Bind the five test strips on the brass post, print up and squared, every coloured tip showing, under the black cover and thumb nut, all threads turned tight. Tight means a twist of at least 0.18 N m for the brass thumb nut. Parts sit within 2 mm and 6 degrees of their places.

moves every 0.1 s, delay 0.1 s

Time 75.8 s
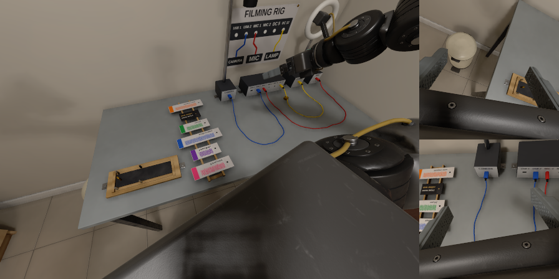C553 R560563372460565564585500553110e639523295 L371552267474569567589490545110e371499162 E468554

hold
B500500495
B500500483
B500500466
R502500500 L501500501 B500500451
B500500439
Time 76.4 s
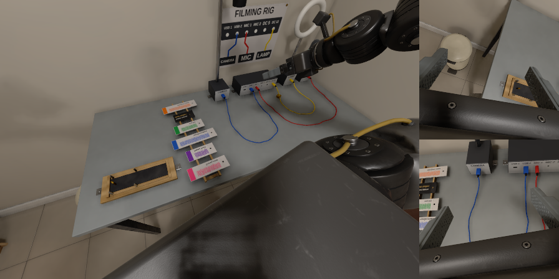C553 R560563372460565564585500553110e638523297 L371552267474569567589490545110e372499160 E468554

R502500500 L501499502 B500500432
R501500499 B500500430
B500500432
B500500438
B500500450
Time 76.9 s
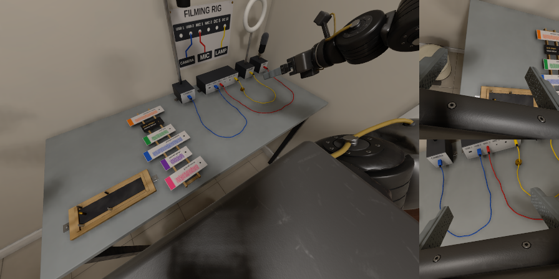C553 R560563372460565564585500553110e640523294 L371551268474569567589490545110e371498163 E468554

L500501499 B500500464
R499500500 B500500481
R498500501 L499500498
hold
L499500499
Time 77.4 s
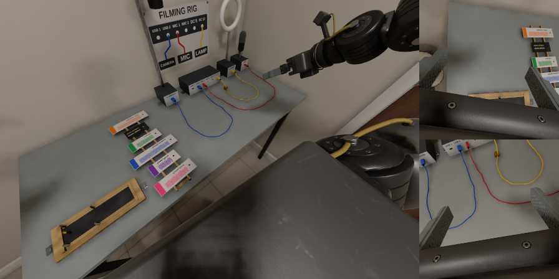C553 R560563372460565564585500553110e640523294 L371551267474569567589490545110e371498162 E468554

hold
R500500500
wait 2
E503500
E519500
E544500
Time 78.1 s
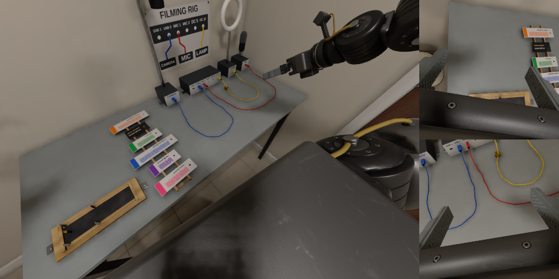C553 R561563372460565564585500553110e640523294 L371552268475569567589490544110e370499163 E468554

E562500
E561500
E541500
hold
hold
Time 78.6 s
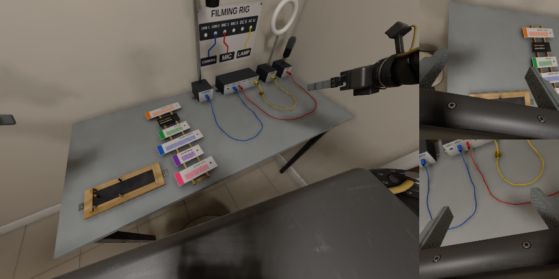C553 R595563350479565573596500529110e651523255 L386552300493569572598490519110e357499199 E483554

hold
hold
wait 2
L495504500501502501500
L489510500503505501497
L478519500505509502500
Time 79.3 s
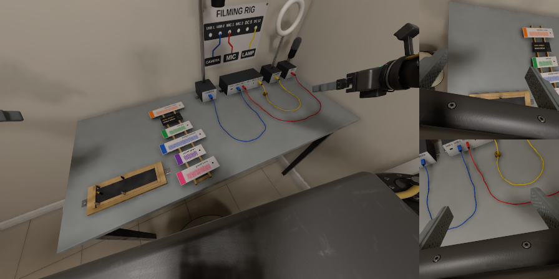C553 R596563350479565573596500528110e651523254 L386552301494569572598490518110e356500200 E484554

L470526500507512503494
L470528502507513504500
L478526505507513504500
L485524508507512504497e491609529
L491528511507514504500e503592524
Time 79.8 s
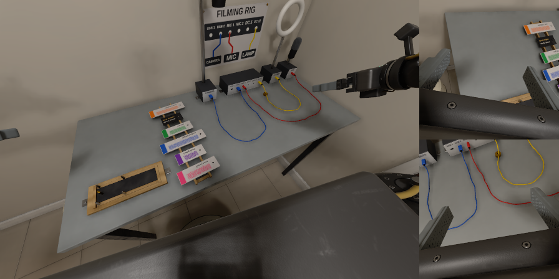C553 R596563350479565573596500528110e652523254 L374564303507560580600495495101e342556204 E484554

L493533514506515504495e509564506
L504537520503515503500e506526496
L516539527500514502497e499496499
L526533529498512502500e496493516
L531527529498510501500e498509533
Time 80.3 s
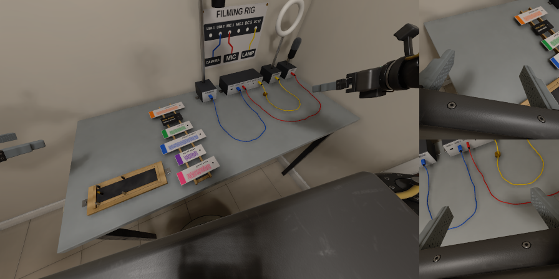C553 R596563350479565573596500528110e652523254 L376582313525556579595500470093e343570207 E484554

L536522529499509501497
L542522529498510501500
L548522529498511501497e509525556
L551520528498512501500e511518554
L553519524498512501497e513517549
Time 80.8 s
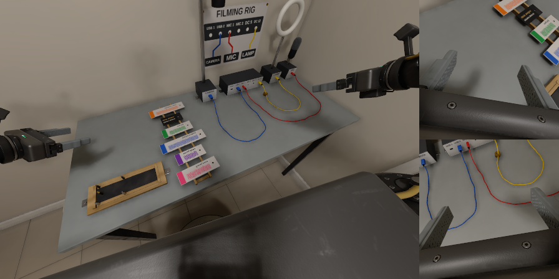C553 R596563350479565573596500528110e652523254 L396593327537559571589500454087e347581232 E484554

L555517521499512500500e514512545
L556516518500512500497e516512543
L557515516500512500500e520514543
L559514513500513500497
L561512512500513500500e526512543
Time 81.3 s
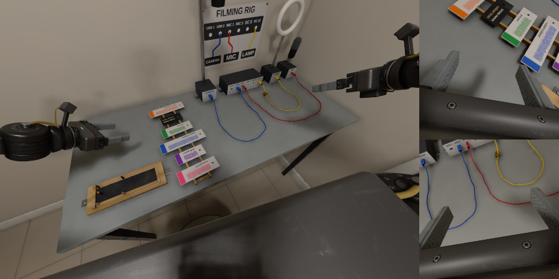C553 R596563350479565573596500528110e652523254 L423602336551561561577500436078e356588254 E484554

L560511510500512500496e524505540
L560511510500512500500e527505540
L559512510500512500497
L559512510500513500500
L558511510500512500500
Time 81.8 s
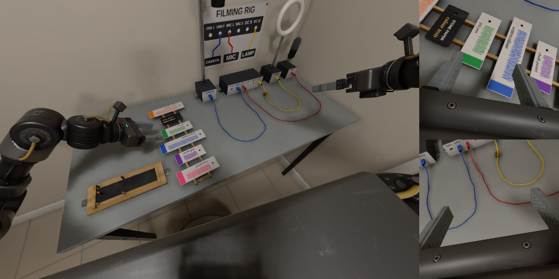C553 R596563350479565573596500528110e652523254 L450607341561561550563500423071e367591270 E484554

L556511509500512500500
L549509508500510500497
L535506506500507500500
L521503503500504500500
L509502501
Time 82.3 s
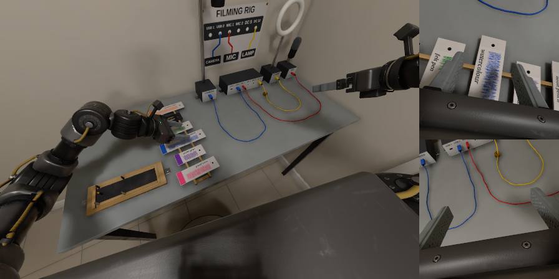C553 R596563350479565573596500528110e651523254 L475612345569561538548500412068e384595284 E484554

hold
hold
hold
L502503501
L506508503
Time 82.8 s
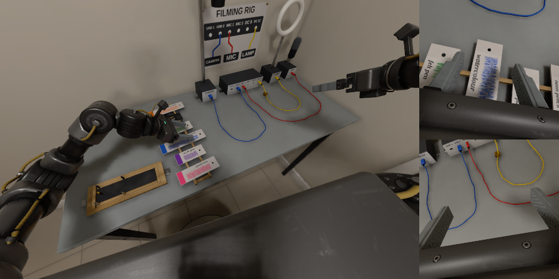C553 R596563350479565573596500528110e652523254 L478613345570561537547500412068e386595286 E484554

L511516505
L514521507
L512520505
L508515503
L503511502500500500500
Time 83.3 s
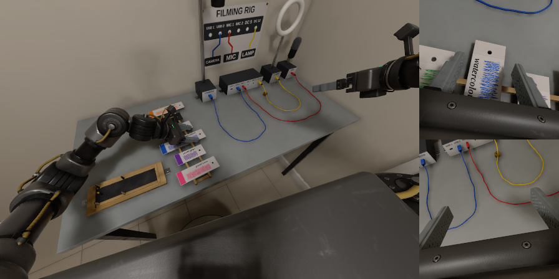C553 R596563350479565573596500528110e652523254 L483621347570561537546500411068e391600286 E484554

L501509501
hold
hold
hold
L500500499500500500476
hold
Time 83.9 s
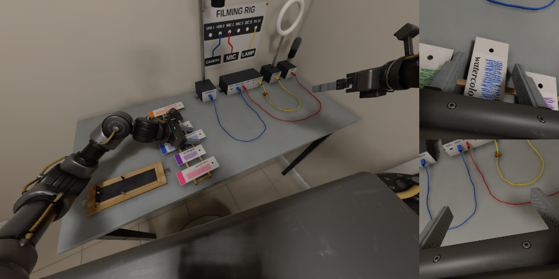C553 R596563350479565573596500528110e652523254 L484624348570561537546500411068e392601285 E484554

hold
hold
L500499500500500500490
L499493500500500500490
L498486498500499500500
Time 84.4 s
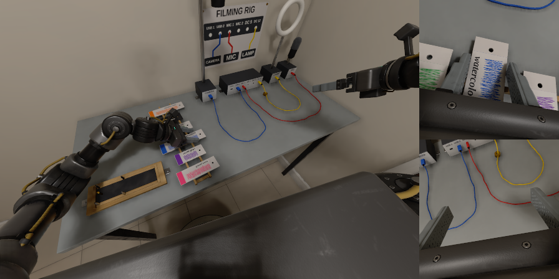C553 R596563350479565573596500528110e652523254 L484624348570561537546500411051e391601285 E484554

L492479494500494500500
L486477490500489500500
L475477488500482500500
L467482489500478500500
L458489496500476500500
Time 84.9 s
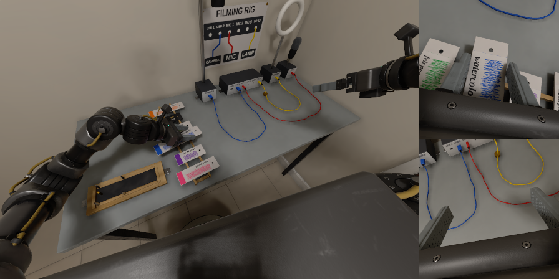C553 R596563350479565573596500528110e652523254 L477614344562561549562500421051e384597283 E484554

L454496504500475500500
L449500508500469500500e479485492
L449501507499464500500e480465505
L458500504500468500500e487453515
L471499502500475500500e497454523
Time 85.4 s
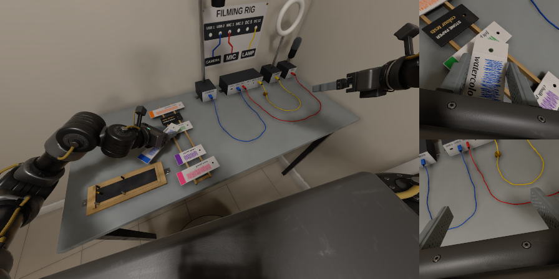C553 R596563350479565573596500528110e652523254 L456612345535561571590499456051e376591280 E484554

L479501500499480501500e507456529
L482501500499482501500e514443534
L483501499499482501500e523421539
L484501498499482501500e538403542
Re500499499 L483499497499482501500e555398539
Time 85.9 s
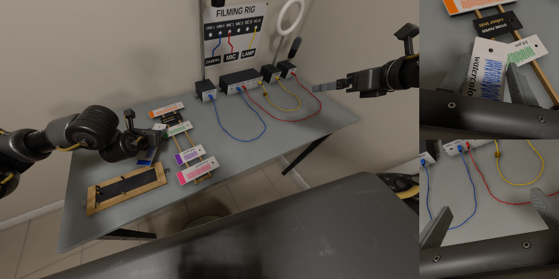C553 R596563350479565573596500528110e652523254 L445612345508561579600499490051e378565293 E484554

L482500496499482501500e568409532
L482501496498482501500e573430522
L483498496499482501500e572447516
L482500492499477501500e581460512
L478500485499468501500e594465507
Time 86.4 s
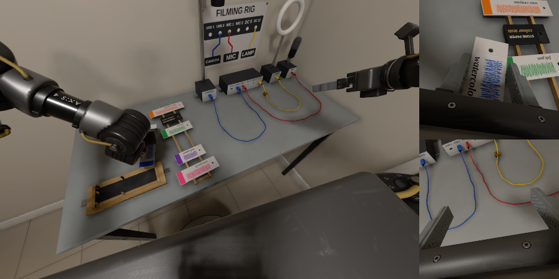C553 R596563350479565573596500528110e651523254 L436612343483561577597499522051e415523308 E484554

L476500479499460502500e598469499
L477498472499455502500e582479493
L481499465499454501500e555492493
L487500460499455500500e529500497
L492501457499457500500e515505500
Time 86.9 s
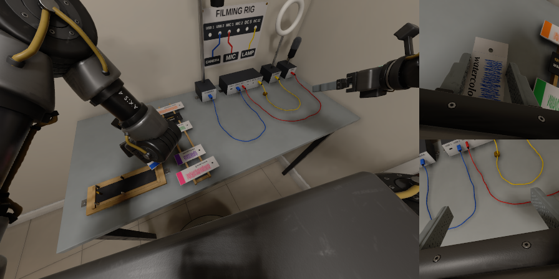C553 R596563350479565573596500528110e651523254 L425611333442561553567499574051e445514306 E484554

L497501453499456500500e512504500
L502501450499456500500e508503500
L507501444499454500500e501503501
L508502443498456500500e496501501
L503503448498462500500e488500502
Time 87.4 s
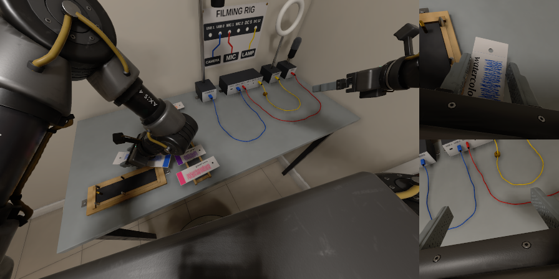C553 R596563350479565573596500528110e651523254 L424612307421561495492499600051e450515306 E484554

L499503457499472499500e478503504
L494504469499484499500e478504504
L493504481
L496503490
hold
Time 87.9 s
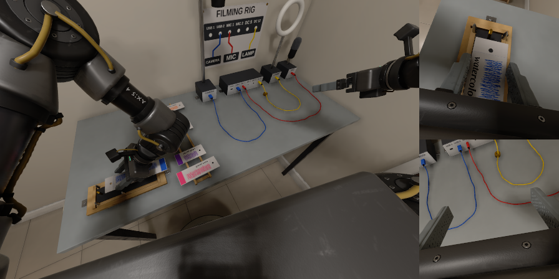C553 R596563350479565573596500528110e652523254 L423613292428562469461499592051e443516307 E484554

L501500500
hold
L499500500
L496501498
L491501496
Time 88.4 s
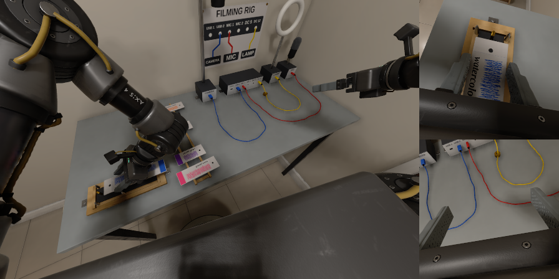C553 R596563350479565573596500528110e652523254 L422614291428562469460500592051e442517307 E484554

L483502493
L476503491
L476503491
L482502493
L491500496
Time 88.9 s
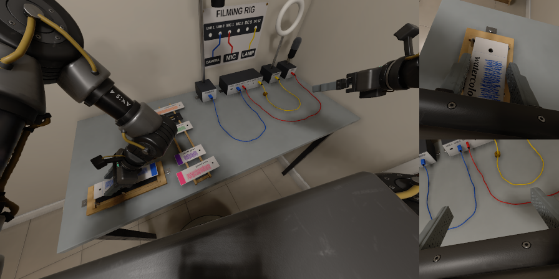C553 R596563350479565573596500528110e652523254 L413615288428562469460500592051e434517308 E484554

L497500498
hold
hold
hold
L500501500500500501500
L500502500
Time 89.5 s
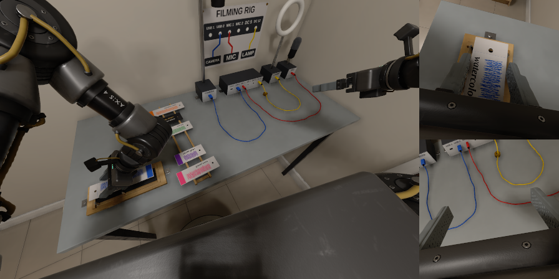C553 R596563350479565573596500528110e652523254 L412615287428562469460500592051e434518308 E484554

L500503500
L500503500
L500505500
L500507500
L500512500
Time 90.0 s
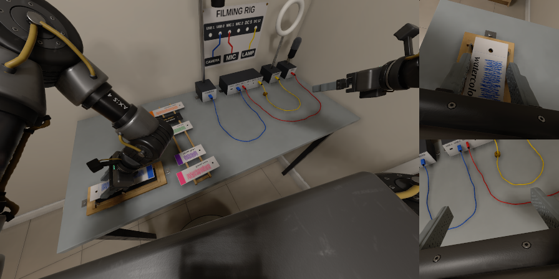C553 R596563350479565573596500528110e652523254 L412617287427561469461500592051e434520309 E484554

L500516500
L499514500
L500509500
L500504500
hold
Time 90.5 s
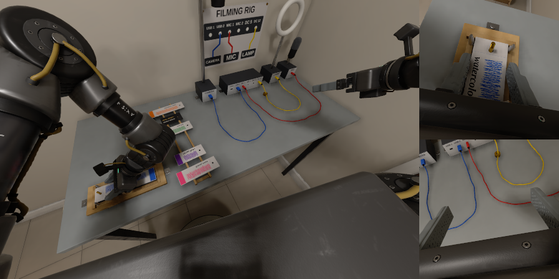C553 R596563350479565573596500528110e652523254 L412622287427561469460500592051e435525310 E484554

hold
hold
L500500500500500500514
hold
hold
hold
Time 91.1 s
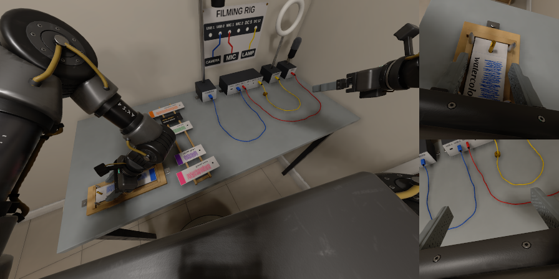C553 R596563350479565573596500528110e652523254 L412623287427561469460500592065e435526311 E484554

L500496500
L500489500
L500481502500501500500e503479494
L501474507500504500500
L502476516500511500500
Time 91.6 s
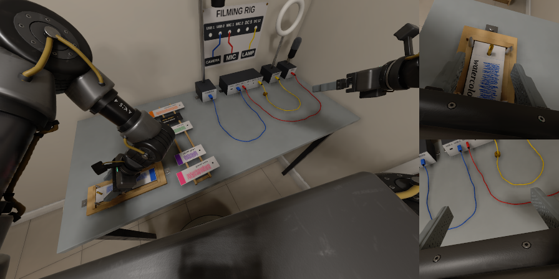C553 R596563350479565573596500528110e652523254 L412619287427561469461500592065e435522309 E484554

L504484525500519500500
L506494535499527500500
L508498545500533501500
L511500554500539501500
L514500560500544500500e524499496
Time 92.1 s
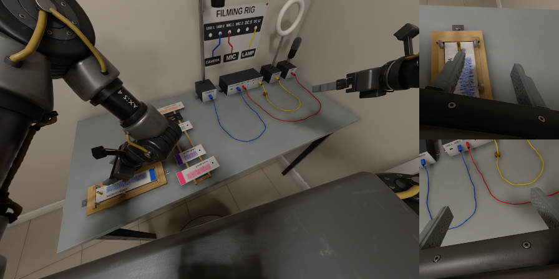C553 R596563350479565573596500528110e652523254 L415612304421561501501500600065e447515306 E484554

L516500564500547500500e514498497
L517500564501548500500e501498499
L518501563501547500500e485498501
L520502562501548499500e458499504
L519501556501543499500e434502504
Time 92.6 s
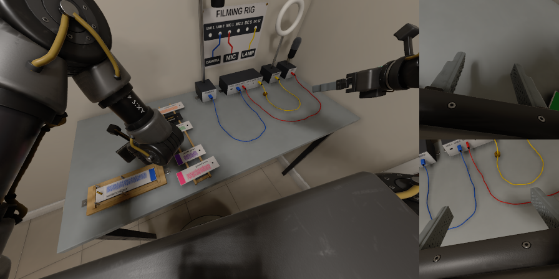C553 R596563350479565573596500528110e651523254 L423612334444561556571501570065e444514306 E484554

L515500544501535499500
L512500536501529499500
L512500531501527499500
L512500530501526499500e421507482
L511499529501525499500e425511478
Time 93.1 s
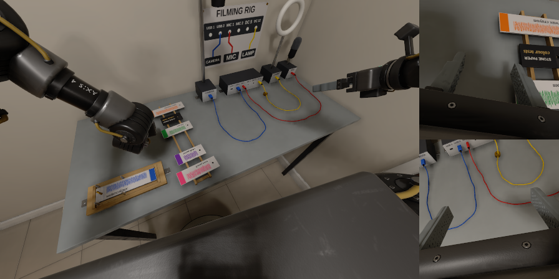C553 R596563350479565573596500528110e652523254 L431613353478561576596501527065e416515305 E484554

L510499529501525499500e434515477
L511499529501526499500
L516499536501532499500e450527480
L520499544501539498500e454541483
L521499549501545498500e466550490
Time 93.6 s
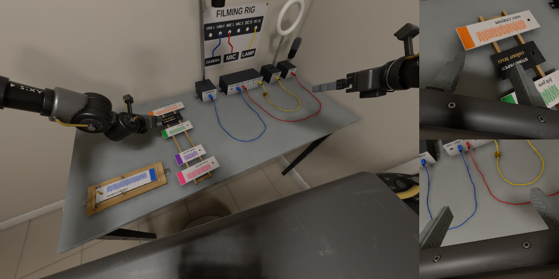C553 R596563350479565573596500528110e651523254 L438613370518561577597501477065e383526295 E484554

L518498548501546498500e486552501
L516498543501542498500e507546512
L515499538501537498500e528538523
L513499529501530499500
L508500520501521500500
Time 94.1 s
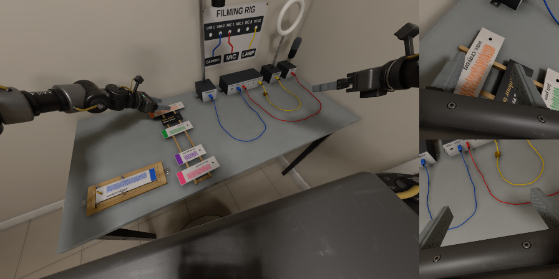C553 R596563350479565573596500528110e652524254 L447613392565559548559500420065e389546302 E484554

L504500511500512500500
L501500504500505499500
hold
hold
hold
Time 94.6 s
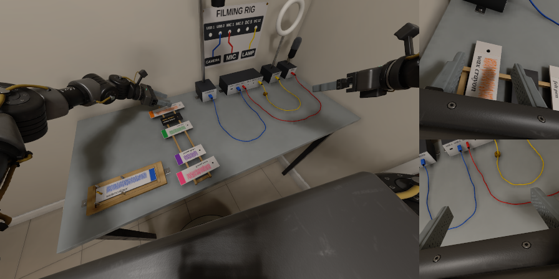C553 R596563350479565573596500528110e652524254 L449612396572559537546500411065e395550305 E484554

L503504501
L506509503
L511516505
L514520507
L512520506
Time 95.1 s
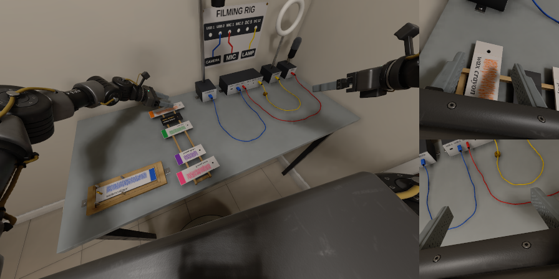C553 R596563350479565573596500528110e652524254 L452617397572559537546500411065e400555307 E484554

L507516504
L502511502
L501508501
L500505500
hold
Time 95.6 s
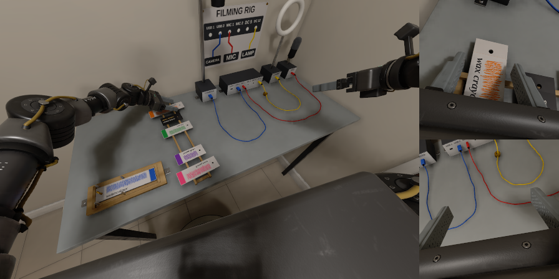C553 R596563350479565573596500528110e652524254 L455623399572559537547500411065e404560308 E484554

hold
hold
L500500500500500500478
hold
hold
hold
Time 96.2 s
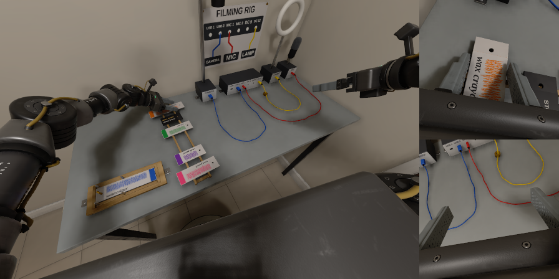C553 R596563350479565573596500528110e652524254 L455624399572559537547500411051e404560308 E484554

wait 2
L500496500500500500490
L499489499
L497482495500497500500
L495478488500492500500
L492477480500486500500
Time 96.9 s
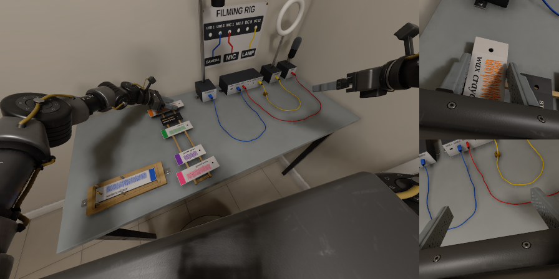C553 R596563350479565573596500528110e652524254 L454619397570559539549500413051e397553306 E484554

L488479472500481500500
L486485466500478500500
L485492462500477500500
L484498459500473500500
L482500456499466500500e477486480
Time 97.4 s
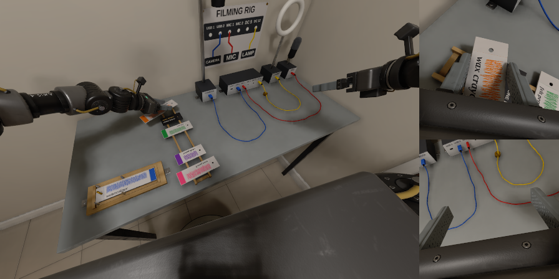C553 R596563350479565573596500528110e652524254 L448612383552559562576500435051e377541293 E484554

L481500456499463500500
L482500461500464501500
L484501466500467501500
L486501471500470501500
L487501475500474501500
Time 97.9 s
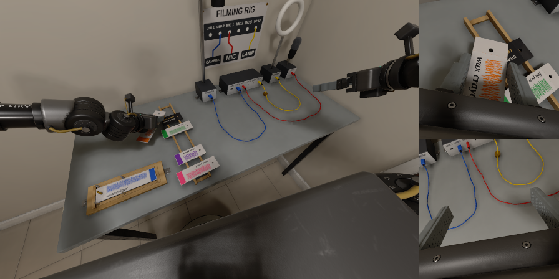C553 R596563350479565573596500528110e652524254 L438612363510559580599499488051e378535294 E484554

L489501478499477501500
L490500479499478501500
L489500478499477501500e579479532
L488500476500475501500e597469527
L487499474500473502500e605465517
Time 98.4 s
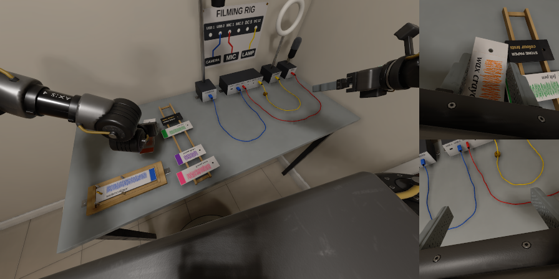C553 R596563350479565573596500528110e652523254 L433612351480560578597499525051e410526307 E484554

L486498472500471502500e596473507
L482498463500465502500e587481499
L479499453500458501500e575487494
L479499447500453501500e552494494
L481500445499452501500e526499497
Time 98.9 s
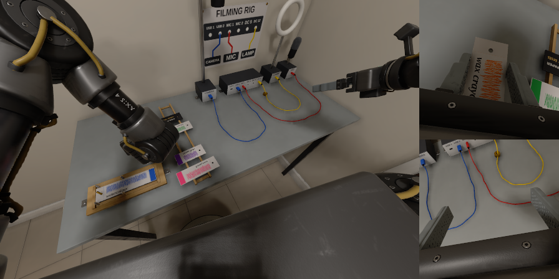C553 R596563350479565573596500528110e652524254 L426612336446559560574499568051e443517307 E484554

L482500443499452501500e516497497
L484501442499453500500e504497498
L485500442499453500500e488500501
L487501442499453500500
L489504447499460500500
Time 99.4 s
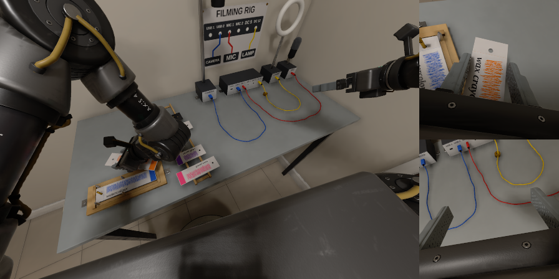C553 R596563350479565573596500528110e652524254 L416612309419559504505499600051e448515306 E484554

L491507452499468500500
L494508463499481500500
L496507475
L498504487
hold
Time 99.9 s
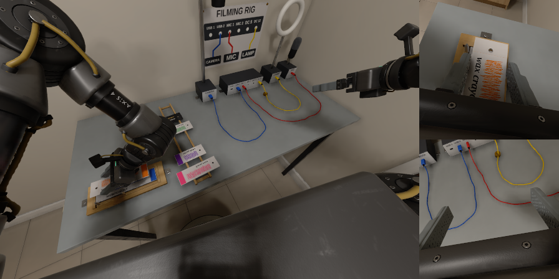C553 R596563350479565573596500528110e652524254 L412614288425559469461500592051e435519309 E484554

hold
hold
L500502500
L500503499501500500500
L500504499
L500504500
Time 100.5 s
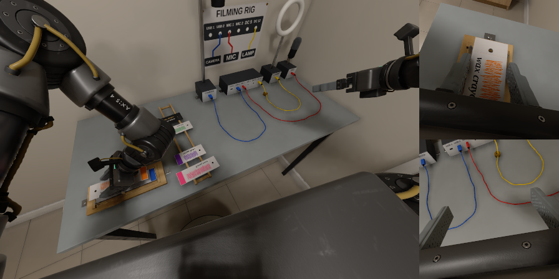C553 R596563350479565573596500528110e652524254 L412615287426559468461500592051e435520309 E484554

L500505500
L500507500
L500510500
L500513500
L500511500
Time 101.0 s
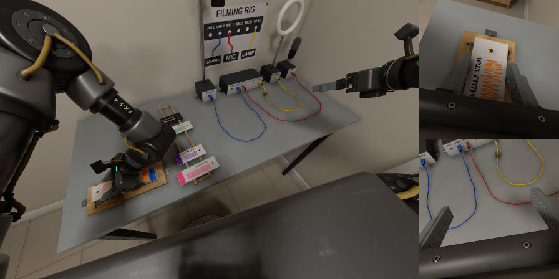C553 R596563350479565573596500528110e652524254 L412618287426559469461499592051e435523310 E484554

L500508500
L500504500
hold
hold
L500500500500500500514
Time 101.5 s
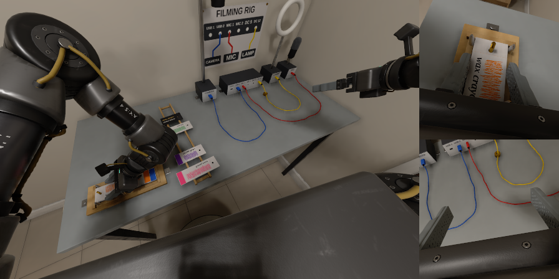C553 R596563350479565573596500528110e652524254 L412622287426559469461499592051e435527311 E484554

hold
hold
hold
L500499500
L500493500e502491498
L500485501e504484495
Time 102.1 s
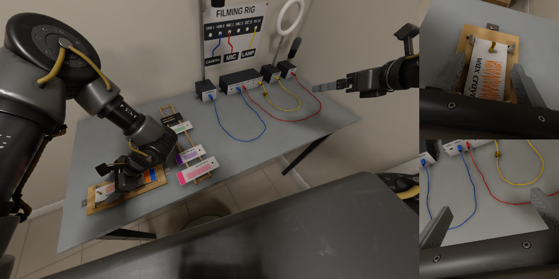C553 R596563350479565573596500528110e652524254 L412622287425559469461499592065e435527311 E484554

L501477507500503500500e506477493
L503475516500509500500
L507481532500518500500
L511491547500527500500
L516498561500536500500
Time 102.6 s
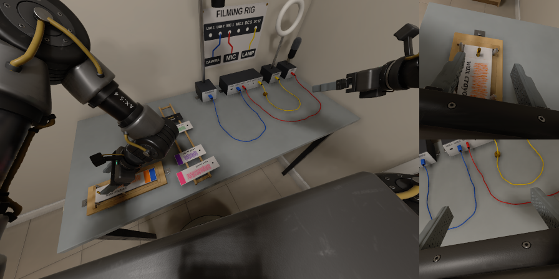C553 R596563350479565573596500528110e652524254 L413613293422559478472499596065e440517308 E484554

L521500569500542499500
L525501571500546499500
L528500567500547499500
L531500558500548499500e501500499
L535500548500548499500e491499501
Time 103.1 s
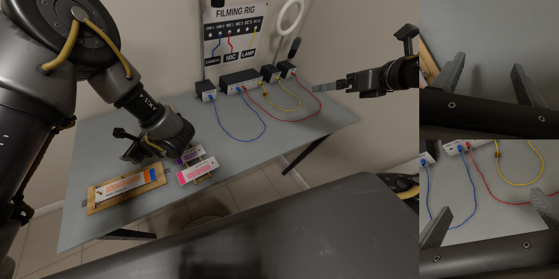C553 R596563350479565573596500528110e652524254 L424612325426560531539500592065e452516306 E484554

L539501537500548499500
L541501527500547499500
L545501515500547499500
L547501505499546499500e450502504
L542501496500540499500e435510505
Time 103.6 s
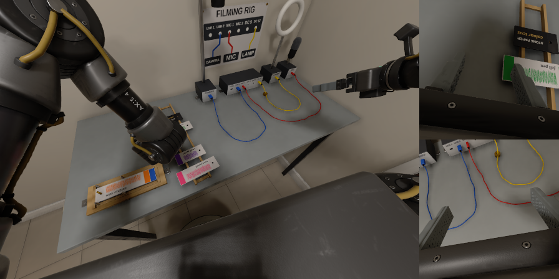C553 R596563350479565573596500528110e652524254 L443613342471561574593501536065e445514306 E484554

L535500491500533498500
L531501487500529499500
L533500484500528499500
L534500479500528499500
L535499474500529499500
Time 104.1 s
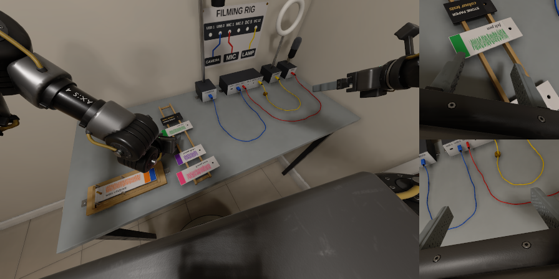C553 R596563350479565573596500528110e652524254 L463613337519562576597501475065e404527306 E484554

L540499466499533499500
L547499460499538499500e446565475
L549498455500539499500e467554481
L548498454501538498500e484538489
Re499497499 L538499461500530498500e496523496
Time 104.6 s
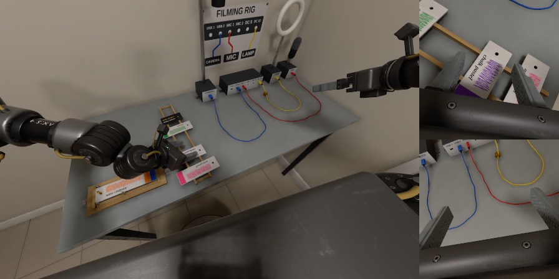C553 R596563350479565573596500528110e652524254 L484613319557563553568501426065e383552298 E484554

L526499472499521499500e501512501
L513500484499511499500e501507500
L505500493e500504499
hold
L500500500500501500500
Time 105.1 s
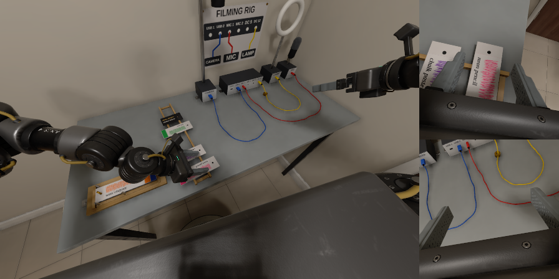C553 R596563350479565573596500528110e652523254 L493613309569563537547500412065e384556298 E484554

L500500500
hold
L501501500
L503505501
L506510503
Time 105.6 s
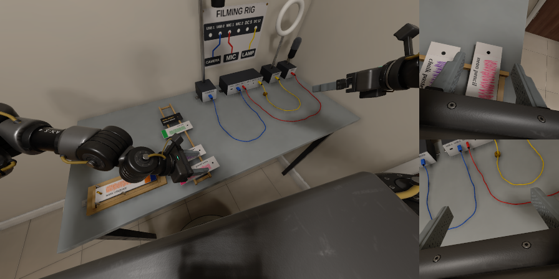C553 R596563350479565573596500528110e652523254 L494613309569563536546500411065e384556298 E484554

L511517505
L513520507
L511519505
L506514503
L502511501
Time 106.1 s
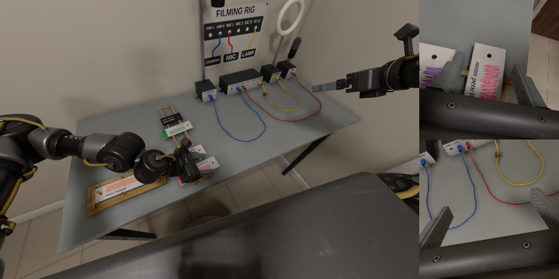C553 R596563350479565573596500528110e651523254 L499622311569563536546500411065e388567299 E484554

L500508501
hold
hold
hold
L500500499500500500478
hold
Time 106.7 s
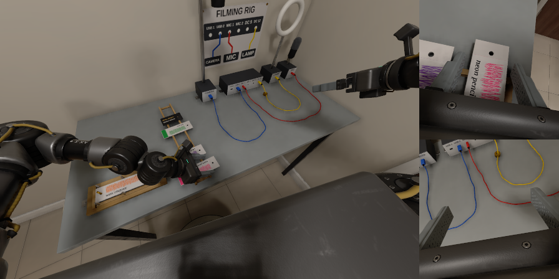C553 R596563350479565573596500528110e652523254 L499624312569563536546500411065e388569298 E484554

L500500500
hold
L500499500500500500490
L499494500500500500490
L498488499
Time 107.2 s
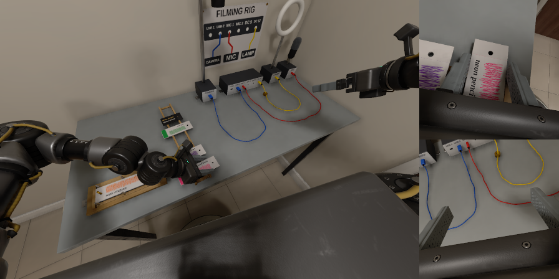C553 R596563350479565573596500528110e652523254 L499624312569563536546500411051e388569299 E484554

L492481499500497500500
L484477497500491500500
L474477501500485500500e495463502
L465481506500480500500e495459501
L460487517500477500500e495461499
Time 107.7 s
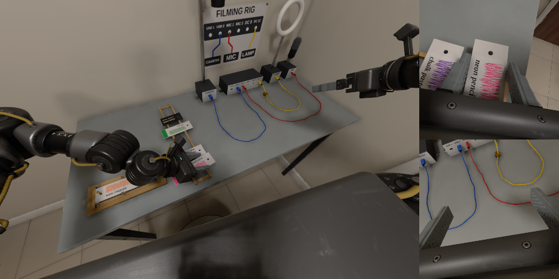C553 R596563350479565573596500528110e652523254 L491614312563563545558500419051e385554300 E484554

L456494529500476500500e494465497
L457500535499474501500e507461503
L458502534499471501500e533443514
L461499530500469501500e564424521
L465501524500471501500e594418521
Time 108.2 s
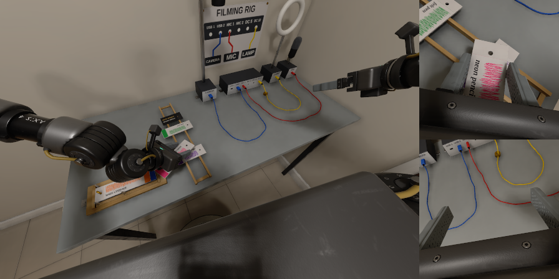C553 R596563350479565573596500528110e652523254 L473612324542563565585499447051e388538300 E484554

L469500520500473501500
L470500517500475502500
L469499516500474502500e609467498
L467499512500471502500e589490496
L466499508501467501500e563505499
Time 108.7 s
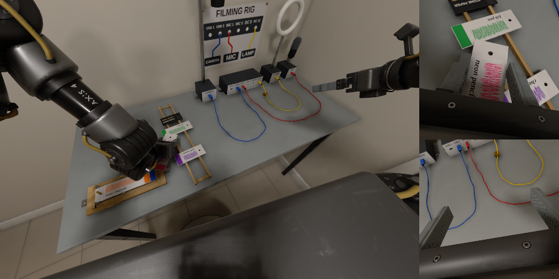C553 R596563350479565573596500528110e651523254 L458612333510563577599499488051e433509305 E484554

L465499504501464501500e536513502
L463499498501459501500e520513503
L461500489500455501500e513510502
L462500479500453501500
L465500471500454501500
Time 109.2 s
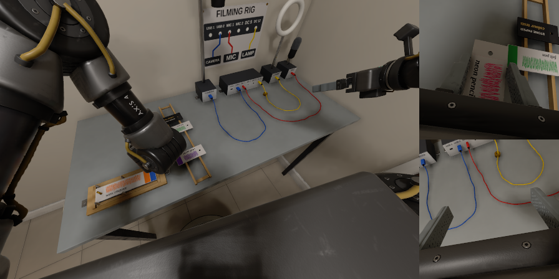C553 R596563350479565573596500528110e652523254 L438612333457563564583499556051e451514305 E484554

L469500464499456501500
L473501457499457501500e498504502
L476501451499456500500e500498499
L478501445499455500500e495496499
L480500437499454500500e480497502
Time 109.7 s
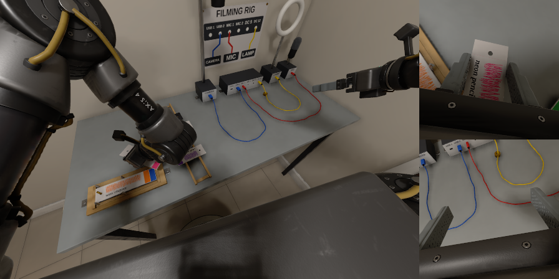C553 R596563350479565573596500528110e652523254 L425612317426563524530499595051e452514305 E484554

L481501436499456500500e465502505
L479504443498462500500
L478507456498472500500
L480508472499485500500
L486507486
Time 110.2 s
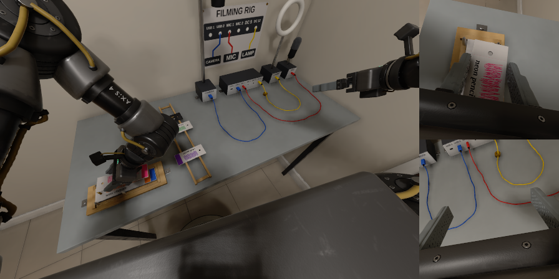C553 R596563350479565573596500528110e652523254 L413613288428563471463500593051e434516307 E484554

L493504495
hold
hold
hold
L500502500500499500500
L500503500
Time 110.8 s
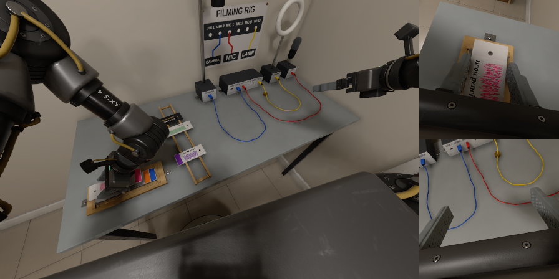C553 R596563350479565573596500528110e652523254 L410615286428563470461500592051e432517308 E484554

L499504500
L499504500
L500505500
L500506500
L500508500
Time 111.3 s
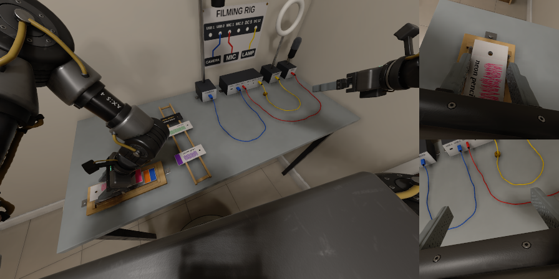C553 R596563350479565573596500528110e652523254 L410617286428563469460500592051e431519309 E484554

L500510500
L500510500
L500508500
hold
hold
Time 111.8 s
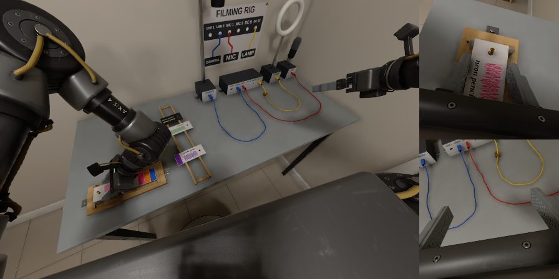C553 R596563350479565573596500528110e652523254 L410621286429563469460500592051e432523310 E484554

hold
L500500500499500500514
hold
hold
hold
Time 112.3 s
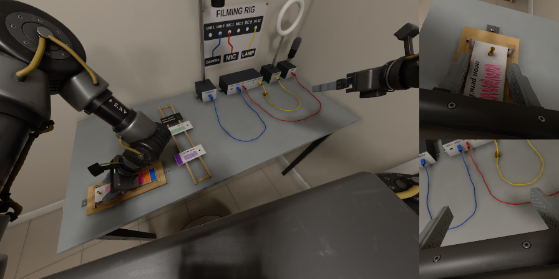C553 R596563350479565573596500528110e652523254 L410621286429563469460501592062e432523310 E484554

L500499500
L500493500
L500485501500501500500
L500479506500505500500
L500478513500510500500e512476492
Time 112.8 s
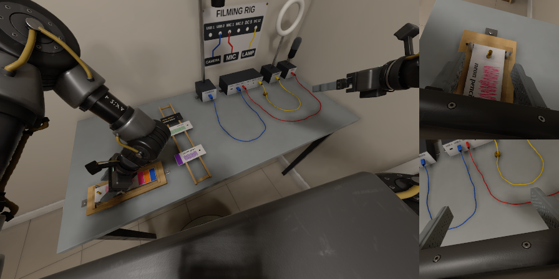C553 R596563350479565573596500528110e652523254 L410616287428563470462501593065e432519308 E484554

L501484520500517500500
L502492525500522500500
L503498531500528500500
L504500537501532500500
L505500540501536500500
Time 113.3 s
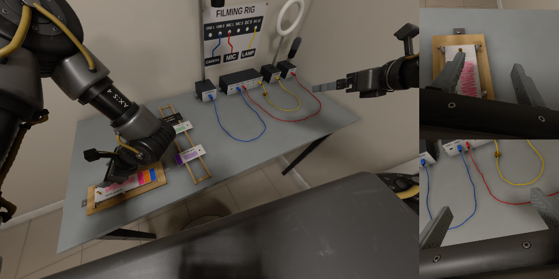C553 R596563350479565573596500528110e652523254 L412612300422563501501500600065e441514307 E484554

L508500542501538500500
L510500543500539501500e512502500
L513501543500540500500e506502500
L516500543501542500500
L520500543501544500500
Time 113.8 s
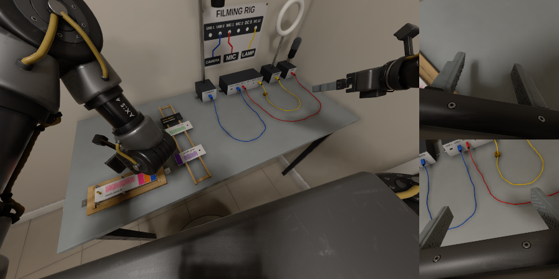C553 R596563350479565573596500528110e651523254 L417612321439563549563501578065e445515307 E484554

L523501541501544500500
L525502537500542499500
L522501529501536499500
L516499521501527499500
L514500515501521499500
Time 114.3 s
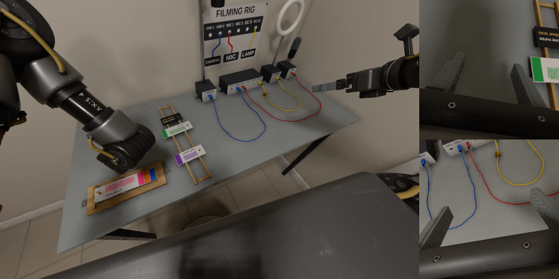C553 R596563350479565573596500528110e652523254 L429613338480562576597501525065e420516306 E484554

L514500513501519499500e407525478
L514501512501518499500e401539469
L513500513500518499500
L514499513500519499500
L516498513501521499500
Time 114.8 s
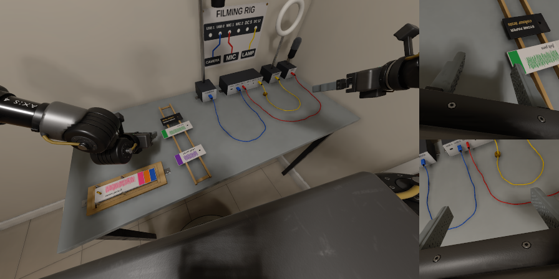C553 R596563350479565573596500528110e652524254 L436613344504563578600500495065e380532294 E484554

L517498513501522499500
L519498514501523499500
L522498514501525498500
L528499517501532498500
L535499519501539498500e497510497
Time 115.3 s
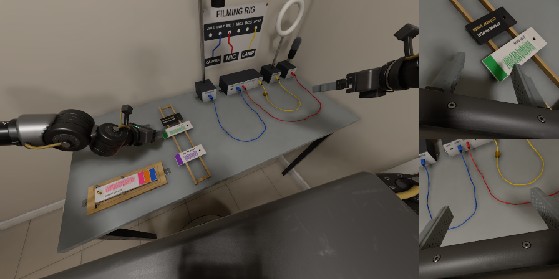C553 R596563350479565573596500528110e652524254 L446613351535562570589500455065e365546282 E484554

L538499519501542498500e509503510
L536499517501540498500
L527499513500531499500
L518499508500522499500
L509499503500511499500
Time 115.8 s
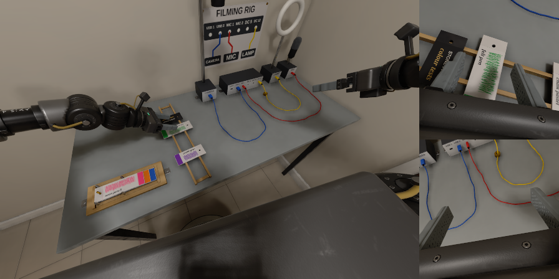C553 R596563350479565573596500528110e651523254 L461612358569561539550500414065e372546289 E484554

hold
L501500500500501500500
hold
hold
L502504501
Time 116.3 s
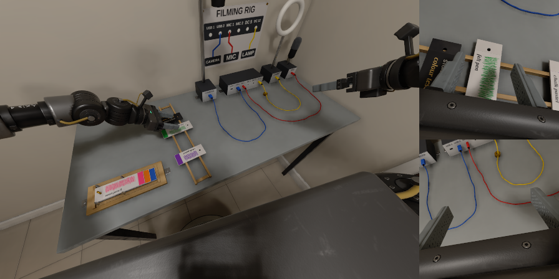C553 R596563350479565573596500528110e652523254 L462612359570561537546499411065e373546290 E484554

L506509503
L511516506
L514520508
L512520506
L508516503501500500500
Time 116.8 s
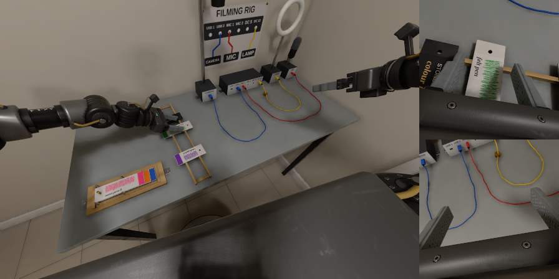C553 R596563350479565573596500528110e652523254 L467620361570561536546499411065e378552294 E484554

L503512501
L501509500
hold
hold
hold
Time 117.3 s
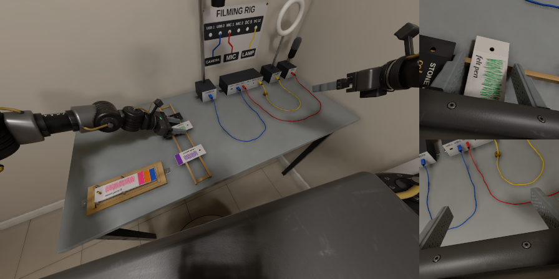C553 R596563350479565573596500528110e652523254 L468624362570561537547500411065e379555295 E484554

hold
L500500500500500500478
hold
hold
hold
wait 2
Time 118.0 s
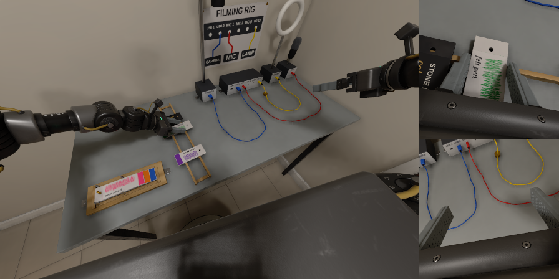C553 R596563350479565573596500528110e652523254 L468624362570561537547500411051e379555295 E484554

L500499500500500500490
L499493499
L498485498500499500500
L494479493500494500500
L489476487500487500500
L480478481500480500500e477484480
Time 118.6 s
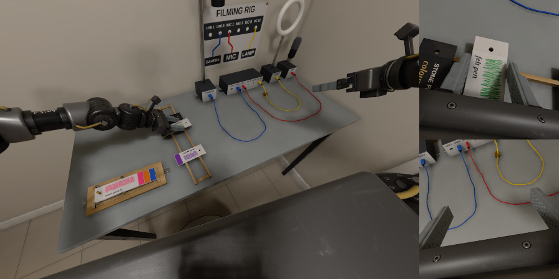C553 R596563350479565573596500528110e652523254 L466618360568561541551500414051e377552293 E484554

L474482478500476500500
L472489480500477500500
L472495484500480500500
L469499486500477500500
L466501485499472500500
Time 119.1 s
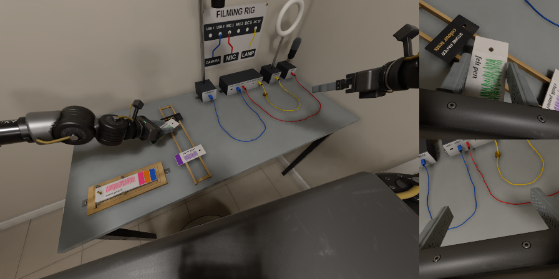C553 R596564350479565573596500528110e652524254 L452612350546561565581500442051e364547282 E484554

L469501484499469500500e504486504
L473501486499469501500
L478501488500471501500
L483501490500476501500
L486501491500480501500
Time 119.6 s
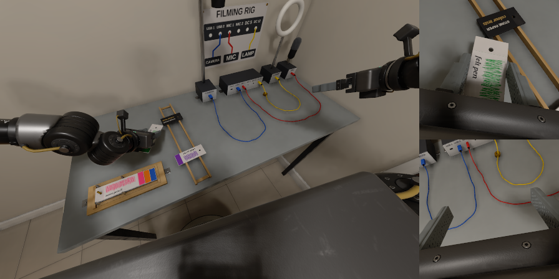C553 R596564350479565573596500528110e652524254 L440612344514561578599499483051e369540286 E484554

L486501492499482501500
L485500492499482501500
L485500492500481501500e602461534
L484499490500478502500e617466527
L483498488500476502500e614477516
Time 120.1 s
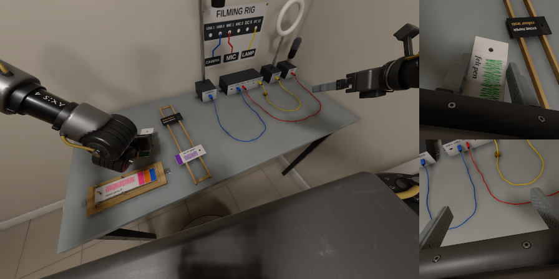C553 R596563350479565573596500528110e652523254 L433612338488561578599498517051e414518306 E484554

L483497486500475502500
L481499482500471502500
L477500474500463501500
L477500467500457501500
L480499462500454501500
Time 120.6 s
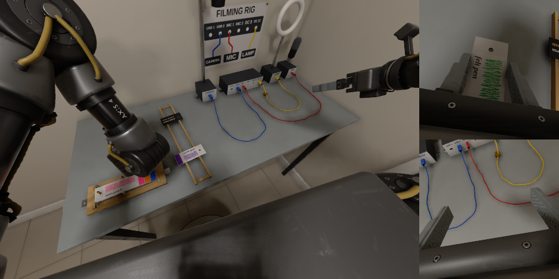C553 R596563350479565573596500528110e652524254 L423612328449561561576499565051e446515307 E484554

L484499461499456501500
L488500464499462501500
L490501466499465501500e501499500
L492501464499462500500
L494500460500460500500
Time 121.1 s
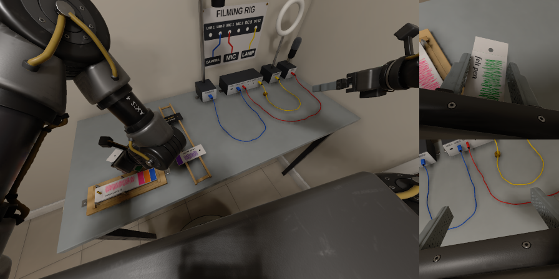C553 R596563350479565573596500528110e652524254 L417612310422561517521499598051e448515306 E484554

L496500459499460500500
L496501460499463500500
L495504461499468500500
L494507464499476500500
L493508473499486500500
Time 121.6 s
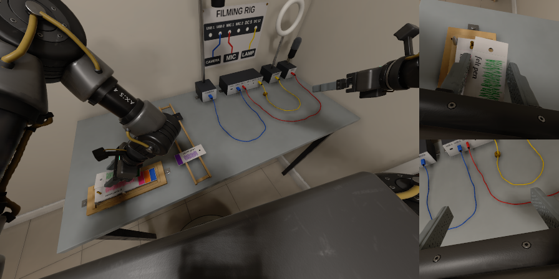C553 R596563350479565573596500528110e652524254 L414613291426561472465500594051e436518308 E484554

L494506483
L496503492
hold
hold
L500502500
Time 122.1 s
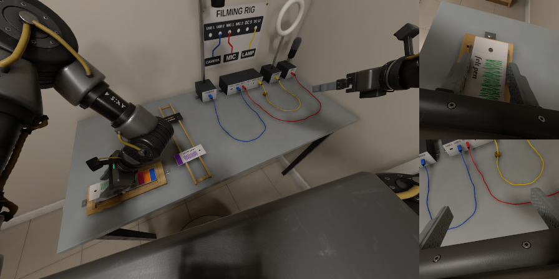C553 R596563350479565573596500528110e652524254 L412615287427561468460500592051e432519309 E484554

L499503499e505502500
L499504499e506502500
L500503500e502504501
L500505500e500507502
L500506500
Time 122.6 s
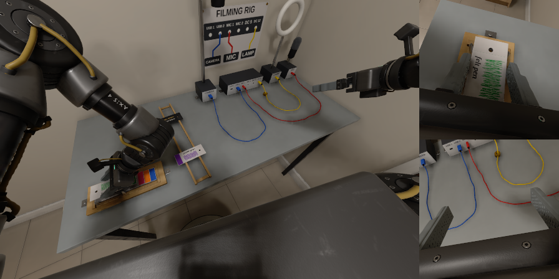C553 R596563350479565573596500528110e652524254 L412617287427561468460500592051e433521309 E484554

L499507500
L500507500
L500508500
L500507500
L500504500
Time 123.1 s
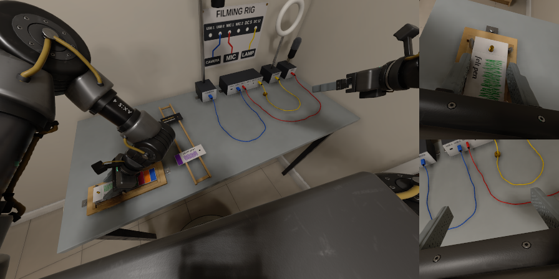C553 R596564350479565573596500528110e652524254 L412620287427561468460500592051e433524310 E484554

hold
hold
L500500500500501500514
hold
L500500499500500501500
hold
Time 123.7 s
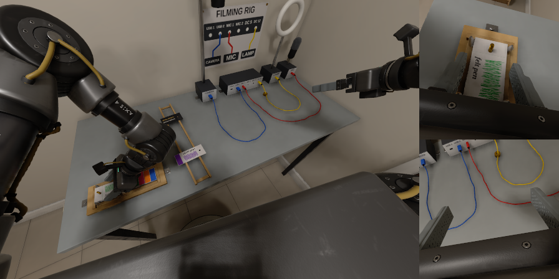C553 R596564350479565573596500528110e652524254 L412621287427561469461500592065e434525310 E484554

hold
L499495500
L500489501
L500482506500504500500
L501479513500509500500
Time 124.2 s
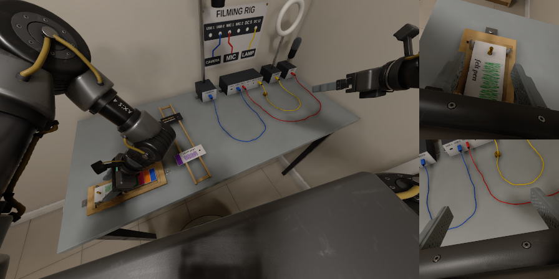C553 R596563350479565573596500528110e652524254 L412617288426560470462500593065e434522309 E484554

L502482522500517500500
L504490531500524499500
L506497541500532499500e527494496
L508500550500538500500e529495496
L511500553500543500500e524498497
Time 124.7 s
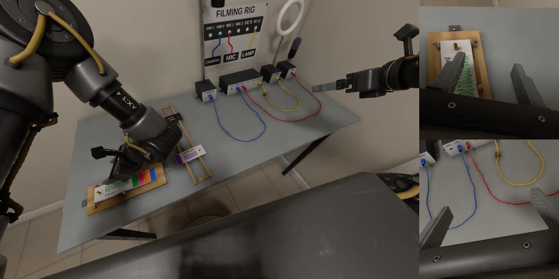C553 R596563350479565573596500528110e652524254 L414612305421561504506500600065e444516307 E484554

L515500552500545500500e515500498
L519500549500546499500e509500498
L523501544500547499500e502501500
L527500537500547499500
L531501531500547499500
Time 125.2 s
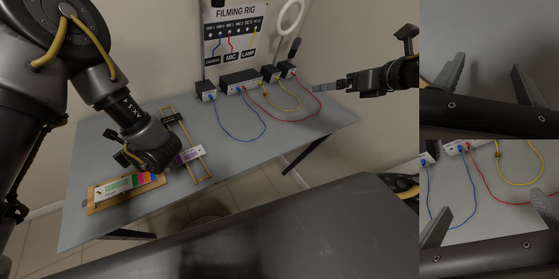C553 R596564350479565573596500528110e652524254 L424613327447562558574501567065e447516307 E484554

L533501523501544499500e480502503
L533501516500540499500e472500500
L531501509500536499500e446500500
L527500505500529499500
L522501501500523499500
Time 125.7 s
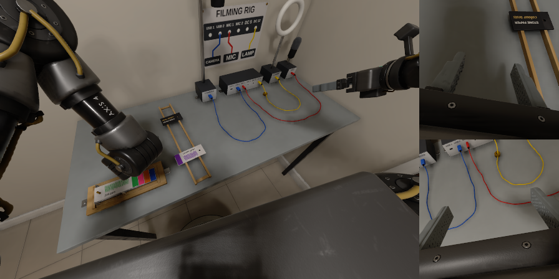C553 R596563350479565573596500528110e651524254 L440613335492562578600501509065e428516307 E484554

L521501500500520499500e398534487
L520501499500519499500e386556476
L519500498500519499500
L519499496500520499500
L523498494500522499500
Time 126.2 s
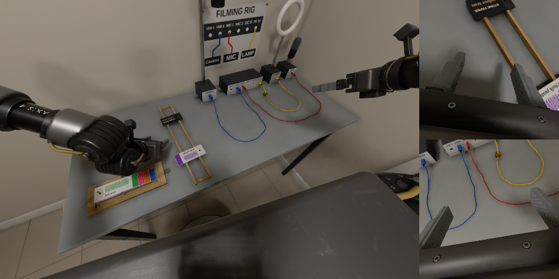C553 R596563350479565573596500528110e652524254 L451613334518563576597501476065e383539297 E484554

L526498493501523499500e448566460
L535499489500530499500e464559464
Re499497499 L545499484500538499500e476547473
L548498481501542498500e489528483
L546498479501540498500e499514496
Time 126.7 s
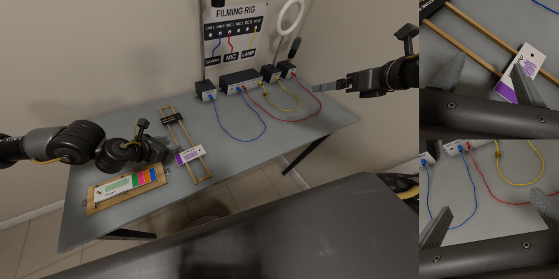C553 R596563350479565573596500528110e652524254 L466613329550563559576501435065e368560285 E484554

L535499483500530498500e505507503
L524500488499520499500e505505505
L512500493499510499500
hold
hold
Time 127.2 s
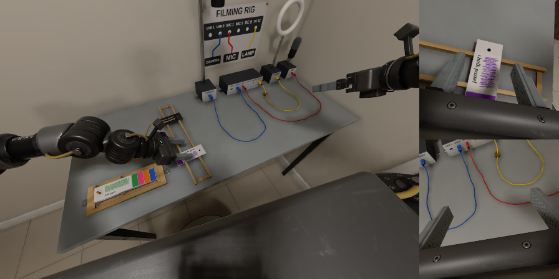C553 R596563350479565573596500528110e651523254 L479613323569563537547500412065e369564286 E484554

hold
hold
L503504502
L505509504
L510517506500501500500
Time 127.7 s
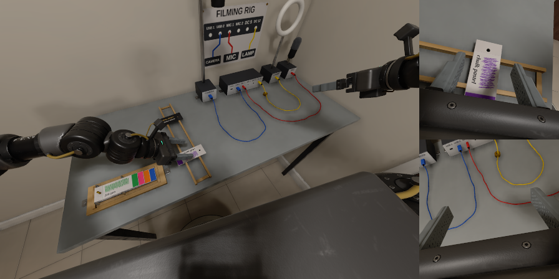C553 R596563350479565573596500528110e652523254 L480614324569562536547500412065e370565286 E484554

L513521507
L511520506
L507515504
L503511501
L501509501
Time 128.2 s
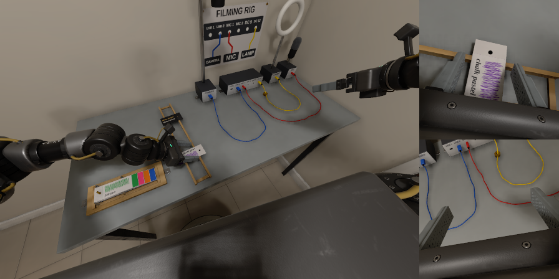C553 R596563350479565573596500528110e652523254 L484623326569562536546500411065e374573288 E484554

hold
L500502500
hold
hold
L500500500500500500478
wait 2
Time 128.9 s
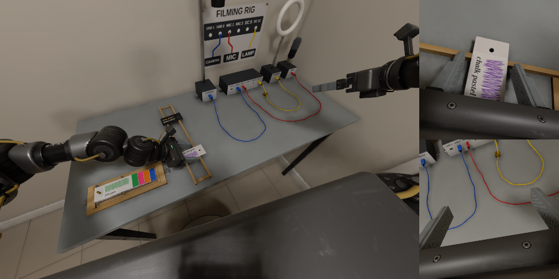C553 R596563350479565573596500528110e652523254 L484624326569562536546500411060e375574288 E484554

hold
hold
hold
L499496500500500500490
L498489499
L494482497500497500500
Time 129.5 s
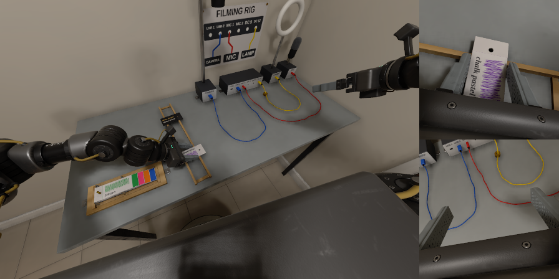C553 R596563350479565573596500528110e652523254 L484623326569562536546500411051e375574288 E484554

L488478494500491500500
L478477494500485500500
L468479496500479500500e485476492
L460485504500476500500e485477490
L457493512500475501500e487483491
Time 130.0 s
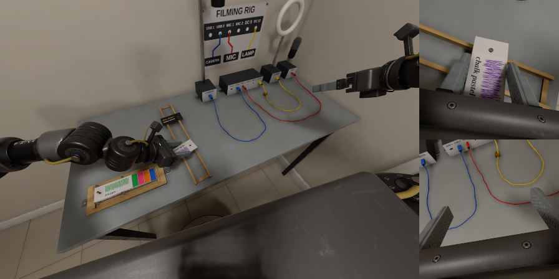C553 R596563350479565573596500528110e652523254 L472612325558562553568500427051e368563285 E484554

L455498519500473501500e493483496
L454501520500468501500e505473510
L457502517500466500500e521457525
L466500513500470500500e539440538
L474501509500475501500e559432545
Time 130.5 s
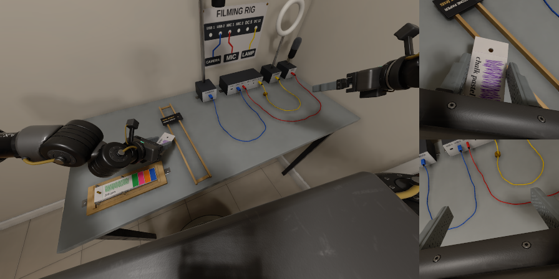C553 R596563350479565573596500528110e652523254 L452612333526562574595499468051e372548290 E484554

L477501506499478502500e582424547
L477500506499478502500e605420542
L476500504499477502500e624428532
L476499503500476502500e624448520
L477498501500476502500
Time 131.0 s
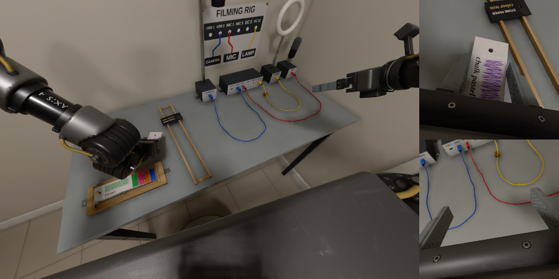C553 R596563350479565573596500528110e651523254 L441612334498563578600499504051e418516306 E484554

L478499500500475502500
L474499495500469501500
L470500488501461501500
L469499480500455501500
L473499474500453501500
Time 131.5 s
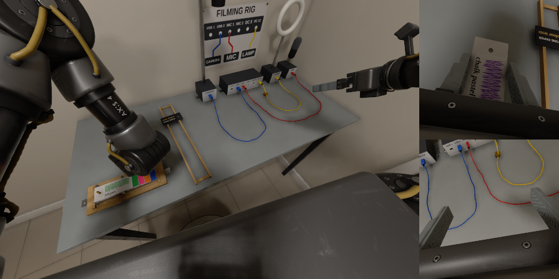C553 R596563350479565573596500528110e652523254 L430612332461562568587499550051e444513306 E484554

L477500467500454501500
L480501462499456501500e510500499
L484501457499457501500
L488500453499456500500
L492501448499454500500
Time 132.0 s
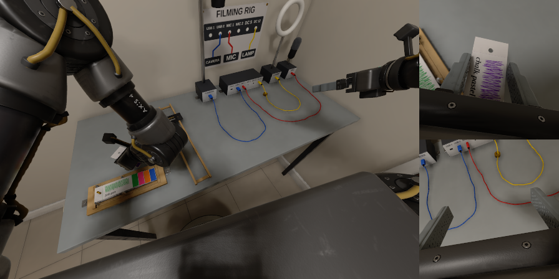C553 R596564350479565573596500528110e652524254 L419612312424562518522499598051e450513305 E484554

L494501444499454500500
L492503446499459500500
L489506453499467500500e466506504
L487507467499479500500
L487508480
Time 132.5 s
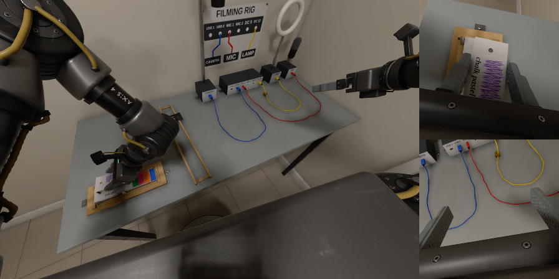C553 R596563350479565573596500528110e652523254 L414613291427562473465499594051e439515307 E484554

L491505491
hold
L500500499
hold
hold
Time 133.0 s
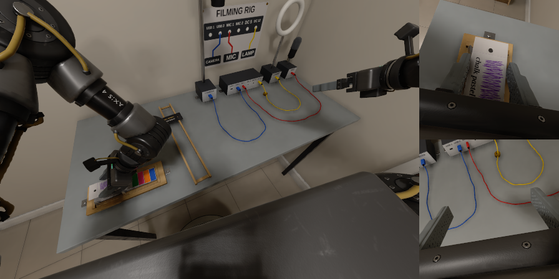C553 R596563350479565573596500528110e652523254 L411615287428562469461500592051e433517308 E484554

L500502500
L500503499
L500504499
L500504499
L500505500
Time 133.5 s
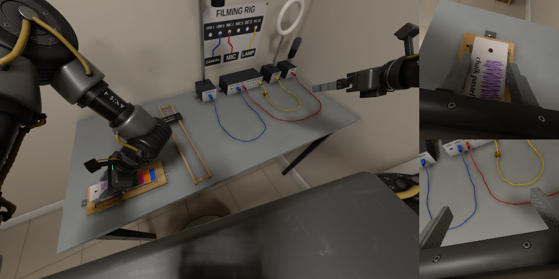C553 R596563350479565573596500528110e652523254 L411616287428562469461500592051e434518308 E484554

L500506500
L499508500
L499509500
hold
L500502500500501500500
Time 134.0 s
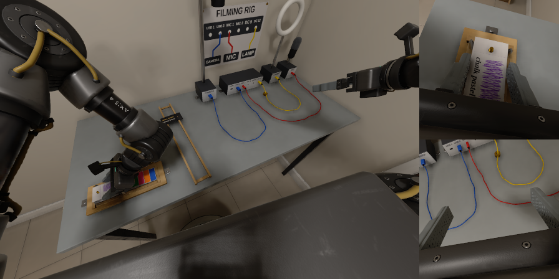C553 R596563350479565573596500528110e652523254 L411619287428562469461500592051e434521309 E484554

hold
hold
hold
L500500500500500500514
hold
hold
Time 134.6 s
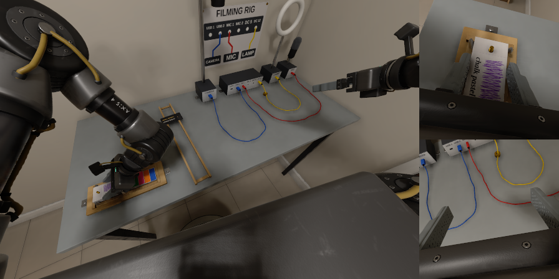C553 R596563350479565573596500528110e652523254 L411620287427562470462500592052e434522310 E484554

hold
hold
hold
L500496500
L500489501
L501483505500503500500
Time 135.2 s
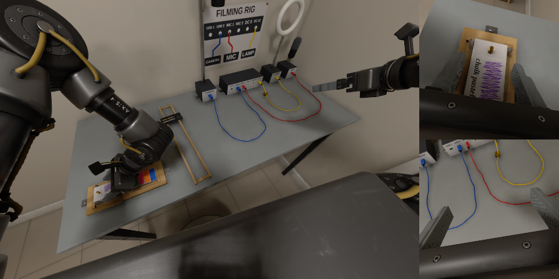C553 R596563350479565573596500528110e652523254 L412618287427562470462500592065e434520309 E484554

L502482512500510500500
L504485518500516500500
L504491521500520500500e521490496
L505497526500524500500e525495497
L507500532500529500500
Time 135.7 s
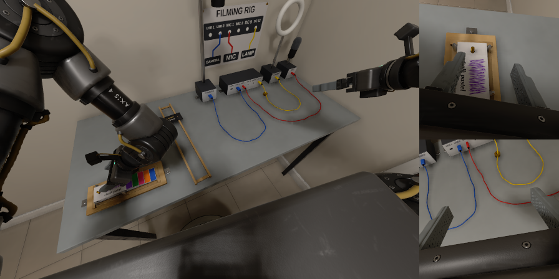C553 R596563350479565573596500528110e652523254 L413612296422562491488500599065e442514307 E484554

L510500540500535500500
L513500546500541500500
L516500550501545500500
L517500551501547500500
L519501551501547500500e495502502
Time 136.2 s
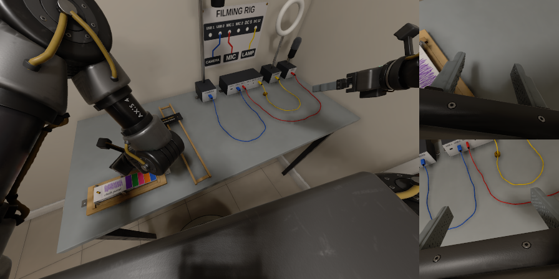C553 R596563350479565573596500528110e651523254 L419612316431562537547500588065e449514306 E484554

L520501550501547500500
L519501543501542500500
L515500534500534500500
L512500527500527499500
L512501524500525499500
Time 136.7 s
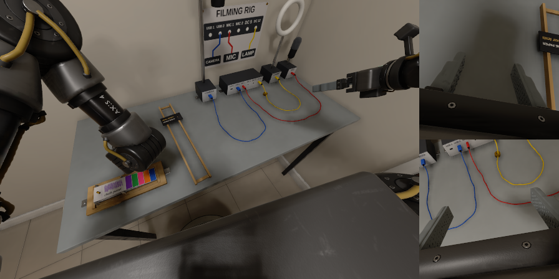C553 R596563350479565573596500528110e652523254 L429612338472562573594501535065e430515307 E484554

L511501521501523499500e400516486
L509500519501520499500e393527477
L507500517501518499500e398535468
L507499516501518499500e411536462
L508498516501518499500
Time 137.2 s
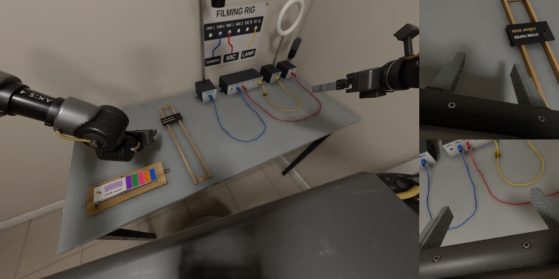C553 R596563350479565573596500528110e652524254 L434613347498562579600501502065e387526297 E484554

L509498518501520499500
L512499522500525499500
L513499526501530498500
L516498529501534498500
L518499533501539498500e494510495
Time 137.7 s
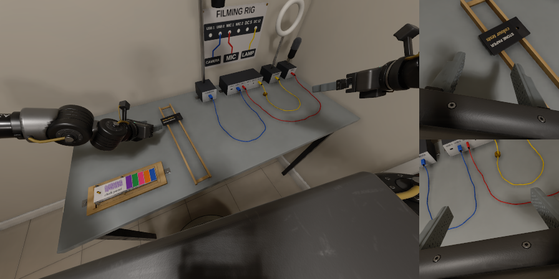C553 R596563350479565573596500528110e652524254 L440613358531562572592500460065e367540284 E484554

L520499535501543498500
L518499533501542498500
L514498526501536499500
L509498518501525499500
L505499509500515499500
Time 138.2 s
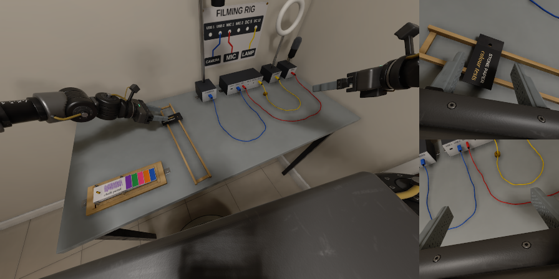C553 R596563350479565573596500528110e652524254 L448612372568561541551500414065e374542291 E484554

L502500503
L500499501500502500500
hold
hold
L503504502
L507509504
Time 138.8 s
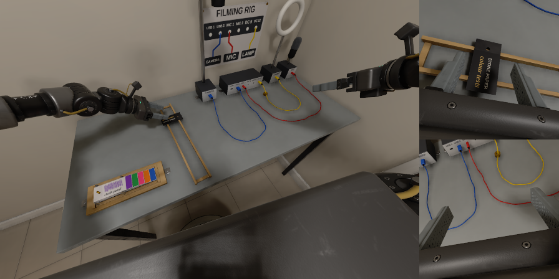C553 R596563350479565573596500528110e652524254 L449612373571560537546500411065e376543293 E484554

L512516507
L514521509
L513520508501500500500
L508516505
L503511502
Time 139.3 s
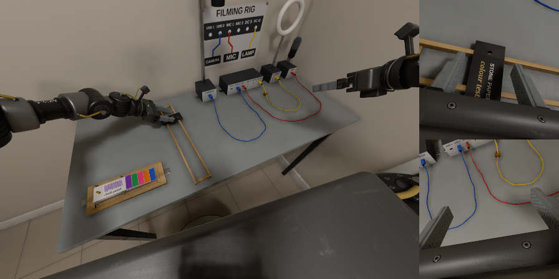C553 R596563350479565573596500528110e652524254 L454620376571560537546500411065e381549297 E484554

L501509500
L500505500
hold
hold
hold
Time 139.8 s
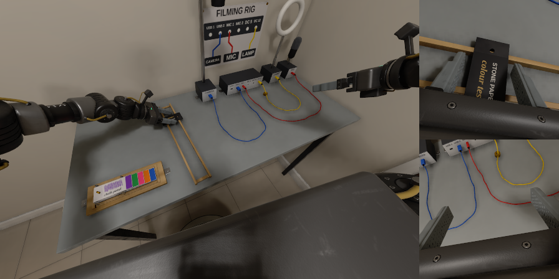C553 R596563350479565573596500528110e652524254 L455624377571560537546500411065e383552298 E484554

L500500500500500500478
L500500500
hold
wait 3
L500496499500500500490
L499490499
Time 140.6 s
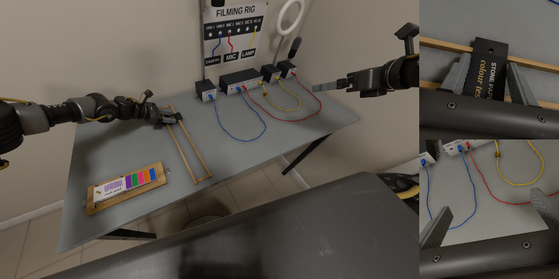C553 R596563350479565573596500528110e652524254 L455624377571560537546500411051e383551298 E484554

L497483495500497500500
L494478490500491500500
L491477483500484500500e476479481
L488479476500480500500e473481477
L486485473500479499500e475485477
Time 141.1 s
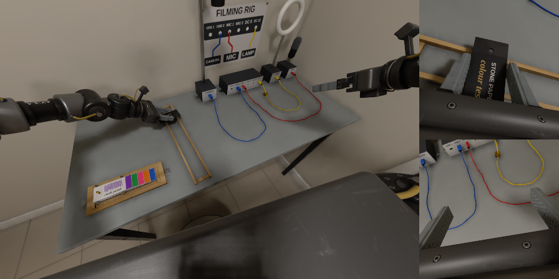C553 R596563350479565573596500528110e652524254 L452615372564560547559501419051e374544291 E484554

L487492475500481499500e479493480
L487496477500482500500e484496484
L487499475499482500500e487497486
L485501473499476500500e492497491
L483501472499468500500e502493501
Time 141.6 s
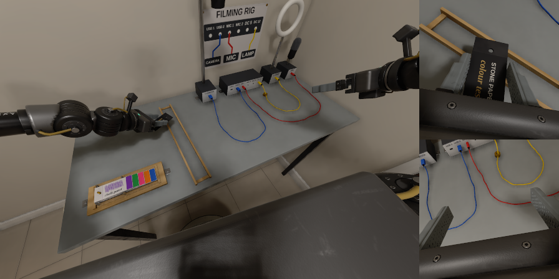C553 R596564350479565573596500528110e652524254 L446612361548560564580500440051e366542284 E484554

L484500474500467501500e512490511
L488500480500473501500e518493517
L491501486500480501500e522493521
L491501489500482500500e530488526
L491501488499483500500
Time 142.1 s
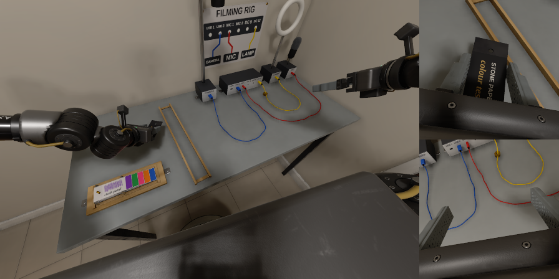C553 R596563350479565573596500528110e652524254 L439612349512560579599500485051e373537290 E484554

L492501487499483501500
L492501488499483501500
L492500489500482501500e596462538
L490499489500482501500e602465529
L489498489500482502500e600472518
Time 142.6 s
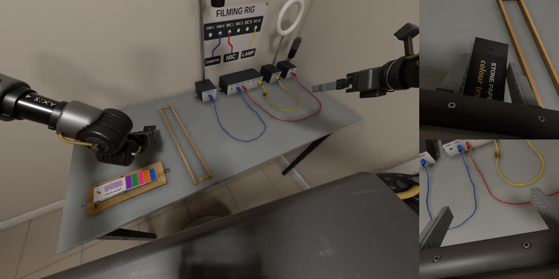C553 R596563350479565573596500528110e652524254 L435613342491561579599498513051e409521306 E484554

L489499487500481502500e586483510
L485500479499473502500e592489502
L481499469500463501500e584494498
L479498462500456502500e564498495
L480499459500454502500
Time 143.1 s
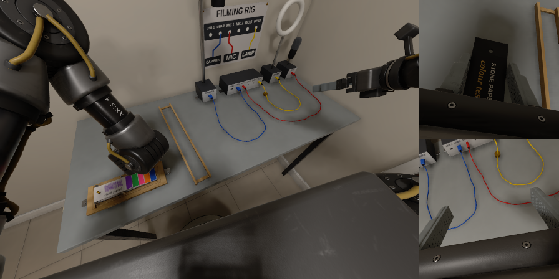C553 R596563350479565573596500528110e652524254 L429612333463561570588499548051e443516307 E484554

L480500458500453501500
L481501457499454500500
L483500455499454500500
L485500454499454500500
L487500454499454501500e478501503
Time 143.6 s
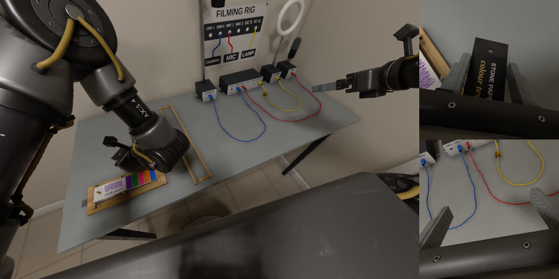C553 R596564350479565573596500528110e652524254 L419612311423560519524499597051e448516307 E484554

L488501456499456500500e472502503
L489504458499462500500e477498501
L490506461499471500500e480500501
L492507470499483500500e486503501
L495506479
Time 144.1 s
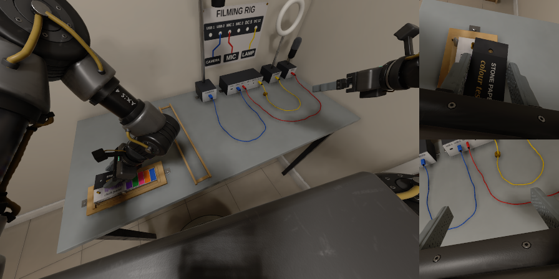C553 R596563350479565573596500528110e652524254 L413613292425560474466499594051e439516307 E484554

L497504488
hold
hold
hold
L500501500
L499503500
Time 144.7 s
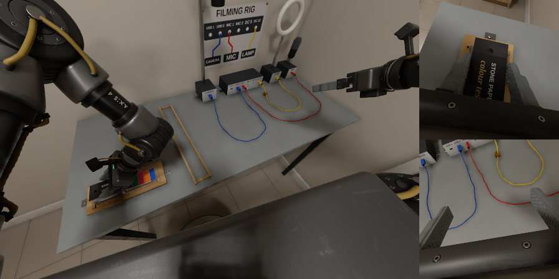C553 R596563350479565573596500528110e652524254 L412615287427560468460500592051e436517308 E484554

L499504500
L500504500
L500505500
L500506500
L500506500
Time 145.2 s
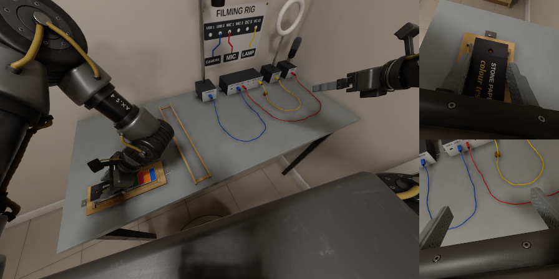C553 R596563350479565573596500528110e652524254 L412617287427560468460500592051e436519309 E484554

L500506500
hold
hold
hold
hold
hold
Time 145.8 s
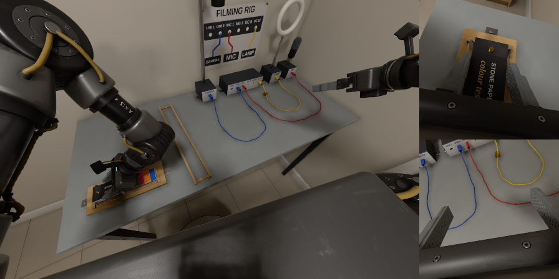C553 R596563350479565573596500528110e652524254 L412619287427560468461500592051e436521309 E484554

L500500500500500500514
hold
hold
hold
L500499500
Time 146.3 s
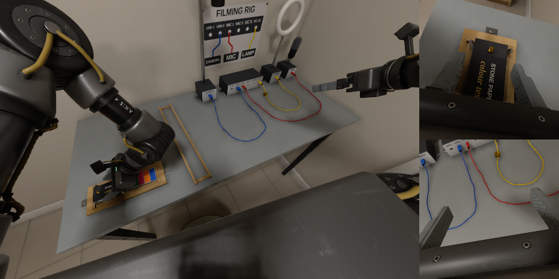C553 R596563350479565573596500528110e652524254 L412619287427560468461500592065e436521309 E484554

L499494500
L498487501500501500500
L494479507500505500500
L490474515500511500504
L483475526500519499500
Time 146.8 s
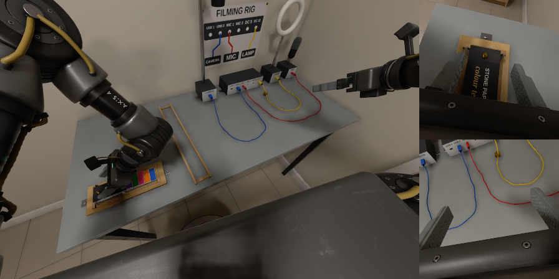C553 R596563350479565573596500528110e652524254 L410613289425560472465500594065e436517308 E484554

L476478534500527498506
L471481541500532498500e491475488
L468480545500536498500
L466480543500537498500
L464480538501538498505
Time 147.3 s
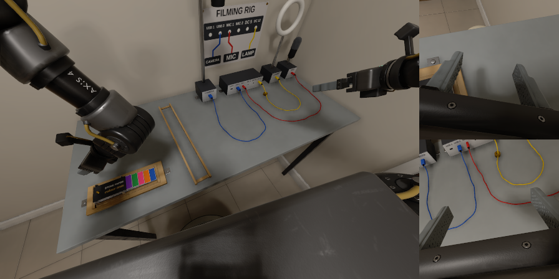C553 R596563350479565573596500528110e652524254 L396601309424563515520501598071e427501300 E484554

L460480531501538499500e425485474
L458480525502537500500e403492462
L461484515502532501500e399499452
Re499497499 L465487508502526501500e406504441
L470489504501523501503e408511426
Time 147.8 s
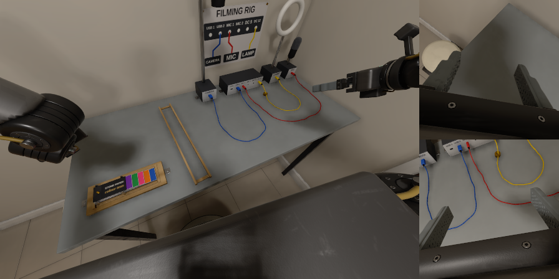C553 R596563350479565573596500528110e652524254 L379593320442563552566500575076e394497287 E484554

L472489503502521501500
L473490501502520501500
L474491500502518500500
L479492501502515500500
L485493501502512500500
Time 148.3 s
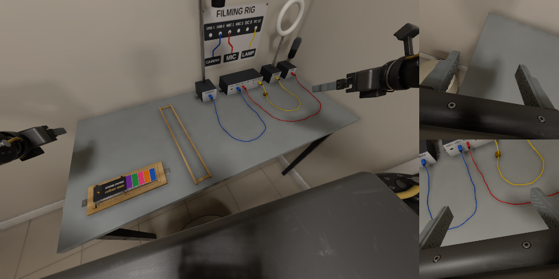C553 R596563350479565573596500528110e652523254 L365588321463561570588500547079e348516238 E484554

L492495501501507501500
hold
L500500500500501500500
L500501500
hold
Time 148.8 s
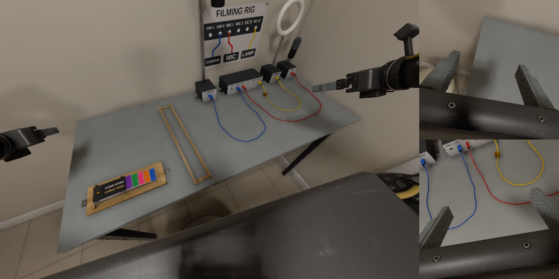C553 R596563350479565573596500528110e652523254 L363587321467561572591500541079e344523229 E484554

hold
B500500503
B500500512
B500500527
L499500499 B500500543
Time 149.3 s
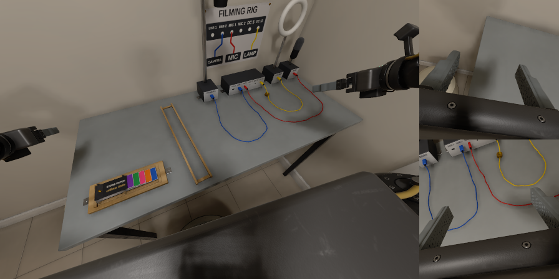C553 R596563350479565573596500528110e652523252 L363587321467561572591500541079e344523230 E484554

R498499501 L498500498 B500500556
B500500565
R499500501 L499500499 B500500572
R499500500 B500500574
B500500572
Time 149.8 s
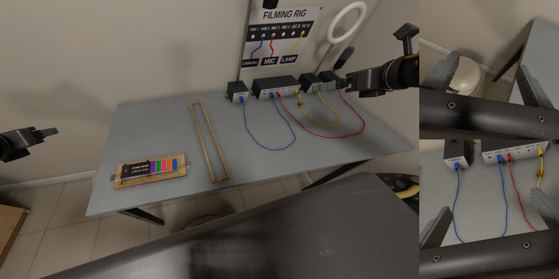C553 R596563350479565573596500528110e653523250 L362587321467561572591500541079e344523233 E484554

B500500568
B500500562
B500500551
R501500499 B500500537
L501500501 B500500521
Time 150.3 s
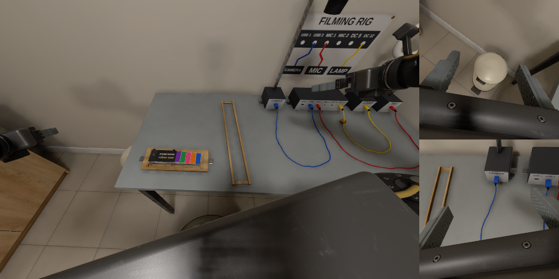C553 R596563350479565573596500528110e652523253 L363587321467561572591500541079e344524230 E484554

R502500499
L502499502
hold
hold
hold
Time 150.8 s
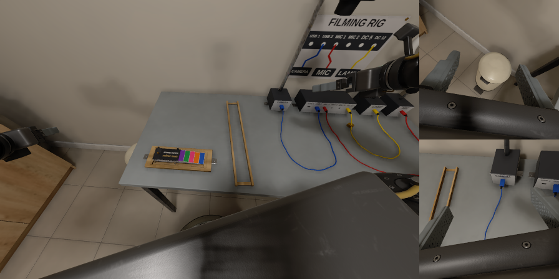C553 R596563350479565573596500528110e652523254 L363587322467561572591500541079e344523229 E484554

R505503501500502500500
R513509504500505500490
R526518508499509500500
R537525512499514500480
R548533515498518500500
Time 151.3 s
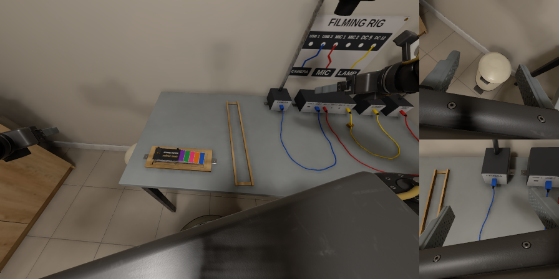C553 R603568352485566574598500520098e652524253 L363587322467561572591500541079e344523229 E484554

R555537517498520500490
R559539518498522500500
R560538517498523500491
R559536516497525501500
R558533515496528503491
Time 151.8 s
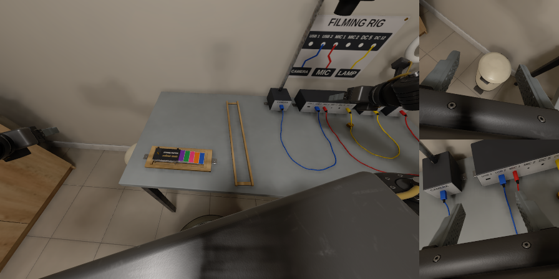C553 R633588361513569571598501480072e653528258 L363587322467561572591500541079e344523229 E484554

R557531515496531505500
R556529515496532506491
R555528514495533507500
R552528512495533507496
R540526508496532509500
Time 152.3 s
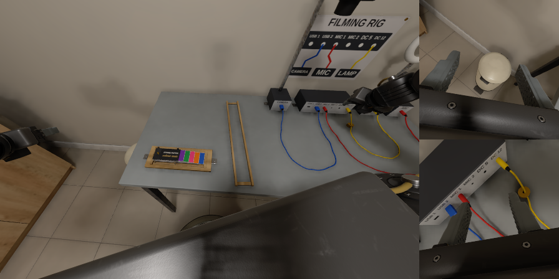C553 R661602367539577551573508433049e652538274 L363587322467561572591500541079e344523229 E484554

R526523503497531510500
R513516500498528510500
R506510499499524509500
R502506498499521508497
R501505499499516507500e493506517 Le500500499
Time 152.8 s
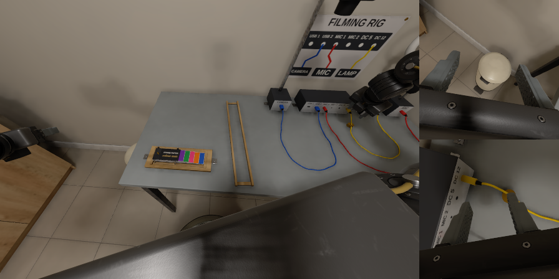C553 R668610368543585530535514408046e648551289 L363587322467561572591500541079e344523229 E484554

R500503499500510505500e496497511
R501502500500508504500e497492507 Le501499501
R501502499500508503500
R501502499500507503500e497494507 Le501500500
R501502499499507503500
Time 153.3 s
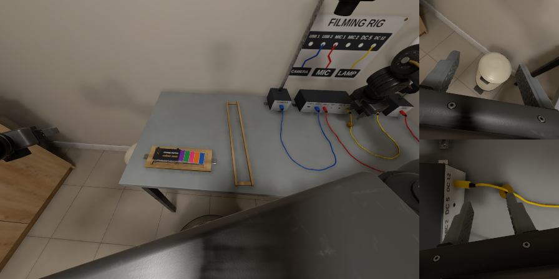C553 R669611367541588523520516403046e647549293 L363587322467561572591500541079e344523229 E484554

R501502499500507503500e496493507
R501502498500507503500
R500503499500511505500e495492509 Le500499499
R501507498499519509500
R501507499500525511497e487489522
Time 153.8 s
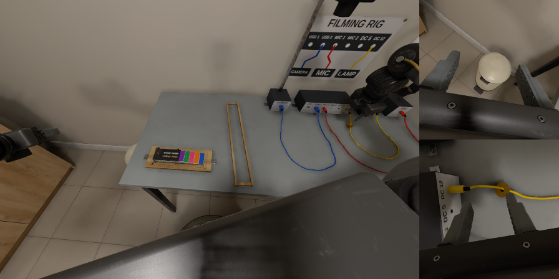C553 R669613367538591517505517402046e645547295 L363588322467561572591500541079e344523229 E484554

R501509497499526511500e487490522 Le499503499
R500507498500521509500e489493518
R500505498500515507500e491495514
R500502499500509504500e495498507
R500500500
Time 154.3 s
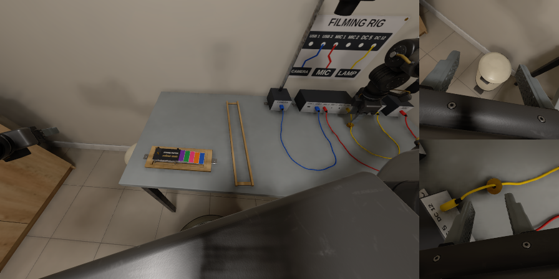C553 R669616366527596505468514406043e640543304 L363587322467561572591500541079e344523229 E484554

hold
hold
R500503499499501501500
R500507499498502502495
R500513499495504504500
R500517499494506506493
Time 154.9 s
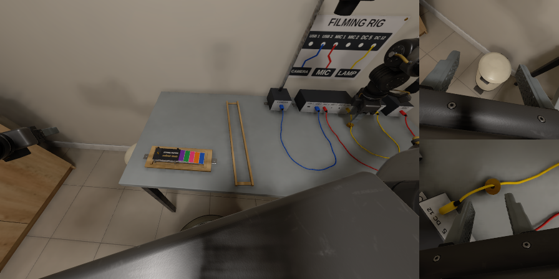C553 R669617366525597503465512407043e639543307 L363587322467561572591500541079e344523229 E484554

R501518498493507507500
R501516498494506506500
R502512499497504503500
R503509499499502501500
R505507497
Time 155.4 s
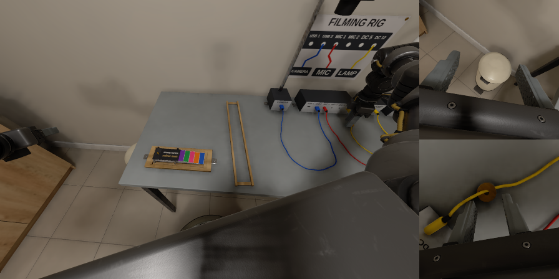C553 R670626365516598492455500411036e626548321 L363587321467561572591500541079e344523229 E484554

R505506497
hold
hold
R500500500
hold
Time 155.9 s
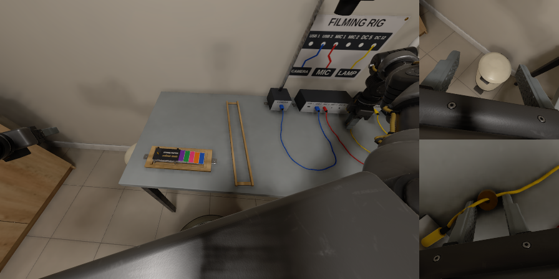C553 R671628364515598492455500411036e626549322 L363587322467561572591500541079e344523229 E484554

hold
R501500499
R501500499500500500481
hold
hold
hold
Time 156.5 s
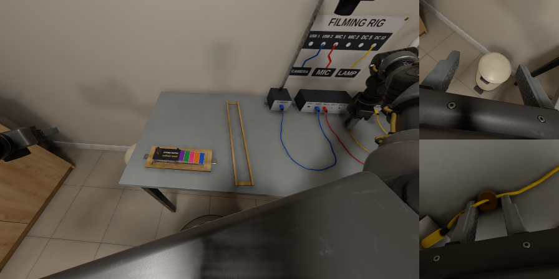C553 R672628364515598492455500411025e626550322 L363587322467561572591500541079e344523229 E484554

hold
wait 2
R496500500500500500490
R490499500e511492489
R485499501e513489487
R483498501
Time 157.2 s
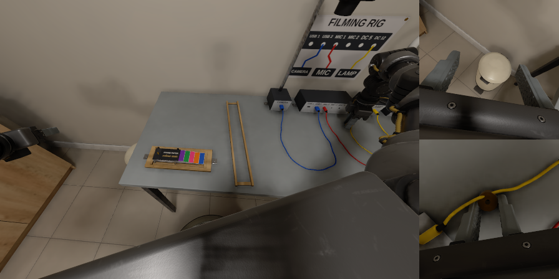C553 R669628364516598492455500411025e628549320 L363588322467561572591500541079e344523229 E484554

R484493500501500499500
R486486501503500498500
R489484501504500497500
R492486500503500498500
R496492500
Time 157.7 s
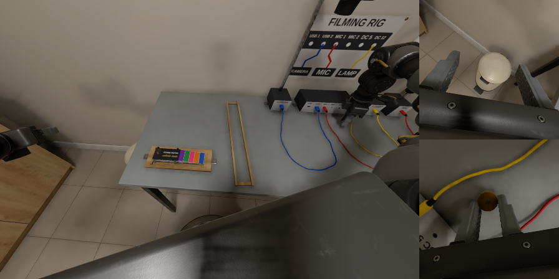C553 R662622365519598496455505411025e635543311 L363587322467561572591500541079e344523229 E484554

R499497500
R500500501500500500500
hold
hold
R494496499501498499500
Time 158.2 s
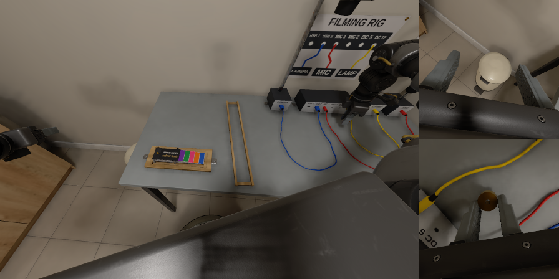C553 R662621365519598496455505411025e636543311 L363587322467561572591500541079e344523229 E484554

R487492499503496497500e509491487
R474486498506492495500e515488478
R461482497507488493500e515486475
R448481496507482493500e510484481
R440483496505476493500e504485490
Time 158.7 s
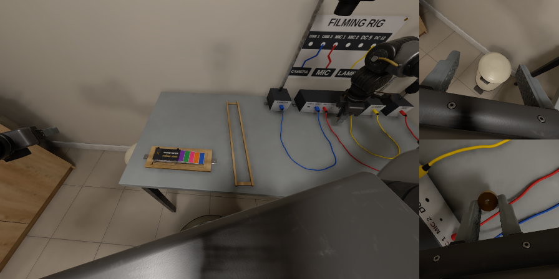C553 R650616365527596507468516407025e640539303 L363587322467561572591500541079e344523229 E484554

R437487495503472493500e499486498
R437490495502471494500e494485505
R435493495501470494500
R433493495501469494500
R430494495501468494500
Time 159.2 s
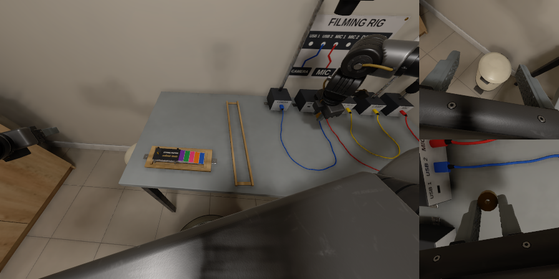C553 R616610362530591528522522405025e637530305 L363587322467561572591500541079e344523229 E484554

R432496495502469494500
R440498496501473495500e472481527
R450499497501478496500e473483524
R459500498501482497500e476487520
R463500498501483498500e478491517
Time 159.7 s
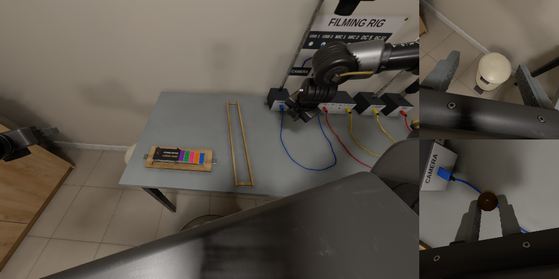C553 R588609361522588542561521424025e625521317 L363587322467561572591500541079e344523229 E484554

R456500497501480497500e471490521
R445499495501475496500e461488526
R434500493501471495500e451488530
R429500491500469495500e447490529
R428501489499468496500e446490524
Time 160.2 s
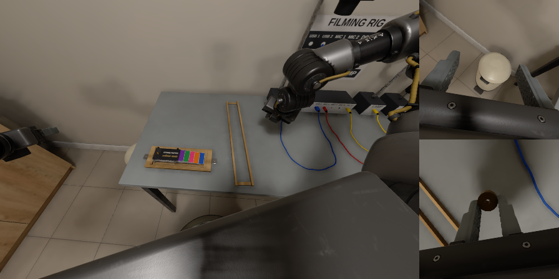C553 R561608358509586550588516456025e604516330 L363587322467561572591500541079e344523229 E484554

R429500487498468496500e448493520
R429500486498468496500e449496517
R429500484498468496500
R429500482497468495500
R431500480496468494500
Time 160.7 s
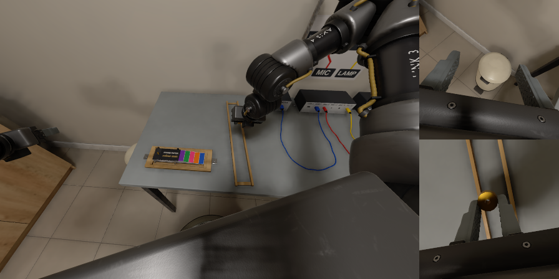C553 R525609351489588546599508509025e579514339 L363587322467561572591500541079e344523229 E484554

R435501479496469494500e455500506
R438501478496471495500e457500503
R438501475496471495500e456501501
R437501472495470494500e454503500
R437502470494471493500e449503497
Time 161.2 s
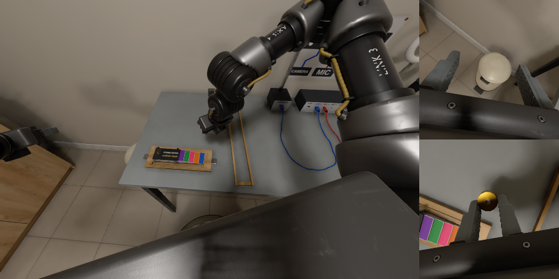C553 R493609340479593531582500557025e555514341 L363587322467561572591500541079e344523229 E484554

R437503467493473492500e443503493
R439504465493475491500e440504488
R442505465493477491500e440505484
R446507469494482493500e443508482
R453508476496487496500
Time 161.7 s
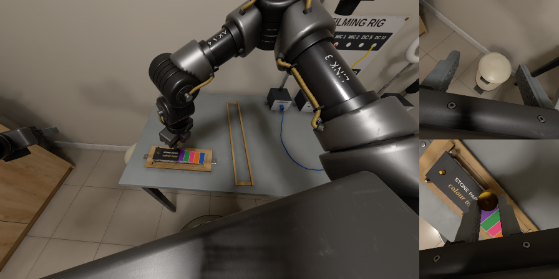C553 R464612324484598511552499585025e526516335 L363587322467561572591500541079e344523229 E484554

R466508485498493498500
R479507493
R491504498
hold
hold
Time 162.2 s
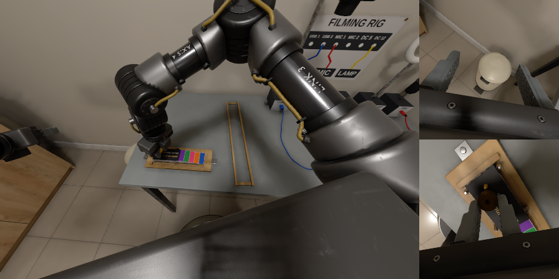C553 R453615320485599508547499588025e516520332 L363587322467561572591500541079e344523229 E484554

R497500502
R493501503
R491502504
R492502503500500501500
hold
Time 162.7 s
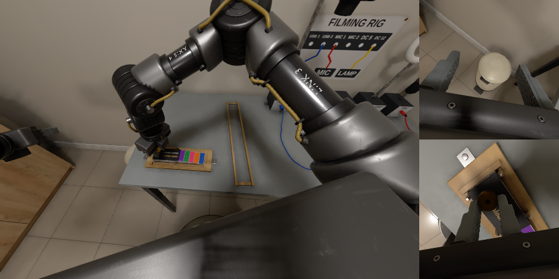C553 R451616321485599509547499588025e514520331 L363587322467561572591500541079e344523229 E484554

R499501501
R500502501
R500503500
R500503500
R500504500
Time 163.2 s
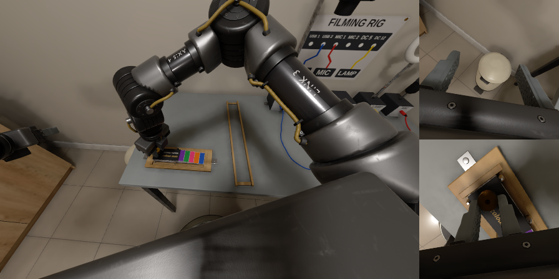C553 R450617322484598508547500588025e514522331 L363587322467561572591500541079e344523229 E484554

R500504500
R500505500
hold
hold
hold
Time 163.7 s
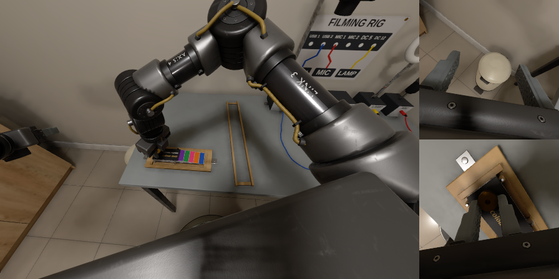C553 R450618322484598509547500588025e513523332 L363587322467561572591500541079e344523229 E484554

R500501500500500500510
hold
hold
hold
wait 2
R500499500499491498500
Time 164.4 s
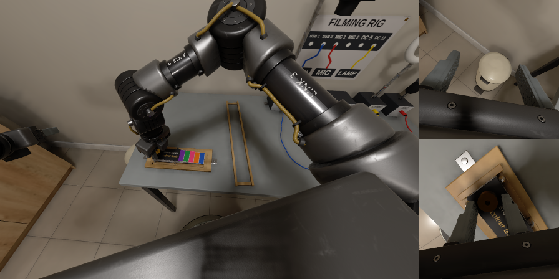C553 R450619322484598509547500588035e513523332 L363587322467561572591500541079e344523229 E484554

R499499501498476494500
R498498502497463491500
R497498502498457489500
R497498501500456490500e478487479
R497499500501456493500
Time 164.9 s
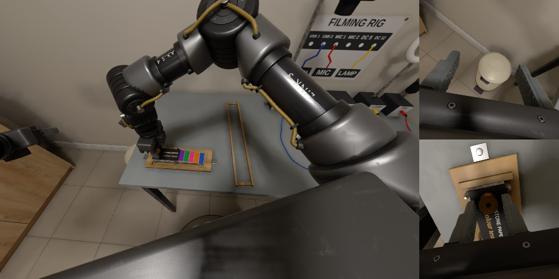C553 R449618322497600500491500600035e507520326 L363587322467561572591500541079e344523229 E484554

R499499500501465497500
R500500500500482499500
R501500500
hold
R500500500500500500500
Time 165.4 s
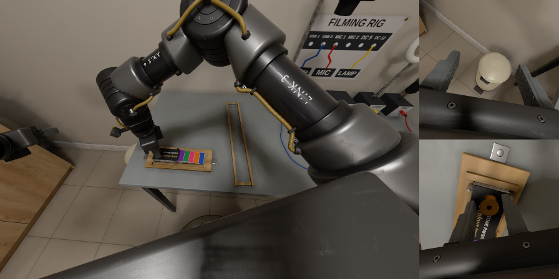C553 R448618322500600500461500592035e504517322 L363587321467561572591500541079e344523229 E484554

hold
hold
R502500500
R502500501500500500482
hold
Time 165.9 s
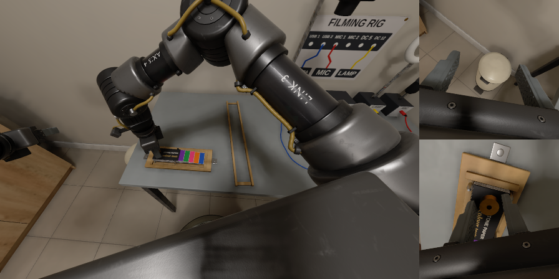C553 R449618322500600500461500592035e504517323 L363587322467561572591500541079e344523229 E484554

hold
hold
hold
hold
R500500500500504500500
R500500500500522500490
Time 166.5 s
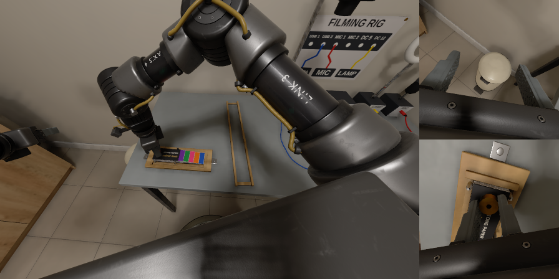C553 R449618322500600500462500592025e504517323 L363587322467561572591500541079e344523229 E484554

R500500500500542500500
R500500500500555500500
R500500500500558500500
R500500501500558500500
R500500501500557500500e503512506
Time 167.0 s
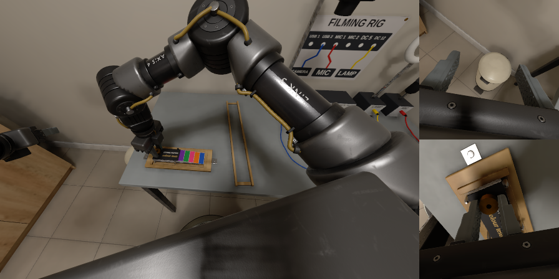C553 R449618322500600500545500590025e506524327 L363587322467561572591500541079e344523229 E484554

R500500501500558500500
R500500501501558500500
R500500501501558500500e501507503
R501500501500557500500e500502501
R501500501500558500500e500499500
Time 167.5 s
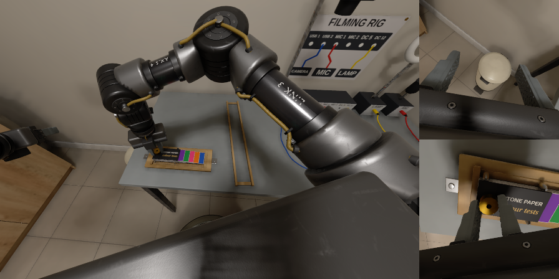C553 R449618322499600500599501512025e507528329 L363587322467561572591500541079e344523229 E484554

R501500501500558500500e499502500
R501501501500558500500e499499499
R501501501500558500500
R501501501500557500500e500499500
R501500501500558500500e500499500
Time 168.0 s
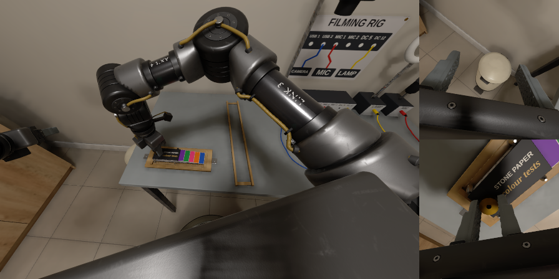C553 R449618322500600500565500424024e507529329 L363587322467561572591500541079e344523229 E484554

R501500501500558500500e500497499
R501500501500558500500e501501501
R501500500500558500500e501498500
R501500500500558500500
R501500500500558500500e500501500
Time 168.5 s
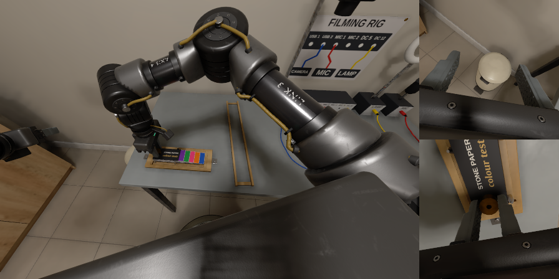C553 R449618322500600500471500404024e507529329 L363587322467561572591500541079e344523229 E484554

R501500500500554500500
R501500500500536500500
hold
hold
hold
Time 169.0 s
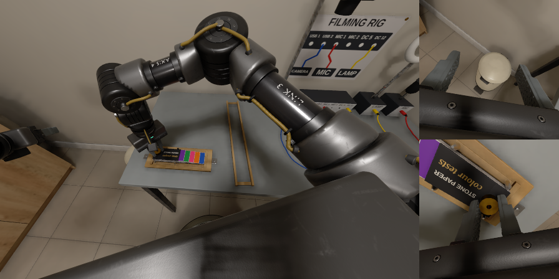C553 R449618322500600500428500431024e507530329 L363587322467561572591500541079e344523229 E484554

R501500500500500500510
R501500500500500500508
hold
R500500500
R500500500500487500500e499494498
R500500500500465500500
R500500500500448500500
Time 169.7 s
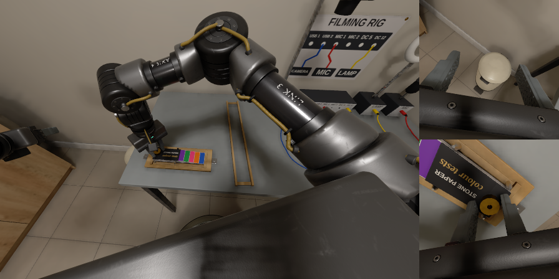C553 R449618322500600500431500427032e506530329 L363587322467561572591500541079e344523229 E484554

R500500499500441500500e498485494
R500500500500440500500
R500500500500439500500
R500500499500439500500e497484491
R500500500500439500500
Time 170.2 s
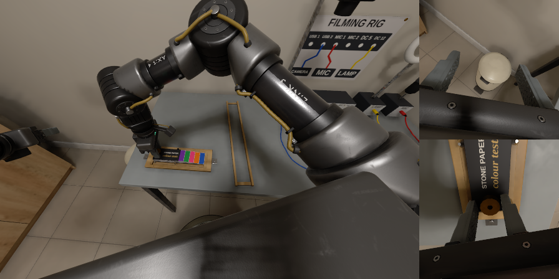C553 R449619322500600500531500405032e505522325 L363587322467561572591500541079e344523229 E484554

R501499500500439500500
R500499500500440500500e499494497
R500500500500440500500e501500501
R500501500500439500500e501501501
R500500500500440500500e500498499
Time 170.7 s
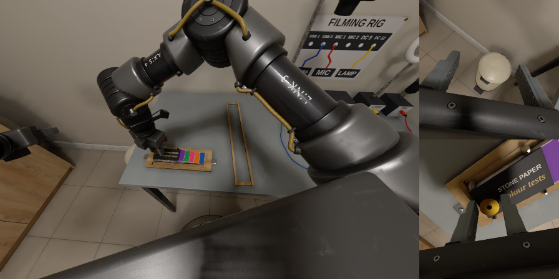C553 R449618322500600500595500468032e504518323 L363587322467561572591500541079e344523229 E484554

R500500500500440500500e500500500
R500500500500440500500e501501501
R501501500500440500500e501500501
R500500500500439500500e501499500
R500500500500439500500e501500501
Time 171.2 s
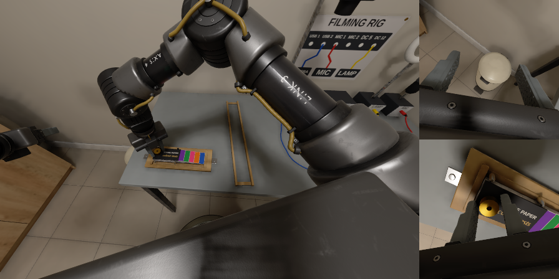C553 R449619322500600500569500572032e504518323 L363587322467561572591500541079e344523229 E484554

R500500500500440500500e500500500
R500500500500440500500e501500501
R501500500500440500500e500499499
R500500500500440500500e501499500
R500500500500439500500e501501501
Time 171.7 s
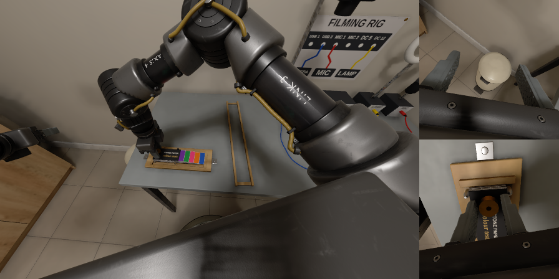C553 R449619322500600500483500599032e504518323 L363587322467561572591500541079e344523229 E484554

R500500499500439500500e500500500
R501500500500439500500e500500500
R500500500500439500500
R500500500500452500500
R500500500500474500500
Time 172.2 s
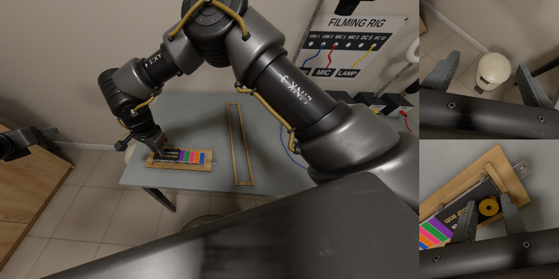C553 R449619322500600500403500526032e503517322 L363587322467561572591500541079e344523229 E484554

hold
hold
hold
R500500500500500500485
hold
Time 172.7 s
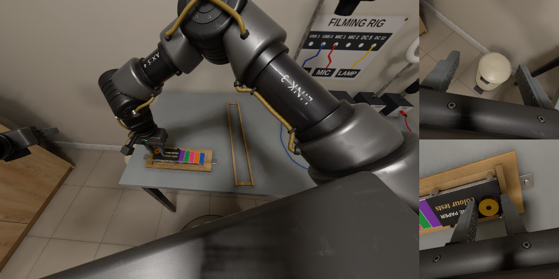C553 R449619322500600500401500513032e503516322 L363587322467561572591500541079e344523229 E484554

hold
hold
hold
hold
R501500500500513500500
R501500500500535500490
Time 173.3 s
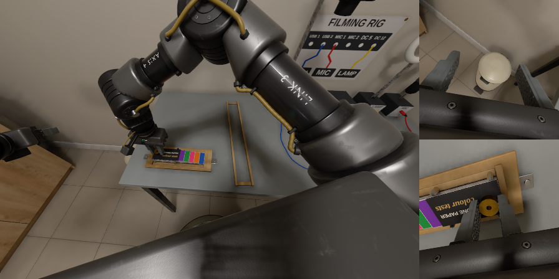C553 R449619323500600500401500514025e503517322 L363587322467561572591500541079e344523229 E484554

R500500500500552500500
R500500500500558500500
R500500500500560500500
R500500500500560500500
R500500500500561500500
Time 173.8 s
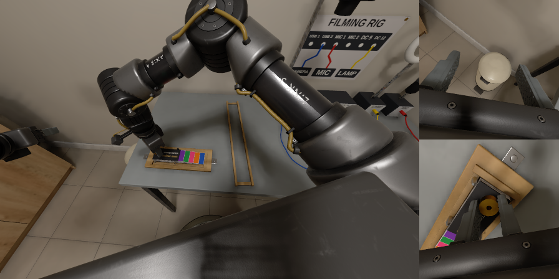C553 R449619322500600500440500580025e505522325 L363587322467561572591500541079e344523229 E484554

R500500500500561501500
R500500500500561501500
R500500501500560500500e501508503
R500500501500561500500e500503501
R500500501500561500500e500497499
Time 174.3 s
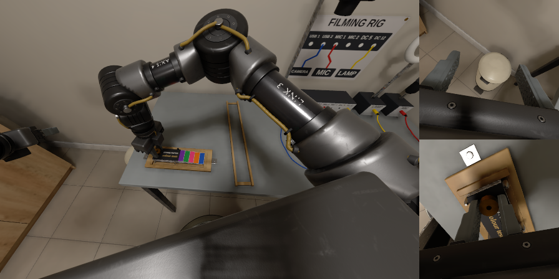C553 R449619322500600499548501588025e506529329 L363587322467561572591500541079e344523229 E484554

R500500501500560500500
R500500501500560500500e499499499
R501500501500560500500e499498499
R501500501501560500500e499498499
R501501501500560499500e498501499
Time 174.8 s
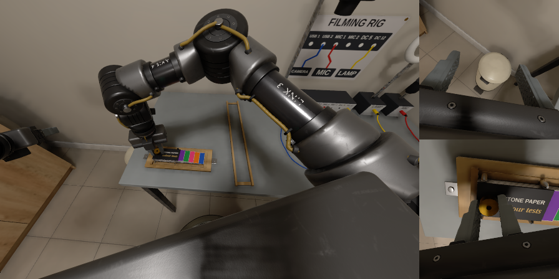C553 R449619322499600499599501514025e507529329 L363587322467561572591500541079e344523229 E484554

R501501501500561500500e499502500
R501501501500560500500e501498500
R501501501500560500500e500500500
R501500501500560500500e501498500
R501500501500560500500e501502501
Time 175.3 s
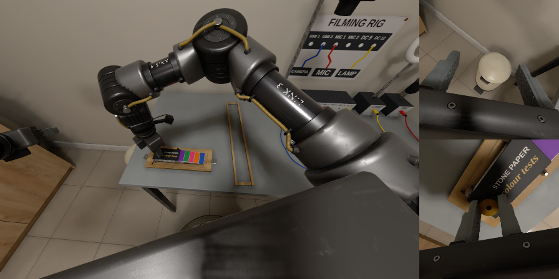C553 R449619322500600500563500423025e506529329 L363587322467561572591500541079e344523229 E484554

R501500501500560500500e501501501
R501500501500561500500e501501501
R501500500500560500500e500499500
R501500500500561500500
R501500500500549500500
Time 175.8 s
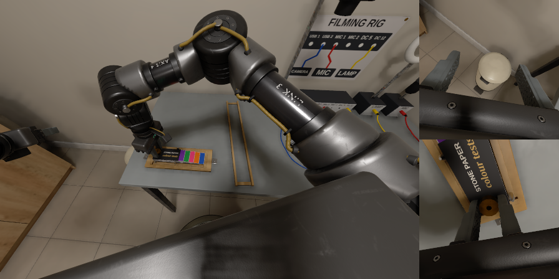C553 R449619322500600500457500410025e506530329 L363587322467561572591500541079e344523229 E484554

R501500500500526500500
hold
hold
hold
R501500500500500500510
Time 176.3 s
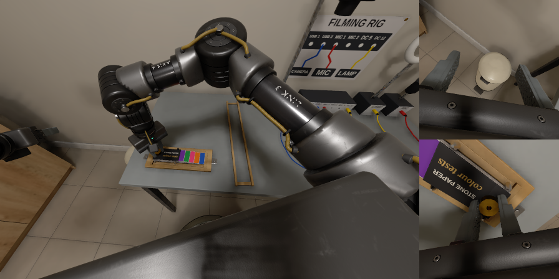C553 R449619322500600500429500429025e507532330 L363587322467561572591500541079e344523229 E484554

R501500500500500500508
hold
R500500500
R500500500499487500500e499494498
R500500500500465500500
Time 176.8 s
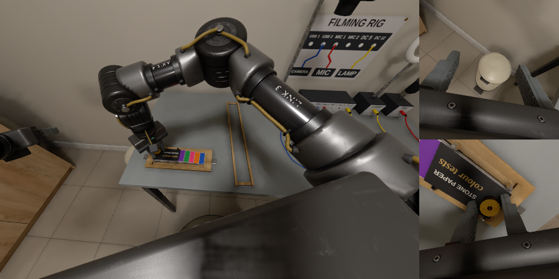C553 R449619322500600500433500426033e506532329 L363587322467561572591500541079e344523229 E484554

R500499500500447500500
R500499499500441500500
R500500500500440500500e498483493
R500500500500440500500
R500500500500439500500
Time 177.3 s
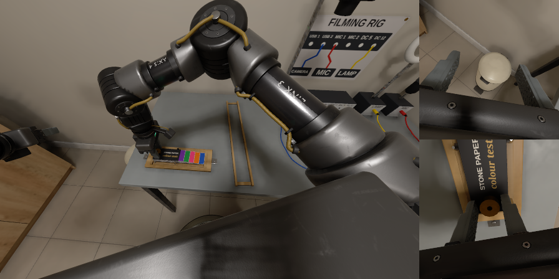C553 R449619323500600500523500403033e505524326 L363587322467561572591500541079e344523229 E484554

R500499499500440500500
R501499500500439500500
R501499500500439500500
R500500500500439500500e499494497
R500500500500440500500e500498499
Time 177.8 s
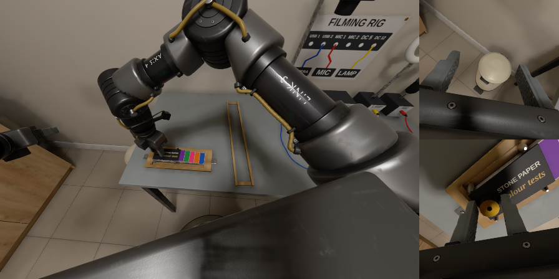C553 R449619322500600500595500470033e504519323 L363587322467561572591500541079e344523229 E484554

R500500500500440500500e501501501
R501500501500439500500e501501501
R500500500500439500500e501500501
R500500500500439500500e501500501
R500499500500439500500
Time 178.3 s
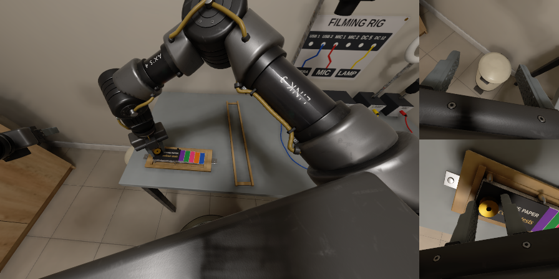C553 R449619322500600500574500567033e504519323 L363587322467561572591500541079e344523229 E484554

R500500500500439500500e501499500
R500499500500440500500e502502502
R500500499500440500500
R501500501500440500500e501499500
R501500500500439500500e501500501
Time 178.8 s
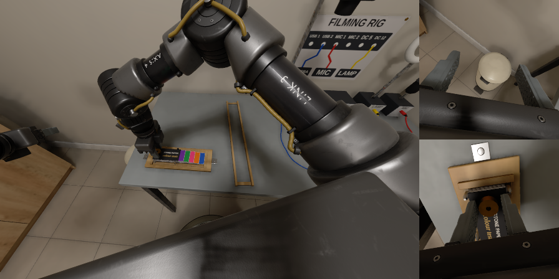C553 R449619322500600500481500598033e504518323 L363587322467561572591500541079e344523229 E484554

R500500500500439500500e502501502
R500499500500439500500e500500500
R500500500500439500500e500500500
R500500500500440500500e500498499
R500500500500452500500
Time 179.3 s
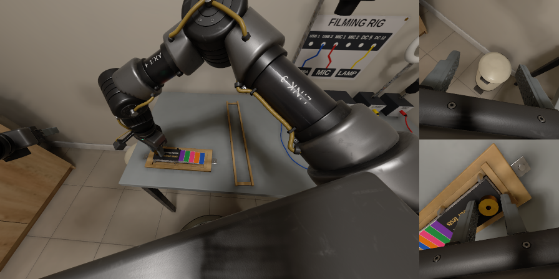C553 R449619323500600500406500533033e504518323 L363587322467561572591500541079e344523229 E484554

R500499499500474500500
hold
R501500500
hold
hold
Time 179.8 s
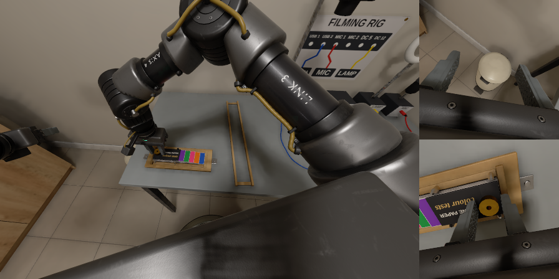C553 R449619322500600500401500510033e504517322 L363587322467561572591500541079e344523229 E484554

hold
R500500500500500500484
hold
hold
hold
R500500500500513500500
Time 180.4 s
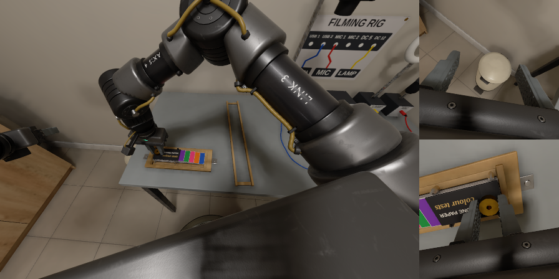C553 R449619322500600500401500510025e504517322 L363587322467561572591500541079e344523229 E484554

R500500500500535500500
R500500500500552500500
R500500500500559500500
R500500500500560500500
R500500500500561500500
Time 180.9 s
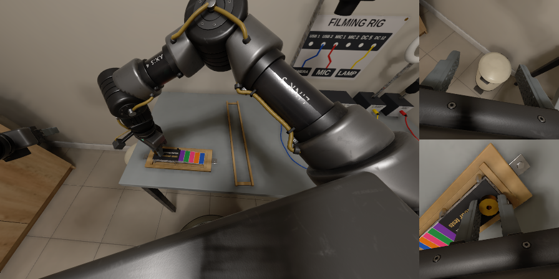C553 R449619322500600500431500572025e505523326 L363587322467561572591500541079e344523229 E484554

R500500500500561501500
R500500500500561501500
R500500500500560500500e502512505
R500500501500561500500e501505502
R500500501500561500500e501498500
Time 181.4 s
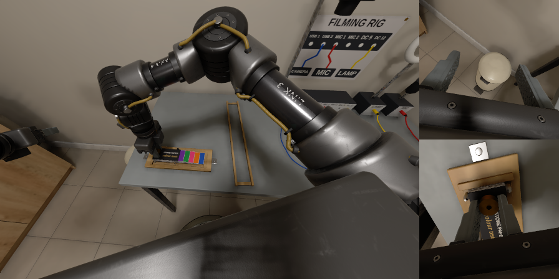C553 R449619322500600500527500596025e506530329 L363587322467561572591500541079e344523229 E484554

R500500501500561500500
R500500501500561500500e500500500
R500500501500561500500e500500500
R501500501501561500500e500497499
R501501501501560500500e500500500
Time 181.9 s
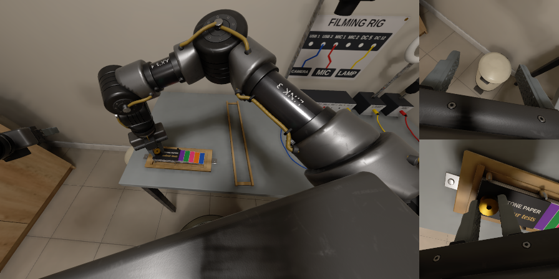C553 R449619322500600499597500525025e506530329 L363587322467561572591500541079e344523229 E484554

R501501501500561500500e500499500
R501500501500561500500e500500500
R501500501500561500500e500501500
R501501501500561500500e500500500
R501500501500560500500e501501501
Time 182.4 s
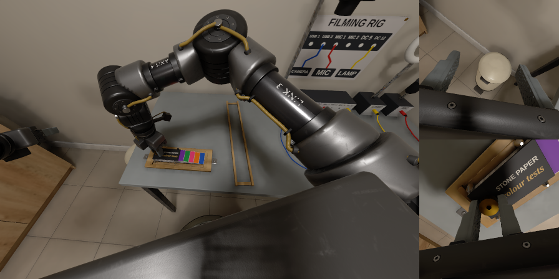C553 R449619322500600500577500437025e506530329 L363587322467561572591500541079e344523229 E484554

R501500501500560500500e500499500
R501500501500561500500e501501501
R501500501500561500500e501498500
R501500500500561500500
R501500500500561500500e501505502
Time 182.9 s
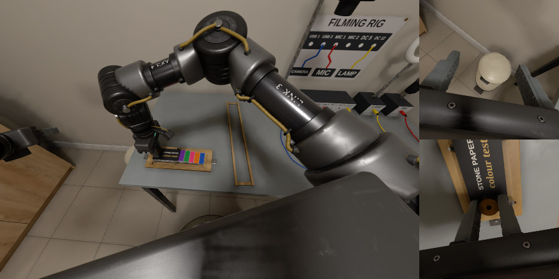C553 R449619322500600500475500403025e506530329 L363587322467561572591500541079e344523229 E484554

R501500500500549500500e500499500
R501500500500526500500
R501500500500508500500
hold
hold
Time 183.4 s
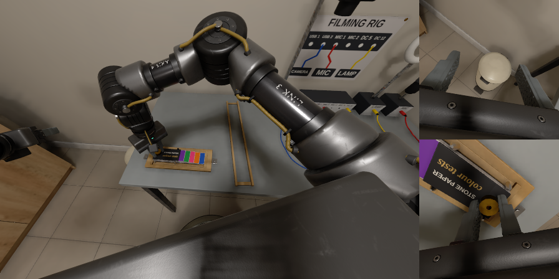C553 R449619323500600500429500430025e506530329 L363587322467561572591500541079e344523229 E484554

R501500500500500500510
R501500500500500500508
hold
hold
R500500500500487500500
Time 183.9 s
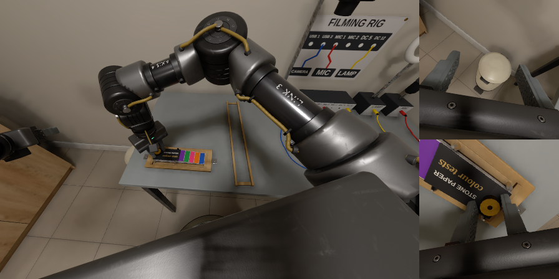C553 R449619322500600500428500430033e506530329 L363587322467561572591500541079e344523229 E484554

R500500500500465500500
R500500500500447500500e498485494
R500500499500441500500
R500499500500440500500
R500499500500440500500
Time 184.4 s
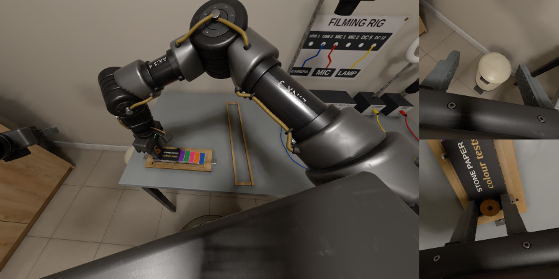C553 R449619322500600500491500400033e506526327 L363587322467561572591500541079e344523229 E484554

R500500500500439500500e497483491
R501500500500439500500
R501500500500440500500e498491495
R500500500500440500500e500497499
R500500500500440500500e500500500
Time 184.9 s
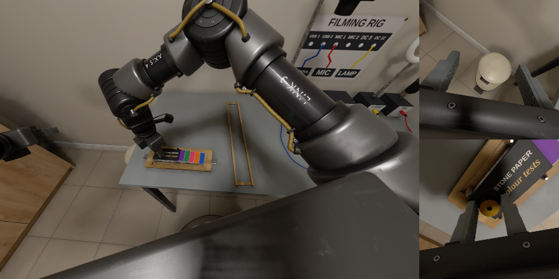C553 R449619323500600500587500450033e504519324 L363587322467561572591500541079e344523229 E484554

R500500500500440500500e502500501
R500500500500440500500e501500500
R500500500500440500500e500498499
R500499500500439500500e500499500
R500499500500439500500e501500501
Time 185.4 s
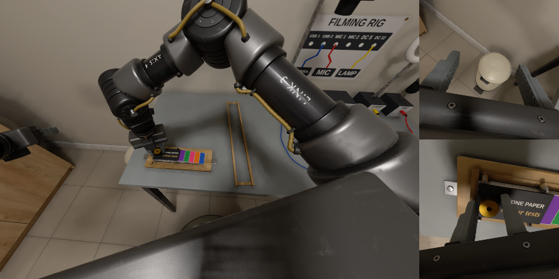C553 R449619323500600500592500539033e504519323 L363587322467561572591500541079e344523229 E484554

R500500500500439501500e501500501
R501500500500439500500e502500501
R501500500500440500500
R500500500500439500500e500499499
R500500500500439500500e501502502
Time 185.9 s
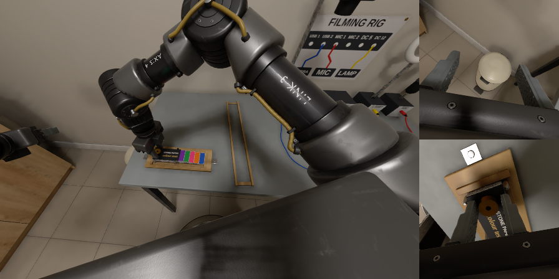C553 R449619323500600500503500600033e504518323 L363587322467561572591500541079e344523229 E484554

R500500500500439500500
R500500500500440500500e500500500
R500500500500440500500e502502502
R500500499500439500500e502502502
R501500500500439500500e501499500
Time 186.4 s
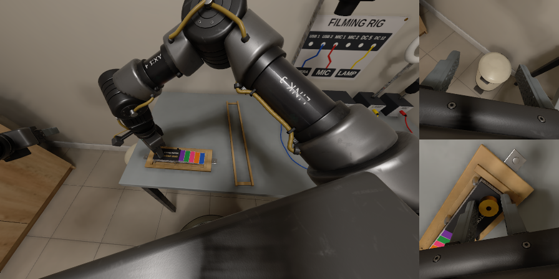C553 R449619322500600500421500562033e504519323 L363587322467561572591500541079e344523229 E484554

R501500500500451500500
R500499500500474500500
R500499500500492500500
hold
hold
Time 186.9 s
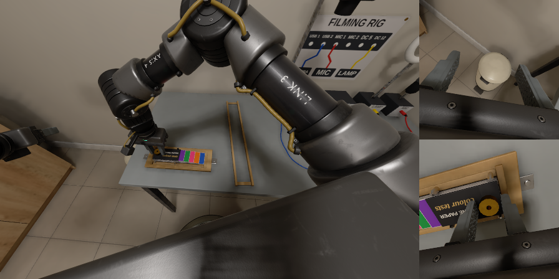C553 R449619322500600500401500512033e504518323 L363587322467561572591500541079e344523229 E484554

R500500500500501500484
hold
hold
hold
R500500500500503500500
R500500500500523500500
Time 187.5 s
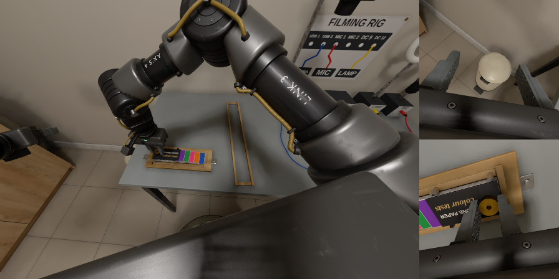C553 R449619322500600500401500513025e504518323 L363587322467561572591500541079e344523229 E484554

R500500500500544500500
R500500500500558500490
R500500500500560500500
R500500500500561500500
R500500500500560500500
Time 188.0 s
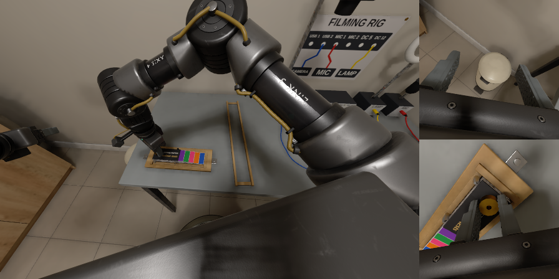C553 R449619322500600500432500574024e505523326 L363587322467561572591500541079e344523229 E484554

R500500500500561500500
R500500500500561500500e502511505
R500500500500560500500e502506503
R500500501500560500500e501501501
R500500501500561500500e501501501
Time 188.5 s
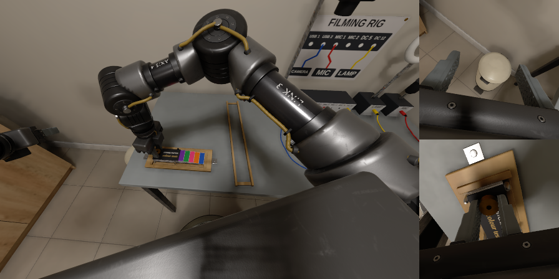C553 R449619322500600500538500592024e506530329 L363587322467561572591500541079e344523229 E484554

R500501501501561500500e501498500
R500501501501561500500
R501501501501561500500e500500500
R501500501500560500500e502499501
R501501501500561500500e500497499
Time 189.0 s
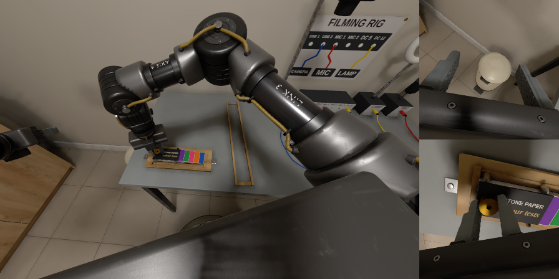C553 R449619322500600500599500514024e506530329 L363587322467561572591500541079e344523229 E484554

R501501501500561500500e500497499
R501501501500561500500
R501501501500561500500e501501501
R502501501500561500500e501501501
R502501501500560500500e500496499
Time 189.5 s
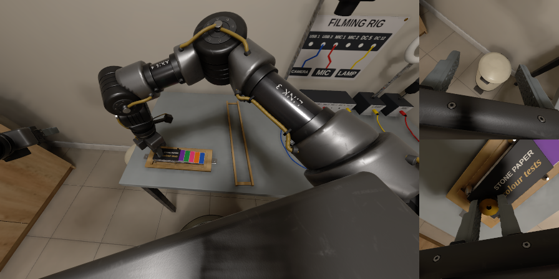C553 R448619322500600500562500422024e506530329 L363587322467561572591500541079e344523229 E484554

R502501501500560500500
R501501501500561500500e500501500
R501501501500561500500
R501501501500560500500e500499500
R501501500500556500500
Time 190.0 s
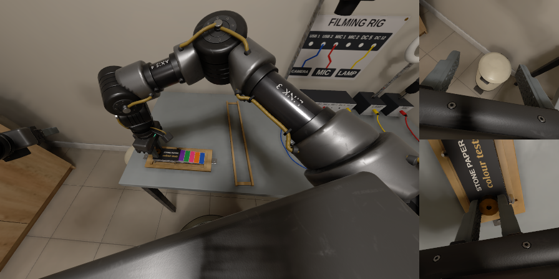C553 R449619322500600500464500407024e506531329 L363587322467561572591500541079e344523229 E484554

R501501500500538500500e501501501
hold
R501501500499503500500
hold
hold
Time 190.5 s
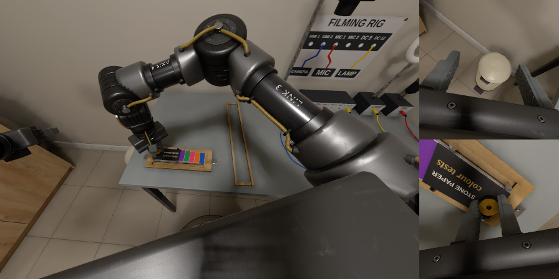C553 R449619323500600500428500431024e506531329 L363587322467561572591500541079e344523229 E484554

R501501500500500500510
R501501500500500500508
hold
hold
R500499499500487500500
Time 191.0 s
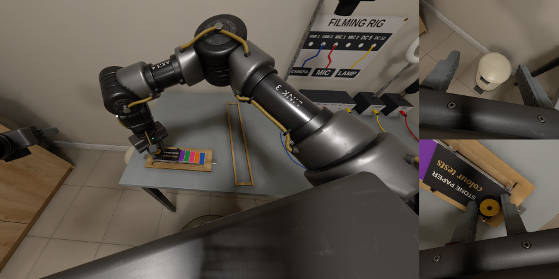C553 R449620323500600500427500431032e507531329 L363587322467561572591500541079e344523229 E484554

R500499499500465500500
R500500500500448500500e498487495
R500500500500441500500
R500500500500439500500
R500499500500439500500e497483492
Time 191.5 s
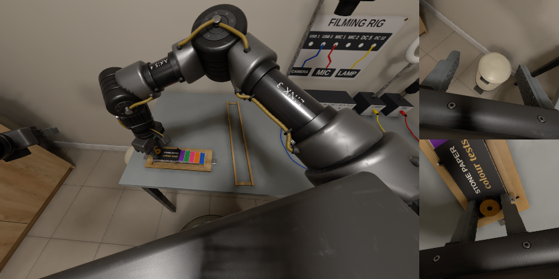C553 R449620322500600500479500402032e506527328 L363587322467561572591500541079e344523229 E484554

R500500500500439500500
R500499500500440500500
R501500500500439500500
R501500500500440501500e499492496
R500500500500440500500e501499500
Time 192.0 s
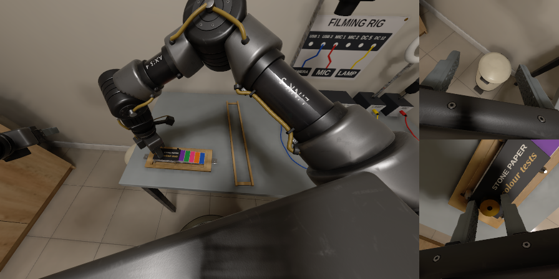C553 R449620323500600500574500433032e504520324 L363587322467561572591500541079e344523229 E484554

R500499500500440500500e501501501
R500500500500439500500e500500500
R500500500500439500500e501500501
R501500500500440500500e500500500
R500500500500440500500e500499499
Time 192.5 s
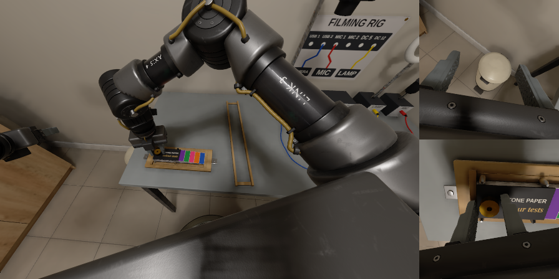C553 R449620322500600500592500539032e504520324 L363587322467561572591500541079e344523229 E484554

R500500500500439500500e501499500
R500499500500440501500e501500501
R500500500500439501500e501499501
R501500500500439500500e500500500
R501500500501440500500e499499499
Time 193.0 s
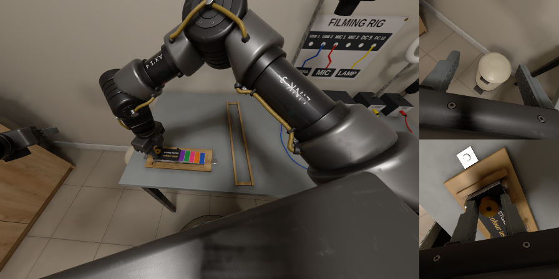C553 R449620322500600500524500597032e504519324 L363587322467561572591500541079e344523229 E484554

R500500500500440500500e500500500
R500500500500440500500e501501501
R500500500500440500500e500500500
R500500500500439500500e500500500
R500499500500439500500
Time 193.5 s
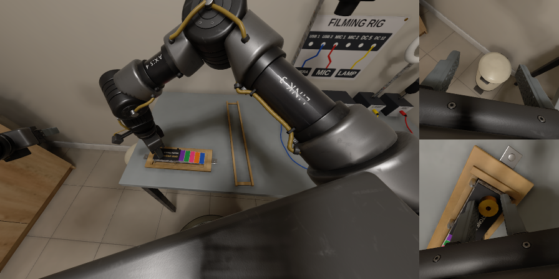C553 R449620323500600500422500563032e504519323 L363587322467561572591500541079e344523229 E484554

R500500499500452500500
R500500500500474500500
R501500500
hold
hold
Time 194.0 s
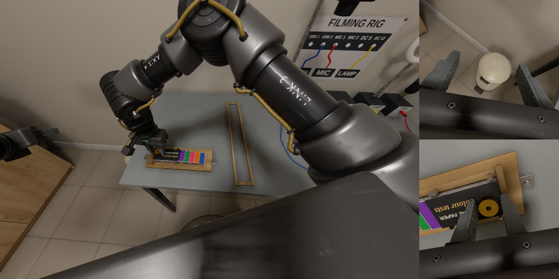C553 R449620323500600500401500513032e503517322 L363588322467561572591500541079e344523229 E484554

R500500500500500500485
hold
hold
hold
R500500500500504500500
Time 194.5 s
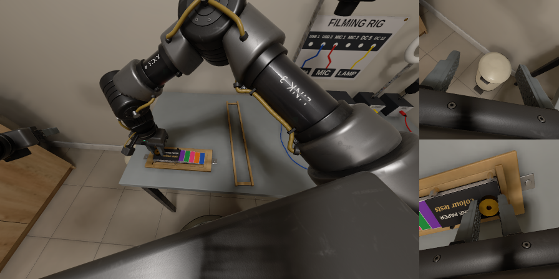C553 R449620323500600500401500513025e503517322 L363587322467561572591500541079e344523229 E484554

R500500500500523500500
R500500500500544500500
R500500500500557500490
R500500500500560500500
R500500500500561500500
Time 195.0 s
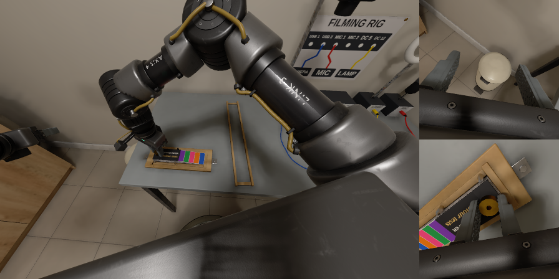C553 R449620322500600500419500558025e504521324 L363587322467561572591500541079e344523229 E484554

R500500500500560500500
R500500500500560500500
R500500500500560500500
R500500500500560501500
R500500501501560500500e502504502
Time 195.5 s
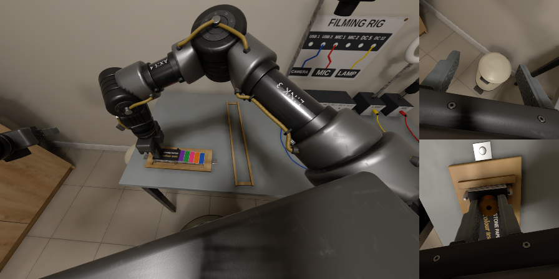C553 R449620322500600500509500600025e506529328 L363587322467561572591500541079e344523229 E484554

R500500501500560500500e500497499
R500500501500560500500e499498499
R500500501500561500500e500500500
R500500501501560500500e499503500
R501500501500561500500e499499499
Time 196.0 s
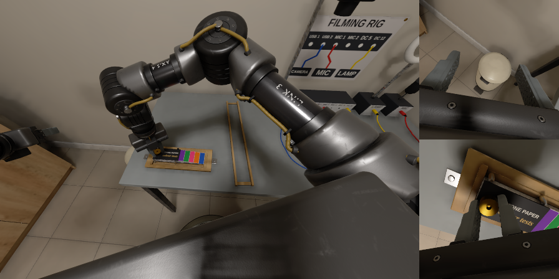C553 R449620322500600499590501544025e507530329 L363587322467561572591500541079e344523229 E484554

R501500501500560500500e500499500
R501500501500560500500e500496499
R501501501500560500500
R501501501500561500500e500501500
R501501501500560500500e501498500
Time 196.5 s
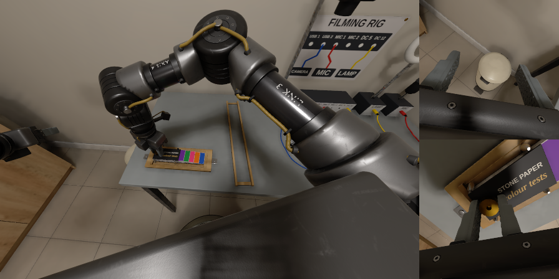C553 R449620322500600500578500437025e507531329 L363587322467561572591500541079e344523229 E484554

R501500501500561500500e499498499
R501500501500560500500e500500500
R501500501500560500500e501501501
R501500501500560500500e501498500
R501500500500561500500
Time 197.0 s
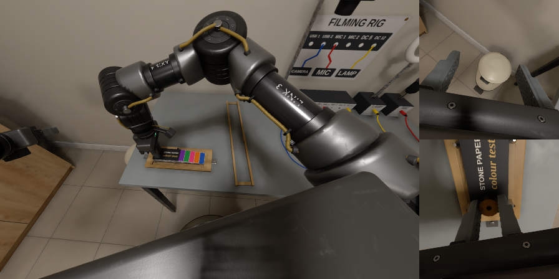C553 R449620322500600500486500401024e506530329 L363587322467561572591500541079e344523229 E484554

R501500500500557500500e502507503
R501500500500538500500
hold
hold
R500500501500501500500
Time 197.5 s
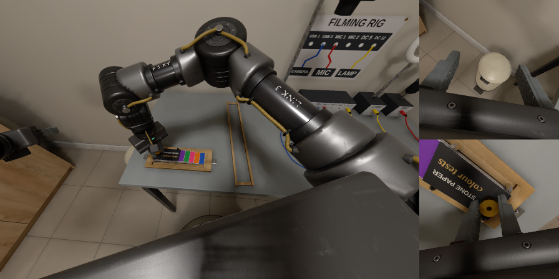C553 R449620322500600500430500429025e507532330 L363587322467561572591500541079e344523229 E484554

hold
hold
R500500501500501500510
R500500501500501500508
hold
hold
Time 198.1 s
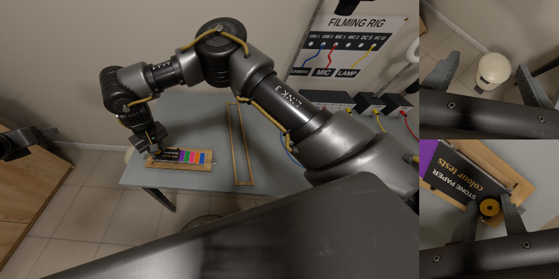C553 R449620323500600500429500430032e507532330 L363587322467561572591500541079e344523229 E484554

R500500499500490500500
R500500499500471500500
R500499500500457500500
R500499501500451500500e499485495
R500499501500461500500
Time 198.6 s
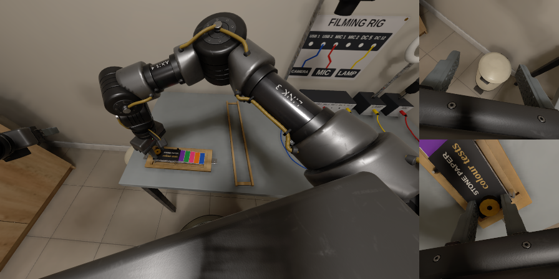C553 R449620323500600500471500404032e506529328 L363587322467561572591500541079e344523229 E484554

R500499500500478500500
hold
hold
hold
R501500499
R501500499500500501485
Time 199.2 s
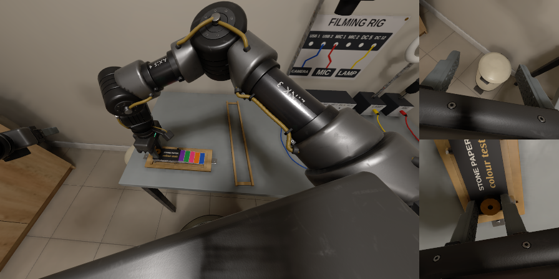C553 R449619323500600500490500401032e506527328 L363587322467561572591500541079e344523229 E484554

hold
hold
hold
R501500500500503500500
R501500500500515500500
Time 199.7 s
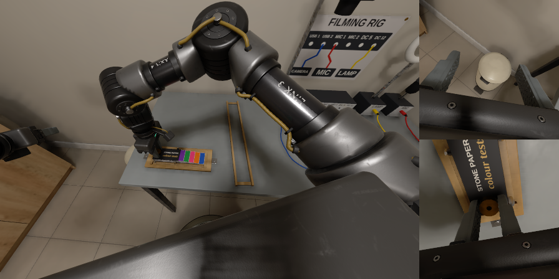C553 R449619322499600500490500401025e506527328 L363587322467561572591500541079e344523229 E484554

R500500500500529499490
R500500501500537499500
R499500501500537500500
R500500501500525500500
hold
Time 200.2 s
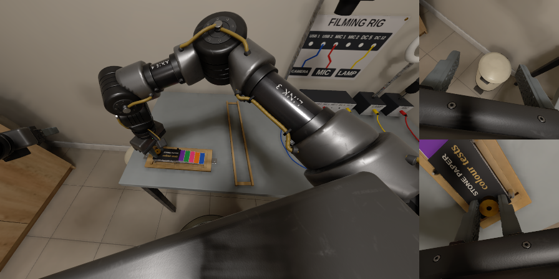C553 R449619322500600500444500417026e507531330 L363587322467561572591500541079e345523229 E484554

hold
hold
R501501500500506500500
R501501500500512500500
R501501500500510500500
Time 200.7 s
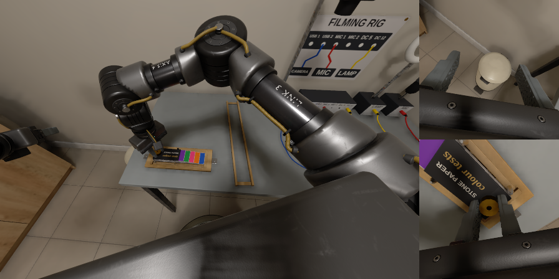C553 R449619322500600500437500422025e507532330 L363587322467561572591500541079e344523229 E484554

R500501501e499498499
hold
hold
hold
R500501501501501500510
R500501501501500500508
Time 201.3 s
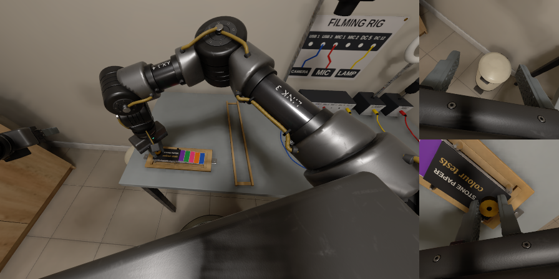C553 R449620322500600500432500426024e507532330 L363587322467561572591500541079e344523229 E484554

R500501501500500500500
hold
hold
hold
hold
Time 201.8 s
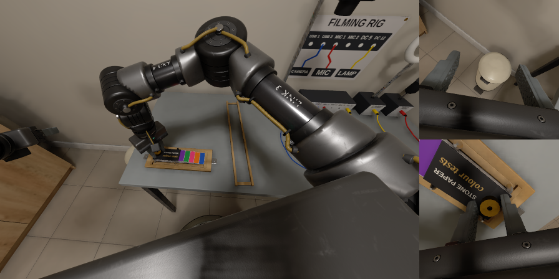C553 R449620322500600500432500427032e507532330 L363587322467561572591500541079e344523229 E484554

hold
R500499500500495500500
R500499501500487500500
R500499501500485500500
R500500500500490500500
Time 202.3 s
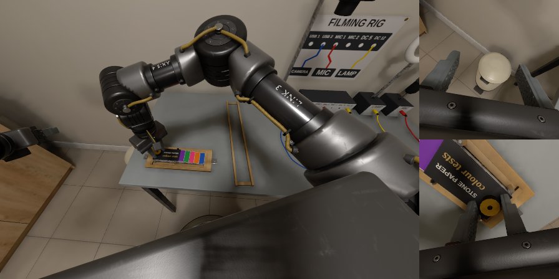C553 R449620323500600500442500418032e506531329 L363587322467561572591500541079e344523229 E484554

hold
hold
hold
R500500500500501500485
hold
hold
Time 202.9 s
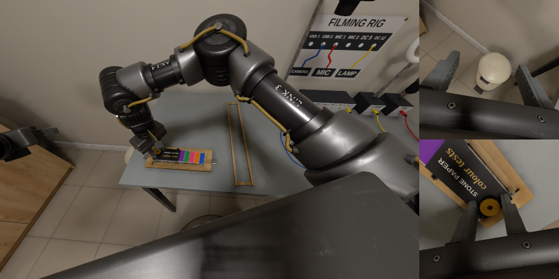C553 R449620323500600500444500417029e506531329 L363587322467561572591500541079e344523229 E484554

hold
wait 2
R501500501500502500500
R501500501500505500490
R501500501501507500500
hold
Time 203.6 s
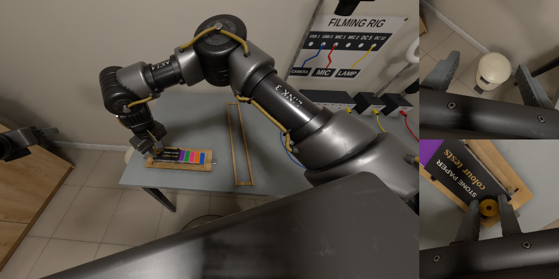C553 R449620323500600499441500419025e506532329 L363587322467561572591500541079e344523229 E484554

hold
hold
R501500501500500500500
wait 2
R501500501500501500500
hold
R501500501500502500500
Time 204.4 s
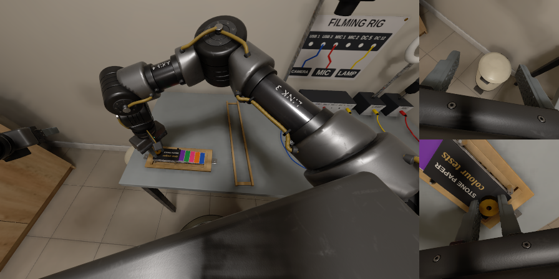C553 R449620323500600500439500421025e507532330 L363587322467561572591500541079e344523229 E484554

hold
hold
R500500501501513500500
R500500501501523500500
R501500501500520500500
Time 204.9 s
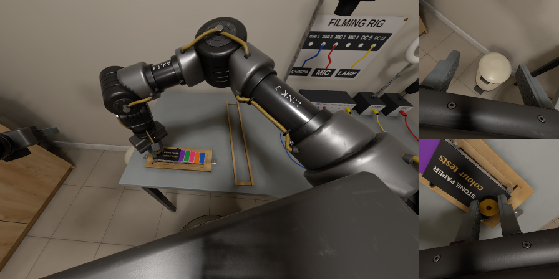C553 R449620323500600500427500431025e507533330 L363587322467561572591500541079e344523229 E484554

hold
R501500500500503500500
hold
hold
R501500500500502500500
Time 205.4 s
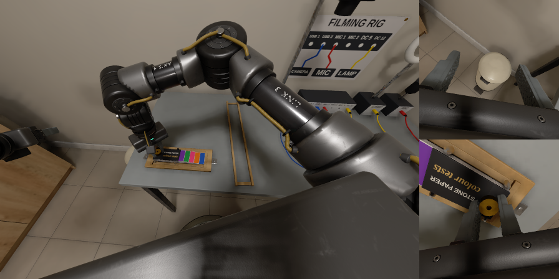C553 R449620323499600500422500438025e507534330 L363587322467561572591500541079e344523229 E484554

R501500500500503500500
R501500500500504500500
R501500501500504500500
R501500501500504500500
R500500501500504499500
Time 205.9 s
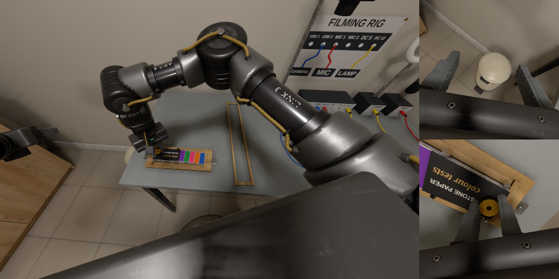C553 R449620323499600500419499442025e507534331 L363587322467561572591500541079e344523229 E484554

hold
hold
hold
R501500501500500500510
R501500501500500500506
hold
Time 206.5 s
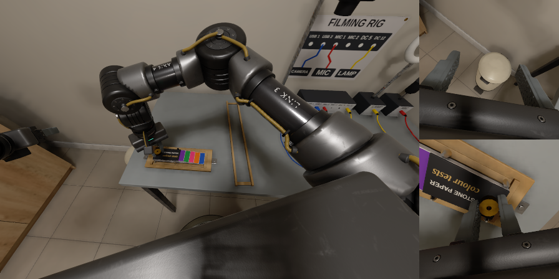C553 R449620323500600499418500443025e507534330 L363587322467561572591500541079e344523229 E484554

hold
hold
hold
R499500499500488500500e499494498
R500500499500467500500
R500500500500449501500
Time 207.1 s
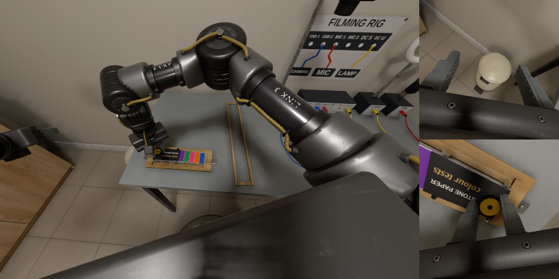C553 R449620323500600500420500440031e507534330 L363587322467561572591500541079e344523229 E484554

R500499500500443501500
R500500501500442500500e498484494
R501500500501441500500
R501500500501441500500
R500500500500442500500e497486493
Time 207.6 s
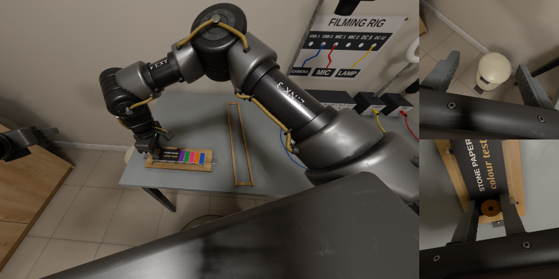C553 R449620323500600500511500401031e506525327 L363587322467561572591500541079e344523229 E484554

R500500501500441500500
R500500500500441500500
R500499500500442500500
R500499500500442500500e498492495
R500499500500453500500
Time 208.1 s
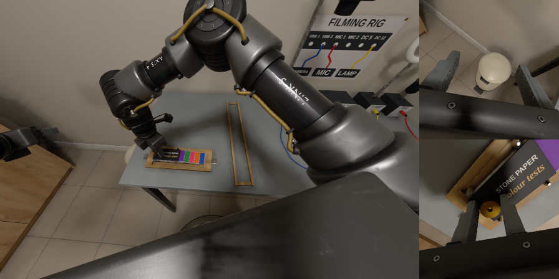C553 R449620323500600500590500456031e504519323 L363587322467561572591500541079e344523229 E484554

R501500500500474500500e501501501
R500500500
hold
hold
R501500500500500500469
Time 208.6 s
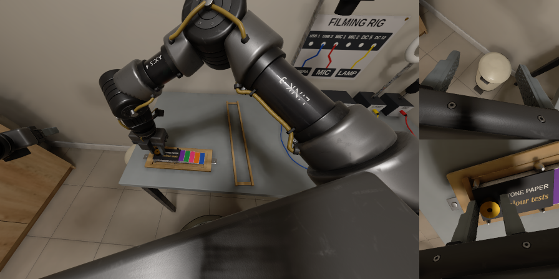C553 R449620323500600500599500487031e504519324 L363587322467561572591500541079e344523229 E484554

hold
R500500500
R500500500
R500500500500504500500
R500500500500523500500
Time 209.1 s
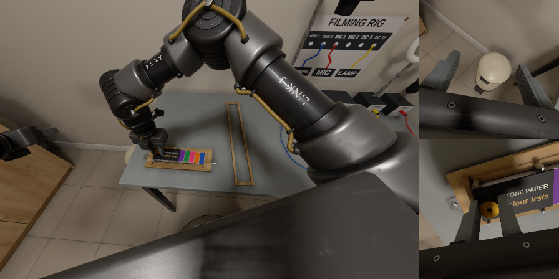C553 R449620323500600500599500487025e504520324 L363587322467561572591500541079e344523229 E484554

R500500500500543500500
R500500500500556501500
R500500500500559500500e504514508
R500500500500559500500
R499500500500559500500
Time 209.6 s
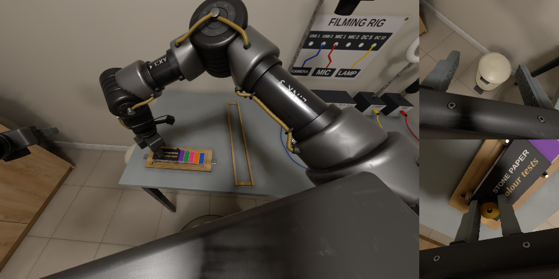C553 R449620323500600500562500422025e505525327 L363587322467561572591500541079e344523229 E484554

R499500501500559500500e501514505
R500500501500559500500e501508503
R500500501500559500500e500503501
R500500502500560500500
R500500502500559500500e501505502
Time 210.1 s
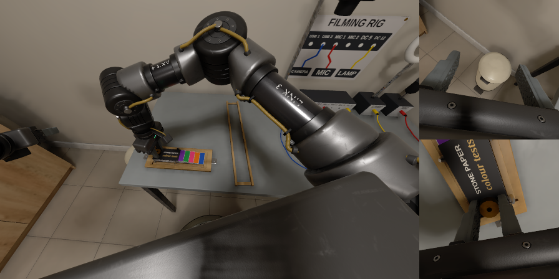C553 R449620322500600499467499406025e506530329 L363587322467561572591500541079e344523229 E484554

R501500502501555500500e501502501
R501500502501537500500
hold
hold
hold
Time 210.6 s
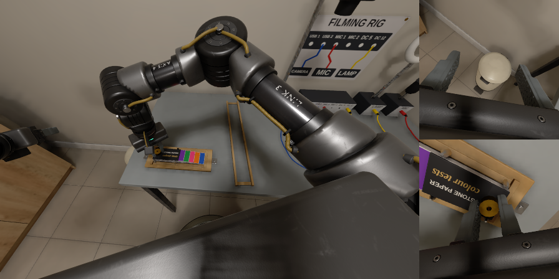C553 R449620323499600500418499442025e507532330 L363587322467561572591500541079e344523229 E484554

R501500501500501500510
R501500501500501500506
hold
hold
R500500500500488500500
R500500500500466500500
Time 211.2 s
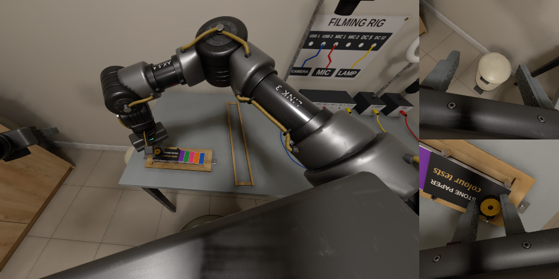C553 R449620323499600500420499439031e507532330 L363587322467561572591500541079e344523229 E484554

R500500500500449500500e497485494 L500500499
R500500500501442500500
R500499500501442500500
R500500500500441500500
R501500500500442500500e496485492 L501499501
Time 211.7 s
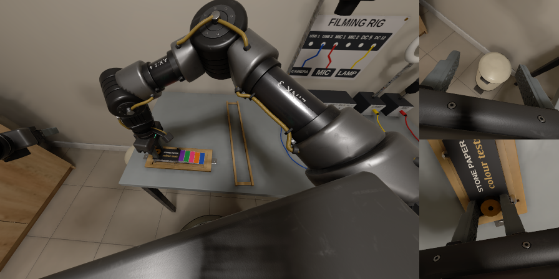C553 R449620323500600500502500400031e506525327 L363587321467561572591500541079e344523229 E484554

R501500500500441500500
R501499500500442500500
R500499500500441500500e498492495 L500500500
R500500500500442500500e499499499
R500501500500442500500
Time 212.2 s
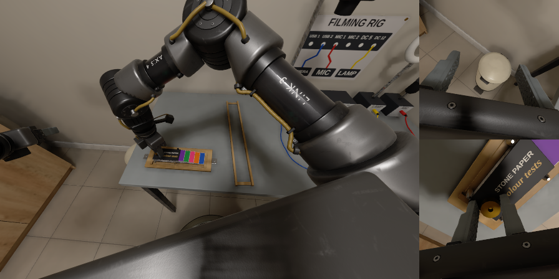C553 R449620323500600500585500448031e504520324 L363587322467561572591500541079e344523229 E484554

R500500500500442500500e501500501
R501499500501441500500e501500501
R500500500500441501500
R500500500500442500500e501500500
R500500500500454500500
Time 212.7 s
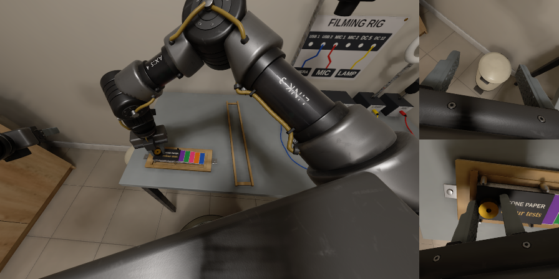C553 R449620323500600500590500544031e504519324 L363587322467561572591500541079e344523229 E484554

R500500500500475500500
hold
hold
hold
R500499500500500500469
hold
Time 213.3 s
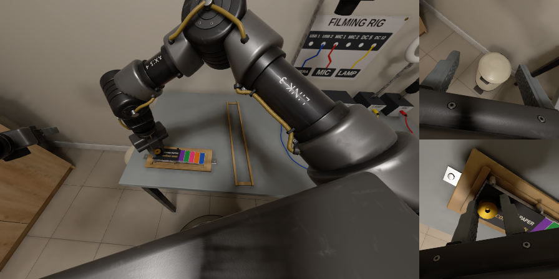C553 R449620323500600500578500563031e504519323 L363587322467561572591500541079e344523229 E484554

hold
hold
hold
hold
R501500501500512500500
R501500501500534500500
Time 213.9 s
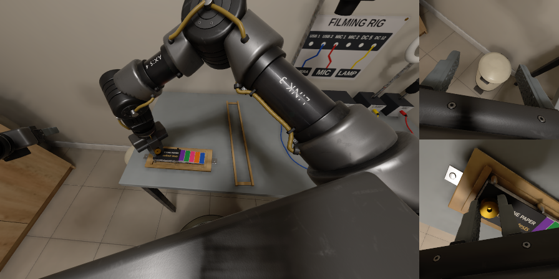C553 R449620323500600500578500563024e504519324 L363587322467561572591500541079e344523229 E484554

R501500501500552500500
R501501501500559500500
R501501500500560500500
R501500500500560500500
R500500499500560500500
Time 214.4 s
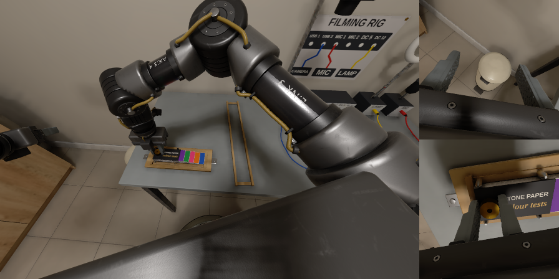C553 R449620323500600500598500480026e506527328 L363587322467561572591500541079e344523229 E484554

R500500500500560500500e502513505
R500500500500560500500e500503501
R499500500500559500500e500500500
R498500500500559500500e499499499 L499500499
R498500501500560500500e500501500
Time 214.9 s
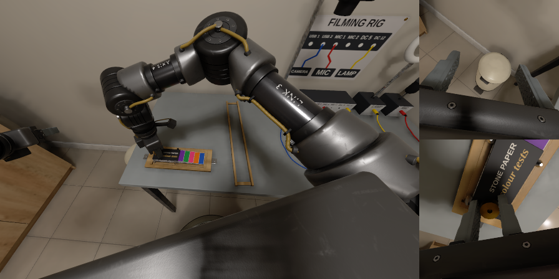C553 R449620323500600500535500406025e506531329 L363587322467561572591500541079e344523229 E484554

R499500502500560500500e500500500
R499500502500560500500e500500500
R500500502500560500500e501501501 L501500501
R501500502501560500500
R501500502501548500500 L501500501
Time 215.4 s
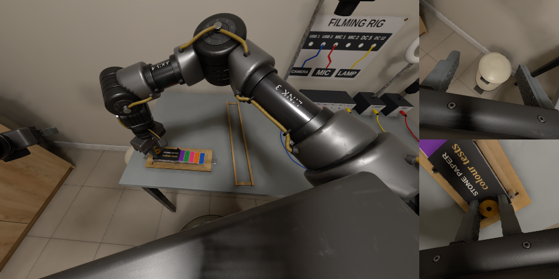C553 R449620322500600499439499421026e506532330 L363587321467561572591500541079e344523229 E484554

R501500502501527500500
R501500502500509500500
hold
hold
R501500501501500500512
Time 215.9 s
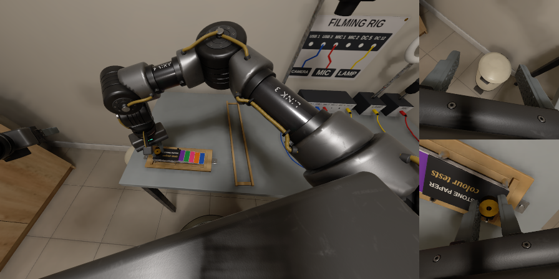C553 R449620323500600499416499446025e507534330 L363587322467561572591500541079e344523229 E484554

hold
hold
R501500501
hold
R500494500e500491498
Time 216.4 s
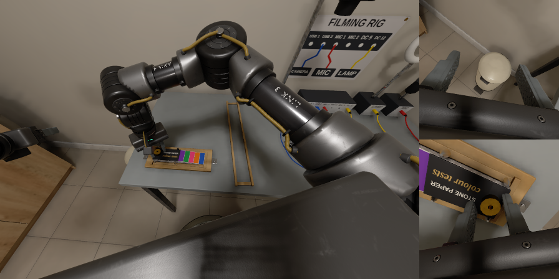C553 R449620323500600500416500446037e507534330 L363587322467561572591500541079e344523229 E484554

R500486499500500500519 L500500499
R500472499e502472494
R500461499499500500540e504465492
R500453500500500500540e505462490
R500455500500500500540e505465489
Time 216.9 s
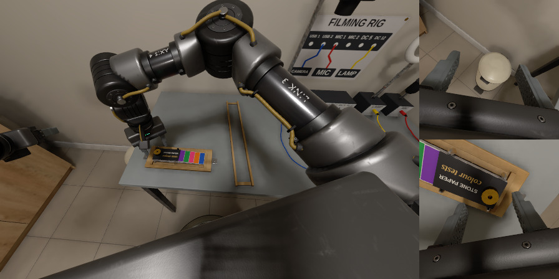C553 R449610323500600500416500446069e508524328 L363587321467561572591500541079e344523229 E484554

R501465500e504472491 L501499501
R501477501
R501489500
hold
R500500500
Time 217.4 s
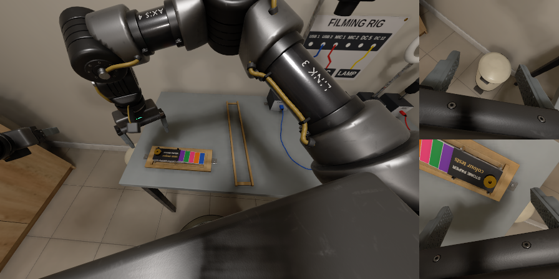C553 R449595323499600500416500446109e510512325 L363587322467561572591500541079e344523229 E484554

hold
L500500500
hold
hold
hold
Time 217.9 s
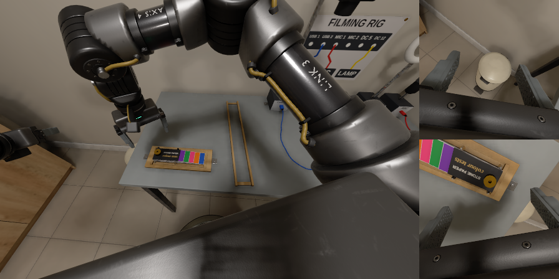C553 R449595323500600500416500446109e510512324 L363587322467561572591500541079e344523229 E484554

hold
hold
hold
hold
hold
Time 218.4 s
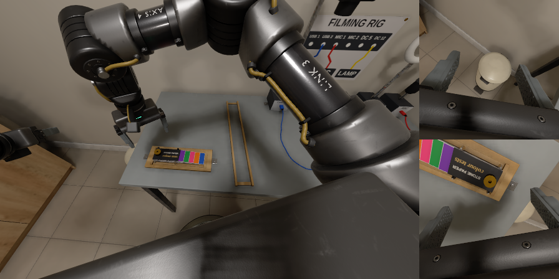C553 R449595323500600500416500446109e510512324 L363587322467561572591500541079e344523229 E484554

done
